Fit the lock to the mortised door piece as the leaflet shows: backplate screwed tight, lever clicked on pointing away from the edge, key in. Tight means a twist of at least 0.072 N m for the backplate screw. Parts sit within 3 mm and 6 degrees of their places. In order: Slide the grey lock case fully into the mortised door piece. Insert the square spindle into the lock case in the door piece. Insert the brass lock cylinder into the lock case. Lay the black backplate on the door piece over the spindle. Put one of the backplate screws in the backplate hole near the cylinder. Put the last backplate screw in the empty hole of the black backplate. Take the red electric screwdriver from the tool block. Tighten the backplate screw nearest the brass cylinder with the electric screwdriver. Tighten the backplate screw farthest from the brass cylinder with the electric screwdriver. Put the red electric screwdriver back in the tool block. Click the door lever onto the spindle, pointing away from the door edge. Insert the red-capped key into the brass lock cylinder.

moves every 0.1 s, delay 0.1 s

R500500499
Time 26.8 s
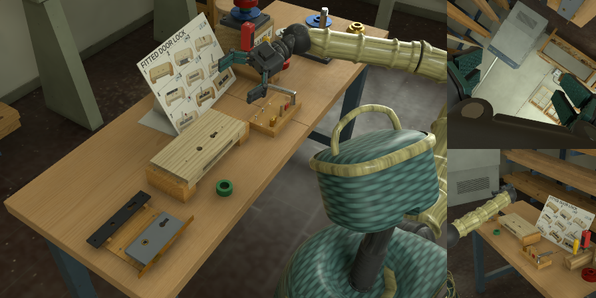C542 R511669500421523443561533428112e672669502

B495500500
B484500500
B470500500
R501497496 B457500500
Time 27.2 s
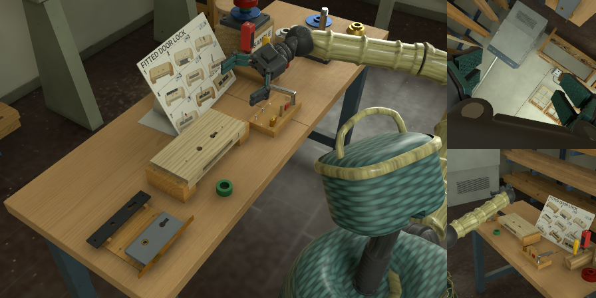C542 R514670497421523443561533428112e674669500

B448500500
B446500500
B447500500
B453500500
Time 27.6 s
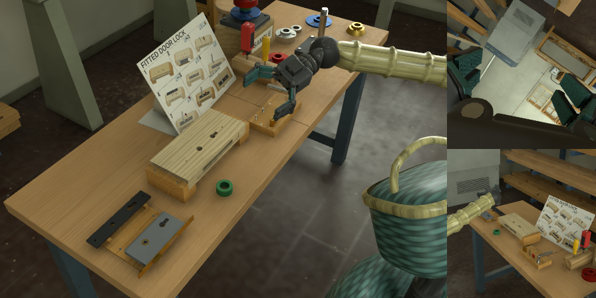C542 R529669480421523443561533428112e688669484

B464500500
B479500500
hold
hold
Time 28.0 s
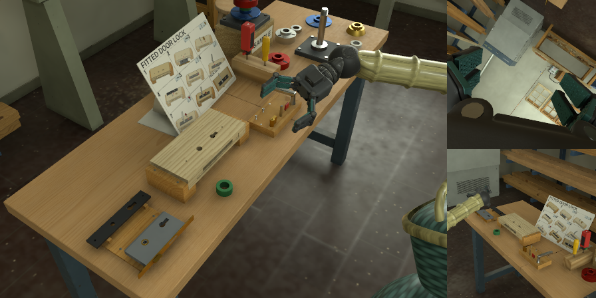C542 R538669470421523443561533428112e698669473

hold
hold
hold
hold
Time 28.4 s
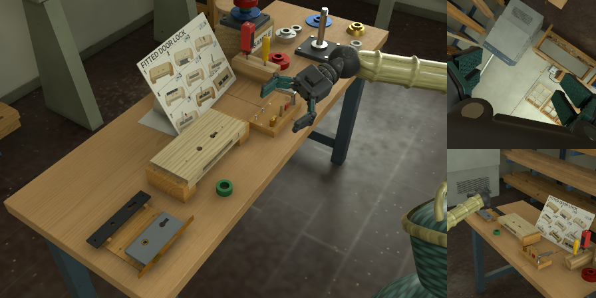C542 R538669470421523443561533428112e699669472

hold
hold
hold
R499502499
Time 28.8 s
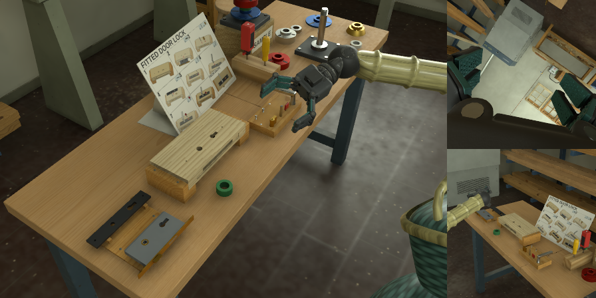C542 R537669471421523443561533428112e699669473

R500508499e500508500
R500516500e500517500
R500522500e500522500
R499525500e500523500
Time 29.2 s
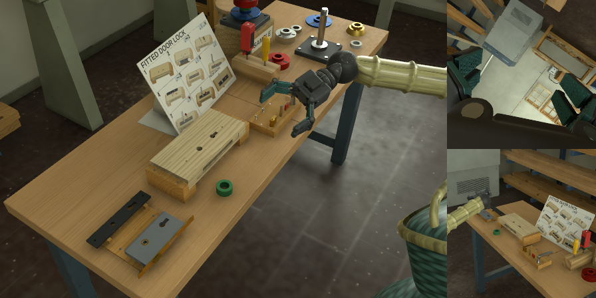C542 R537675471421523443561533428112e699672473

R499525499e500523501
R500522499e500521500
R500517500e500519499
R500511500e499516499
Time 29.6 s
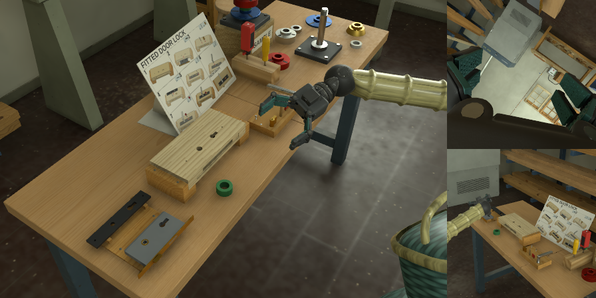C542 R537685471421523443561533428112e699682473

R499504499
hold
hold
hold
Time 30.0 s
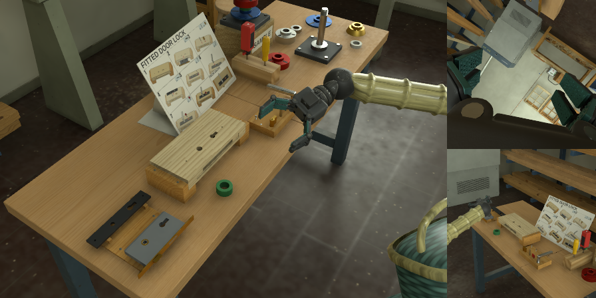C542 R537687471421523443561533428112e698686473

hold
R492507491505503500500
R483515480511507500500
R476521473516510499500e497482494
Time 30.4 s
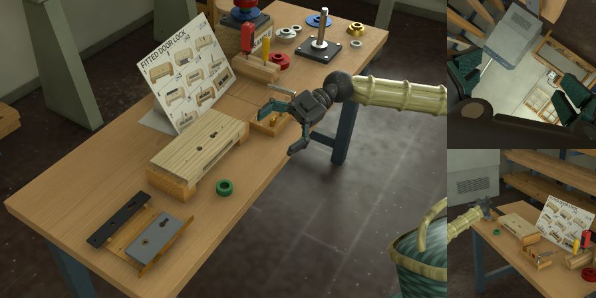C542 R535689468419526447559537428112e698685472

R473524470519512499500e492471490
R472524469519512499500e487455483
R474523469518512499500e480442476
R477520473517510499500
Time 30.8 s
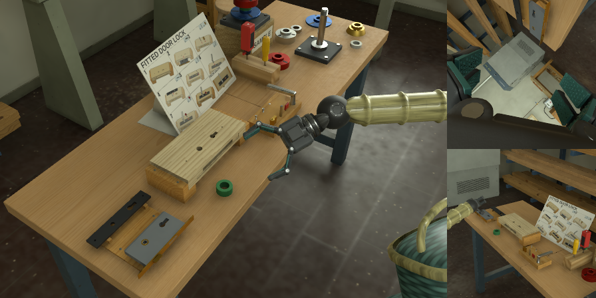C542 R523699456413538469548555431112e694673468

R481517477515509499500
R483516480513508499500
R486513483510507499500
R489510487508505499500
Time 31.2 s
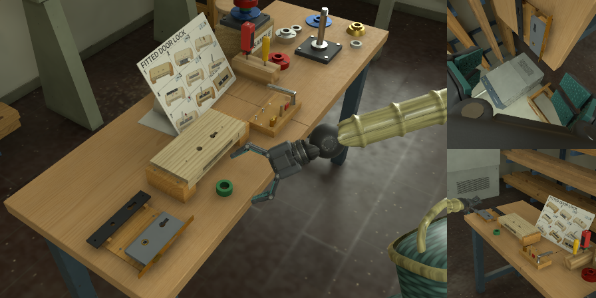C542 R515707446411544489540568439112e682646455

R491507490506504500500
R492507491505503500500e479477482
R492507491506503500500e481482486
R493507492506504500500e480483487
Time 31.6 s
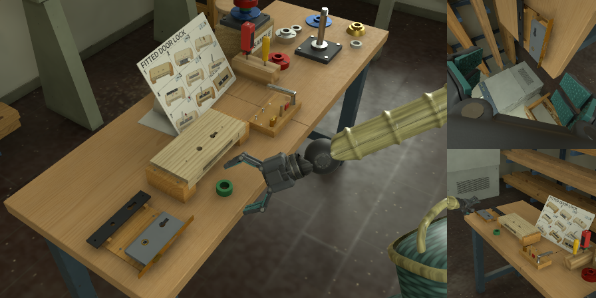C542 R511710442410544499537573443112e671631444

R493507491505504499500e480484487
R490509489507504499500e473482484
R484514482511507500500e455474474
R479519475515509500500e437469468
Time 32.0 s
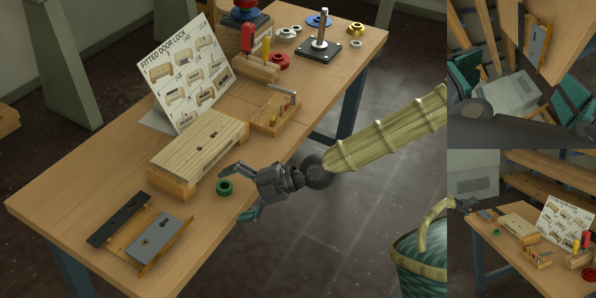C542 R507714438411544509534579448112e661624438

R475521471517510499500e424472466
R474523470518511499500e416480467
R474524470519512499500e411490471
R474524469519512499500e408500476
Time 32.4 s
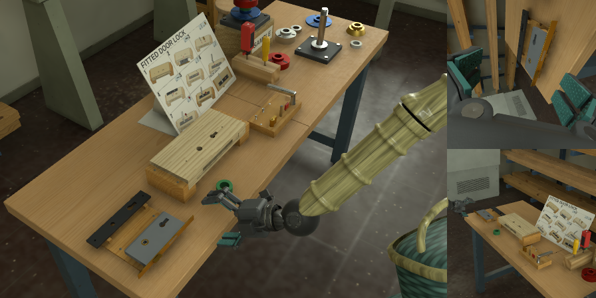C542 R496723425415540534528590466112e630612424

R477520474516510500500e422507483
R483515481512507500500e440511490
R491508489507504500500e467508497
Re487504500
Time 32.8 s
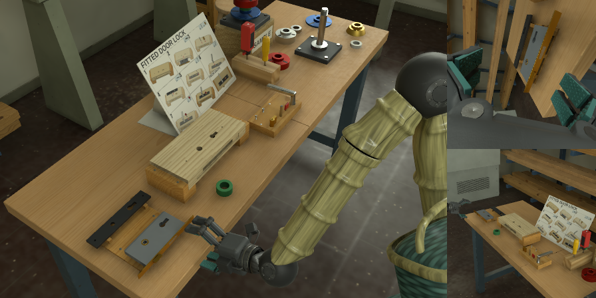C542 R487731416422532553526595482112e597614416

hold
R500499500
R499500499500500500482
R496506502
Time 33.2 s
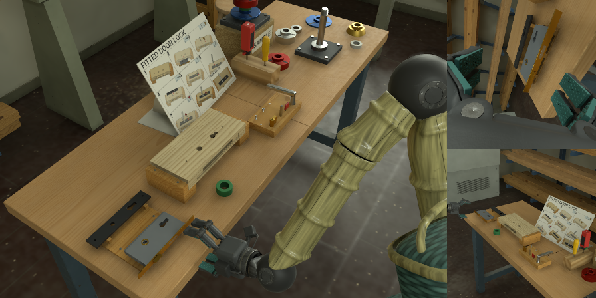C542 R487731415422531554526595483111e593615416

R491514506500500500460
R486524510499500500471
R483530511499500500460
R482531512500499501472
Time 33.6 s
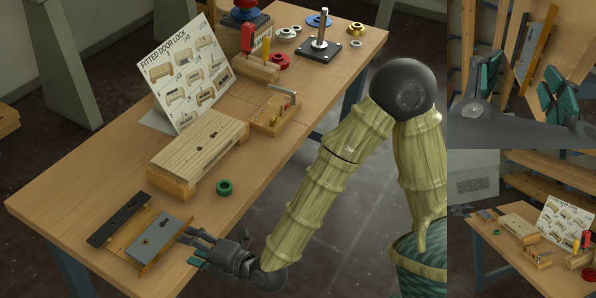C542 R483739418422532554526595482062e586619420

R482531512500499501476
R484525511500500500500e473519508
R486516509
R487508508
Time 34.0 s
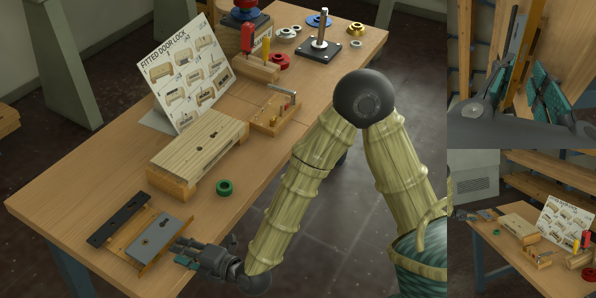C542 R475751424422531554525595482029e572629426

R487504509
R486501510
R487500508
R492501506
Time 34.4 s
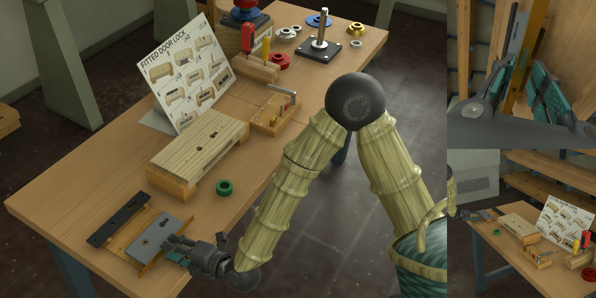C542 R469753427422531554525595482029e569632428

R497501502
hold
R500499499500500500471
hold
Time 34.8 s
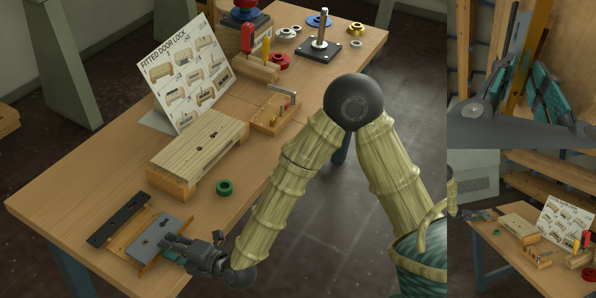C542 R468753428422531554525595482029e568633429

hold
hold
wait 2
R503492500
R508484500
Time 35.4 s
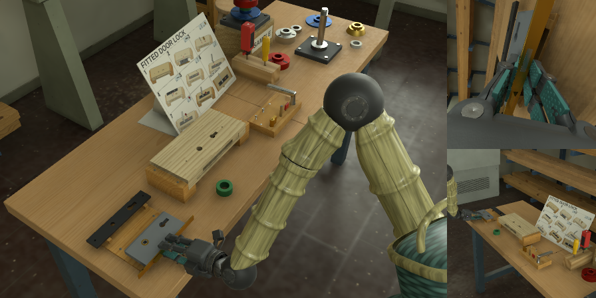C542 R468753428422531554526595482019e568633429

R520477502
R531477506
R537478516e543483507
R537480525e547487512
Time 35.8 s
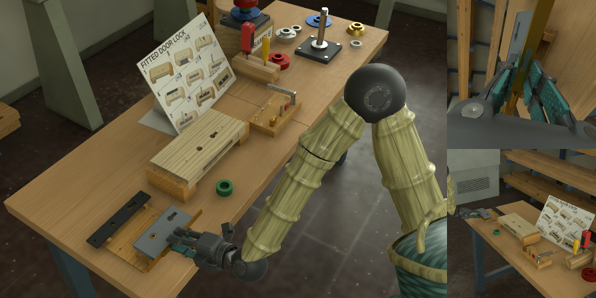C542 R476745430422532553526595482019e580626429

R534483533501500501500e549493519
R530487539e549498523
R528488542e550501523
R528488542e552503521
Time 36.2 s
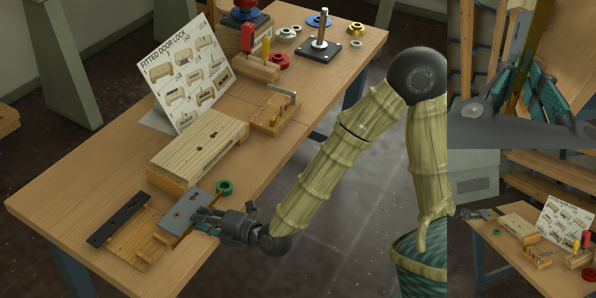C542 R491738443421532553526595482019e602622436

R528487541e552505518
R528487541501501502500e553506517
R528488541
R528488541
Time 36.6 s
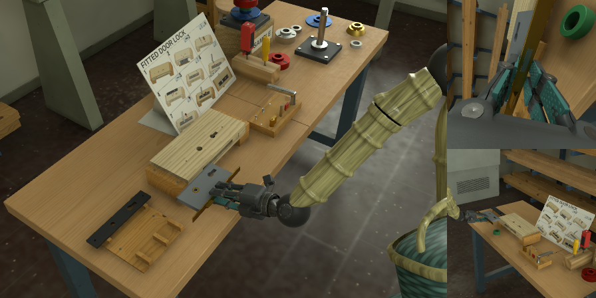C542 R503733462421531553526595482019e626624445

R527487540
R526488538
R521491531
R514493522
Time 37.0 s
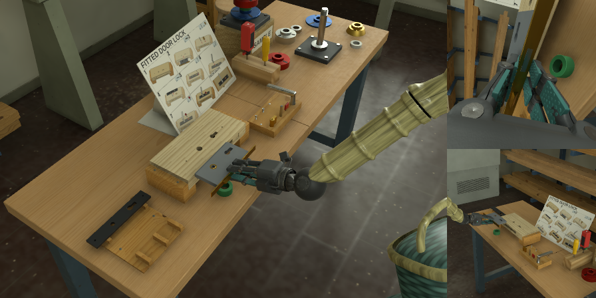C542 R515729479421531553525595482019e649629449

R507495511
hold
hold
hold
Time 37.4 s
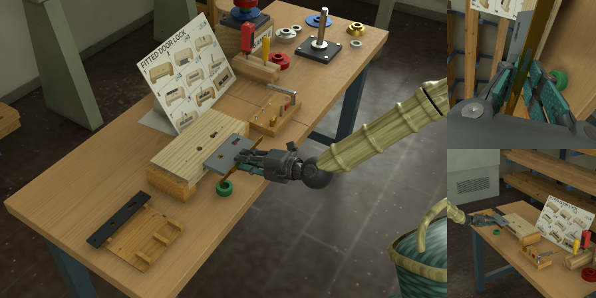C542 R519727486421531554525595482019e656631450

hold
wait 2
R500498498
hold
R500498499
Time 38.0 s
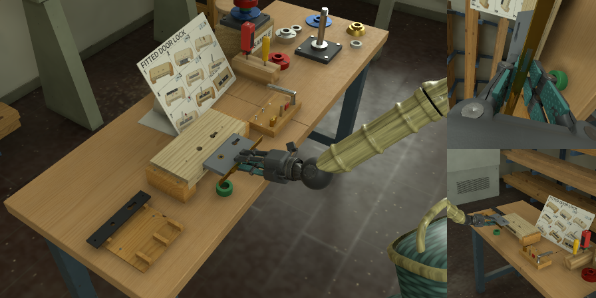C542 R519727485422531554525595482019e655631450

hold
hold
R502509505
R505520511
R507528517
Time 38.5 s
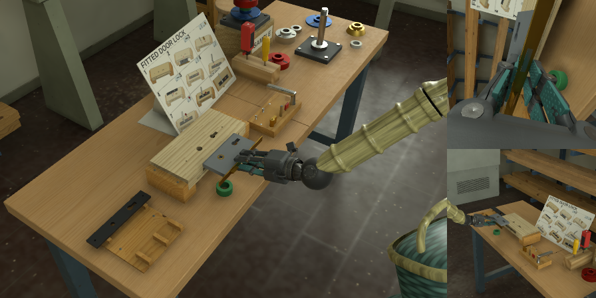C542 R520729486422531554525595482019e655632451

R507528518
R505524514
R503519511
R499512509
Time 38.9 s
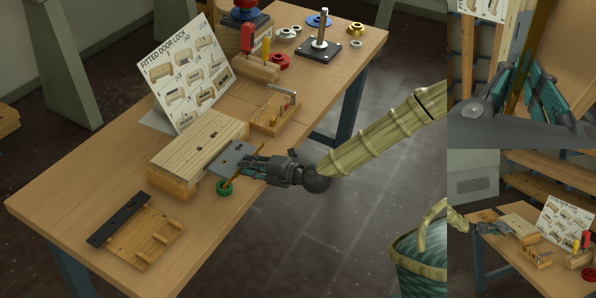C542 R522741493421531554525595482019e657643462

R496506506
R496501502
hold
R500498499
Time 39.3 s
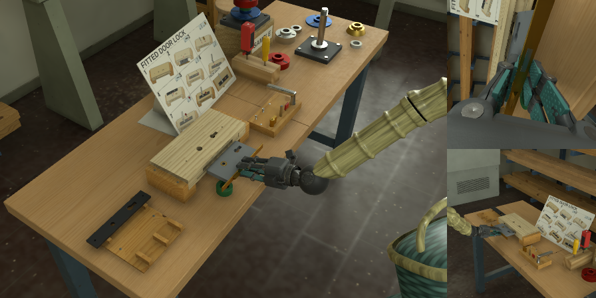C542 R521745496422531554525595482019e655646466

hold
hold
R498498501
R497498502501500500500
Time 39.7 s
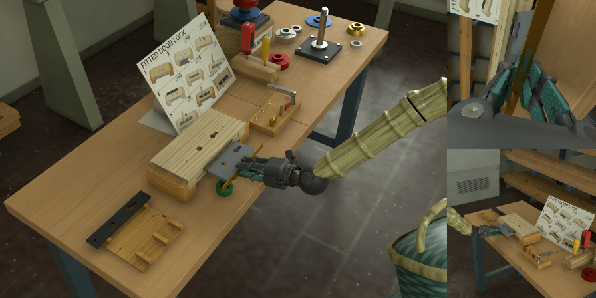C542 R521745496422531554525595482019e655646466

R496499502
R496498502
R497498502
R497499502
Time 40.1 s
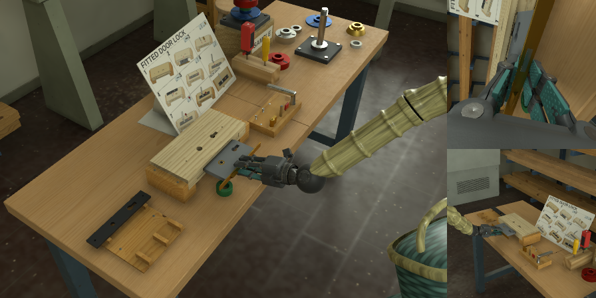C542 R519745498422531554526595482019e653645466

R496499502
R496499502
R496498502e495498500
R497499502e495498499
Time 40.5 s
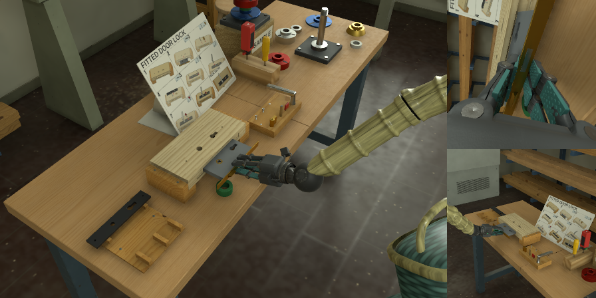C542 R518745499422531554526595482019e652646467

R497499501e498500501
Re500501501
hold
hold
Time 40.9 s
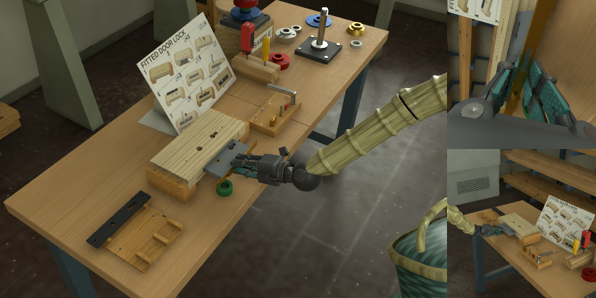C542 R517745500422531554526595482019e650645467

R494498503
R488498507
R484499510
R485498510
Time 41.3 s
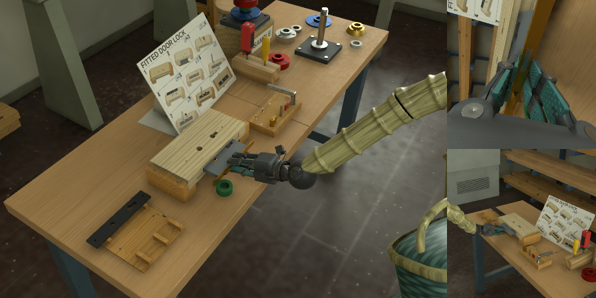C542 R513745502422531554526595482019e647645467

R486498509
R486498509
R485499509
R487499508
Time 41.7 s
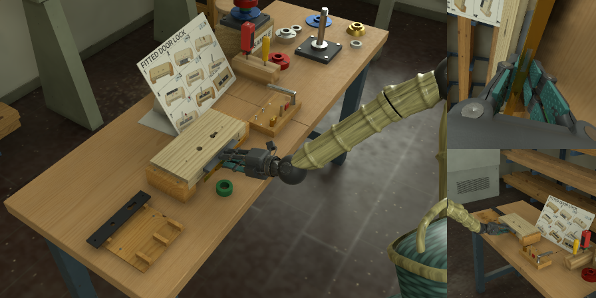C542 R507745506422532554526595482019e641646468

R493498505
hold
hold
R500499500
hold
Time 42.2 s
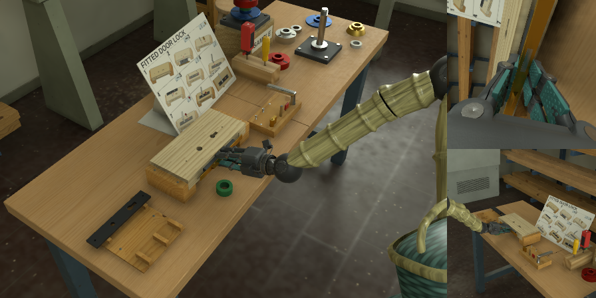C542 R505745508422531554526595482019e639646469

hold
hold
R500499499
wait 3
R500499500500500500512
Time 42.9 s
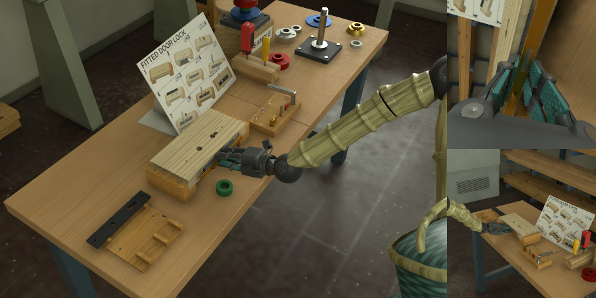C542 R505745508422531554526595482019e639647469

hold
hold
R499500500
hold
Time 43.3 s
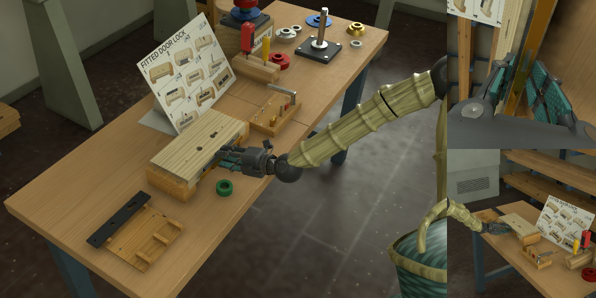C542 R505745507422531554526595482031e639646469

R503501497
R507501495
R510502494
R509501494
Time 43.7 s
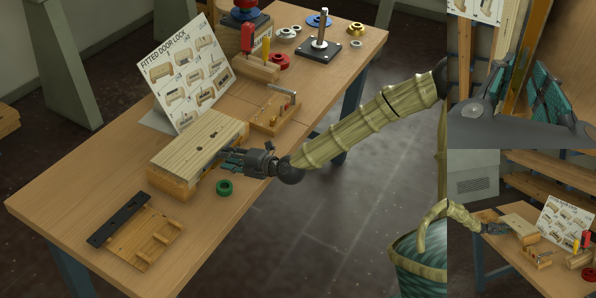C542 R507745506422531554526595482032e641646469

R505501496
R501500498
R499500499500500500468
hold
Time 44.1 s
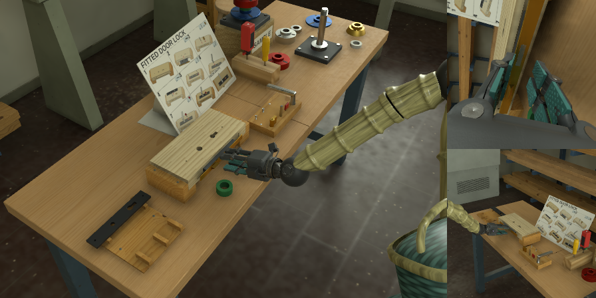C542 R509746505422531554526595482031e643647469

R500500500
hold
hold
hold
R499499500
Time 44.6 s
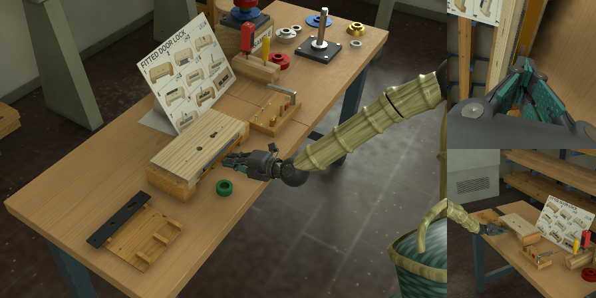C542 R509746505422531554526595482000e643647469

R498499501
R496500502
R495500502
R495500502
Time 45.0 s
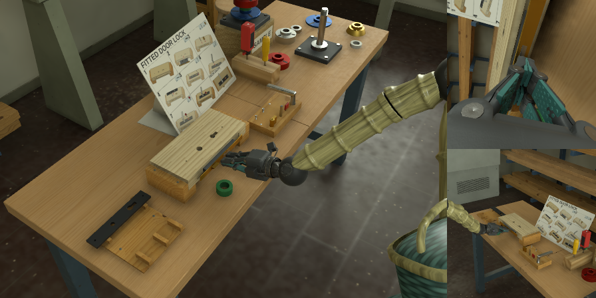C542 R508746506422531554526595482000e642647469

R496499502
R496500503
R496500503
R495500503
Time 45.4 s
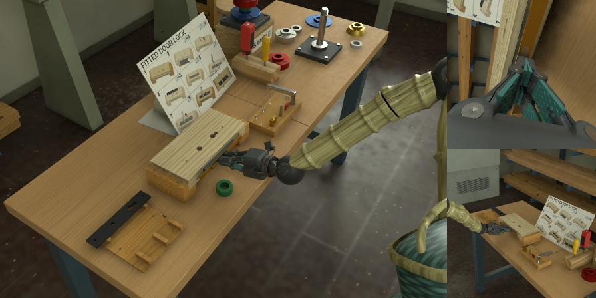C542 R506746507422531554526595482000e640647469

R495500503
R495500503
R495500503
R495500503
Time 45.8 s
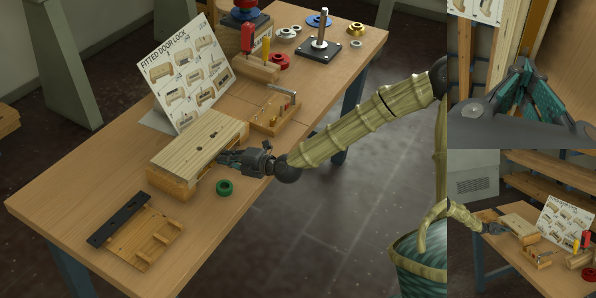C542 R504746508422531554526595482000e639647470

R495500504
R494500504
hold
hold
R507494498
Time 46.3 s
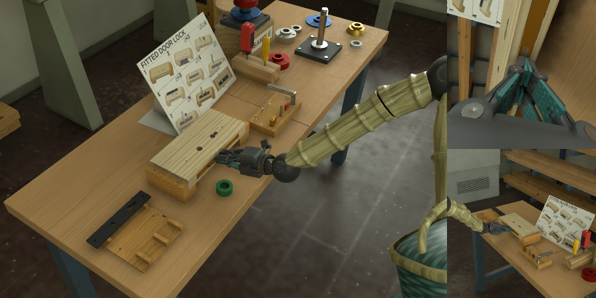C542 R504746509422531554526595482000e638648470

R518489495501498498510
R522487501504493492506
R520489513508488486503
R517491523510485483500
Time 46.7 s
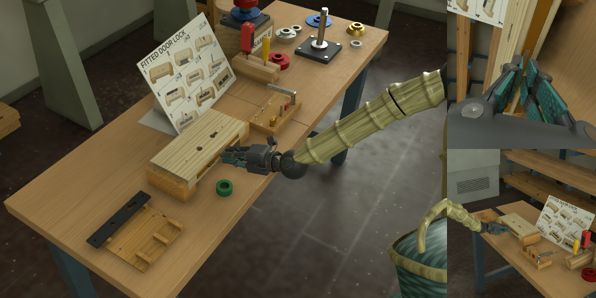C542 R510742508421534551531594486009e645644466

R517491526509484482504
R518490527509485482500
R517490526510485482503
R516491526510484482500
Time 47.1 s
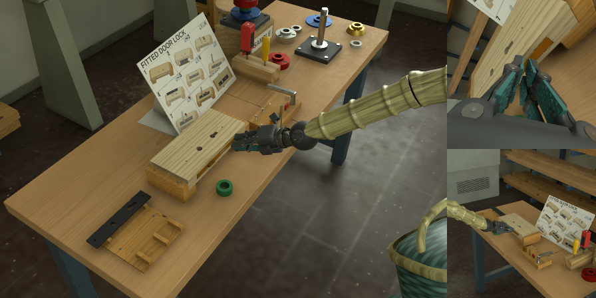C542 R517738519421548539555583509007e653640461

R517491527510485482500
R518491527510485482500
R517490526510485482504
R517490527510485482500
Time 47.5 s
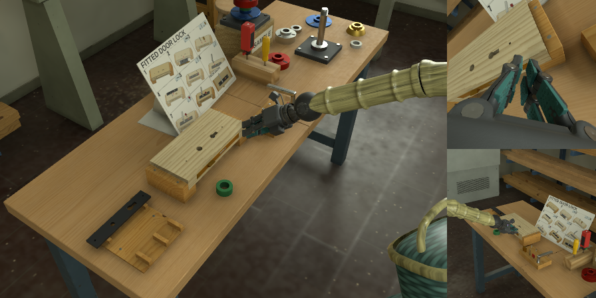C542 R525734531428564529570562536010e658641460

R517491528510485482503e499506506
R517491527509485482500
R517490527510485482500
R516490526510485483500
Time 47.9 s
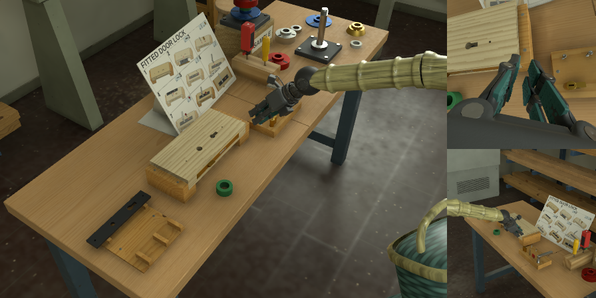C542 R533730543442578524572536560016e658644463

R516492525510485483504
R517494527509486484500
R518495528508488486500
R522499532505493491500e498510509
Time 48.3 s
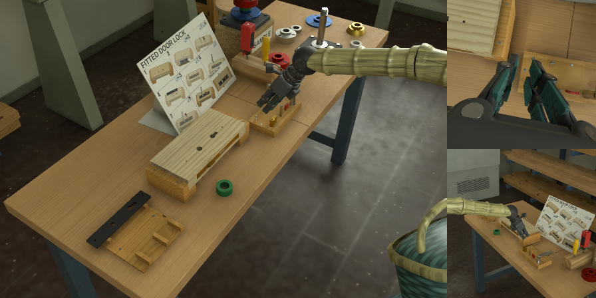C542 R541727555457587524561509579020e654645465

R526503535e507516512
R524505530e509515511
R516504521e507511508
R506501509
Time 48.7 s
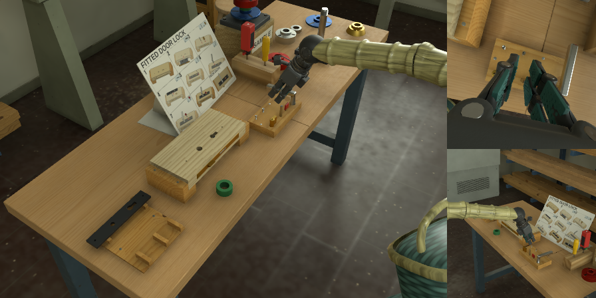C542 R552728569463589525557501582020e655651470

R501500502
hold
hold
hold
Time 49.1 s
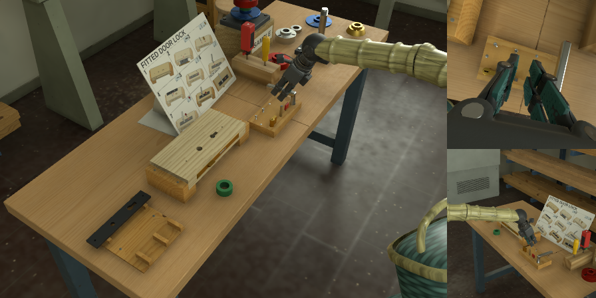C542 R554728571463589525557500582020e656652471

hold
R499499499
R499499499
hold
R499499499
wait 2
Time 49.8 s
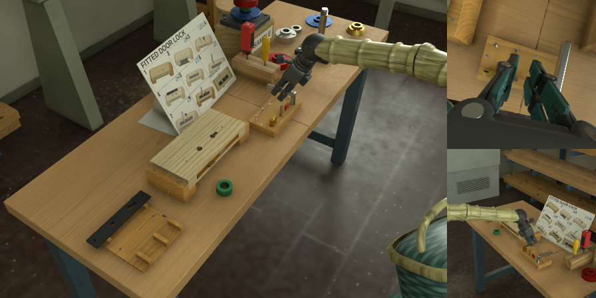C542 R554728571463589525557500582020e656652471

R499510499501500500497
R498520498
R499522499500500500497
R500518500
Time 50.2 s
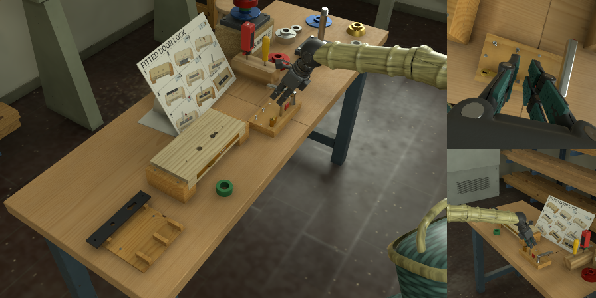C542 R553734571463589526557500582017e655653472

R500515499
R499513499
R500508499
hold
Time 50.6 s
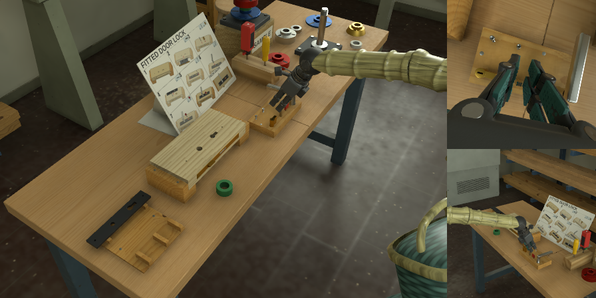C542 R553740571463589526557500582017e655654473

hold
R499499499500500500483
hold
hold
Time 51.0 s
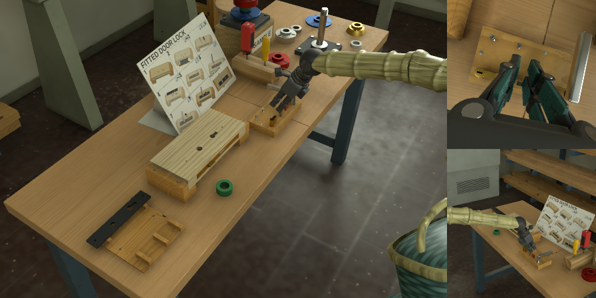C542 R553741571463589526557500582008e655655473

hold
hold
hold
R500488500
R500477500
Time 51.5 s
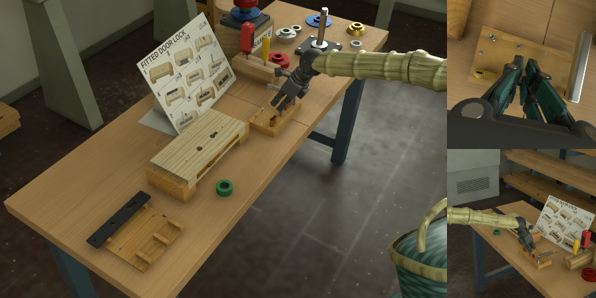C542 R553740571463589526557500582007e655655473

R499468499e503494494
R498464498
R494458495
R487456489
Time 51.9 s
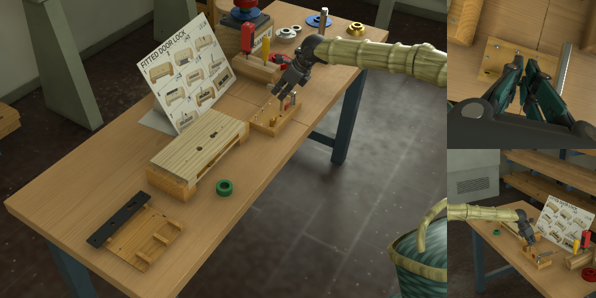C542 R553726571463589526557500582007e656652471

R474468479
R464483471e481483489
R459495467e479485490
R458499465e477485489
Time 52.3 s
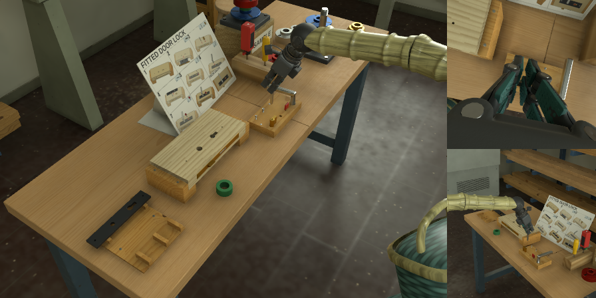C542 R541715561463589526557500582007e650644466

R459499465e475485489
R459499465e474486489
R459500465e472488489
R458500466e471489488
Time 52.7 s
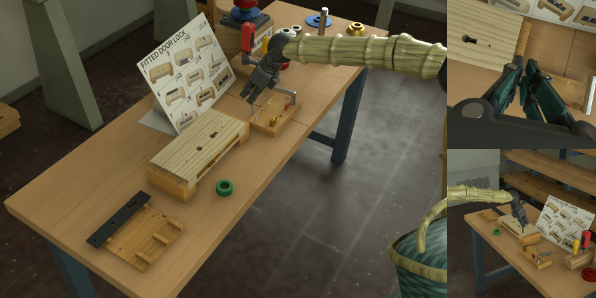C542 R522714546463589526557500582007e639637461

R458499466e470489488
R459499466e470489487
R459499465e469490486
R459500465e468492486
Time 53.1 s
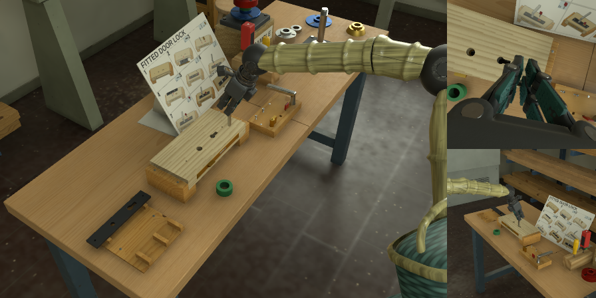C542 R504714531463589526557500582007e625632455

R460502466e468494487
R461504468e468496488
R469506475
R479507483
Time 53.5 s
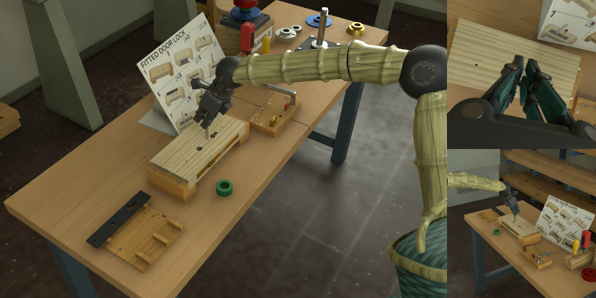C542 R486716517463589526557500582007e611629449

R490504491
hold
hold
hold
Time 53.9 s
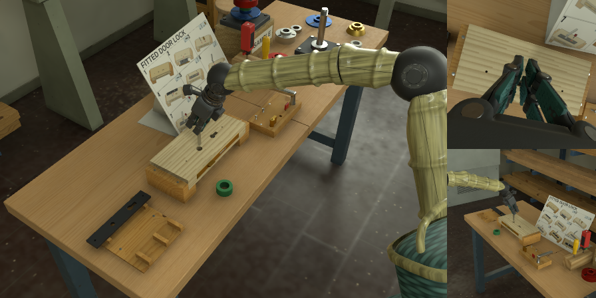C542 R483717514463589526557500582007e606629447

hold
hold
R500500500
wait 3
R500501500
R500503499
R500505499
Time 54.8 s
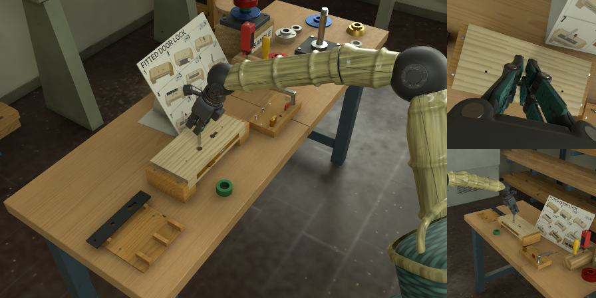C542 R483718514463589525557500582007e606629447

R499505499
R499505499
R500505499
R500505499
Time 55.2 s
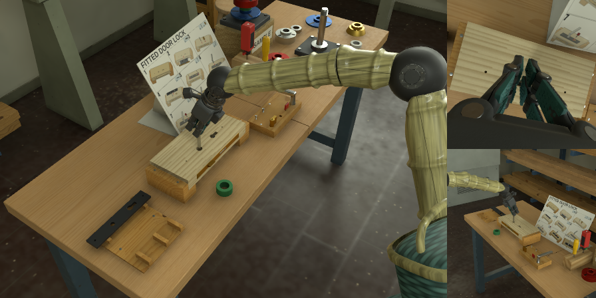C542 R482720514463589525557500582007e605629447

R500504500
R500505500
R500505500
R500505500
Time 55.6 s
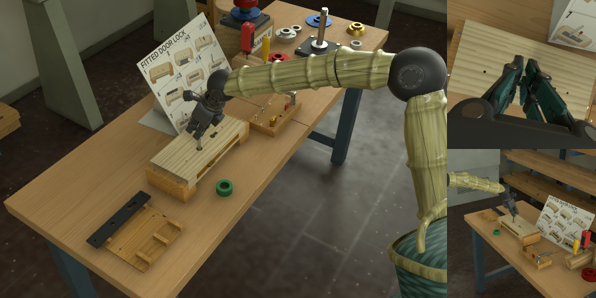C542 R482723514463589525557500582007e604630447

R500505499
R500505499
R500505500
R500505500
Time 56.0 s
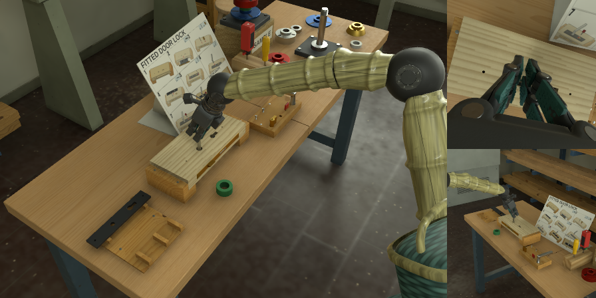C542 R482725514463589525557500582007e603630448

R500505500
R500505500
R500505500
R500505499
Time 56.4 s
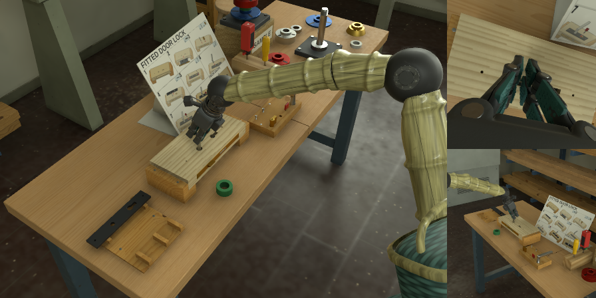C542 R482728514463589525557500582007e603631448

R500505499
R500504500
R500504500
R500504500
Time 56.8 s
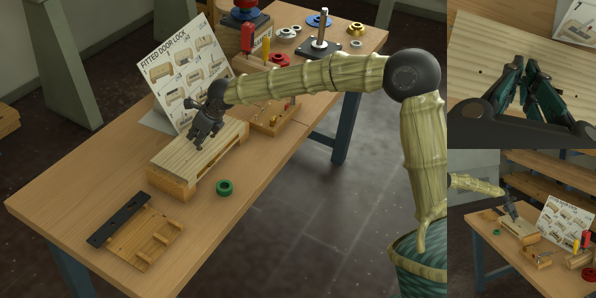C542 R482730514463589525557500582007e602631448

hold
hold
R500501500499500500513
R500500500
hold
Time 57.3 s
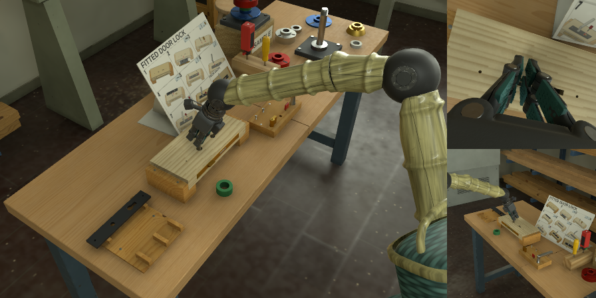C542 R482730514462589525557501582008e602631449

hold
hold
hold
hold
hold
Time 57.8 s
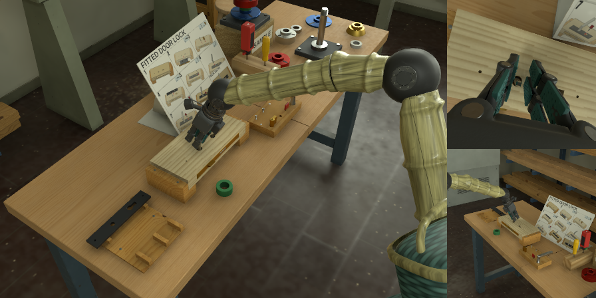C542 R482730514462589525557501582020e602631449

R500485500
R503473502500500499504e511495498
R517474511e521497503
R530485522500500500505e529500508
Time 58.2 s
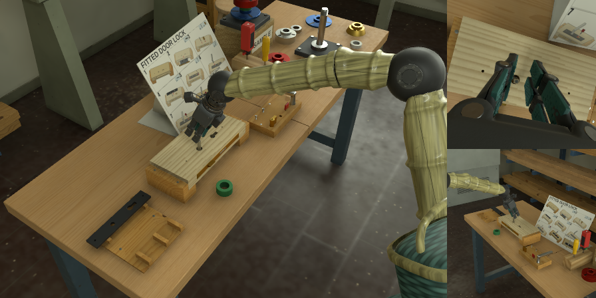C542 R484723514463590525557501582024e604630449

R538495528e533503512
R540499529500500500504e534505513
R539500528501500500500e533506513
R539501529501500500505
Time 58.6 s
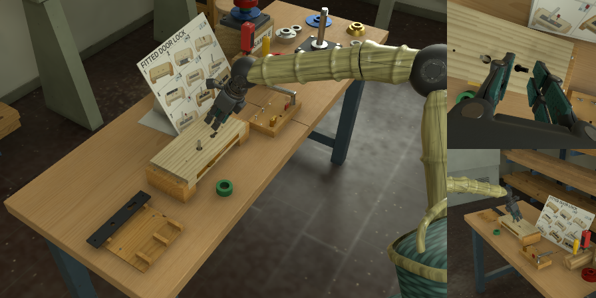C542 R500720527462589525557501582032e618631453

R540501530
R540501529500500500504
R540500528
R540501529500500499505
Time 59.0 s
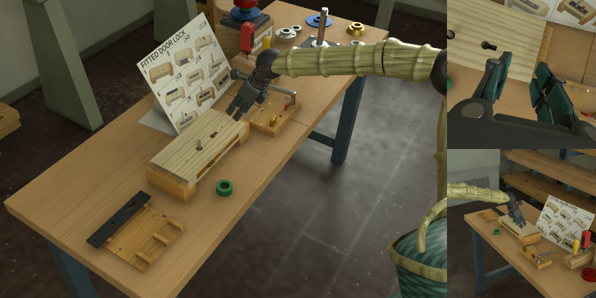C542 R518721540462589525556501583041e632635458

R539504529e528513511
R538508528e528515511
R536514527e525515511
R532519524e520515511
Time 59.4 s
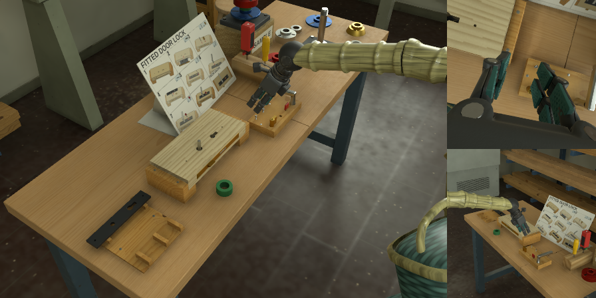C542 R536724552462589525556501583045e645641463

R524520518e515513509
R516516511
R508507505
R502501500
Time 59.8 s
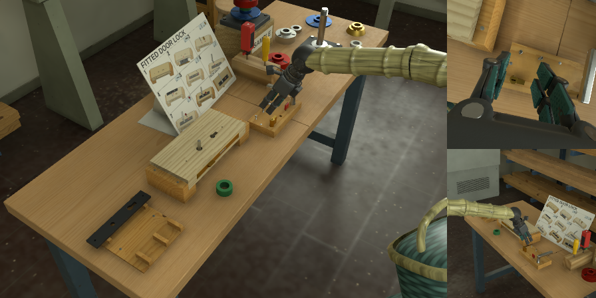C542 R545731559463589525556501583045e652647467

hold
hold
R500509500
R500518499
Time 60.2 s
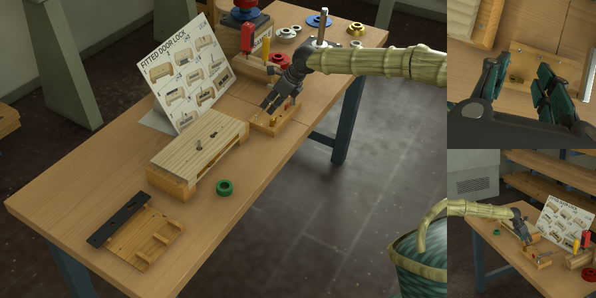C542 R545732559463589525557500582045e653647467

R500521499
R500517500
R499513499
R499511499
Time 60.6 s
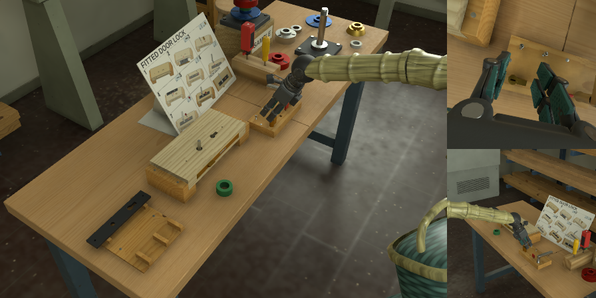C542 R546740559463589525557500582045e652648469

R500506499
hold
R500499499
R499500499501500500460
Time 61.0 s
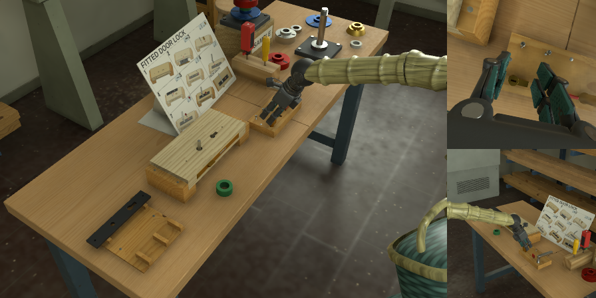C542 R546743559463589525557500582045e651649470

R499500500501500500460
R500499500500500500460
R500499499500500500490
R500499499500500500490
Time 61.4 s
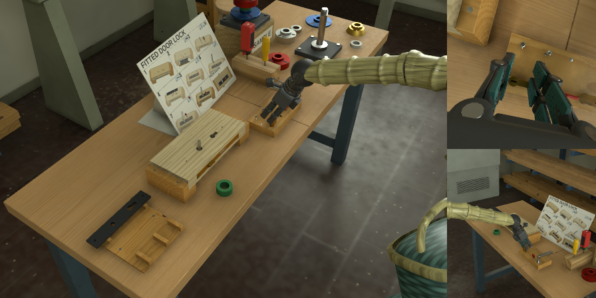C542 R546743559463589526557500582032e651649470

R500499499500500500490
hold
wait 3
R499488500
R499476500
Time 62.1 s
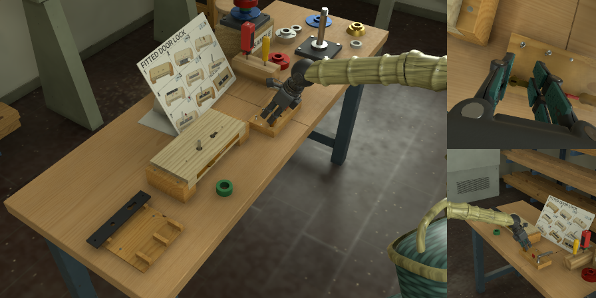C542 R546743559463589526557500582032e651649469

R500464499e506493493
R498459498
R489457493
R477462486
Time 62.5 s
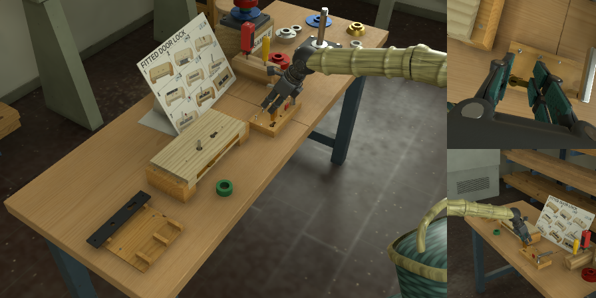C542 R545729559463589526557500582032e653646466

R464475480
R456489475
R453498473e468490493
R453499472e468492494
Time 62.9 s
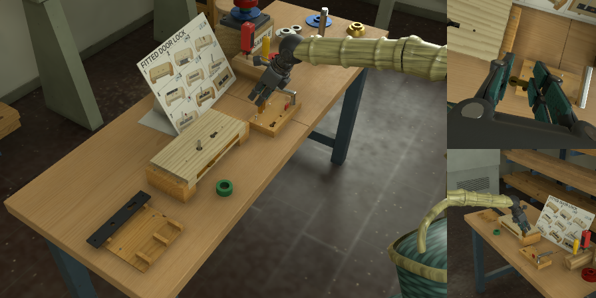C542 R531718551463589526557500582032e643639462

R453499472e465492493
R453500472e464492491
R453502473e463494491
R456504474e465496492
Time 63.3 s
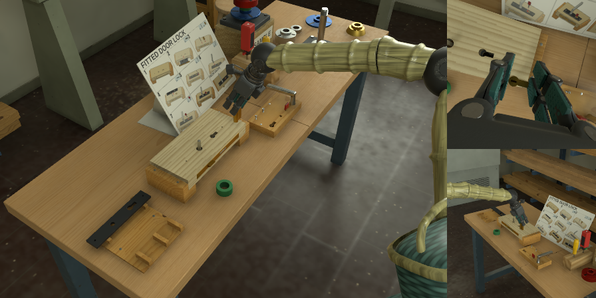C542 R510718539463589526557500582032e627635458

R465505479
R476507485
R488504493
hold
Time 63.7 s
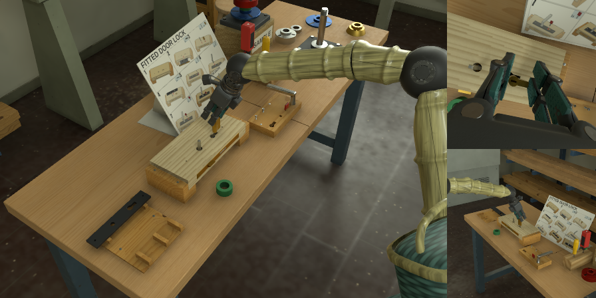C542 R495721530463589526557499582032e614634455

hold
hold
hold
R500502499
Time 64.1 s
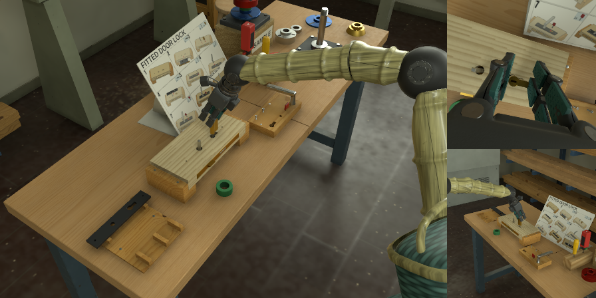C542 R494721530463589526556500583032e613634456

R500504499
R500505499
R500505499
R500505500
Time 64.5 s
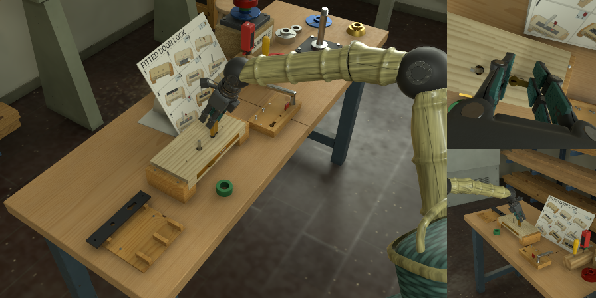C542 R494723530463589526556500583032e613634456

R500505500
R500505500
R500505500
R500505499
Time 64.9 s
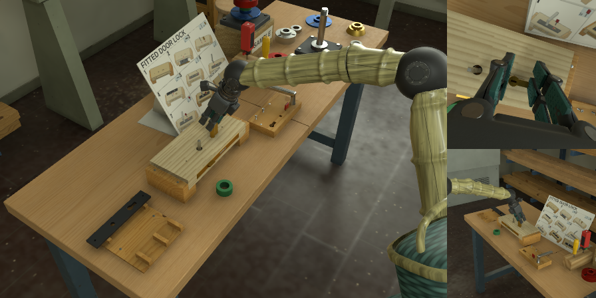C542 R494726530463589526556500583032e612635456

R500505499
R500504500
R500504500
R500505500
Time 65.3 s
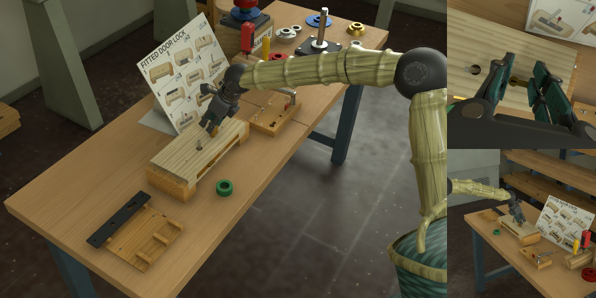C542 R494728530463589526556500583032e612635457

R500505499
R500505499
R500504500
R500505500
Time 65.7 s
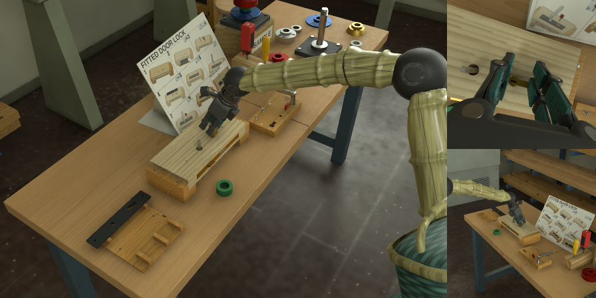C542 R494731530463589526557500583032e611636457

R500505499
R500505499
R500504499
hold
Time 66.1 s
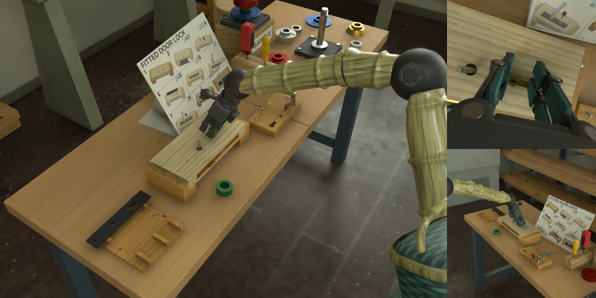C542 R494733530463589526556500583032e610636457

hold
R500500500500500500513
hold
R500499500
hold
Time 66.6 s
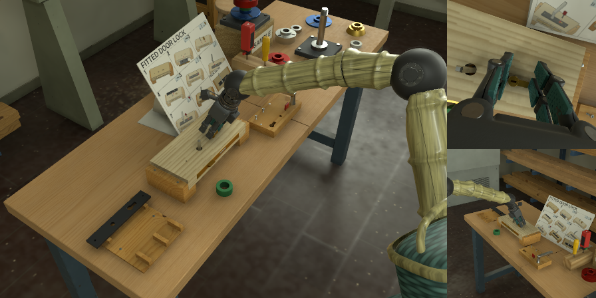C542 R494733530462589526556500583044e610636457

hold
hold
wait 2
R500485500
R498470498500499500500e509495497
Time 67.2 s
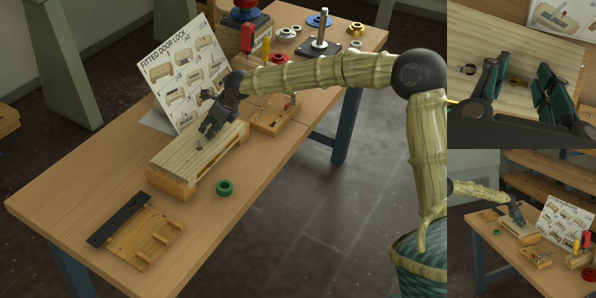C542 R494733530463589526556500583045e610636457

R491468489501492500500
R483477479500485500503
R474489472500479499500
R471497467500475499504
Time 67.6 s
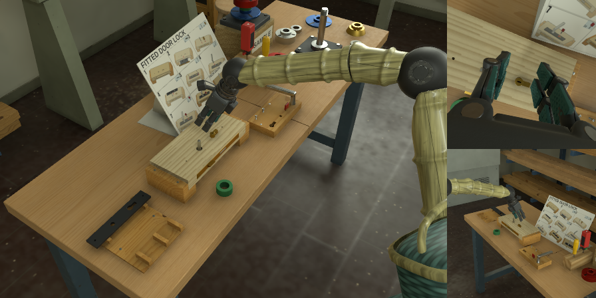C542 R490721525460589522547499588046e614636458

R470500465500474500500
R470500465499473500500
R470500465499473500500e488525520
R469500466500474500504e484524517
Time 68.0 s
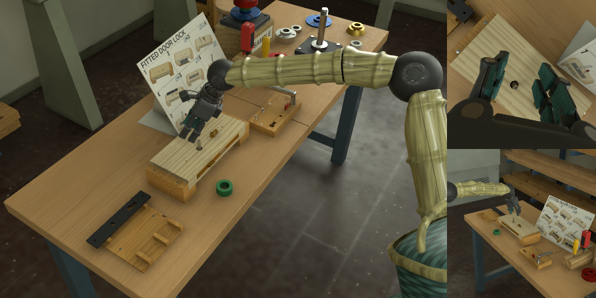C542 R477720511456590505509499600050e612643465

R470500465500474500500
R470500464499473500500
R470501465499473500500
R470501465499474499504
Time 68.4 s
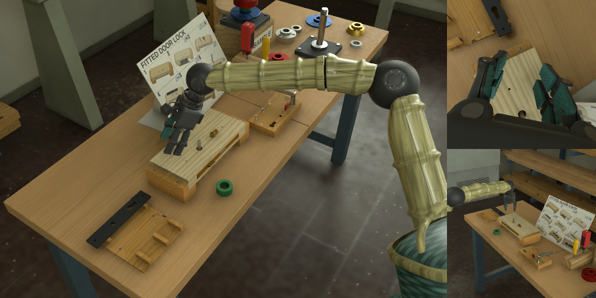C542 R464720496458590488470499595054e603653471

R470500465500474499500
R470500464500474500500
R472503466499474500500
R472506467500475500500e459523495
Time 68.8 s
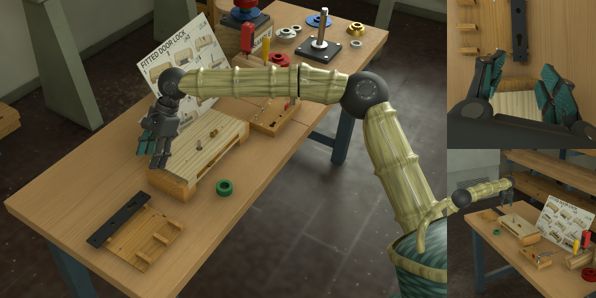C542 R451721480467591473435499576058e587661471

R470511467500483500500
R469515464500491500500
R469520464
R472523467
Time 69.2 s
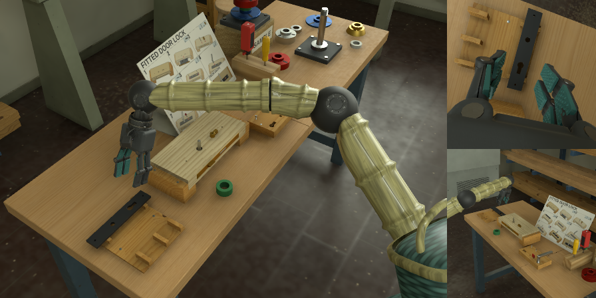C542 R437725466477591465417500555058e570668467

R478521474
R484515482
R492507490
R498502497
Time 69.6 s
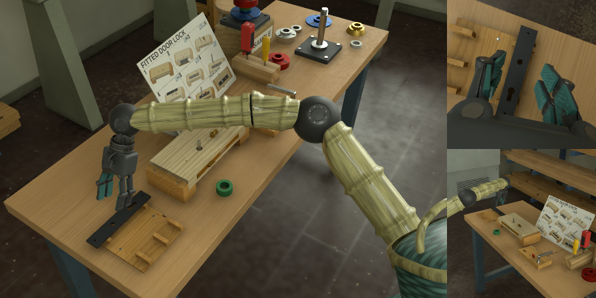C542 R427734454477591465417500555058e560671462

hold
hold
R499512498
R499524497500501500496e499510506
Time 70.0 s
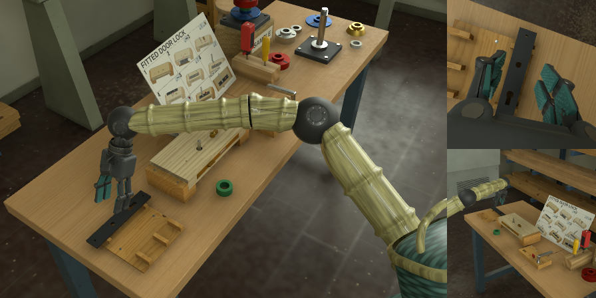C542 R427734453476591465417500555058e560671462

R500529497
R500525498500501500500
R500519498500501500500
R500515499
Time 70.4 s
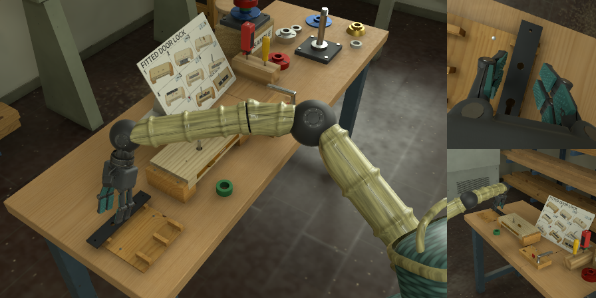C542 R426745452476591465417500556054e559675464

R501509500
hold
hold
R500499500500500500460
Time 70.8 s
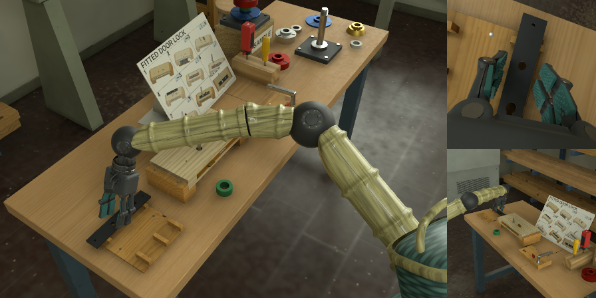C542 R427750452476591465418500557054e559677464

R499500500500500500460
R500500500500500500460
R500500499500500500490
R500500500500500500490
R500500500500500500490
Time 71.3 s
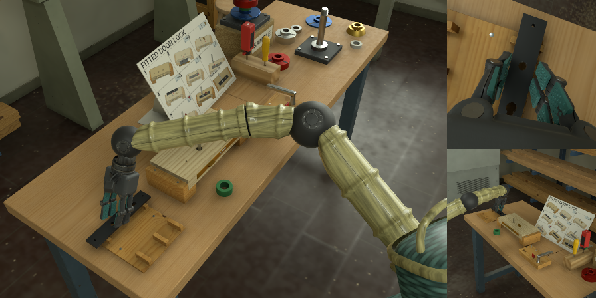C542 R426749452476591465418500557041e559677464

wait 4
R500491499
R500480499
R500467500
R501458501
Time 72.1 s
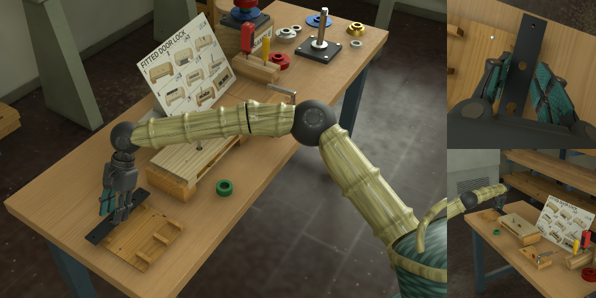C542 R426744452476591465418500557041e559675464

R504454505e507486496
R511455511
R521468524
R529481533
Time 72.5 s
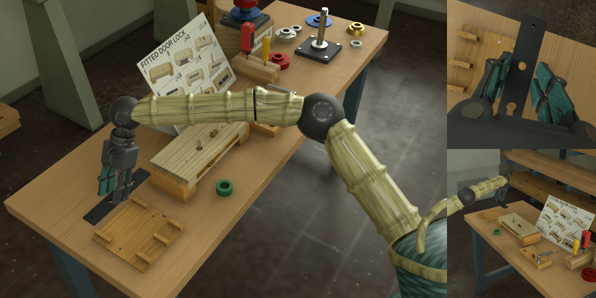C542 R430725456476591466418499557041e562669462

R533490537
R534492539
R534494538e529501518
R534495538e529503517
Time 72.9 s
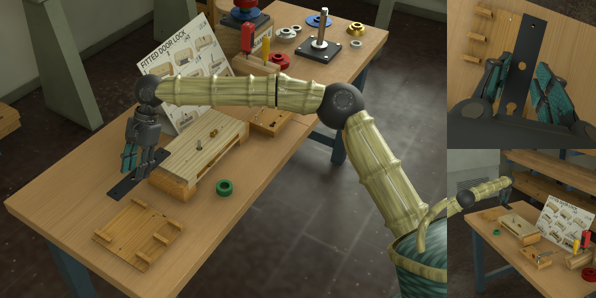C542 R444721472475590465418499557041e575666468

R535496539
R534497538
R534498537
R534499537
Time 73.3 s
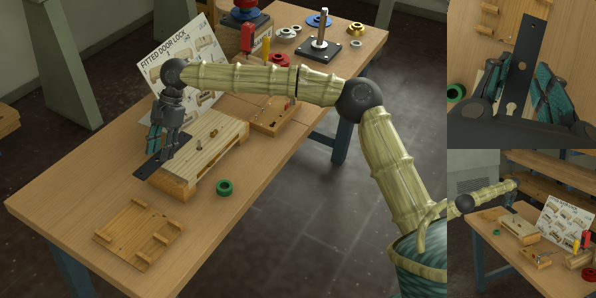C542 R460719489475590465418500557041e588667475

R534499538e525506513
R533499538e523508512
R533501538e522508511
R533502536
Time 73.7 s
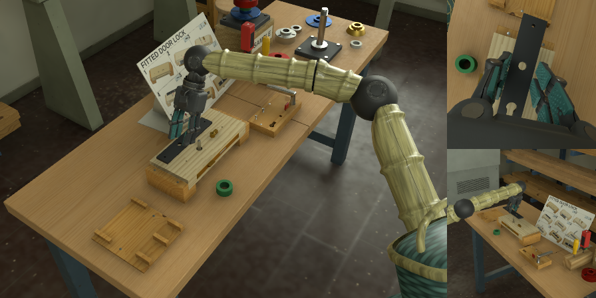C542 R475720506476591465418500557041e599669481

R526503528
R517504519
R508503509
hold
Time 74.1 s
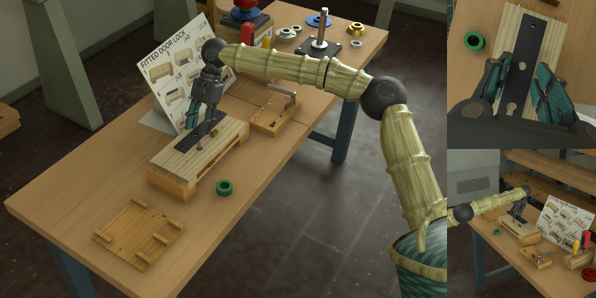C542 R485721517476590465418500557041e607672484

hold
hold
hold
R502500498
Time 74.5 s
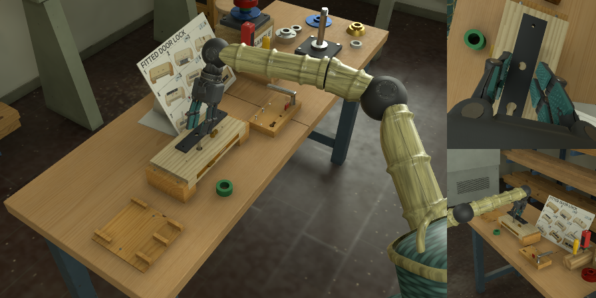C542 R485721517476591465418500557041e607672484

R503501496
R503503496
R503504497
R502504498
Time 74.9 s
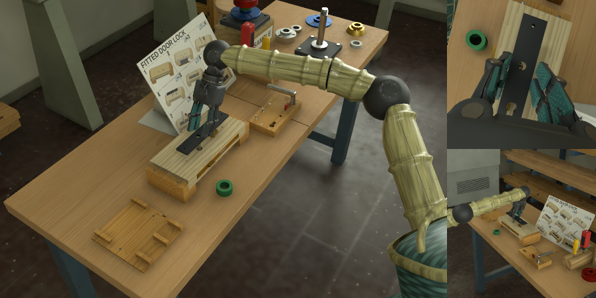C542 R486723516476591465418500557041e609672484

R500504499500500499500
R499506499500500498500
R498507499500500496500
R498507499500500495500
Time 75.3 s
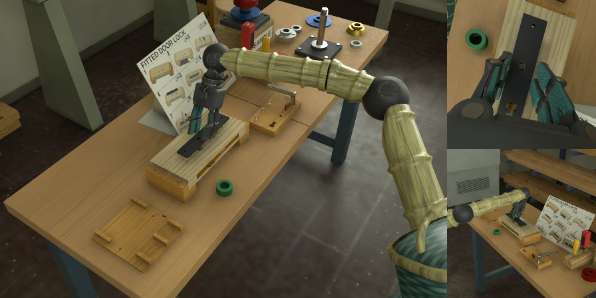C542 R487726516478591465418502557041e609672485

R497507499500500495500
R498507500500500495500
R499507500500500496500
R499506499
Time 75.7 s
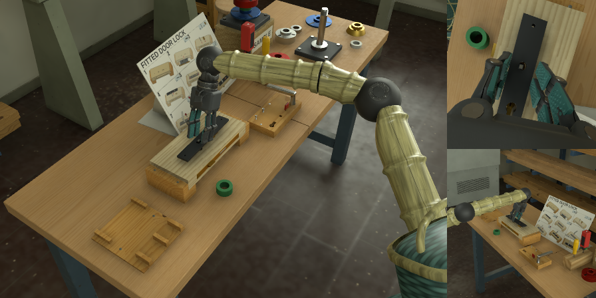C542 R486729516485592465418508557041e603673484

R499504499501500499500
hold
R500500499500500500500
R501500500
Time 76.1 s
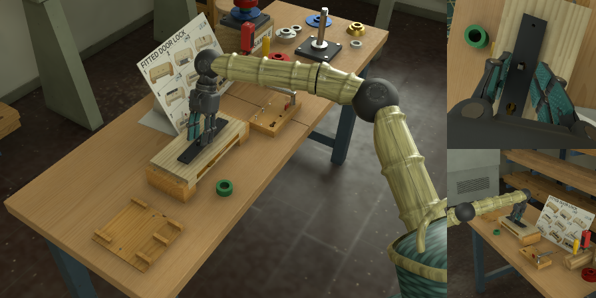C542 R485731515486593466418509557041e602673484

R502500500
R502499500
R502498500
R502499499501500501500
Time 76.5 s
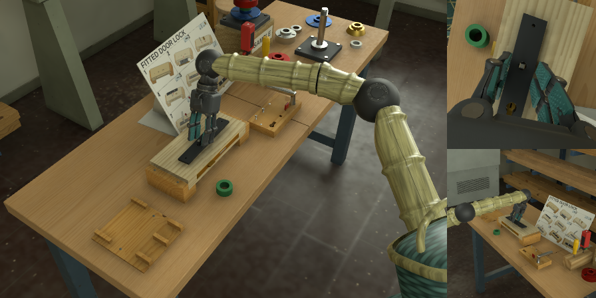C542 R486731516486593465418509557041e603673484

R501500499501500502500
R501499499501500503500
R500498499501500504500
R500498499500500505500
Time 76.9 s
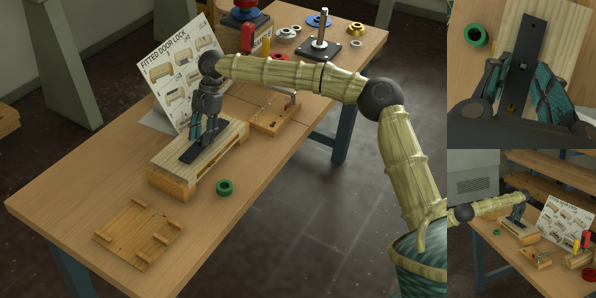C542 R487731516483593467418505557041e605673484

R500498500500500505500
R500499500500500503500
hold
hold
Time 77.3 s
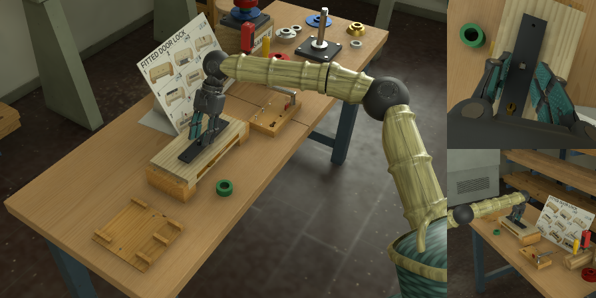C542 R487731516477591467418500557041e609673485

hold
hold
R500502500499500501500
R500504500
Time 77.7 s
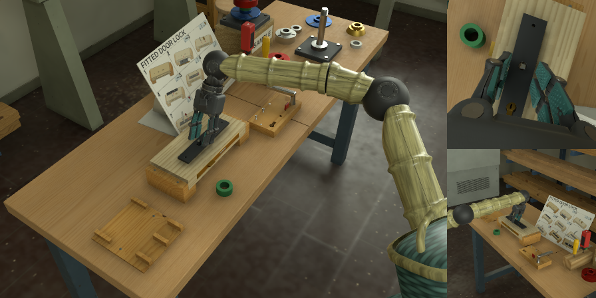C542 R487731515477591466418500557041e609673485

R500505500499500501500
R500505500
hold
hold
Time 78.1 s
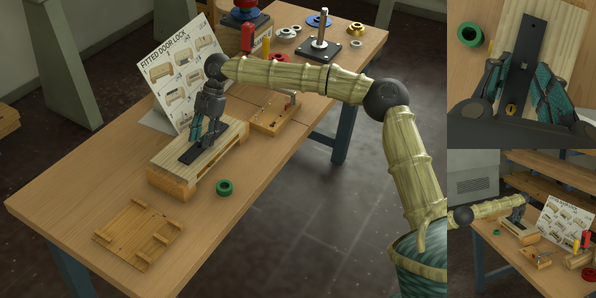C542 R487733516476591465418500557041e610675486

hold
R500499499500500500513
hold
hold
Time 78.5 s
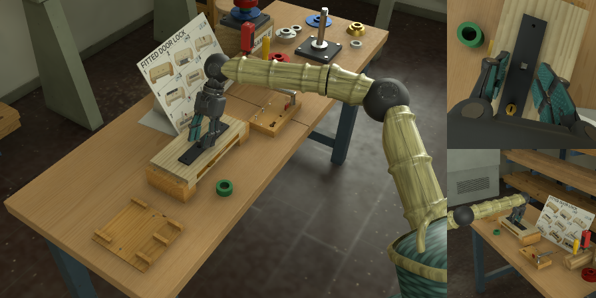C542 R487733516476591465418500557053e610675486

hold
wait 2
R500485500e500499499
R502472503500501499495
R511473512502507497500
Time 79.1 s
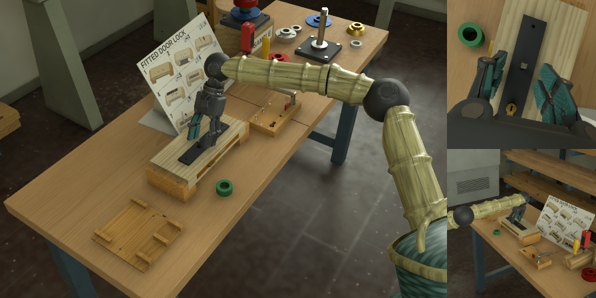C542 R487731516476591465418500557055e610675486

R520484524503515494492
R527494534504520492500
R530502539504522491493
R531505539505523491500e511492498
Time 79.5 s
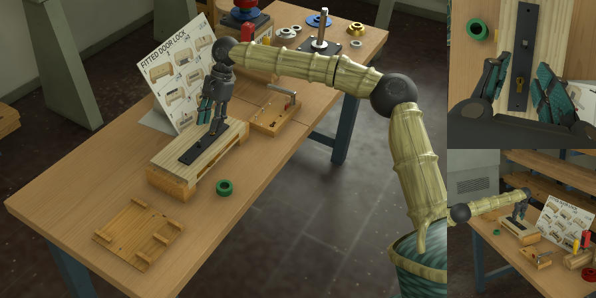C542 R495723526477594473431504572044e613669484

R532505539505523490493e509494498
R532504539505523490500
R532505540505523490493
R532504540506523490500
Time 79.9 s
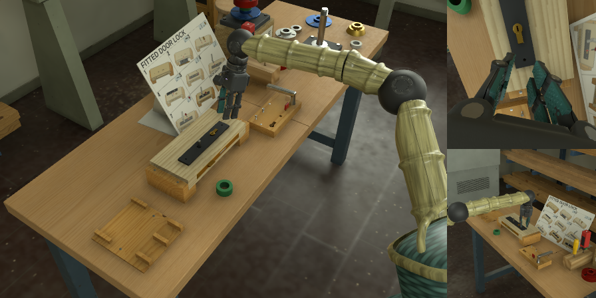C542 R509725543484598486460507592031e617666483

R533504540506524490493
R531507538505524490500e493501499
R529510536505521491500e491505502
R528517535504513494500e496511506
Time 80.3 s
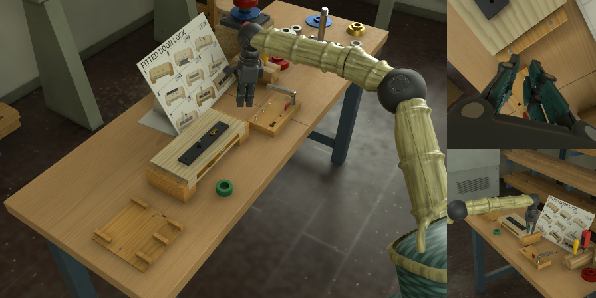C542 R523728560494600497496503600018e616665482

R527522532502505497500
R521522525
R514517517
R506508507
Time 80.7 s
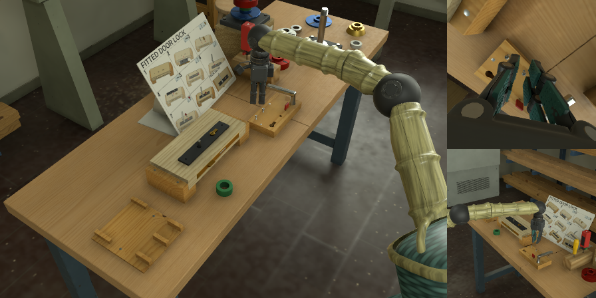C542 R535736574500600500508501600018e615671485

hold
hold
R499510499
R499520499
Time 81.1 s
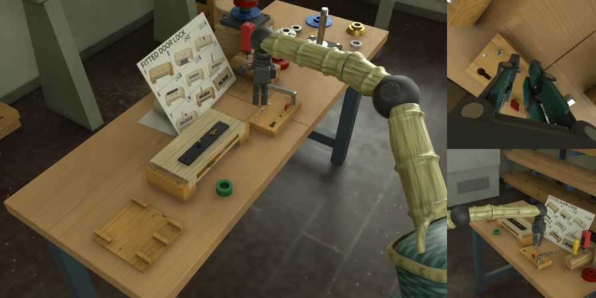C542 R536738576500600500508500600018e616672486

R500522499
R500516500
R500507499
hold
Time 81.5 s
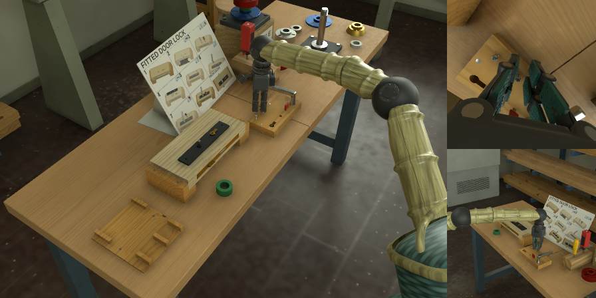C542 R536747576500600500508500600018e616675487

hold
R500500499500500500482
hold
hold
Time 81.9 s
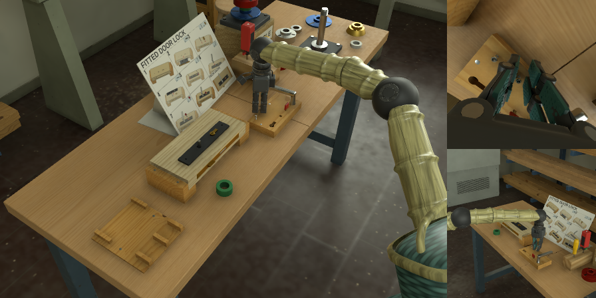C542 R536748576500600500508500600018e616675487

hold
hold
hold
hold
hold
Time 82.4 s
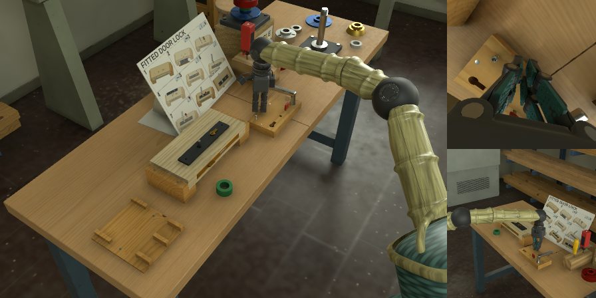C542 R536748576500600500508500600008e616675487

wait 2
R500488500
R500476500
R499467499e499493497
R499462499
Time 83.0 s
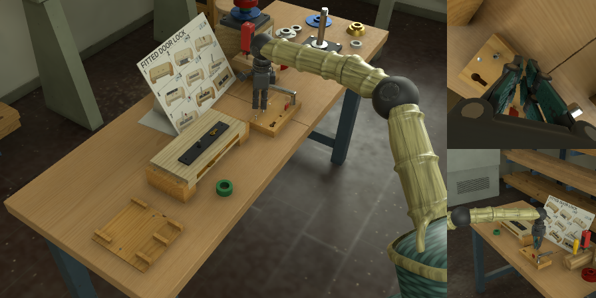C542 R536743576500600500508500600008e616673486

R497456497
R492453492
R481461480
R470475470
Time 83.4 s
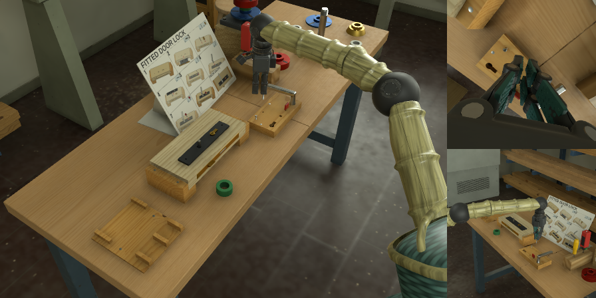C542 R535725575500600500508500600008e613668483

R464489464e489487489
R462496462e489489491
R462500461e487490490
R462500461e485490490
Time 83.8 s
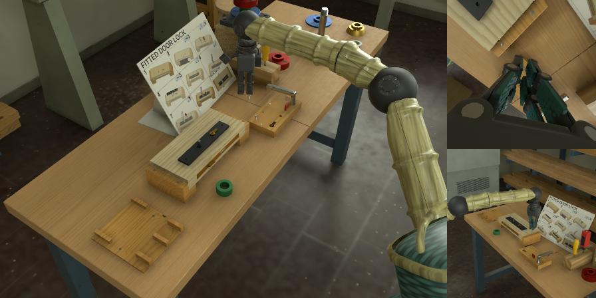C542 R520718560500600501508499600008e608661478

R462501461e484491490
R464503463e483492490
R471506471e486496493
R479508480
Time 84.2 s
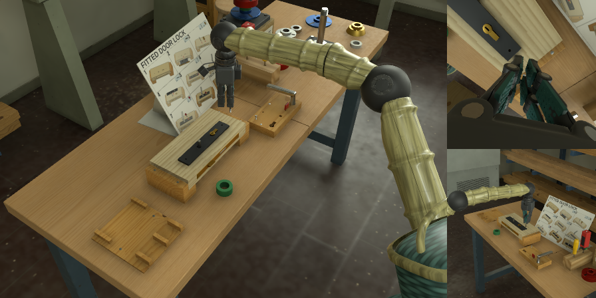C542 R504719544500600500508500600008e601657473

R490505490
hold
hold
hold
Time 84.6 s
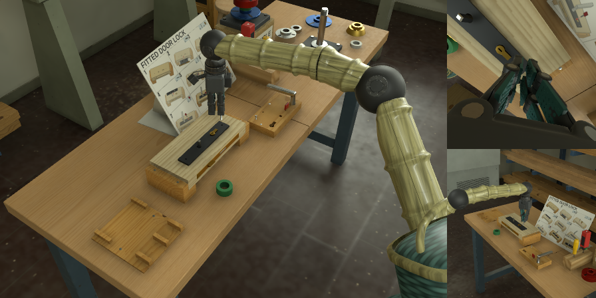C542 R498721538500600500508500600008e598657472

R500501500
R500502500
R501504500
R501505501
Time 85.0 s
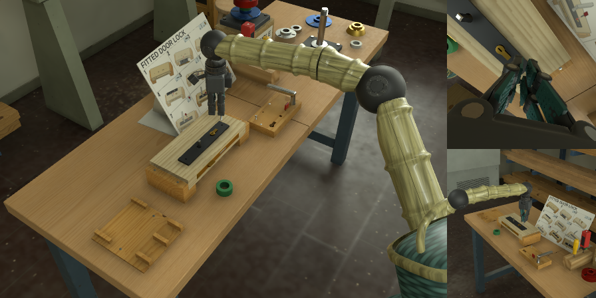C542 R498721538500600500508500600008e598657472

R500505501
R500505500
R500505500
R500504500
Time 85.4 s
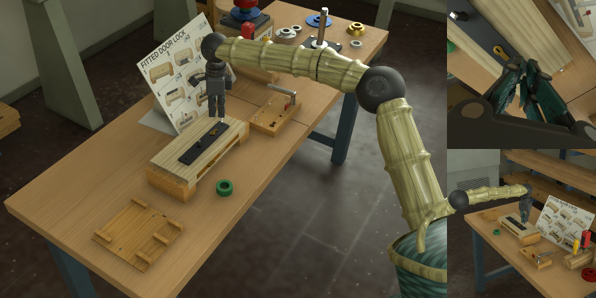C542 R498724539500600500508500600008e599657473

R500504499
R500505499
R499505499
R499505499
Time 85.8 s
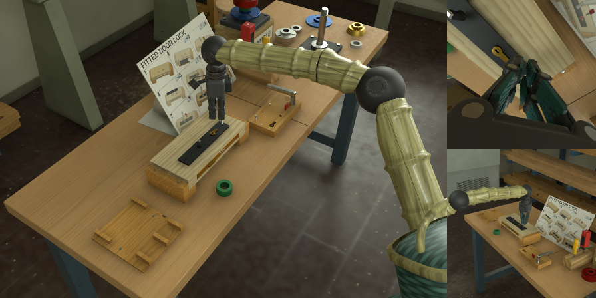C542 R499726539500600500508500600008e599658473

R500505499
R500505500
R500505500
R499505499
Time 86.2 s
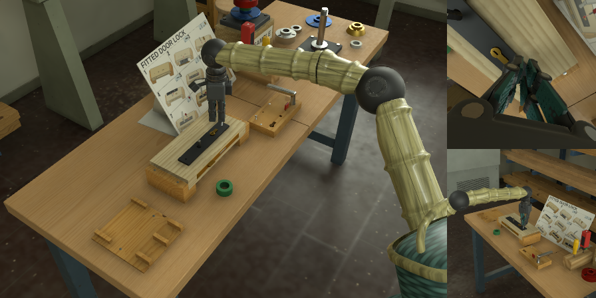C542 R498728539500600500508500600008e599658474

R500500499
hold
R500500500
hold
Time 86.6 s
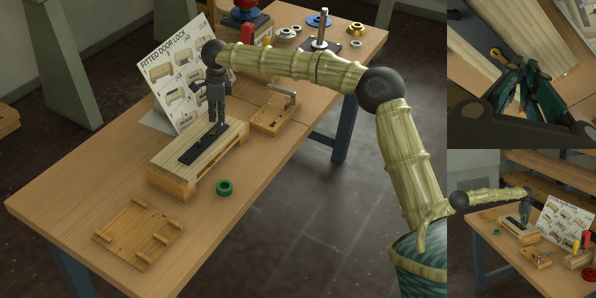C542 R498729539500600500508500600008e599658474

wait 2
R499499500
R500497500
hold
R501498499
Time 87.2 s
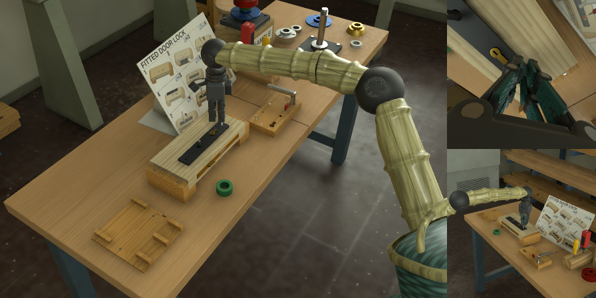C542 R498728539500600500508500600008e599658473

hold
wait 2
R500502499
R500504499
R500504500
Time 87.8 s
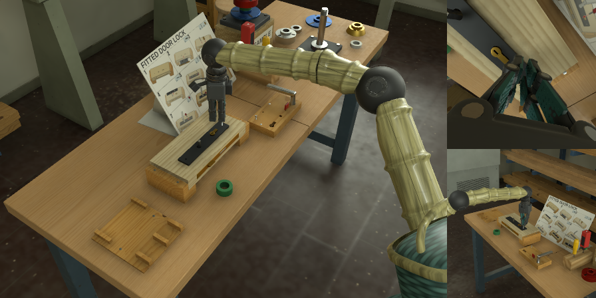C542 R499728539500600500508500600008e599658473

R500504500
R500504499
R500505499
R500505500
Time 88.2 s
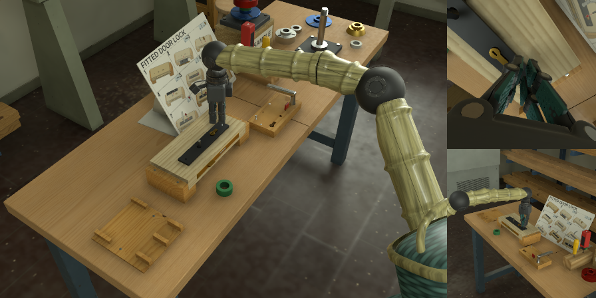C542 R499730539500600500508500600008e599659474

R499504500
R499504500
R500505499
R500505499
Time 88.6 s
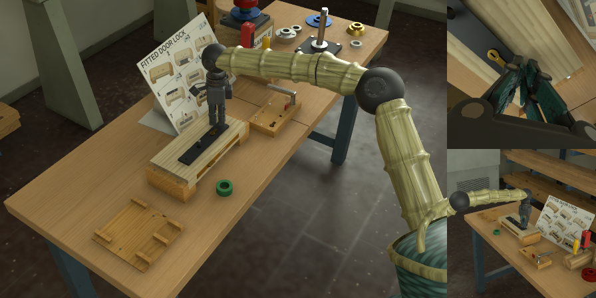C542 R499732539500600500508500600008e599659474

R500504500
hold
hold
hold
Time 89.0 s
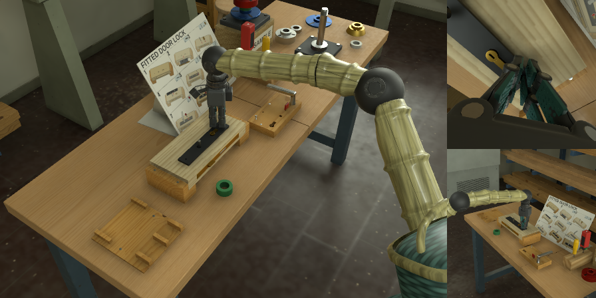C542 R499734539500600500508500600008e599660474

hold
hold
hold
hold
R500500500500500500510
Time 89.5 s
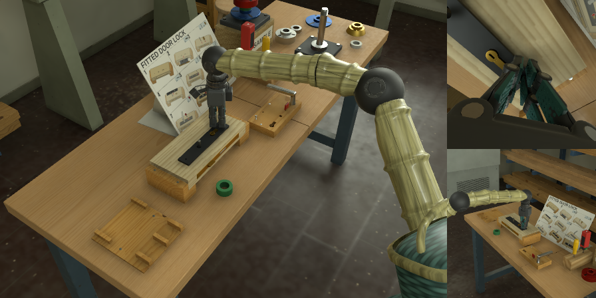C542 R499734539500600500508500600008e599660474

hold
hold
hold
hold
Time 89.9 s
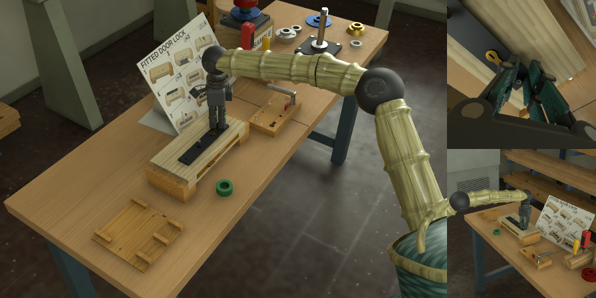C542 R499734539500600500508500600018e599660474

hold
R500485500
R501472502500501500500
R508473507501506500500
R517485514500512500500
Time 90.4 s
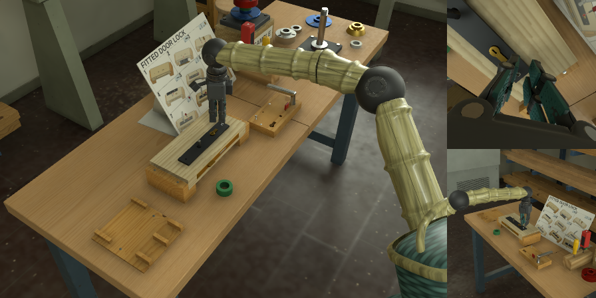C542 R499727540500600500510500600018e599658473

R522497521500515500500
R524504524500517500500
R525506524500518500500e512505507
R525506523500518500500e512506507
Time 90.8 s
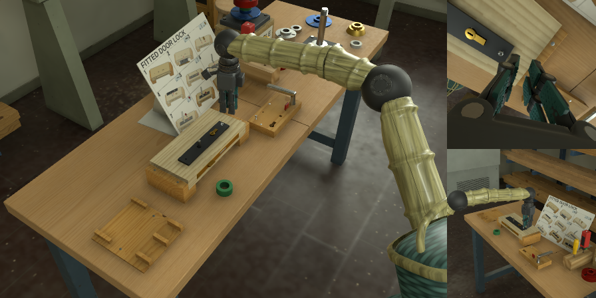C542 R509726549500600500533500594018e602657474

R525509523500518500500e510505506
R524511521500516500500e509505506
R526517524500510499500e511510508
R528522526
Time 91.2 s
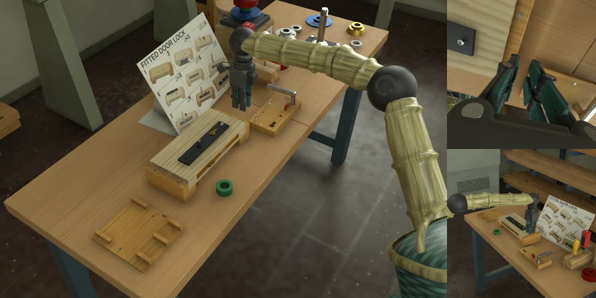C542 R520730559500600500555501583018e607659477

R524522522
R516516514501500500500
R507507506
hold
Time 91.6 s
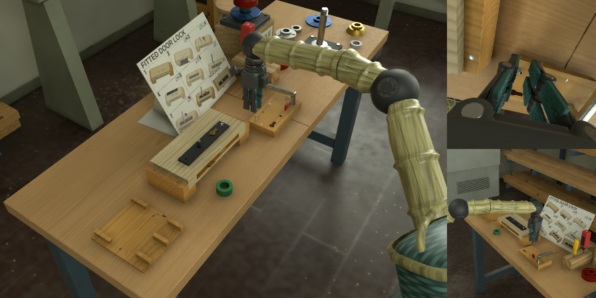C542 R530739567500600500556500583018e611664481

hold
hold
R500509499
R500518499
R500521500
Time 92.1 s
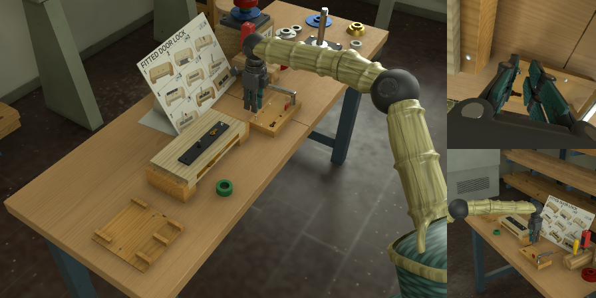C542 R530740567500600500556500583018e612665481

R500515500
R500507499
hold
hold
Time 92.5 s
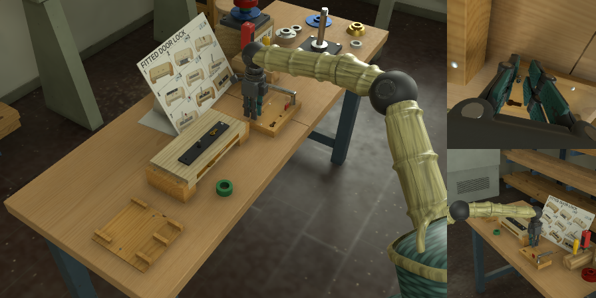C542 R530747567500600500556500583018e611667482

R500500500500500500482
hold
hold
hold
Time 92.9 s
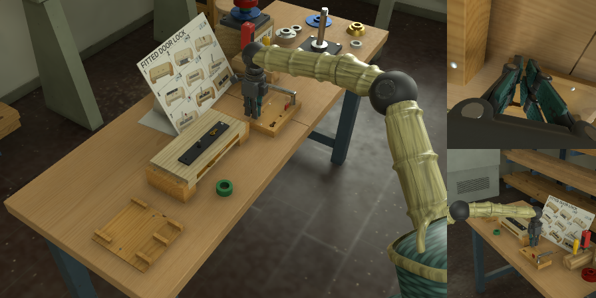C542 R530747568500600500556500583008e611667482

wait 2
R500489499
R500478499
R500469499e502493496
R499465499e501493496
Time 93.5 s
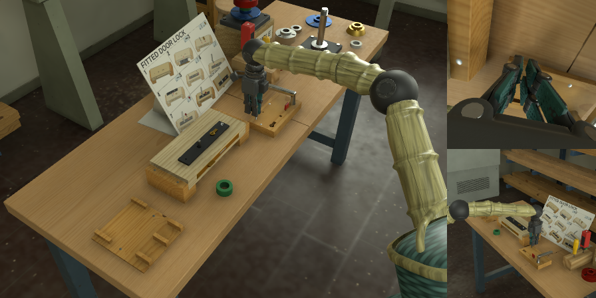C542 R530743568500600500556500583008e611665481

R499458499
R497452497
R489454487
R481462477
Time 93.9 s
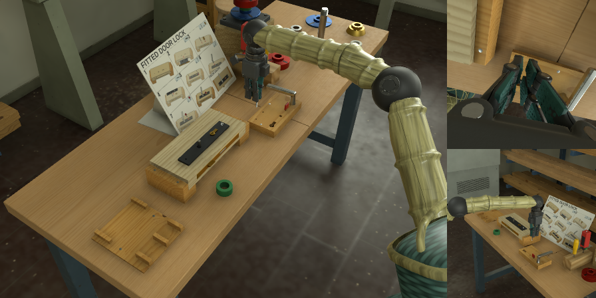C542 R529725567500600500556500583008e611661478

R473478469
R468491464e491487488
R466498461e490489489
R466499461e489489488
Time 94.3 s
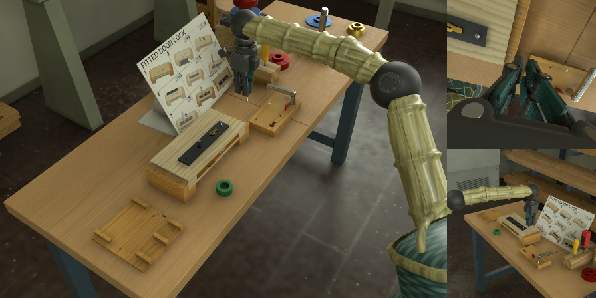C542 R518714554500600501556499583008e606654472

R466499460e487490487
R466500459e485490487
R466500460e484491487
R467499461
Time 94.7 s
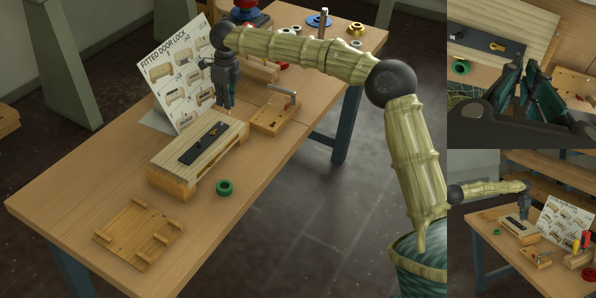C542 R503714537501600500556499583008e600649467

R467499461
R467499461
R466500460
R466501461e480497487
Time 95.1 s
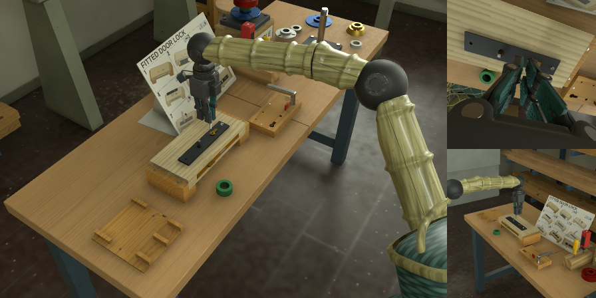C542 R489714520500600500556499583008e592645460

R467504462e480499489
R471509466e481500489
R479515475
R488517486
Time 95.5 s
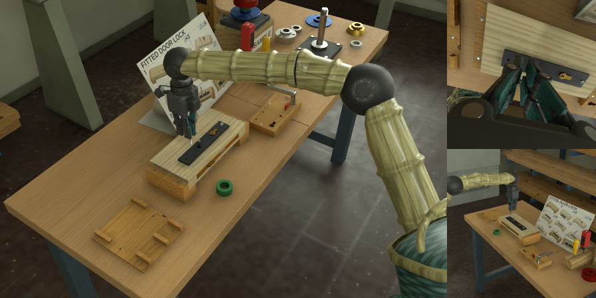C542 R474716504501600500556499583008e583644454

R496511495
R500504499
hold
hold
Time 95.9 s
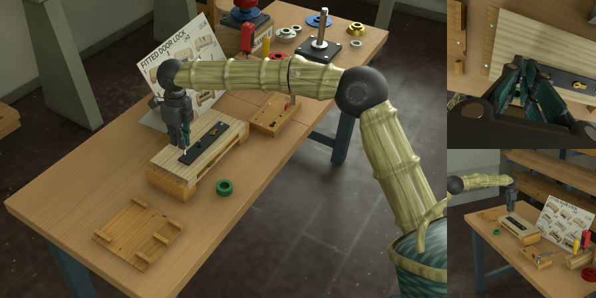C542 R471721500500600500556500583008e580645454

hold
R500502500
R500504500
R500505500
R500505499
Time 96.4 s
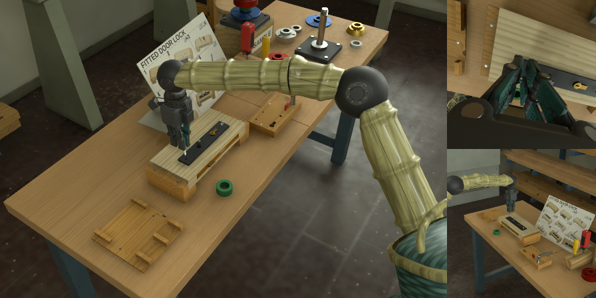C542 R471722500500600500556500583008e580645454

R501505499
R501505500
R500505500
R499505500
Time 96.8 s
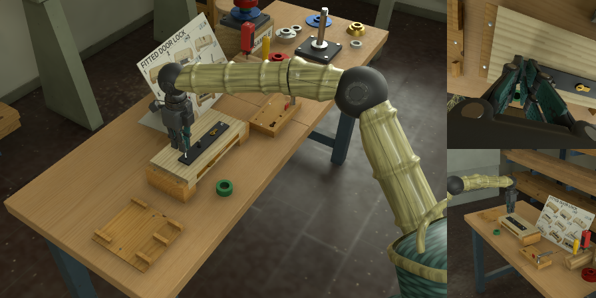C542 R471725500500600500556500583008e580645454

R500505499
R500505499
R500504499
R500505500
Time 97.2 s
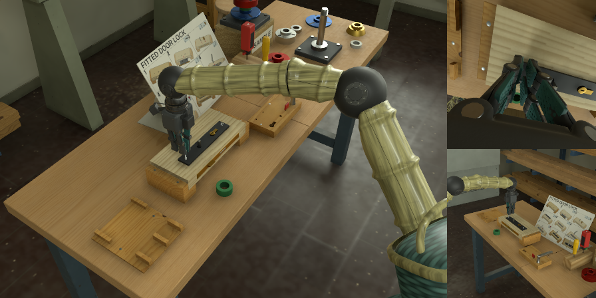C542 R471727500500600500556500583008e580646454

R500505500
R500505500
R500505499
R500505499
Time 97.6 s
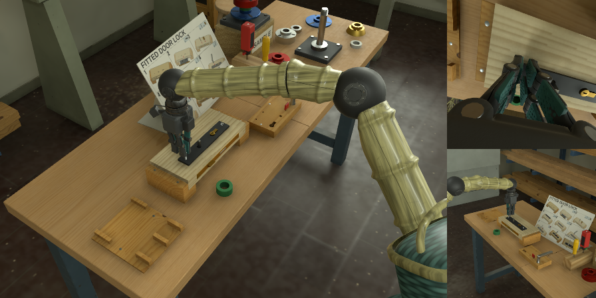C542 R471729500500600500556500583008e580646455

R500504500
R500504500
R500505500
R500505500
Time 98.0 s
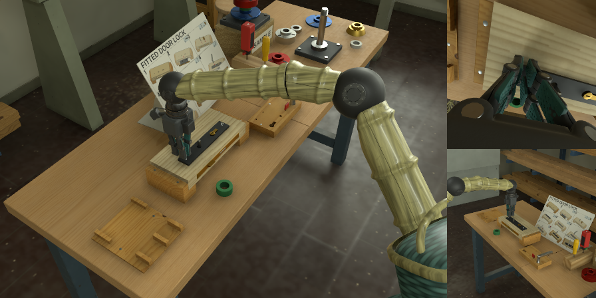C542 R471731500500600500556500583008e579647455

R500505500
R500504500
R500503499
hold
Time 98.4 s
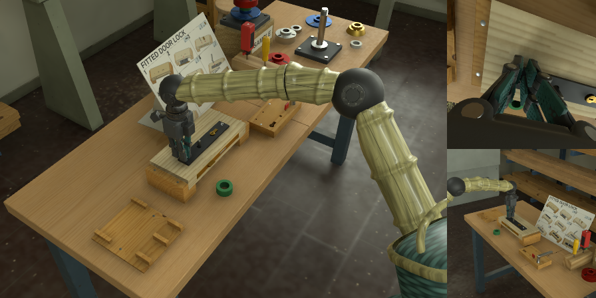C542 R471734500500600500556500583008e579647455

R500500500
hold
hold
hold
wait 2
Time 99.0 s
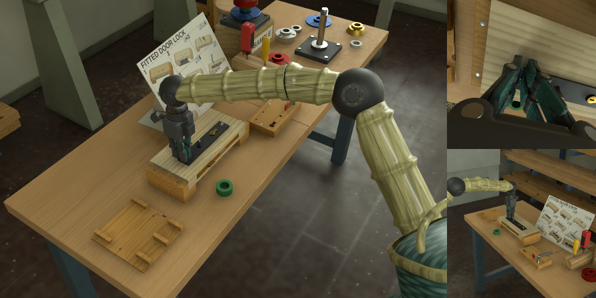C542 R471734500500600500556500583008e579647456

R500500500500500500510
hold
hold
hold
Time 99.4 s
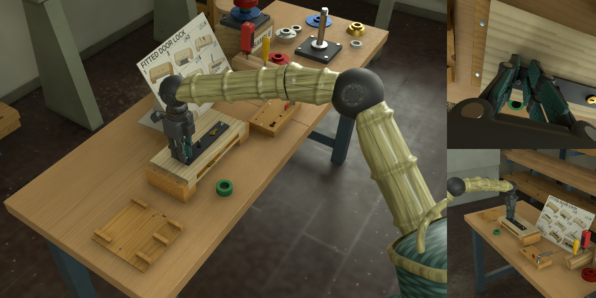C542 R471734500500600500556500583018e579647456

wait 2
R500499500
R500495500e500496499
R500490499e500490500
R500484499e500484500
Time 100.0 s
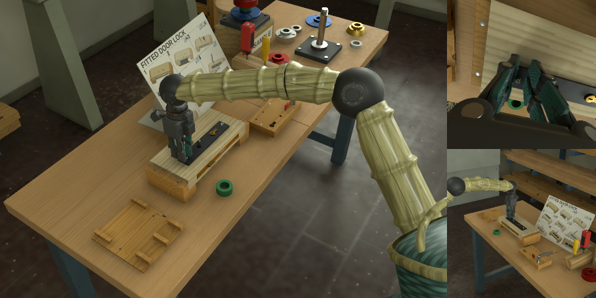C542 R471732500500600500556500583018e579647455

R500480500e500480500
R500475500e500477499
R500473499e500477499
R500475499e500478499
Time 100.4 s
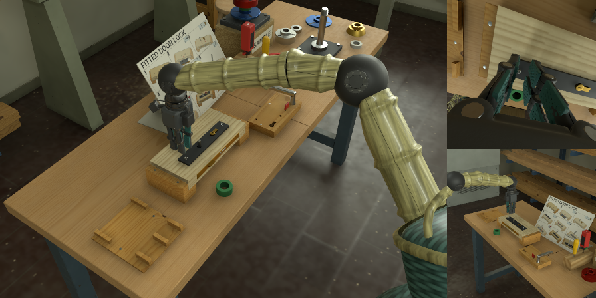C542 R471723500500600500556500583018e579638455

R500479500e500480500
R500482500e500481500
R500481500e500481500
R500480500e500481500
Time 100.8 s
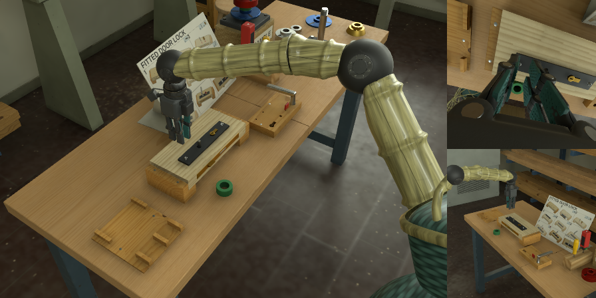C542 R471714500500600500556500583018e579629455

R500480500e500480500
R500480499e500480500
R500481499e500480500
R500481500e500481500
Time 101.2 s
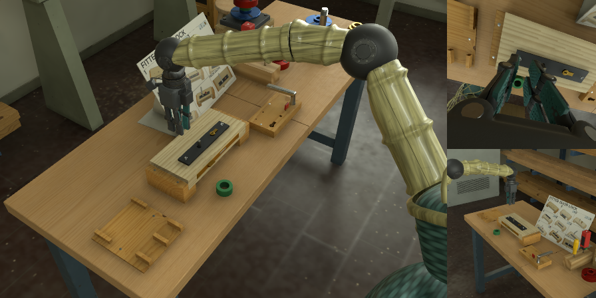C542 R471705500500600500556500583018e579620455

R500481500e500481501
R500479500e500480500
R500480499e500480500
R500480499e500480500
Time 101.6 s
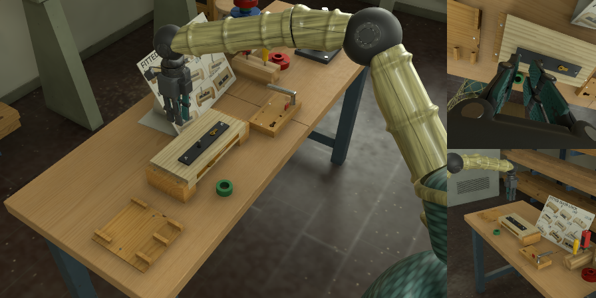C542 R471696500500600500556500583018e579612455

R500482500e500480500
R500486500e499481501
R500492499e499488502
hold
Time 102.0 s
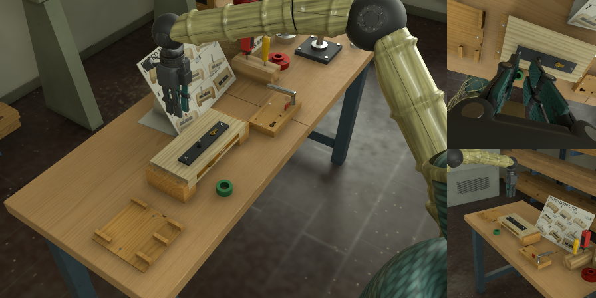C542 R472689500500600500556500583018e579603455

R499499500
hold
hold
hold
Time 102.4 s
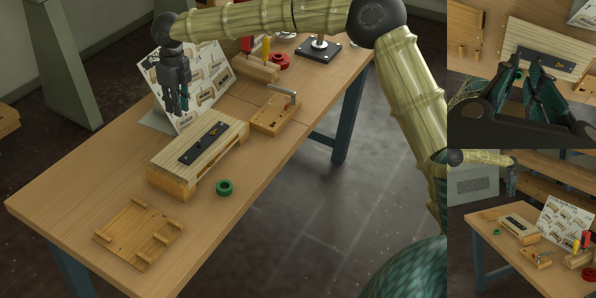C542 R471689500500600500556500583018e579602456

B500500498
B500500491
B500500480
R502499501 B500500469
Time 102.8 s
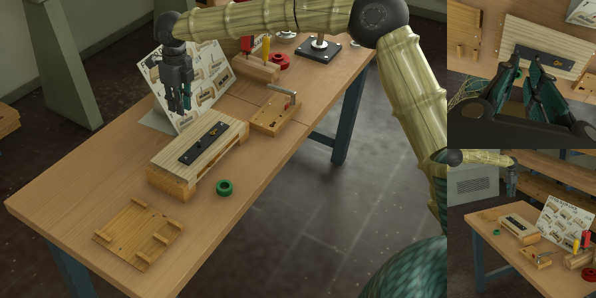C542 R474689503500600500558500582018e580602456

R503499501 B500500458
B500500448
R501499500 B500500440
R501500500 B500500433
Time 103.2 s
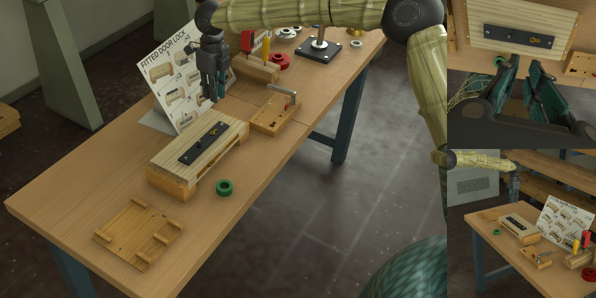C542 R501689519500600500569500573018e597602457

R502500500500501500500 B500500428
B500500425
B500500423
B500500423
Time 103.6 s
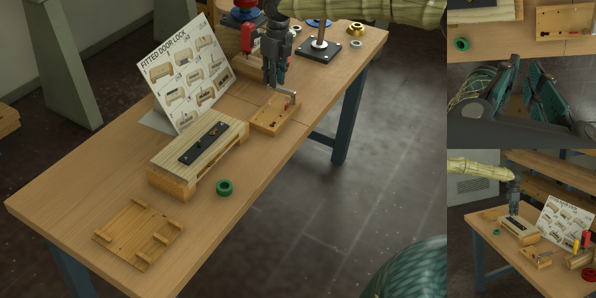C542 R548689536500600500583500555018e627602455

B500500426
B500500430
B500500435
B500500444
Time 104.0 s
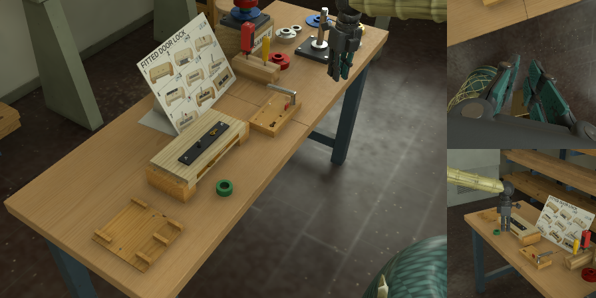C542 R597689543500600500594500535018e657602446

R498499500 B500500453
B500500462
B500500473
R498500500 B500500485
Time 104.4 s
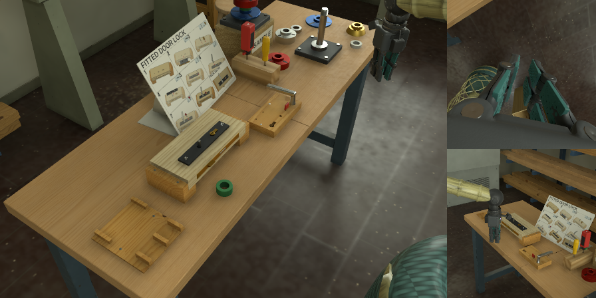C542 R627689541500600500597500523018e675602436

R497500500500499500500 B502500495
B508500500
B517500501
B527500501
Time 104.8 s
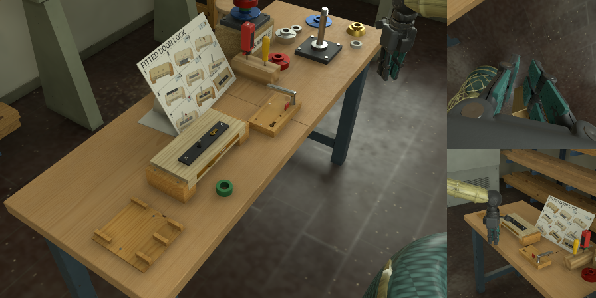C542 R630688543500600500598500522018e678602436

B536500500
B544500500
B550500500
B556500500
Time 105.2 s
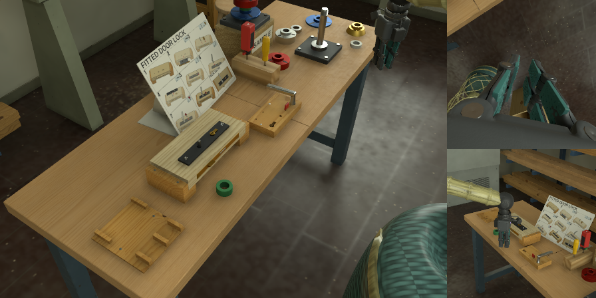C542 R630689560500600500598500522018e678602451

B560500500
B562500500
B563500500
B561500499
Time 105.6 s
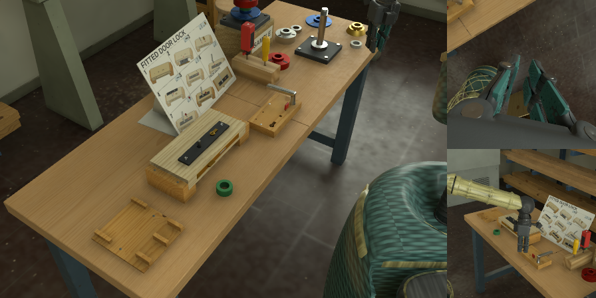C542 R630689587500600500598500522018e678602477

B558500499
B553500500
B548500500
B540500500
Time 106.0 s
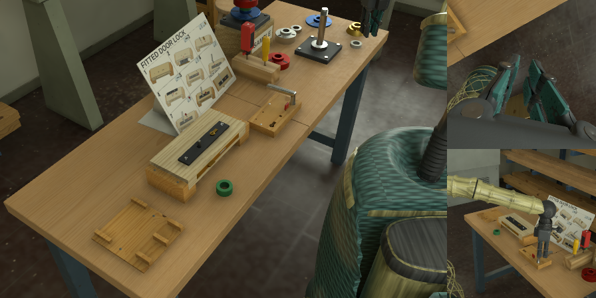C542 R631689611500600500598500522018e679602502

B532500500
B523500500
B513500500
B504500502
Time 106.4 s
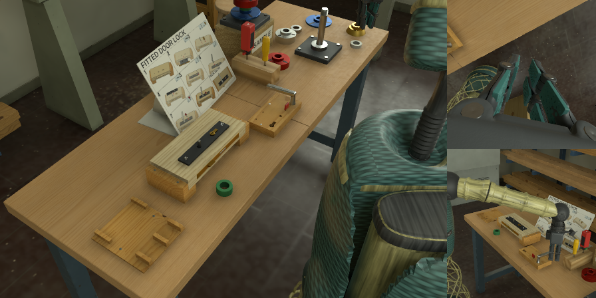C542 R631689624500600499598500522018e679602516

B500500510
B499500522
R497501501 B499500535
B499500546
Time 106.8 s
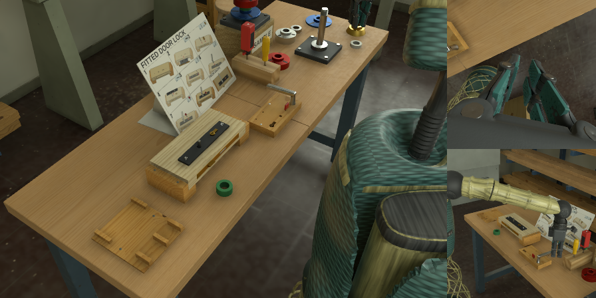C542 R621689625500600500597500526018e675602520

R497499500 B500500555
B500500562
R498500500 B499500569
B499500573
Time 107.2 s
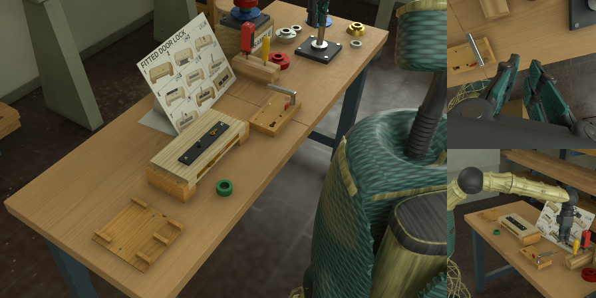C542 R581689625500600500590500543018e655602530

B500500576
B500500576
B500500573
B500500570
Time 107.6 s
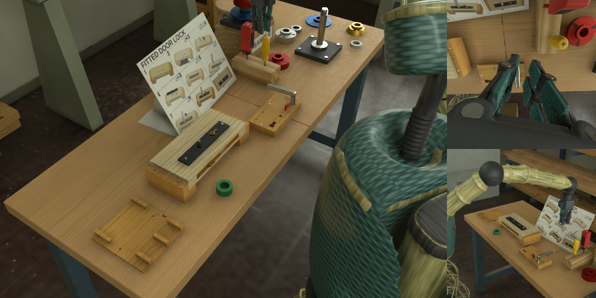C542 R531689614500600500578500562018e625602538

B500500564
B500500557
B500500546
R502499500 B500500535
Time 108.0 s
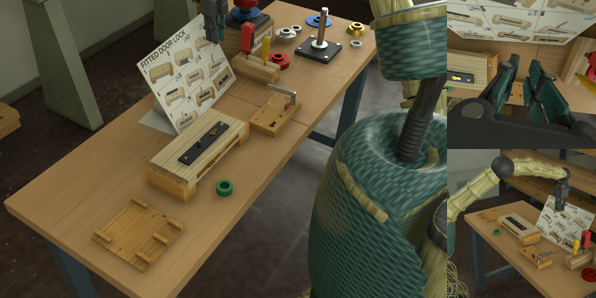C542 R493689597500600500565500576018e598602540

B500500524
R502500501 B500500512
R502500501
hold
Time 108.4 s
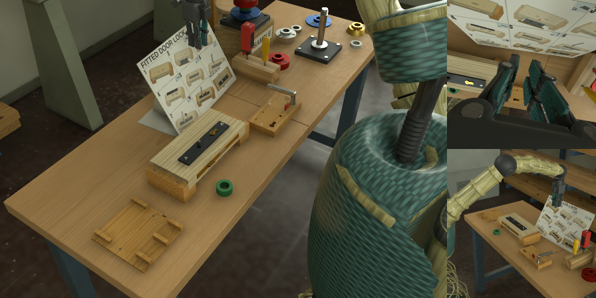C542 R482689590500600500561500579018e587602539

hold
hold
R509502513500500500510
R520503527500499500524
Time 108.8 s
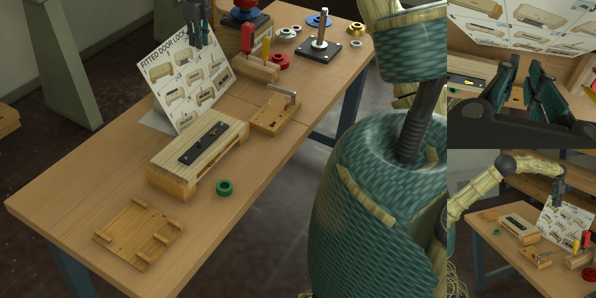C542 R483689590500600500561500579018e588602539

R528505538500498500500
R532506543500498500527
R532506544e521513520
R532506544500499500519e520514520
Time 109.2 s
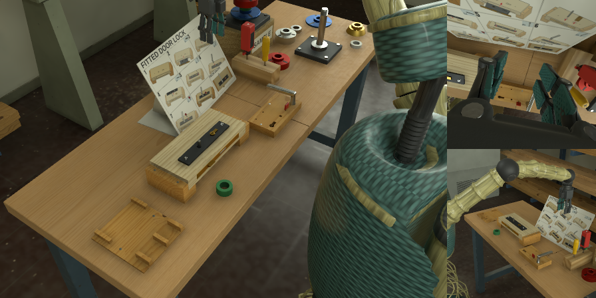C542 R496691608500600500559500581057e594605545

R532506544500498500500e517514518
R532506544501498500507e515515516
R533506544e514516516
R533506544e513517516
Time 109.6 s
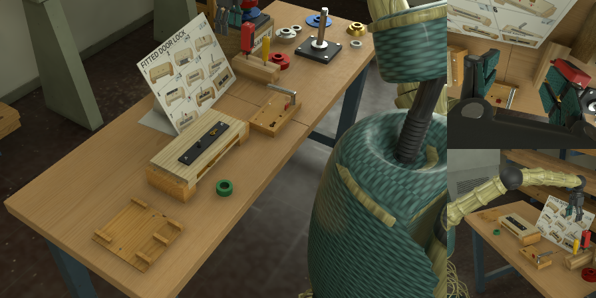C542 R510694627500600500557500582075e602612554

R532506544
R531507542
R524505533
R517504523
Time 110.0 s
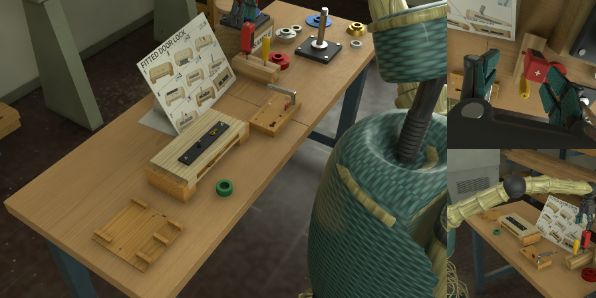C542 R524697646500600500557500582075e607620560

R508501512
hold
hold
hold
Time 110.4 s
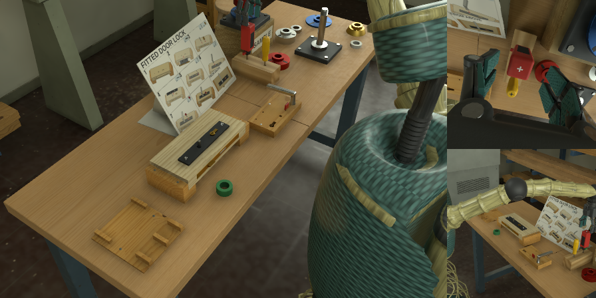C542 R527698650500600500557500582075e608623562

hold
hold
R499512500500500500489
R500524500500500500487
R500528500
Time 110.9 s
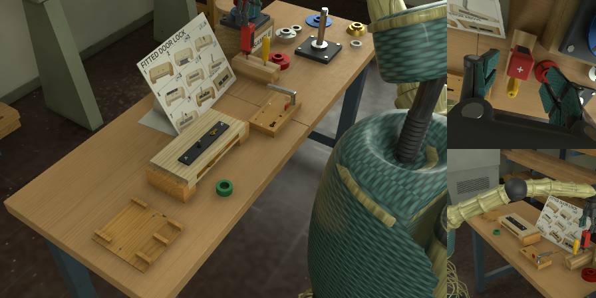C542 R527699650500600500557500582073e608624563

R500524500e502509506
R500520499e502509506
R500516499
R500509499
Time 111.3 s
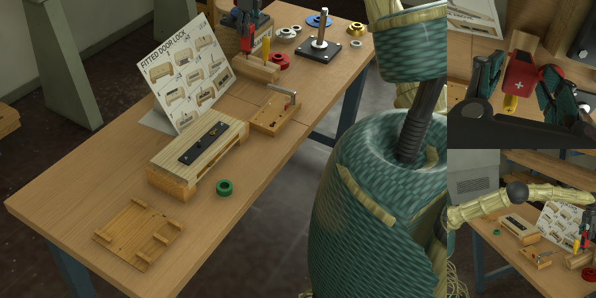C542 R527711651500600500557500582062e608628565

R500503499
hold
R500499499500500500497
hold
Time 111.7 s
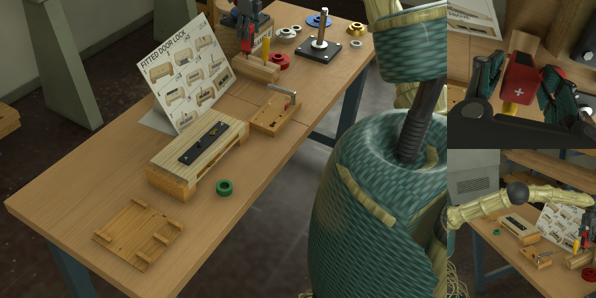C542 R528713651500600500557500582062e608628565

R500500499500500500460
R500500499500500500460
R499499500500500500460
R499499500500500500490
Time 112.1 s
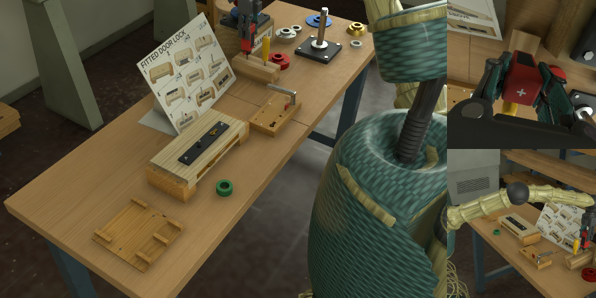C542 R528713650500600500557500582042e608628565

R499499499500500500490
R500499499500500500490
hold
hold
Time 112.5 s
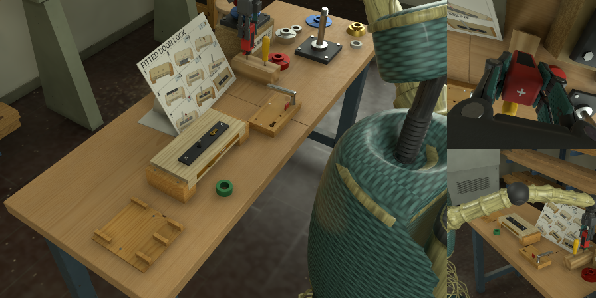C542 R527713651500600500557500582042e608628565

hold
hold
hold
R500486499
R500472499
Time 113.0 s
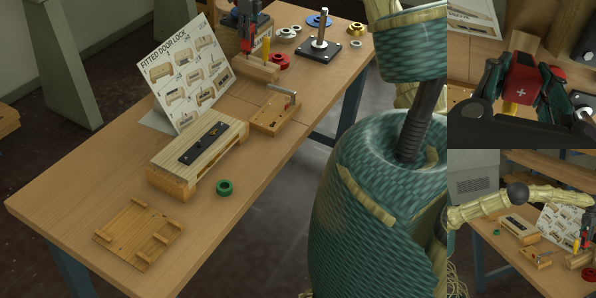C542 R528713651500600500557500582042e608628565

R500463499
R499460499
R499458499
R499456498e499489493
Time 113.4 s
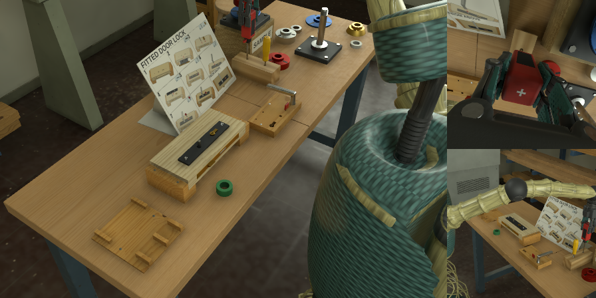C542 R528697650500600500557500582042e608624563

R498455490e502485491
R496458480e504478488
R491472464e510472484
R488489452e515471483
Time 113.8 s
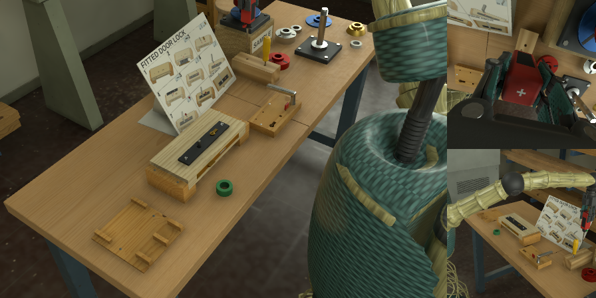C542 R526680645500600500557500582042e609616558

R488498447
R489498447
R488498446
R488498445
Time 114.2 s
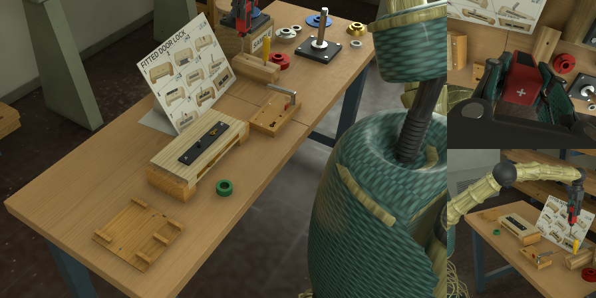C542 R521679622500600500557500582042e614604550

R488499445e507480483
R488499447e506483484
R488499447
R488498446
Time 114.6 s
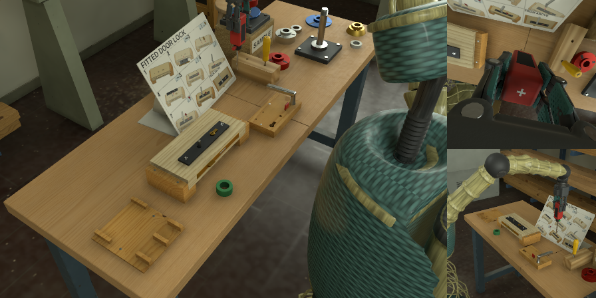C542 R515679599500600500557500582042e617594542

R488498446
R488498446e498485482
R488499447
R488499447
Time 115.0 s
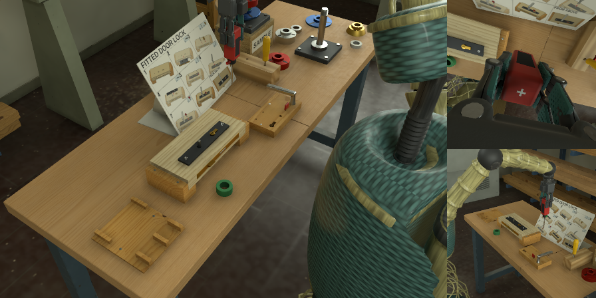C542 R510679575500600500557500582042e617586533

R488499446
R488499446e494487480
R488504449e492490482
R490511454e490492484
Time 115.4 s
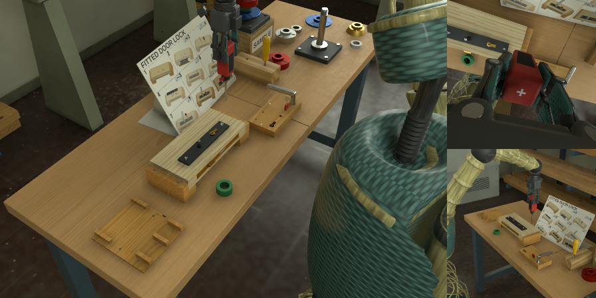C542 R505679552500600500557500582042e614580524

R492516465e489496489
R495516478e491499496
R498510490
R500503497
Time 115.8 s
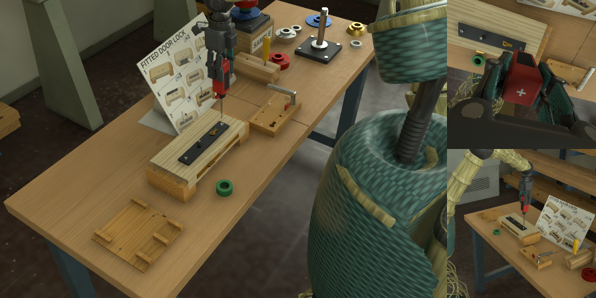C542 R502686539500600500557500582042e609578518

R500499500500500501500
hold
hold
hold
R501501500
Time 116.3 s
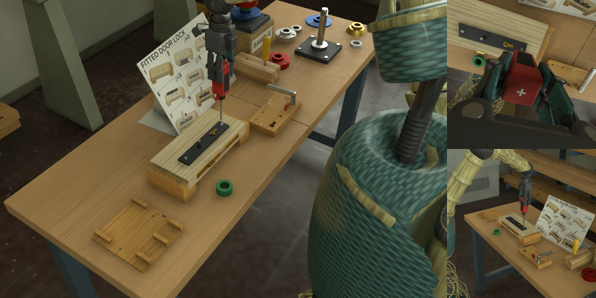C542 R501686539499600500557500582042e609578519

R502503500
R501504500
R501504500
R500503499
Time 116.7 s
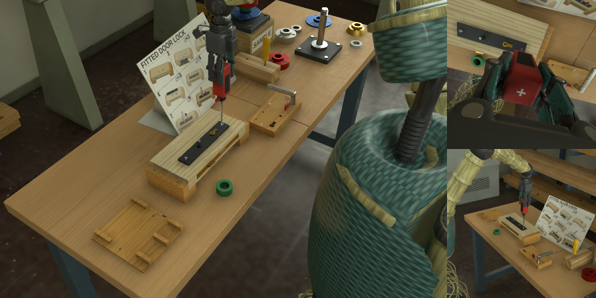C542 R502688539499600500557500582042e609578519

R500503499500501500500
R500503499
R500502500
R500501500
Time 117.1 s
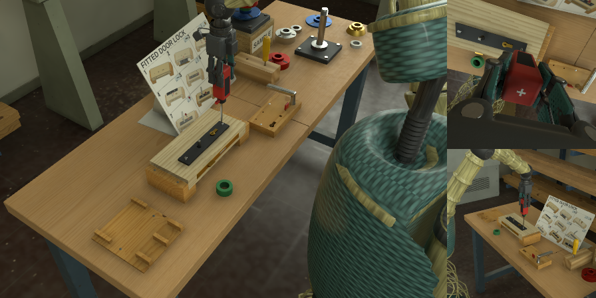C542 R502690539499600500558500582042e608578519

R500501500
R500502499
hold
R500502500500501500500
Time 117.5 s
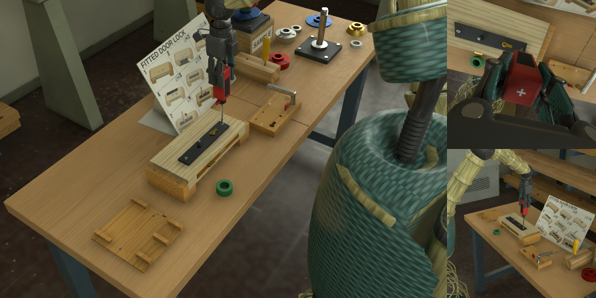C542 R502691539500600500558500582042e607578519

hold
hold
hold
R500503499
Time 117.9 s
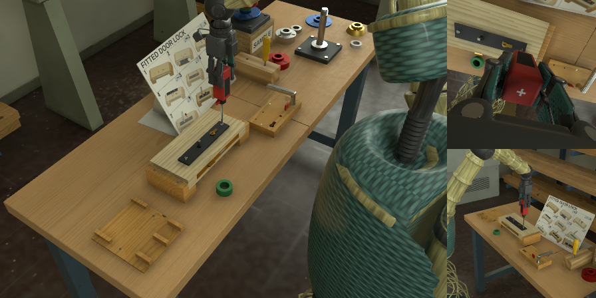C542 R502691539500600500559500581042e607578519

hold
R500503500500501500500
hold
hold
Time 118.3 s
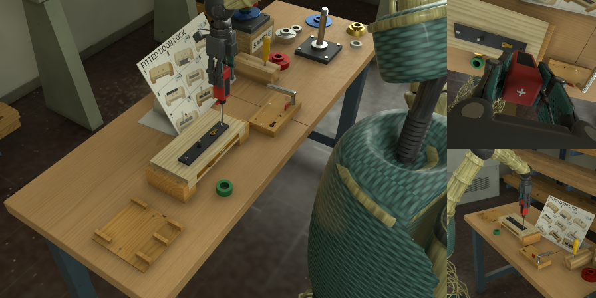C542 R502691539500600500559500581042e607578519

hold
hold
hold
hold
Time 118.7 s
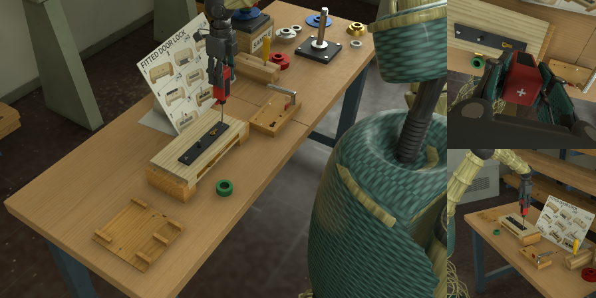C542 R502691539500600500559500581042e607578519

R500503500
R500503500500501500500
hold
hold
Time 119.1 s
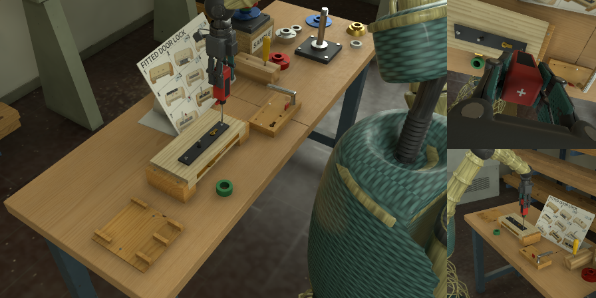C542 R502691539500600500560500580042e607578519

hold
R500503499
R500503499500501501500
hold
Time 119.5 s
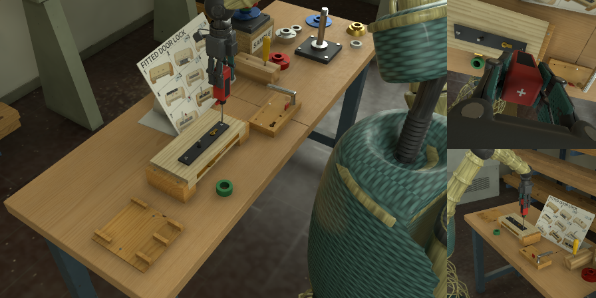C542 R502691539500600500560500580042e607578518

R499503500
R499503500500500500500
hold
hold
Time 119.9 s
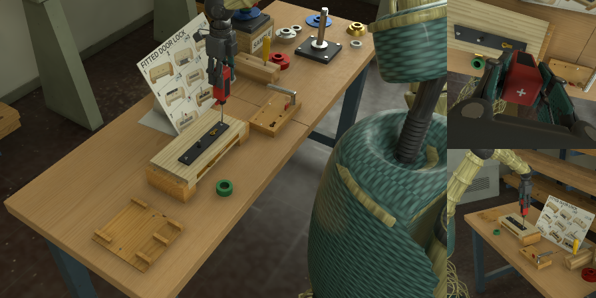C542 R502691539500600500561500580042e607578518

R500503500
R500503500500501500500
hold
hold
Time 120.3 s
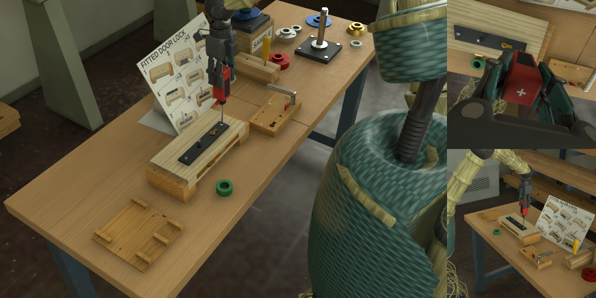C542 R502691539500600500561500579042e607578518

hold
R500504500
hold
R500504500500501501500
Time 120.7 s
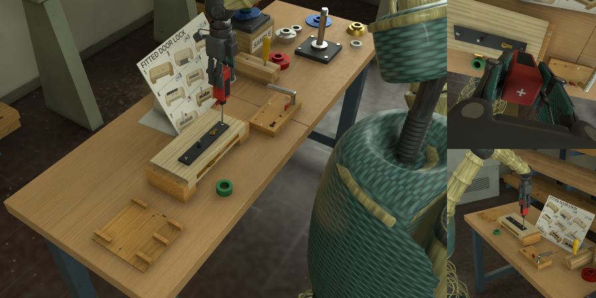C542 R502691539500600500561500579042e607578518

hold
hold
hold
hold
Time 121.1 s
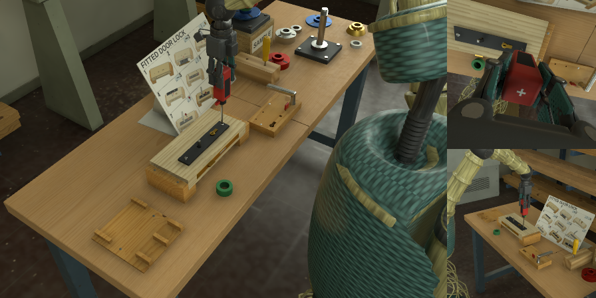C542 R502691539499600500562500578042e607578518

R499504499500500500500
hold
R499504500500501500500
hold
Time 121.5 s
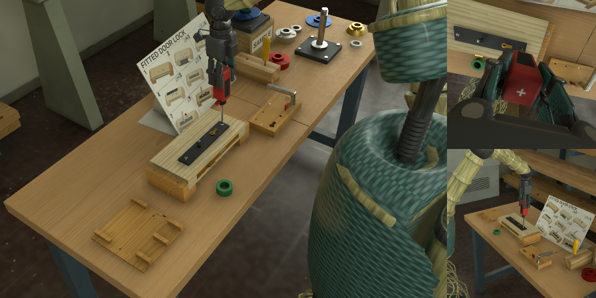C542 R502691539500600500562500578042e606578518

hold
hold
hold
hold
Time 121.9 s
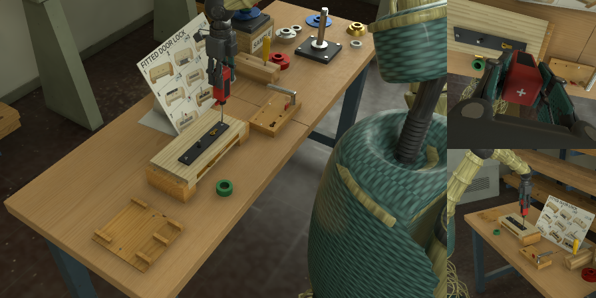C542 R502691539500600500563500578042e606578518

hold
R500503499500501501500
hold
hold
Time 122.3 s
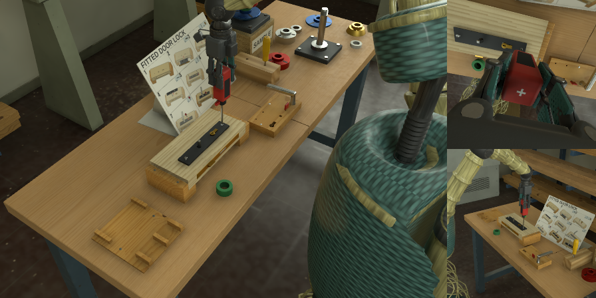C542 R502691539500600500563500577042e606578518

R499503500500500500500
hold
hold
hold
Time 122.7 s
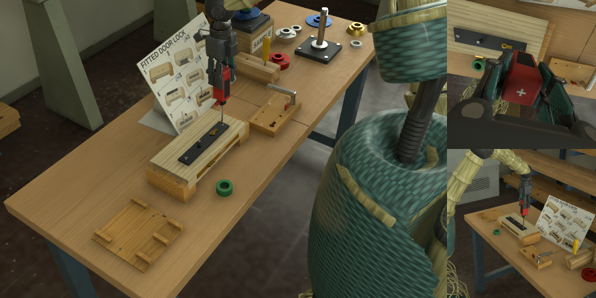C542 R502692539500600500563500577042e606578517

R499503500500501500500
hold
hold
R500499500500500500500
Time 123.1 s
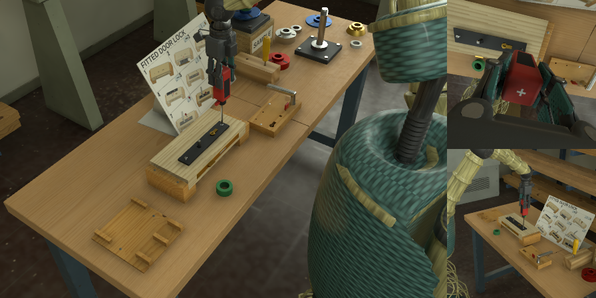C542 R502692539500600500564500577042e606578517

hold
hold
hold
hold
hold
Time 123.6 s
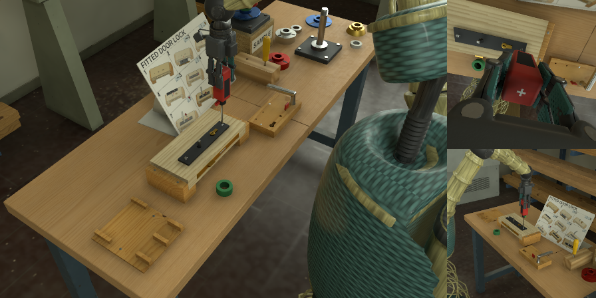C542 R502692539500600500563500577042e606578518

R500499500500496500500
R500496500500492500500
R500484500500493500500
R498473496500496500500
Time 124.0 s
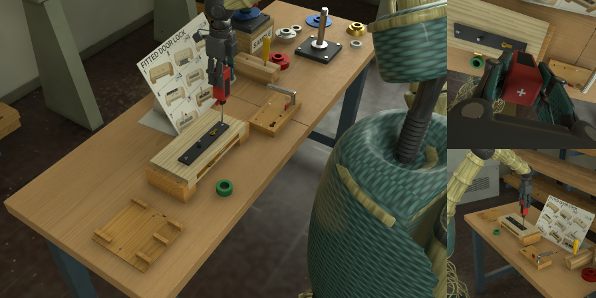C542 R502690539500600499558500582042e607578519

R488474481
R477482467501501500500e484494483
R470492459e476495480
R470497456500501500500
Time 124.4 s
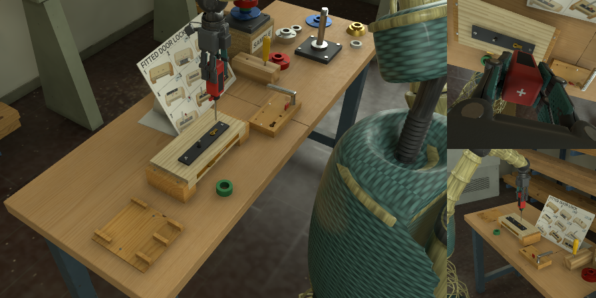C542 R495681529500600500557500582042e606576514

R471499456500501500500
R471499456
R471503457500501500500
R472507459e472504482
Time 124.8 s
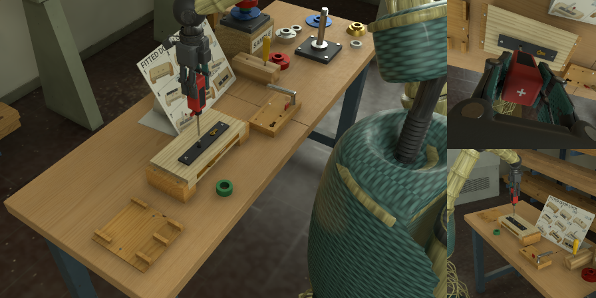C542 R482681510501600501558499582042e593574503

R479512469
R488513481
R495508492
R499502498
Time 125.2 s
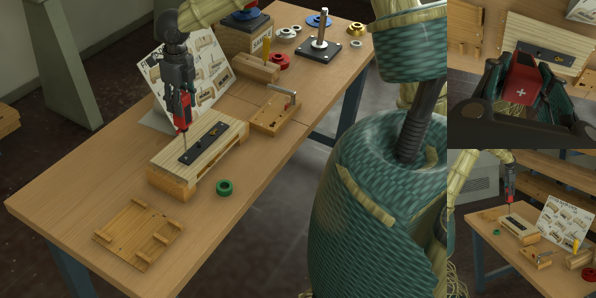C542 R474686498501600501558499581042e582576497

R500499500
hold
hold
R500501499
R501503499
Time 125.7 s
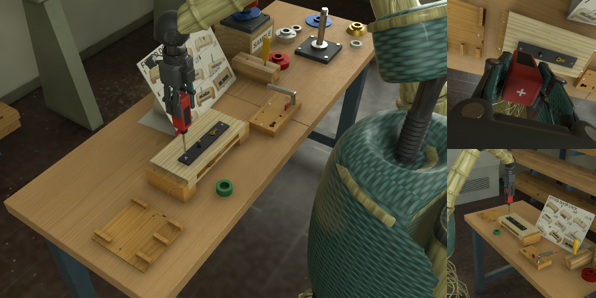C542 R474687498500600500558499581042e582576497

R501504499
R500504499500501500500
R500503499
R500503500
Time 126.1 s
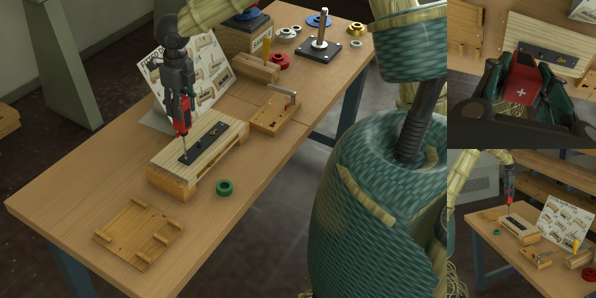C542 R474689498500600500559499581042e581577497

R500502500
R500502500
R500502499
R500502499
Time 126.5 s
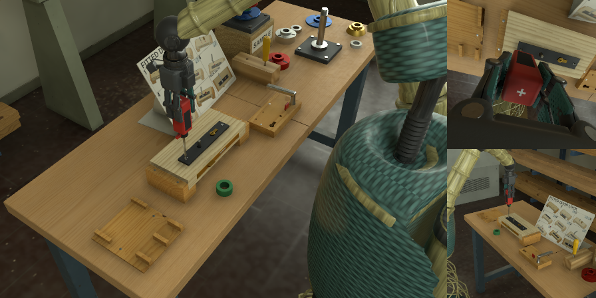C542 R474690498501600500559499581042e580577497

R500503500500501501500
hold
hold
hold
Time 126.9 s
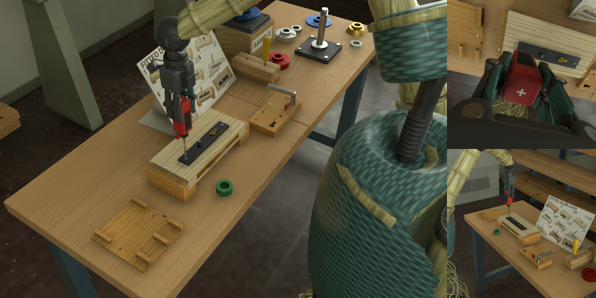C542 R474690498500600500560500580042e580577497

hold
hold
R500504500
R500504500500501500500
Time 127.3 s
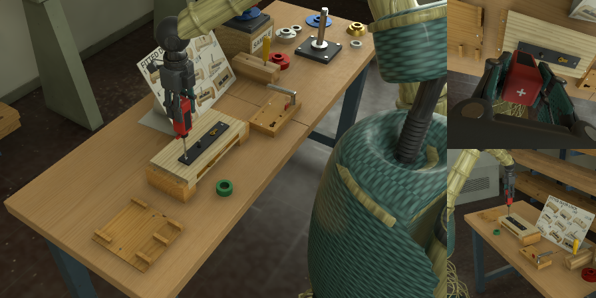C542 R474690498501600500560500580042e580577497

hold
hold
hold
hold
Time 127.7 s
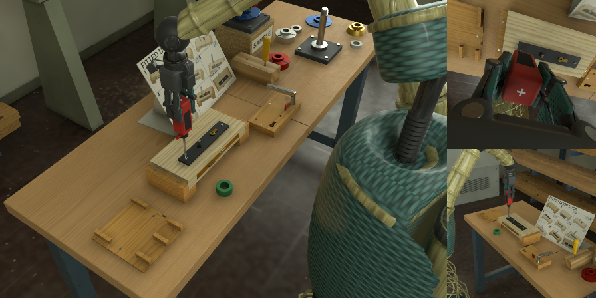C542 R474691498501600500560500580042e580577496

hold
hold
R500504500500501500500
hold
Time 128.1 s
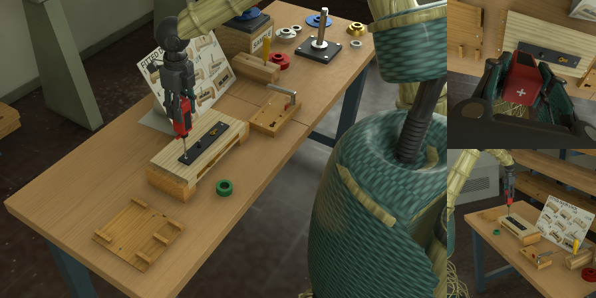C542 R474691498501600500560500580042e580577496

hold
hold
hold
hold
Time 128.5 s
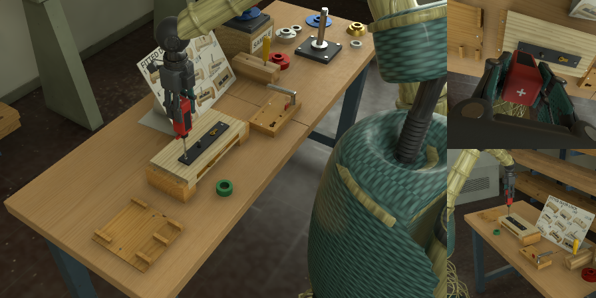C542 R474691498501600500561500579042e580577496

hold
R500504500500501500500
hold
hold
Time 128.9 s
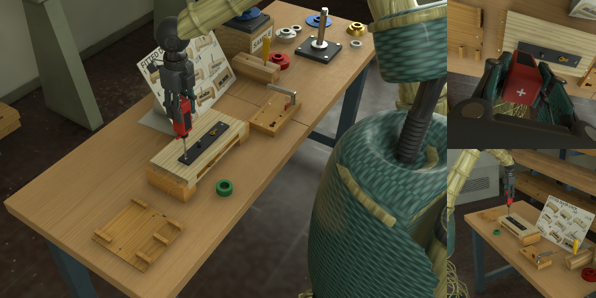C542 R474691498501600500562500579042e580577496

hold
hold
R500504499
hold
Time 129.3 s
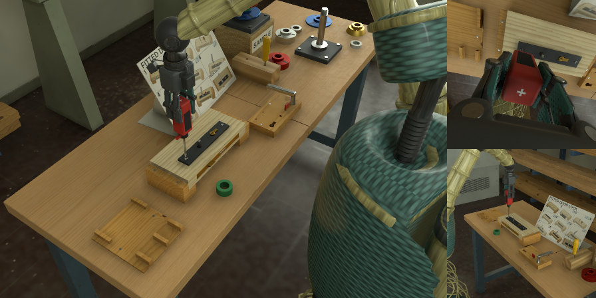C542 R474691498501600500562500579042e580577496

R500504500500501501500
R500504500
hold
hold
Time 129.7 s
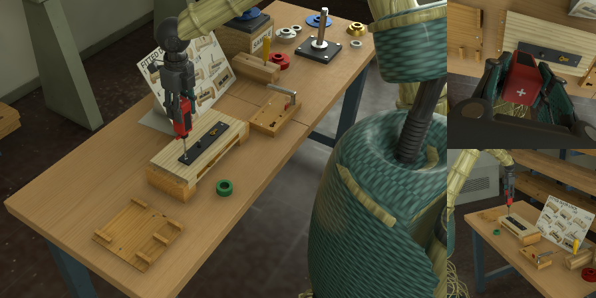C542 R474691498500600500562500578042e580577496

hold
R500504500500501500500
hold
R500504500
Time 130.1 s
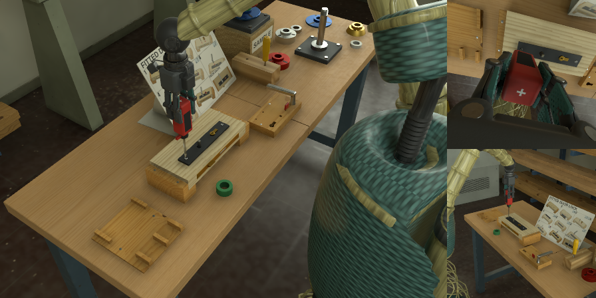C542 R474691498501600500563499578042e579577495

hold
hold
hold
R500504500
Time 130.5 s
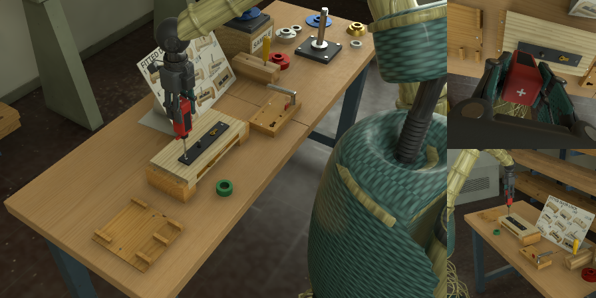C542 R474691498501600500563499578042e579577495

R500504500500501500500
hold
hold
R500504500
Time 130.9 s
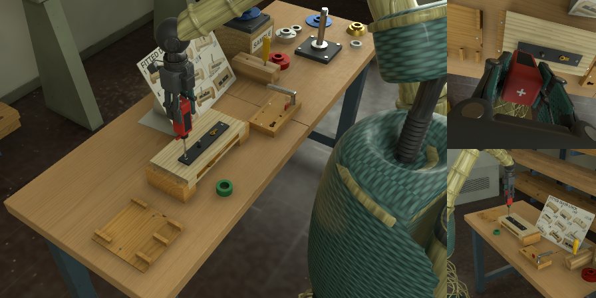C542 R474691498501600500564499577042e579577495

hold
hold
R500504500500501500500
hold
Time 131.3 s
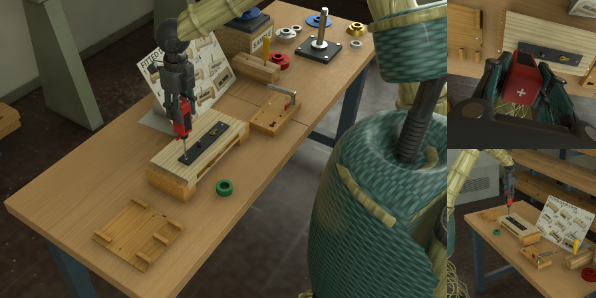C542 R474692498501600500564499577042e579577495

hold
hold
hold
hold
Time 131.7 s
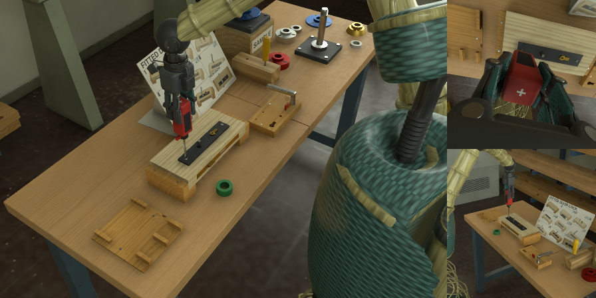C542 R474692498501600500564499577042e579577495

R500499500500500500500
hold
hold
hold
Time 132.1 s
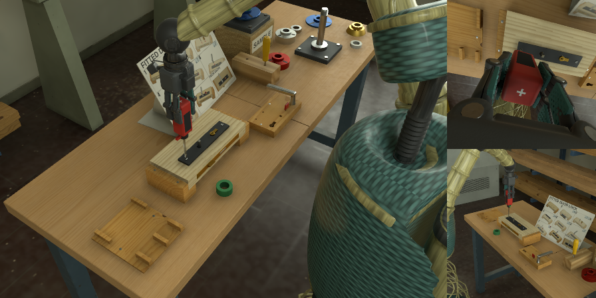C542 R474692498501600500562500578042e579577496

hold
hold
R500499500500496500500
R500496500500492500500
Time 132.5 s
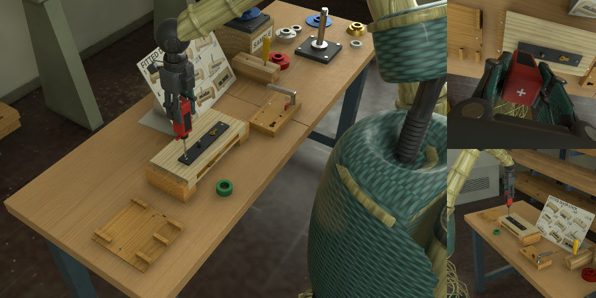C542 R474692498501600500563499578042e579577495

R500485500500493500500
R501473502500496500500
R506470514
R510475530
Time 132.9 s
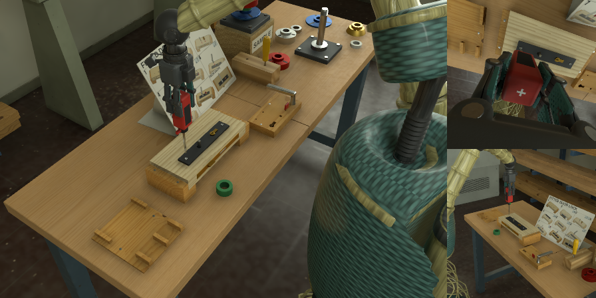C542 R474684499501600500556499583042e582576496

R514486544e520502524
R517496550
R518499551500501500500
R517499549
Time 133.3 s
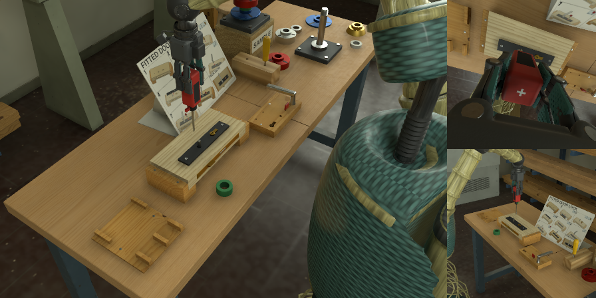C542 R481679518501600500556500583042e591576505

R517498550
R517499551e516508525
R517500551e516510526
R518500550500501500500e515509523
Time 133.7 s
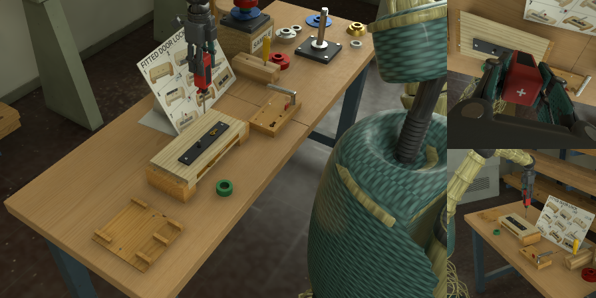C542 R489679541500600500556500583042e598579516

R517498550e514509521
R517498550e513510521
R517499551e512511520
R517500550e511512520
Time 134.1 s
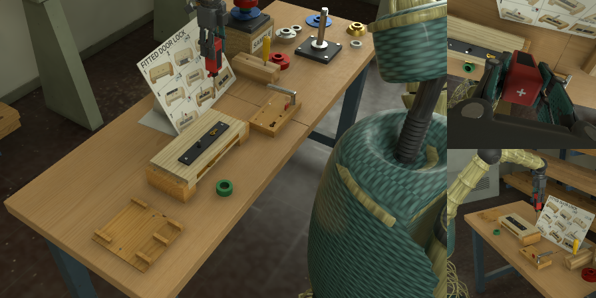C542 R497679563500600500557500582042e604584526

R517499549e510513519
R517498550501501500500e509513519
R517498550
R517500550
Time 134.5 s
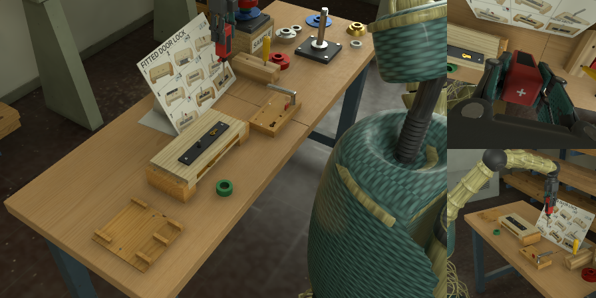C542 R504679585500600500558500582042e609590535

R517499550
R517499550
R517499550500501500500e503519519
R517499550e502521520
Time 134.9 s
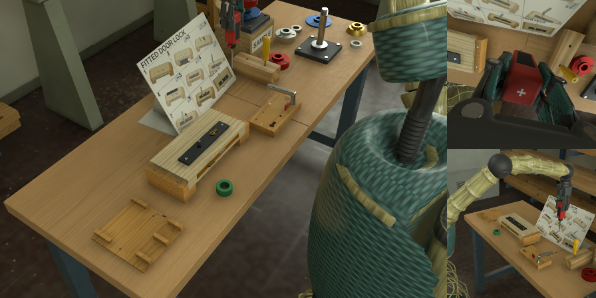C542 R512679608500600500558500582042e611596543

R517499550
R517499550
R516499549
R516501549501501500500
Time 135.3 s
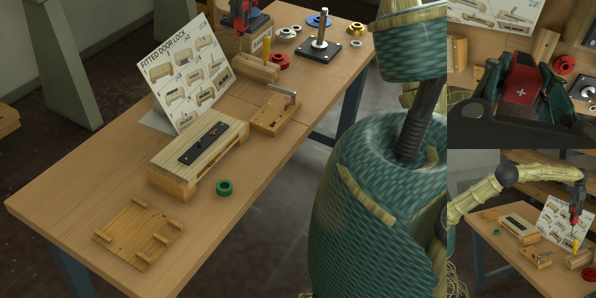C542 R520679630500600499558501581042e611606551

R514513543
R512525536
R508528525e498523514
R504522514
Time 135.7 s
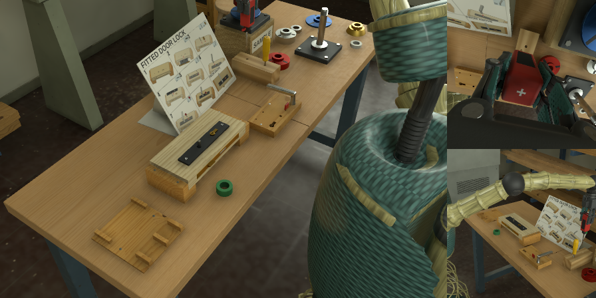C542 R527687648500600499559500581042e607617559

R501511504
hold
hold
hold
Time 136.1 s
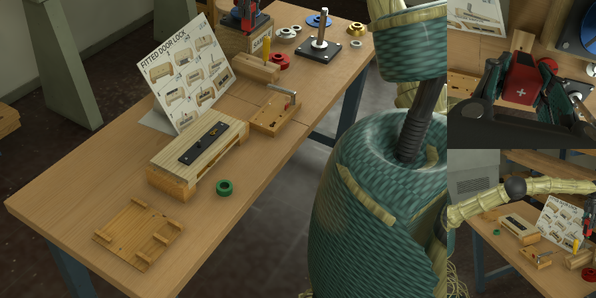C542 R527692651500600500559500581042e607622561

hold
R500501499
R500502499500499500500
R500503499
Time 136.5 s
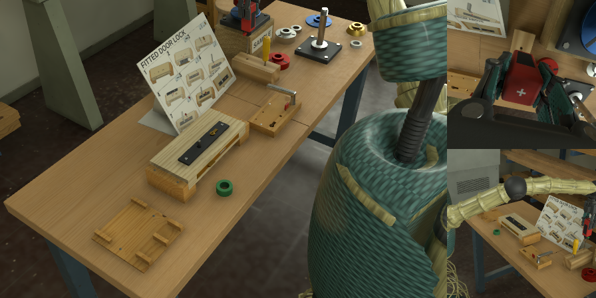C542 R528693651500600500559500581042e607622561

R500503499
R500504498
R500503498
R500503499
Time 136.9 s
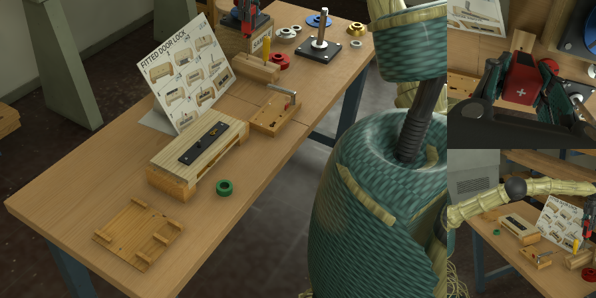C542 R528695651500600500558500581042e607622562

R500503499
R500504499
R500503499
R500503499
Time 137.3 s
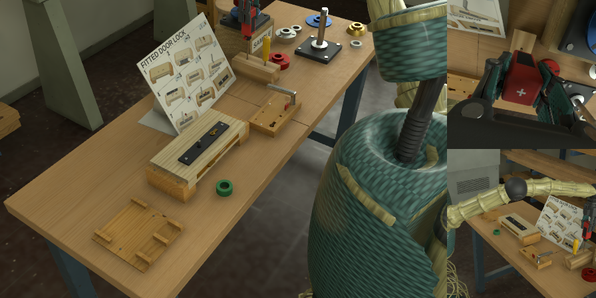C542 R528697651500600500558500581042e607623562

R500503499
hold
hold
hold
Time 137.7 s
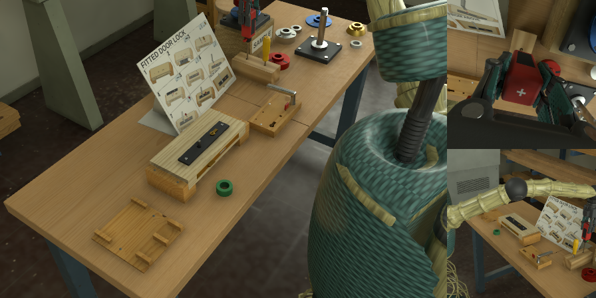C542 R528699651500600500558500581042e608623562

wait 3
R500498498
hold
R500497499500499500500
hold
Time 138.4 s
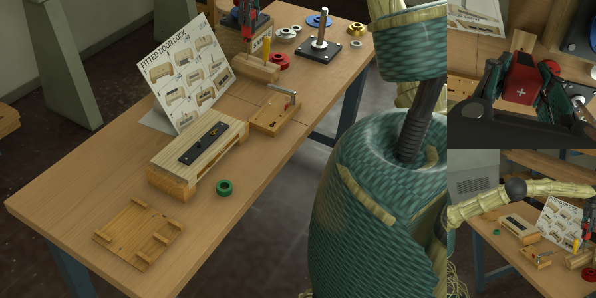C542 R528699650500600500558500581042e608623562

hold
R499508499
R500517499
R500522499
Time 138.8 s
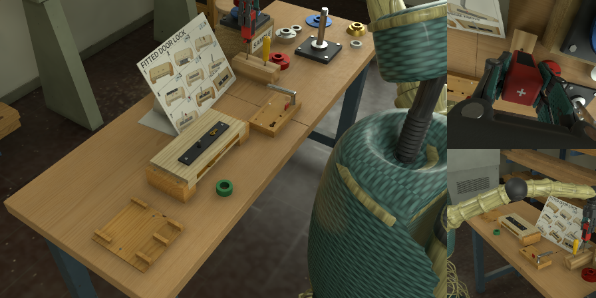C542 R528701650500600500558500582042e608623563

R500521499
R500518498
R500513499
R500508499e502506503
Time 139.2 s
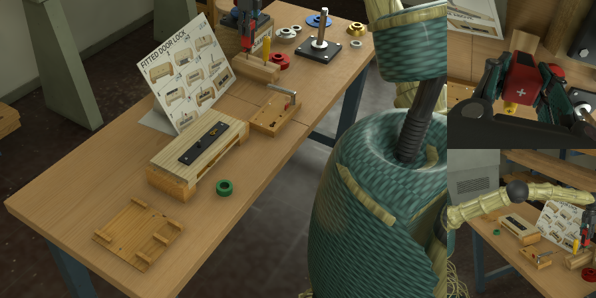C542 R528710650500600500558500582042e607626564

R500506499500500500518
R500503499
hold
hold
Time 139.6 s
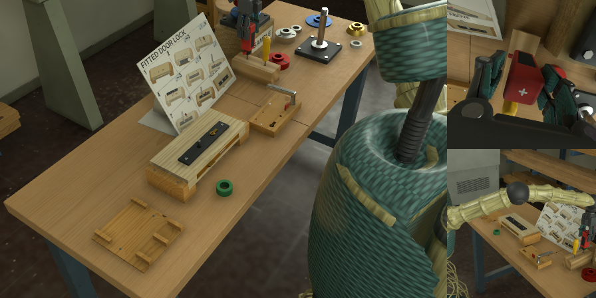C542 R528713650500600500558500582060e608628565

hold
hold
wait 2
R500483499
R501466499
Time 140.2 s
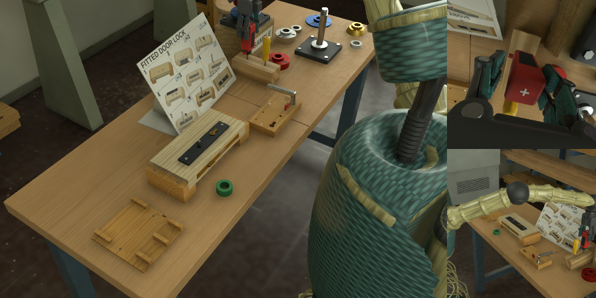C542 R528713650500600500558500582060e608628565

R502454493501500501500
R504455485
R508470470502500503500e533467486
R514491455504500505500
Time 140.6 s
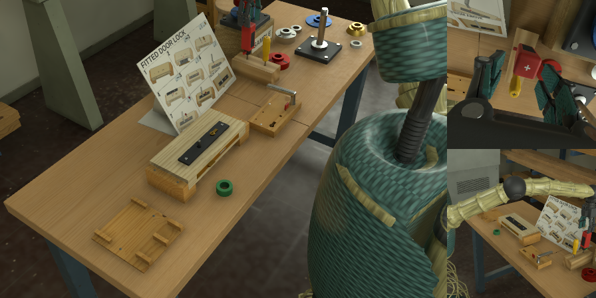C542 R529696647499600501558500582060e611619561

R519505449504500507500
R521511450504500507491
R524520456505500508500e553481485
R528527461505499508486
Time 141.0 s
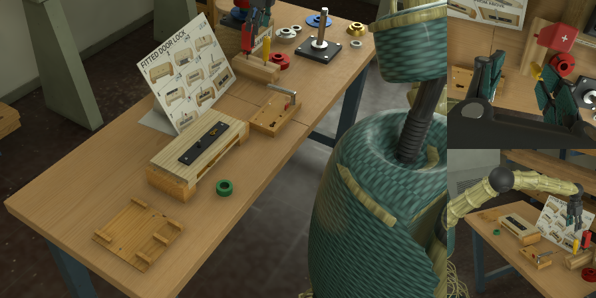C542 R536696627490599508558499582058e632604553

R531530465504499508500
R530532466505500509492
R529532466505500509500e538494488
R528531465505499508500e531493487
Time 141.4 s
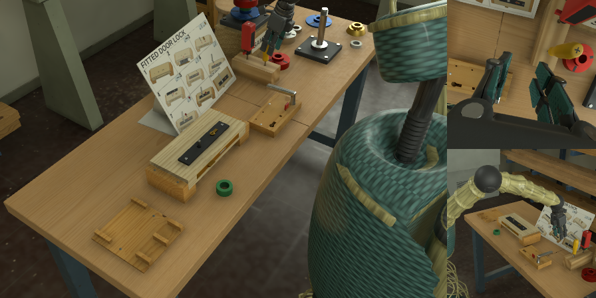C542 R548709611477596516557500582037e653598546

R527532465503499505500e517490486
R524532466501500502500e503489488
R518526472
R512518479
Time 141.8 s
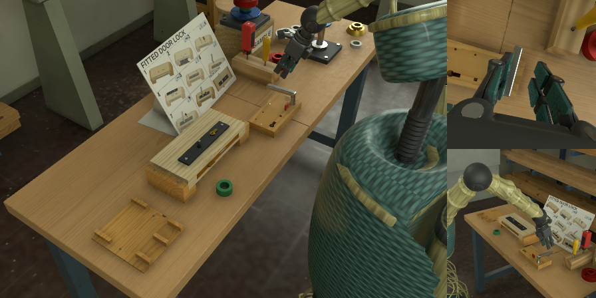C542 R560723596469593522557500582036e661594540

R507509489
hold
hold
hold
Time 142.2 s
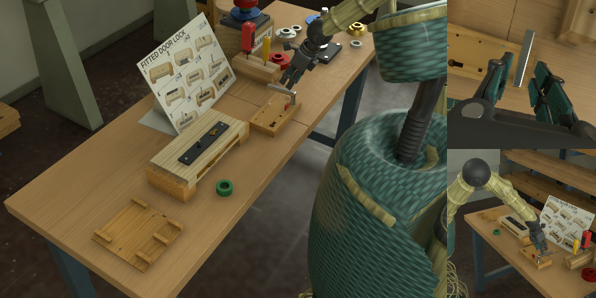C542 R564728591469593521557500582036e658592538

hold
hold
R499500500
hold
hold
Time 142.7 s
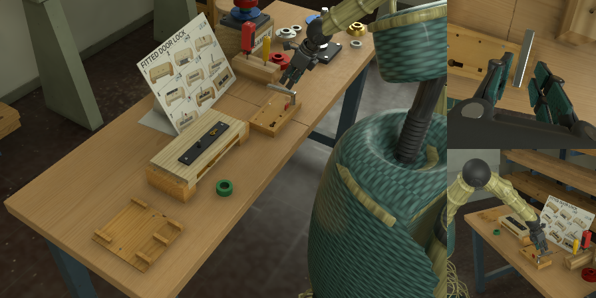C542 R564728591469593521557500582036e658592538

R500500500
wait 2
R500508500500500500497
R500516501
R500519501
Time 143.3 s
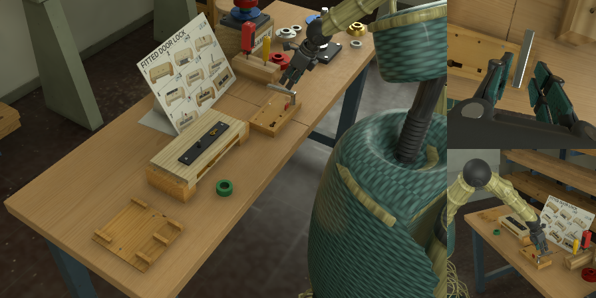C542 R564730591469593521557500582035e657592539

R500518500
R501516499
R500515499
R499515500
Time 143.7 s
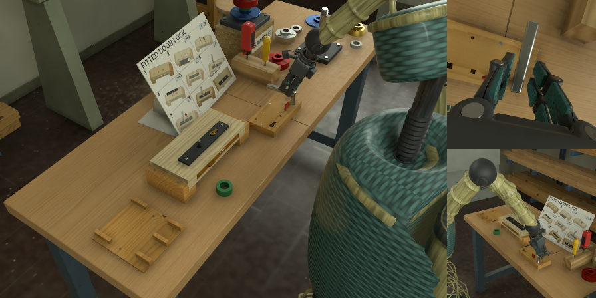C542 R564738591469593521557500582033e650593541

R500514500e488504505
R500508500e494503503
Re498501501
hold
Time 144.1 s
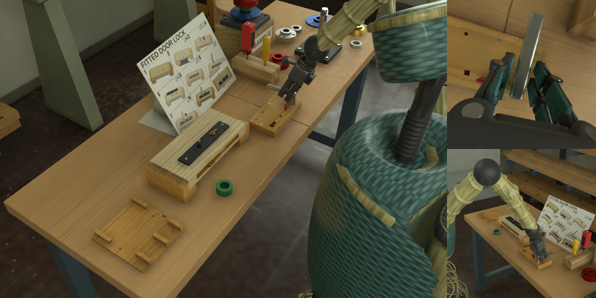C542 R564744592469593521557500582033e645594543

hold
R500500499500500500467
hold
hold
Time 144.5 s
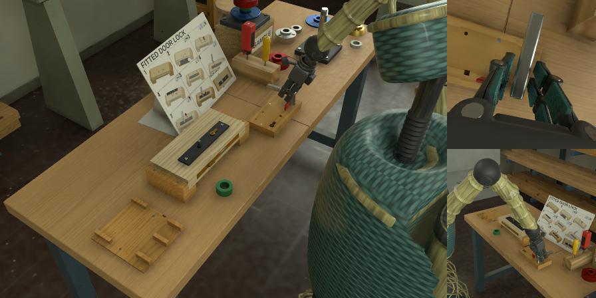C542 R564744591469593521557500582029e644594543

hold
hold
hold
R500488500
R499477500
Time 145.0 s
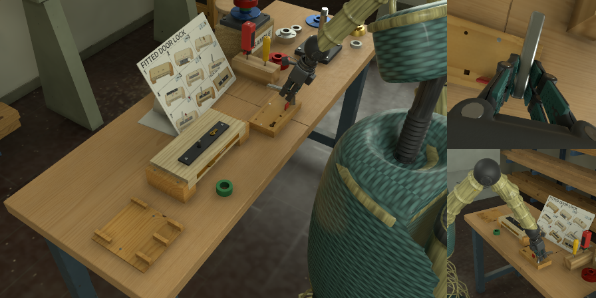C542 R564743591469593521557500582020e644594543

R500469499
R500465499
R496457497
R491454492e526493485
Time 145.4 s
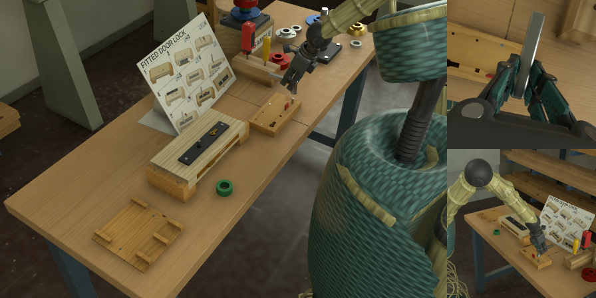C542 R564729591469593521557500582020e656592539

R479464481e503487485
R467478471500500501500e477481484
R460491465501500501500e460478483
R460497462
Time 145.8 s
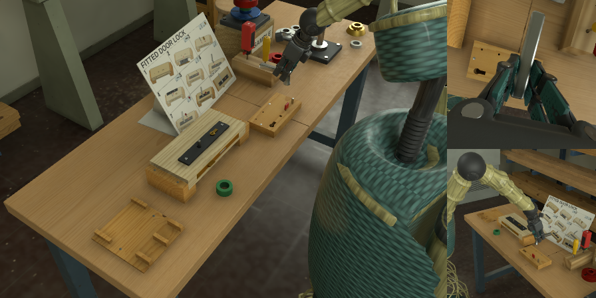C542 R553716582469592522557500582020e657586532

R461499462
R461500463500500502500
R460500463e453486477
R460499462e454488476
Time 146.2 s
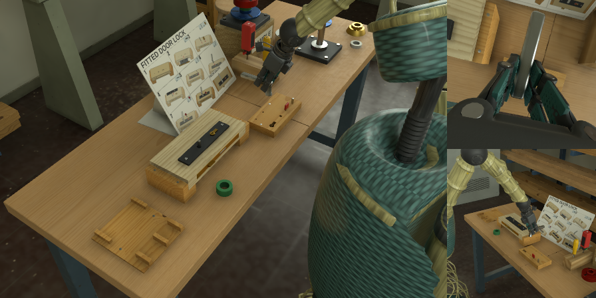C542 R536716566468592523557500582020e635577523

R461499463501500501500e455490474
R461500464e456492473
R461500463500499502500e458494472
R461499463e460495470
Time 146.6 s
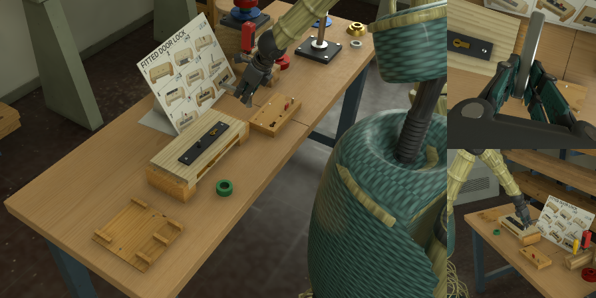C542 R518716550467591524557500582020e614572511

R462499464500500501500e462497471
R461499464501500501500e464499471
R460499463501500502500
R460499463
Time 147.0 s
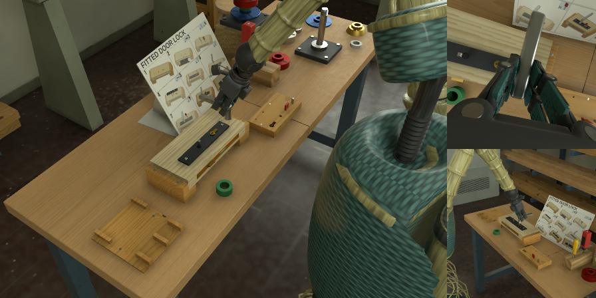C542 R501716534466591524557500582020e596571498

R461500463
R464503466
R470504473
R480504481
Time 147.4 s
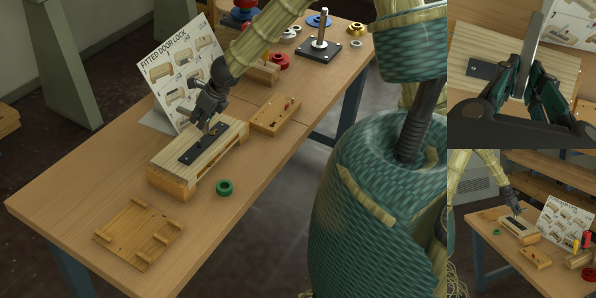C542 R484717518465590525557500582020e581573485

R490502489
hold
R500499501500500501500
hold
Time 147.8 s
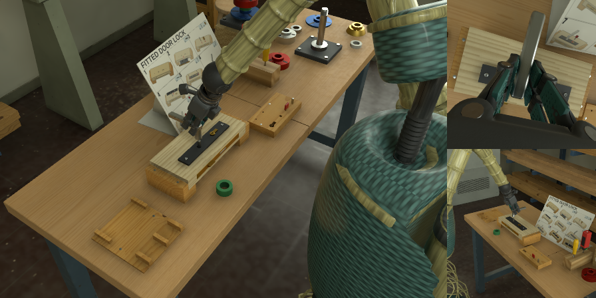C542 R480718514464590524557500582020e576574481

hold
Re501500504
Re504501511
Re506502516
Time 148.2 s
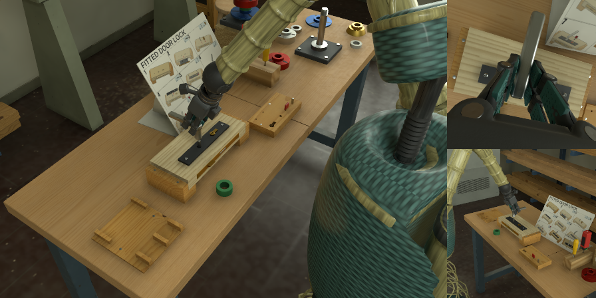C542 R480718515464590525557500582020e576574482

Re507503520
Re507503523
Re508504525
Re509506528
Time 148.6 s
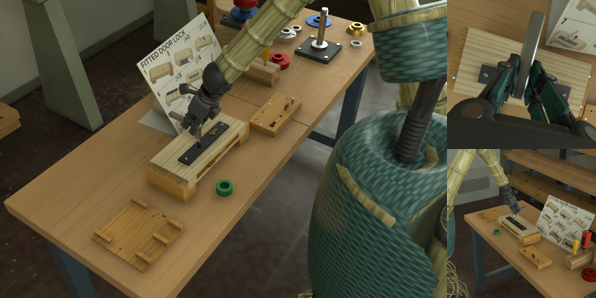C542 R480718515464590524557500582020e579575490

Re510508531
Re511510533
Re510511533
R500502500e505508522
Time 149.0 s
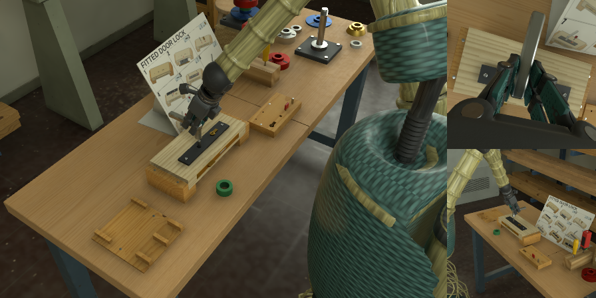C542 R480718515464590524557500582020e583578503

R500504500e499504507
R499505499
R499505500
R500505501
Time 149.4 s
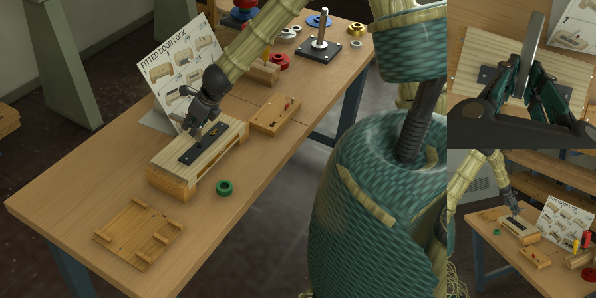C542 R480720515464590524557500582020e584581509

R501505500
R500504499
R500504499
R500505500
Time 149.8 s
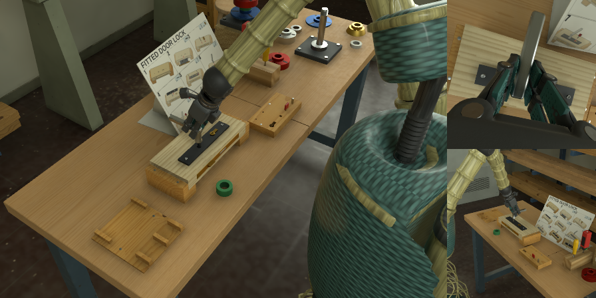C542 R480722515464590524557501582020e582581508

R500506500
R500505500
R500505500
R500505499
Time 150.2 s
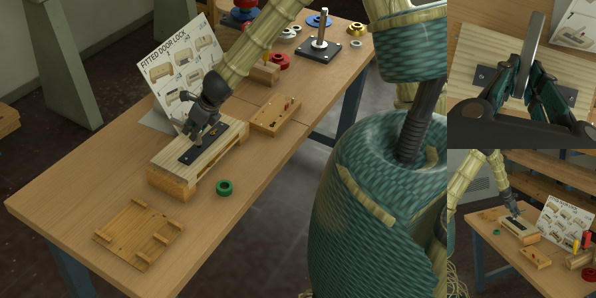C542 R480724515464590524557501582020e580582506

R500505499e496502499
R500505499
R500505500
R501505500
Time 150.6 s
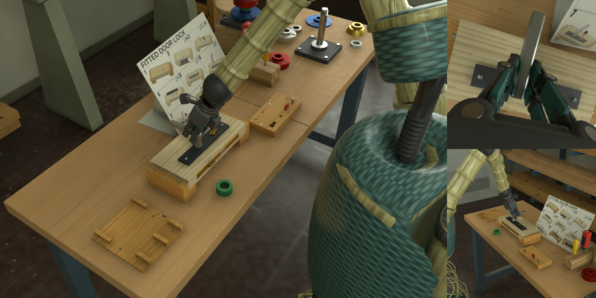C542 R480727515464590524557501582020e578583506

R501505500
R500506500
R500508500
R500510500
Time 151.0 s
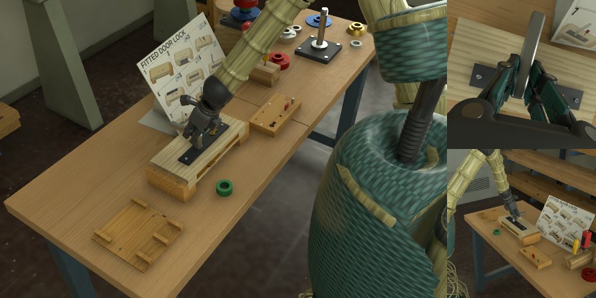C542 R480728515464590524557500582020e576583505

R499499500
hold
R500499500500500500500
hold
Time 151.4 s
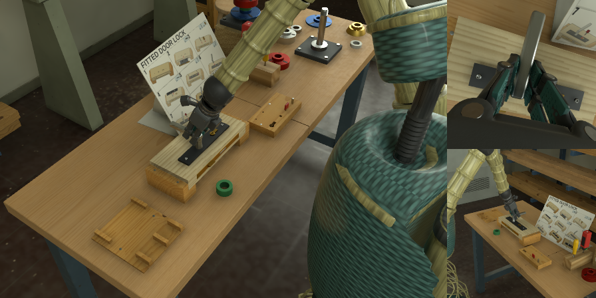C542 R480728515464590524557500582020e576582504

hold
hold
R500497500
R500496500
R500495500
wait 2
R500499499
hold
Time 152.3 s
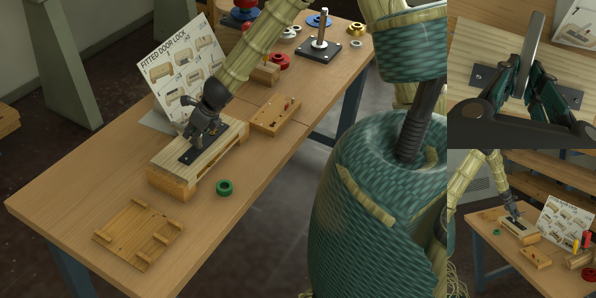C542 R480728515464590524557500582020e576582503

hold
hold
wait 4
R500500500500500500514
hold
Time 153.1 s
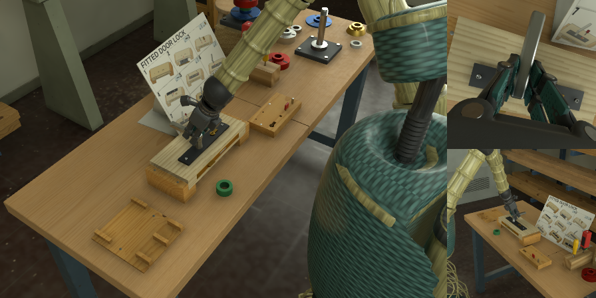C542 R480728515464590524557500582020e576582503

hold
hold
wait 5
R501500500
hold
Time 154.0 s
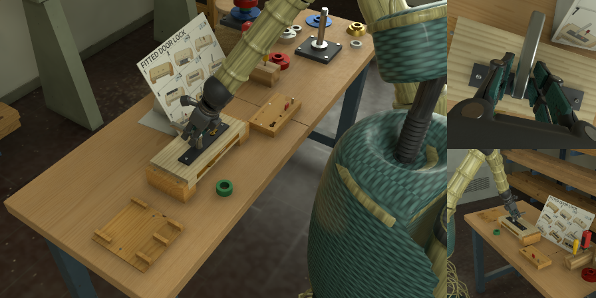C542 R480728515464590524557500582034e576582503

hold
R500497499
R500483500
R502469502
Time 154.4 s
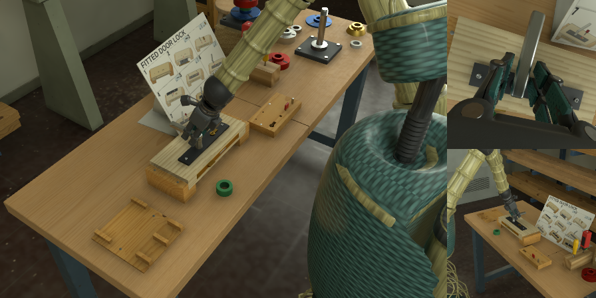C542 R480727515464590525557500582034e576582503

R514469512e538493523
R527479522e543495527
R535492530499500499500e540497524
R538500532e537498520
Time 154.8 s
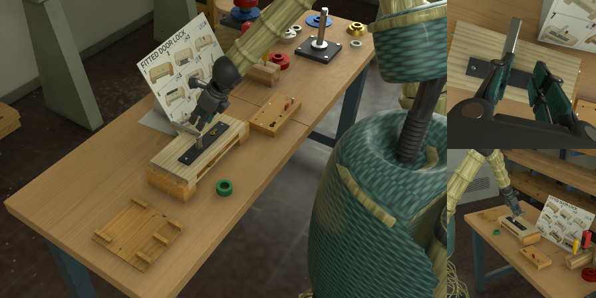C542 R488716521464590524557500582034e592579512

R539503532e536500520
R540504532500500499500e537502520
R539504533e537503519
R539504533e539505519
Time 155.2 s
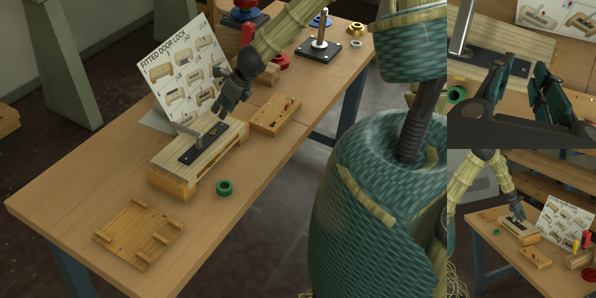C542 R506717536465591523557501582034e608579520

R539503532500500499500e540506519
R540504532e542508519
R540504533500501499500e542510518
R539504533e543511516
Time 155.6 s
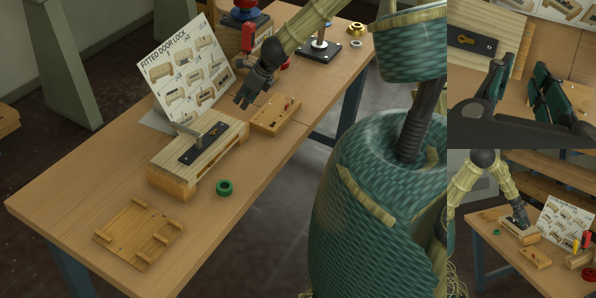C542 R523719550465591523556501583034e627582529

R538503532500500499500e544513515
R539504532e545515514
R540506533500500499500e544516513
R539509532500501499500e541518512
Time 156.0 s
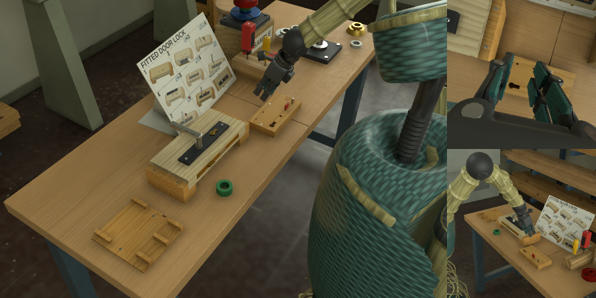C542 R541721564466591523556501583034e647588536

R535515529500501499500e532518511
R531521527e523517511
R523520520e514513509
R516516513
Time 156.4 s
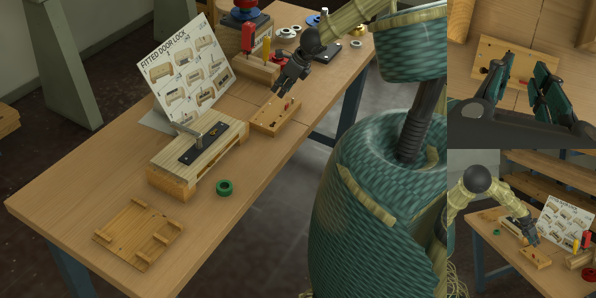C542 R556728577466591522557501582034e663596542

R508508507
hold
hold
R500499499
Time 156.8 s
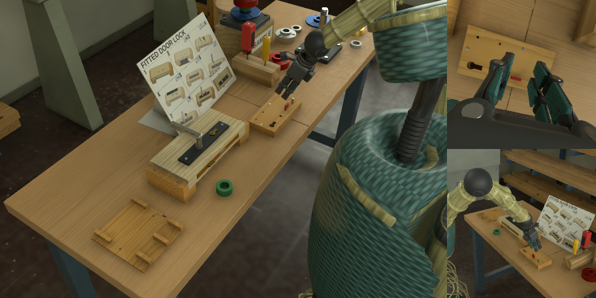C542 R559732580466591523557501582034e665599544

hold
hold
R499511499
R499521499
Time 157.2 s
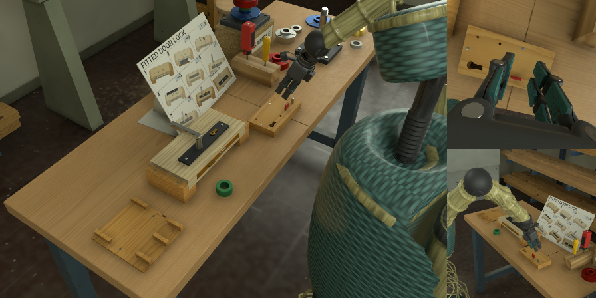C542 R559732579467591523557500582034e665599543

R499523500
R500519500e488506508
R501516499e492507508
R500513499e494507507
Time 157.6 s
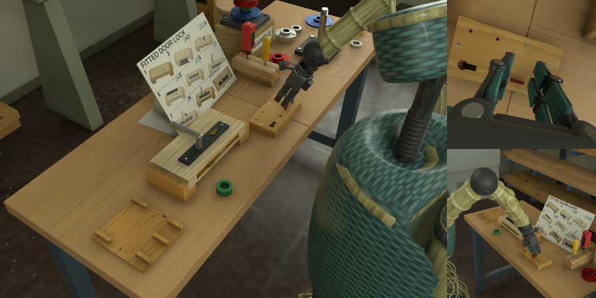C542 R559741579467592523557500582034e658600546

R499508500
hold
hold
R500499499500500500466
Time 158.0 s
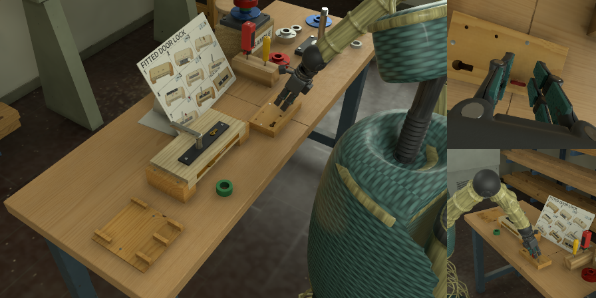C542 R559744579467592523557500582034e656602549

hold
hold
hold
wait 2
R500489500
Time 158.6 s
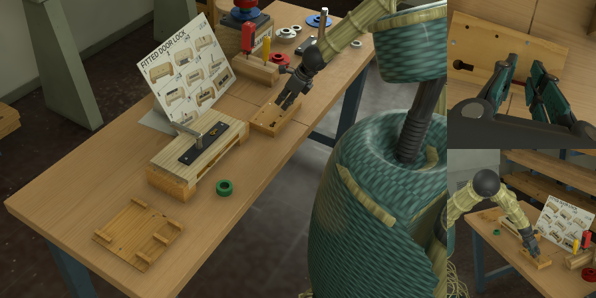C542 R559744579467592523557500582024e656602548

R500478500
R500470499e517489487
R500464499e523492486
R498458498e527493485
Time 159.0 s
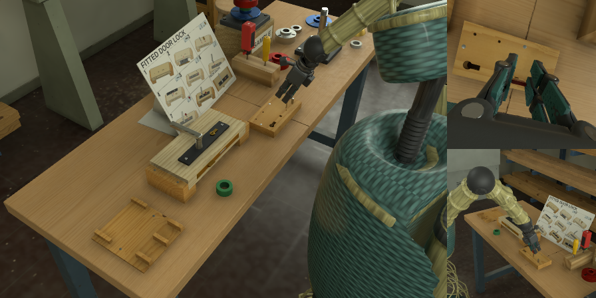C542 R559734579467591523557500582024e661598544

R493454495e524494485
R481462486e502489488
R468474477500500499500e479484490
R460488471
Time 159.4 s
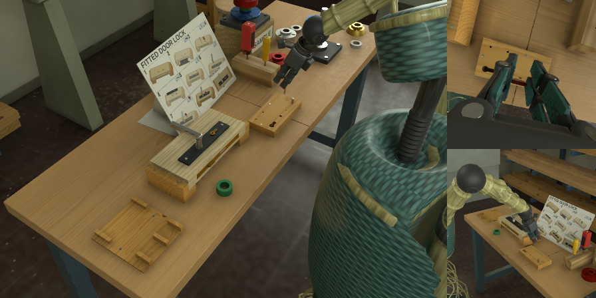C542 R554717575467591523557500582024e668595538

R458496469
R459499468499499500500e453485493
R460500468e455489494
R459500469e454490491
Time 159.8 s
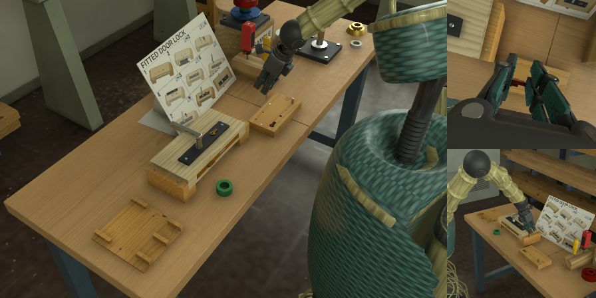C542 R536715562468592522557500582024e648586534

R458500468e454491489
R458500468500500500500e454492488
R459500468
R459500469499500500500
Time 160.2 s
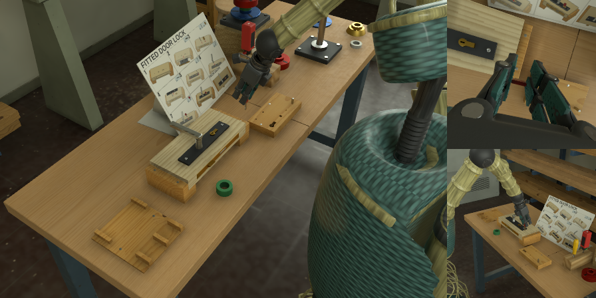C542 R517715548469592522557499582024e627581529

R460500469e460499488
R460502469e460501487
R462505471
R470507476
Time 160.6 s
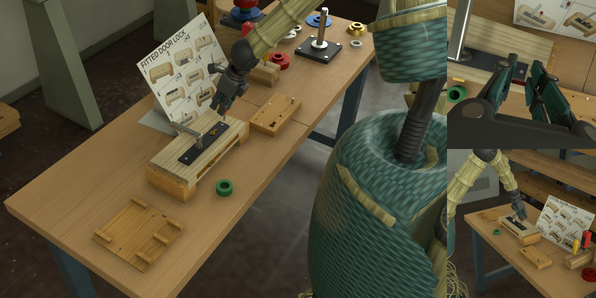C542 R500716534469593522557500582024e608580522

R479506483
R490503492
R498501499
hold
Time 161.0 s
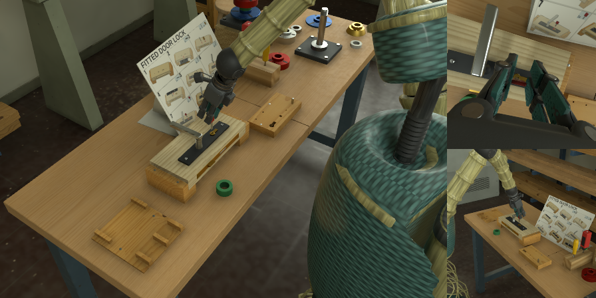C542 R492718528469593522557500582024e596580517

hold
hold
R500502500
R500504500501500500500
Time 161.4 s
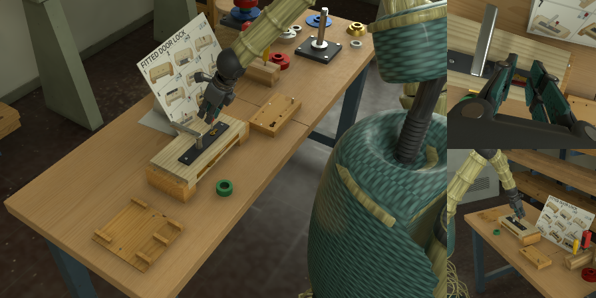C542 R492718529469593522557500582024e596581517

R500506500
R499505500
R500505500
R500505500
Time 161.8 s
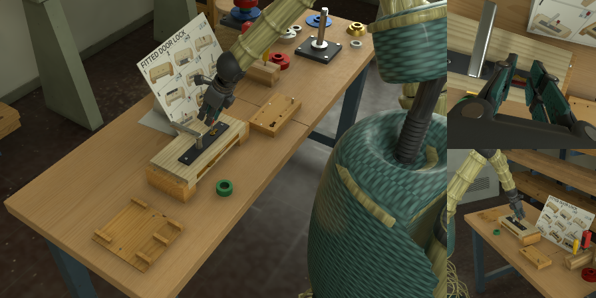C542 R492720529469592522557499582024e593580515

R500504500e497501501
Re499501501
R500501500
R501501499
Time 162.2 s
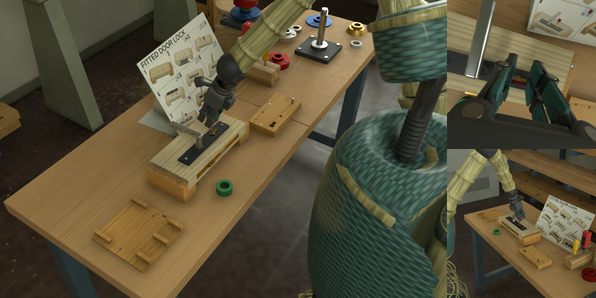C542 R492722529469592522557499582024e592581515

hold
R501501499
hold
R501500499
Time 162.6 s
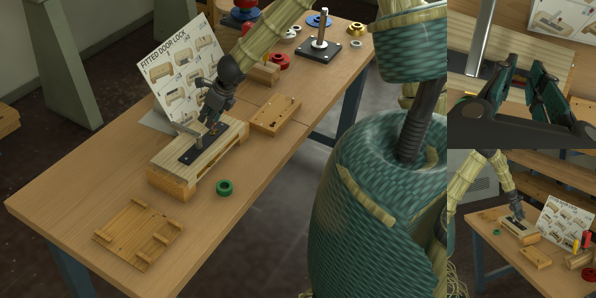C542 R492722529469592522557499582024e592581514

R501501499
R500502500
R500504500500500500500
R499505500
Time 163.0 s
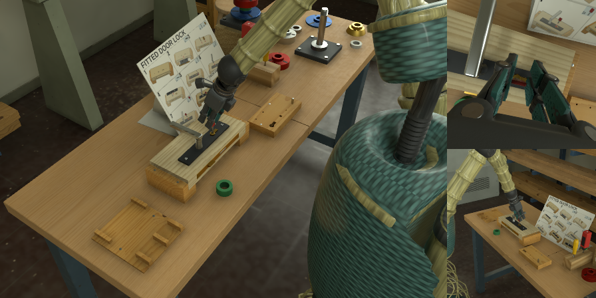C542 R492723529468592523557499582024e591580513

R499505500
R499505500e497503502
R500505500e496502502
R500505500e495501499
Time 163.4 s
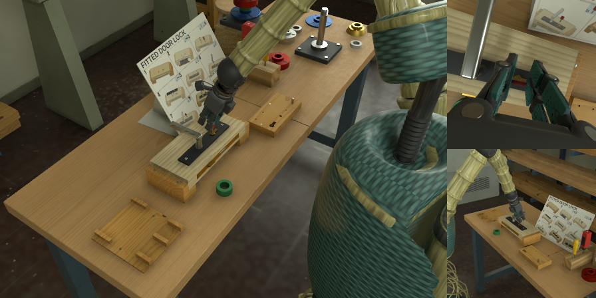C542 R492725529468592522557499582024e589581513

R500505500
R500506500
R500505500
R500505500
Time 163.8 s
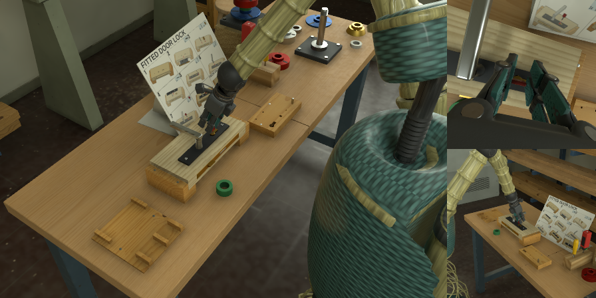C542 R492728529468592522557499582024e587582513

R500503500
hold
R500500500
hold
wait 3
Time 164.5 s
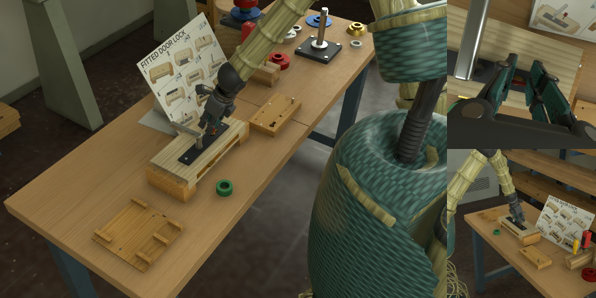C542 R492729529468592522557500582024e586582512

hold
R500500500500500500513
hold
hold
hold
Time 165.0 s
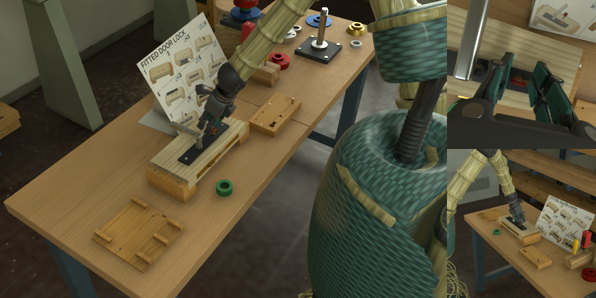C542 R492729529468592522557500582037e586582512

R500493500
R500480499
R505470496500500500505
R514465490e537487503
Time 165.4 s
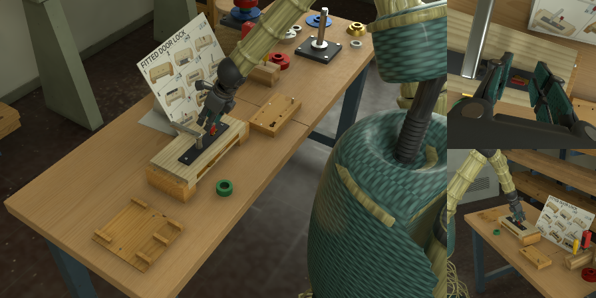C542 R492723529468592523557499582037e589581513

R523467484500500500510e541484498
R530471479e541483491
R533475477500500500508
R533477477
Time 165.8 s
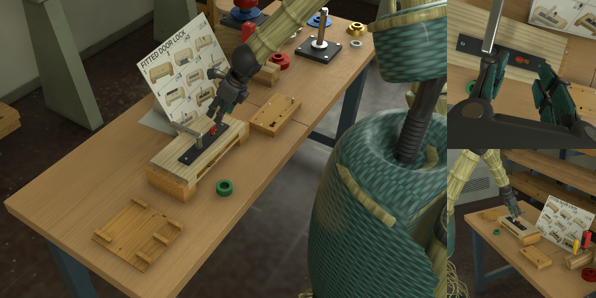C542 R503709521468592523557500582053e606574511

R528481481499500499504
R521486486e528495498
R513492491e518498500
R505497496e507499501
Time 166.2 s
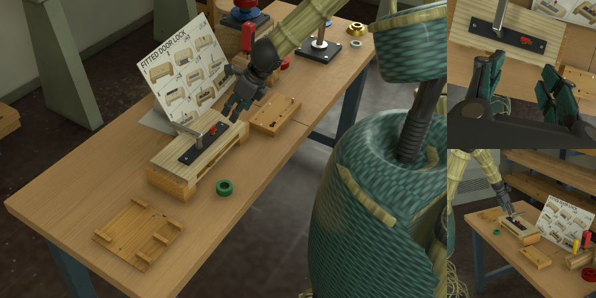C542 R514702514468592522557500582060e621569506

Re501500502
R499500500
hold
hold
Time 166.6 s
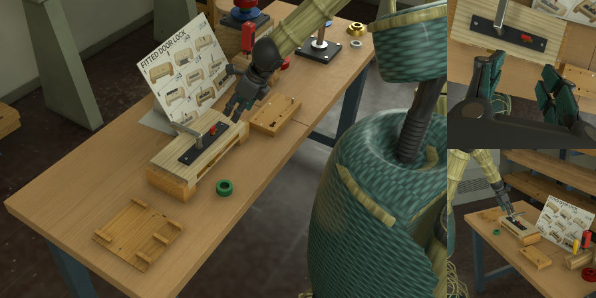C542 R515701513468592522557500582060e623568506

hold
hold
hold
hold
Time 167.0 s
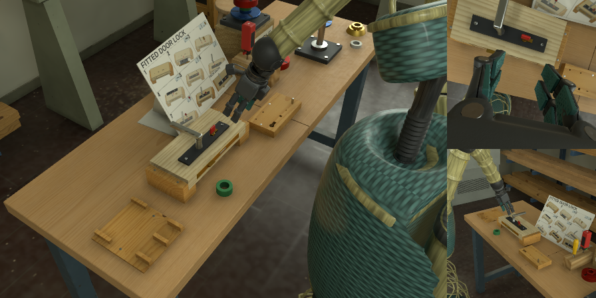C542 R515701513468592522557500582060e623568506

hold
hold
hold
hold
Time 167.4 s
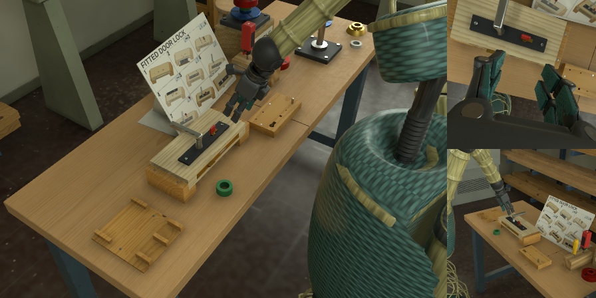C542 R515701513468592522557500582060e623568506

done
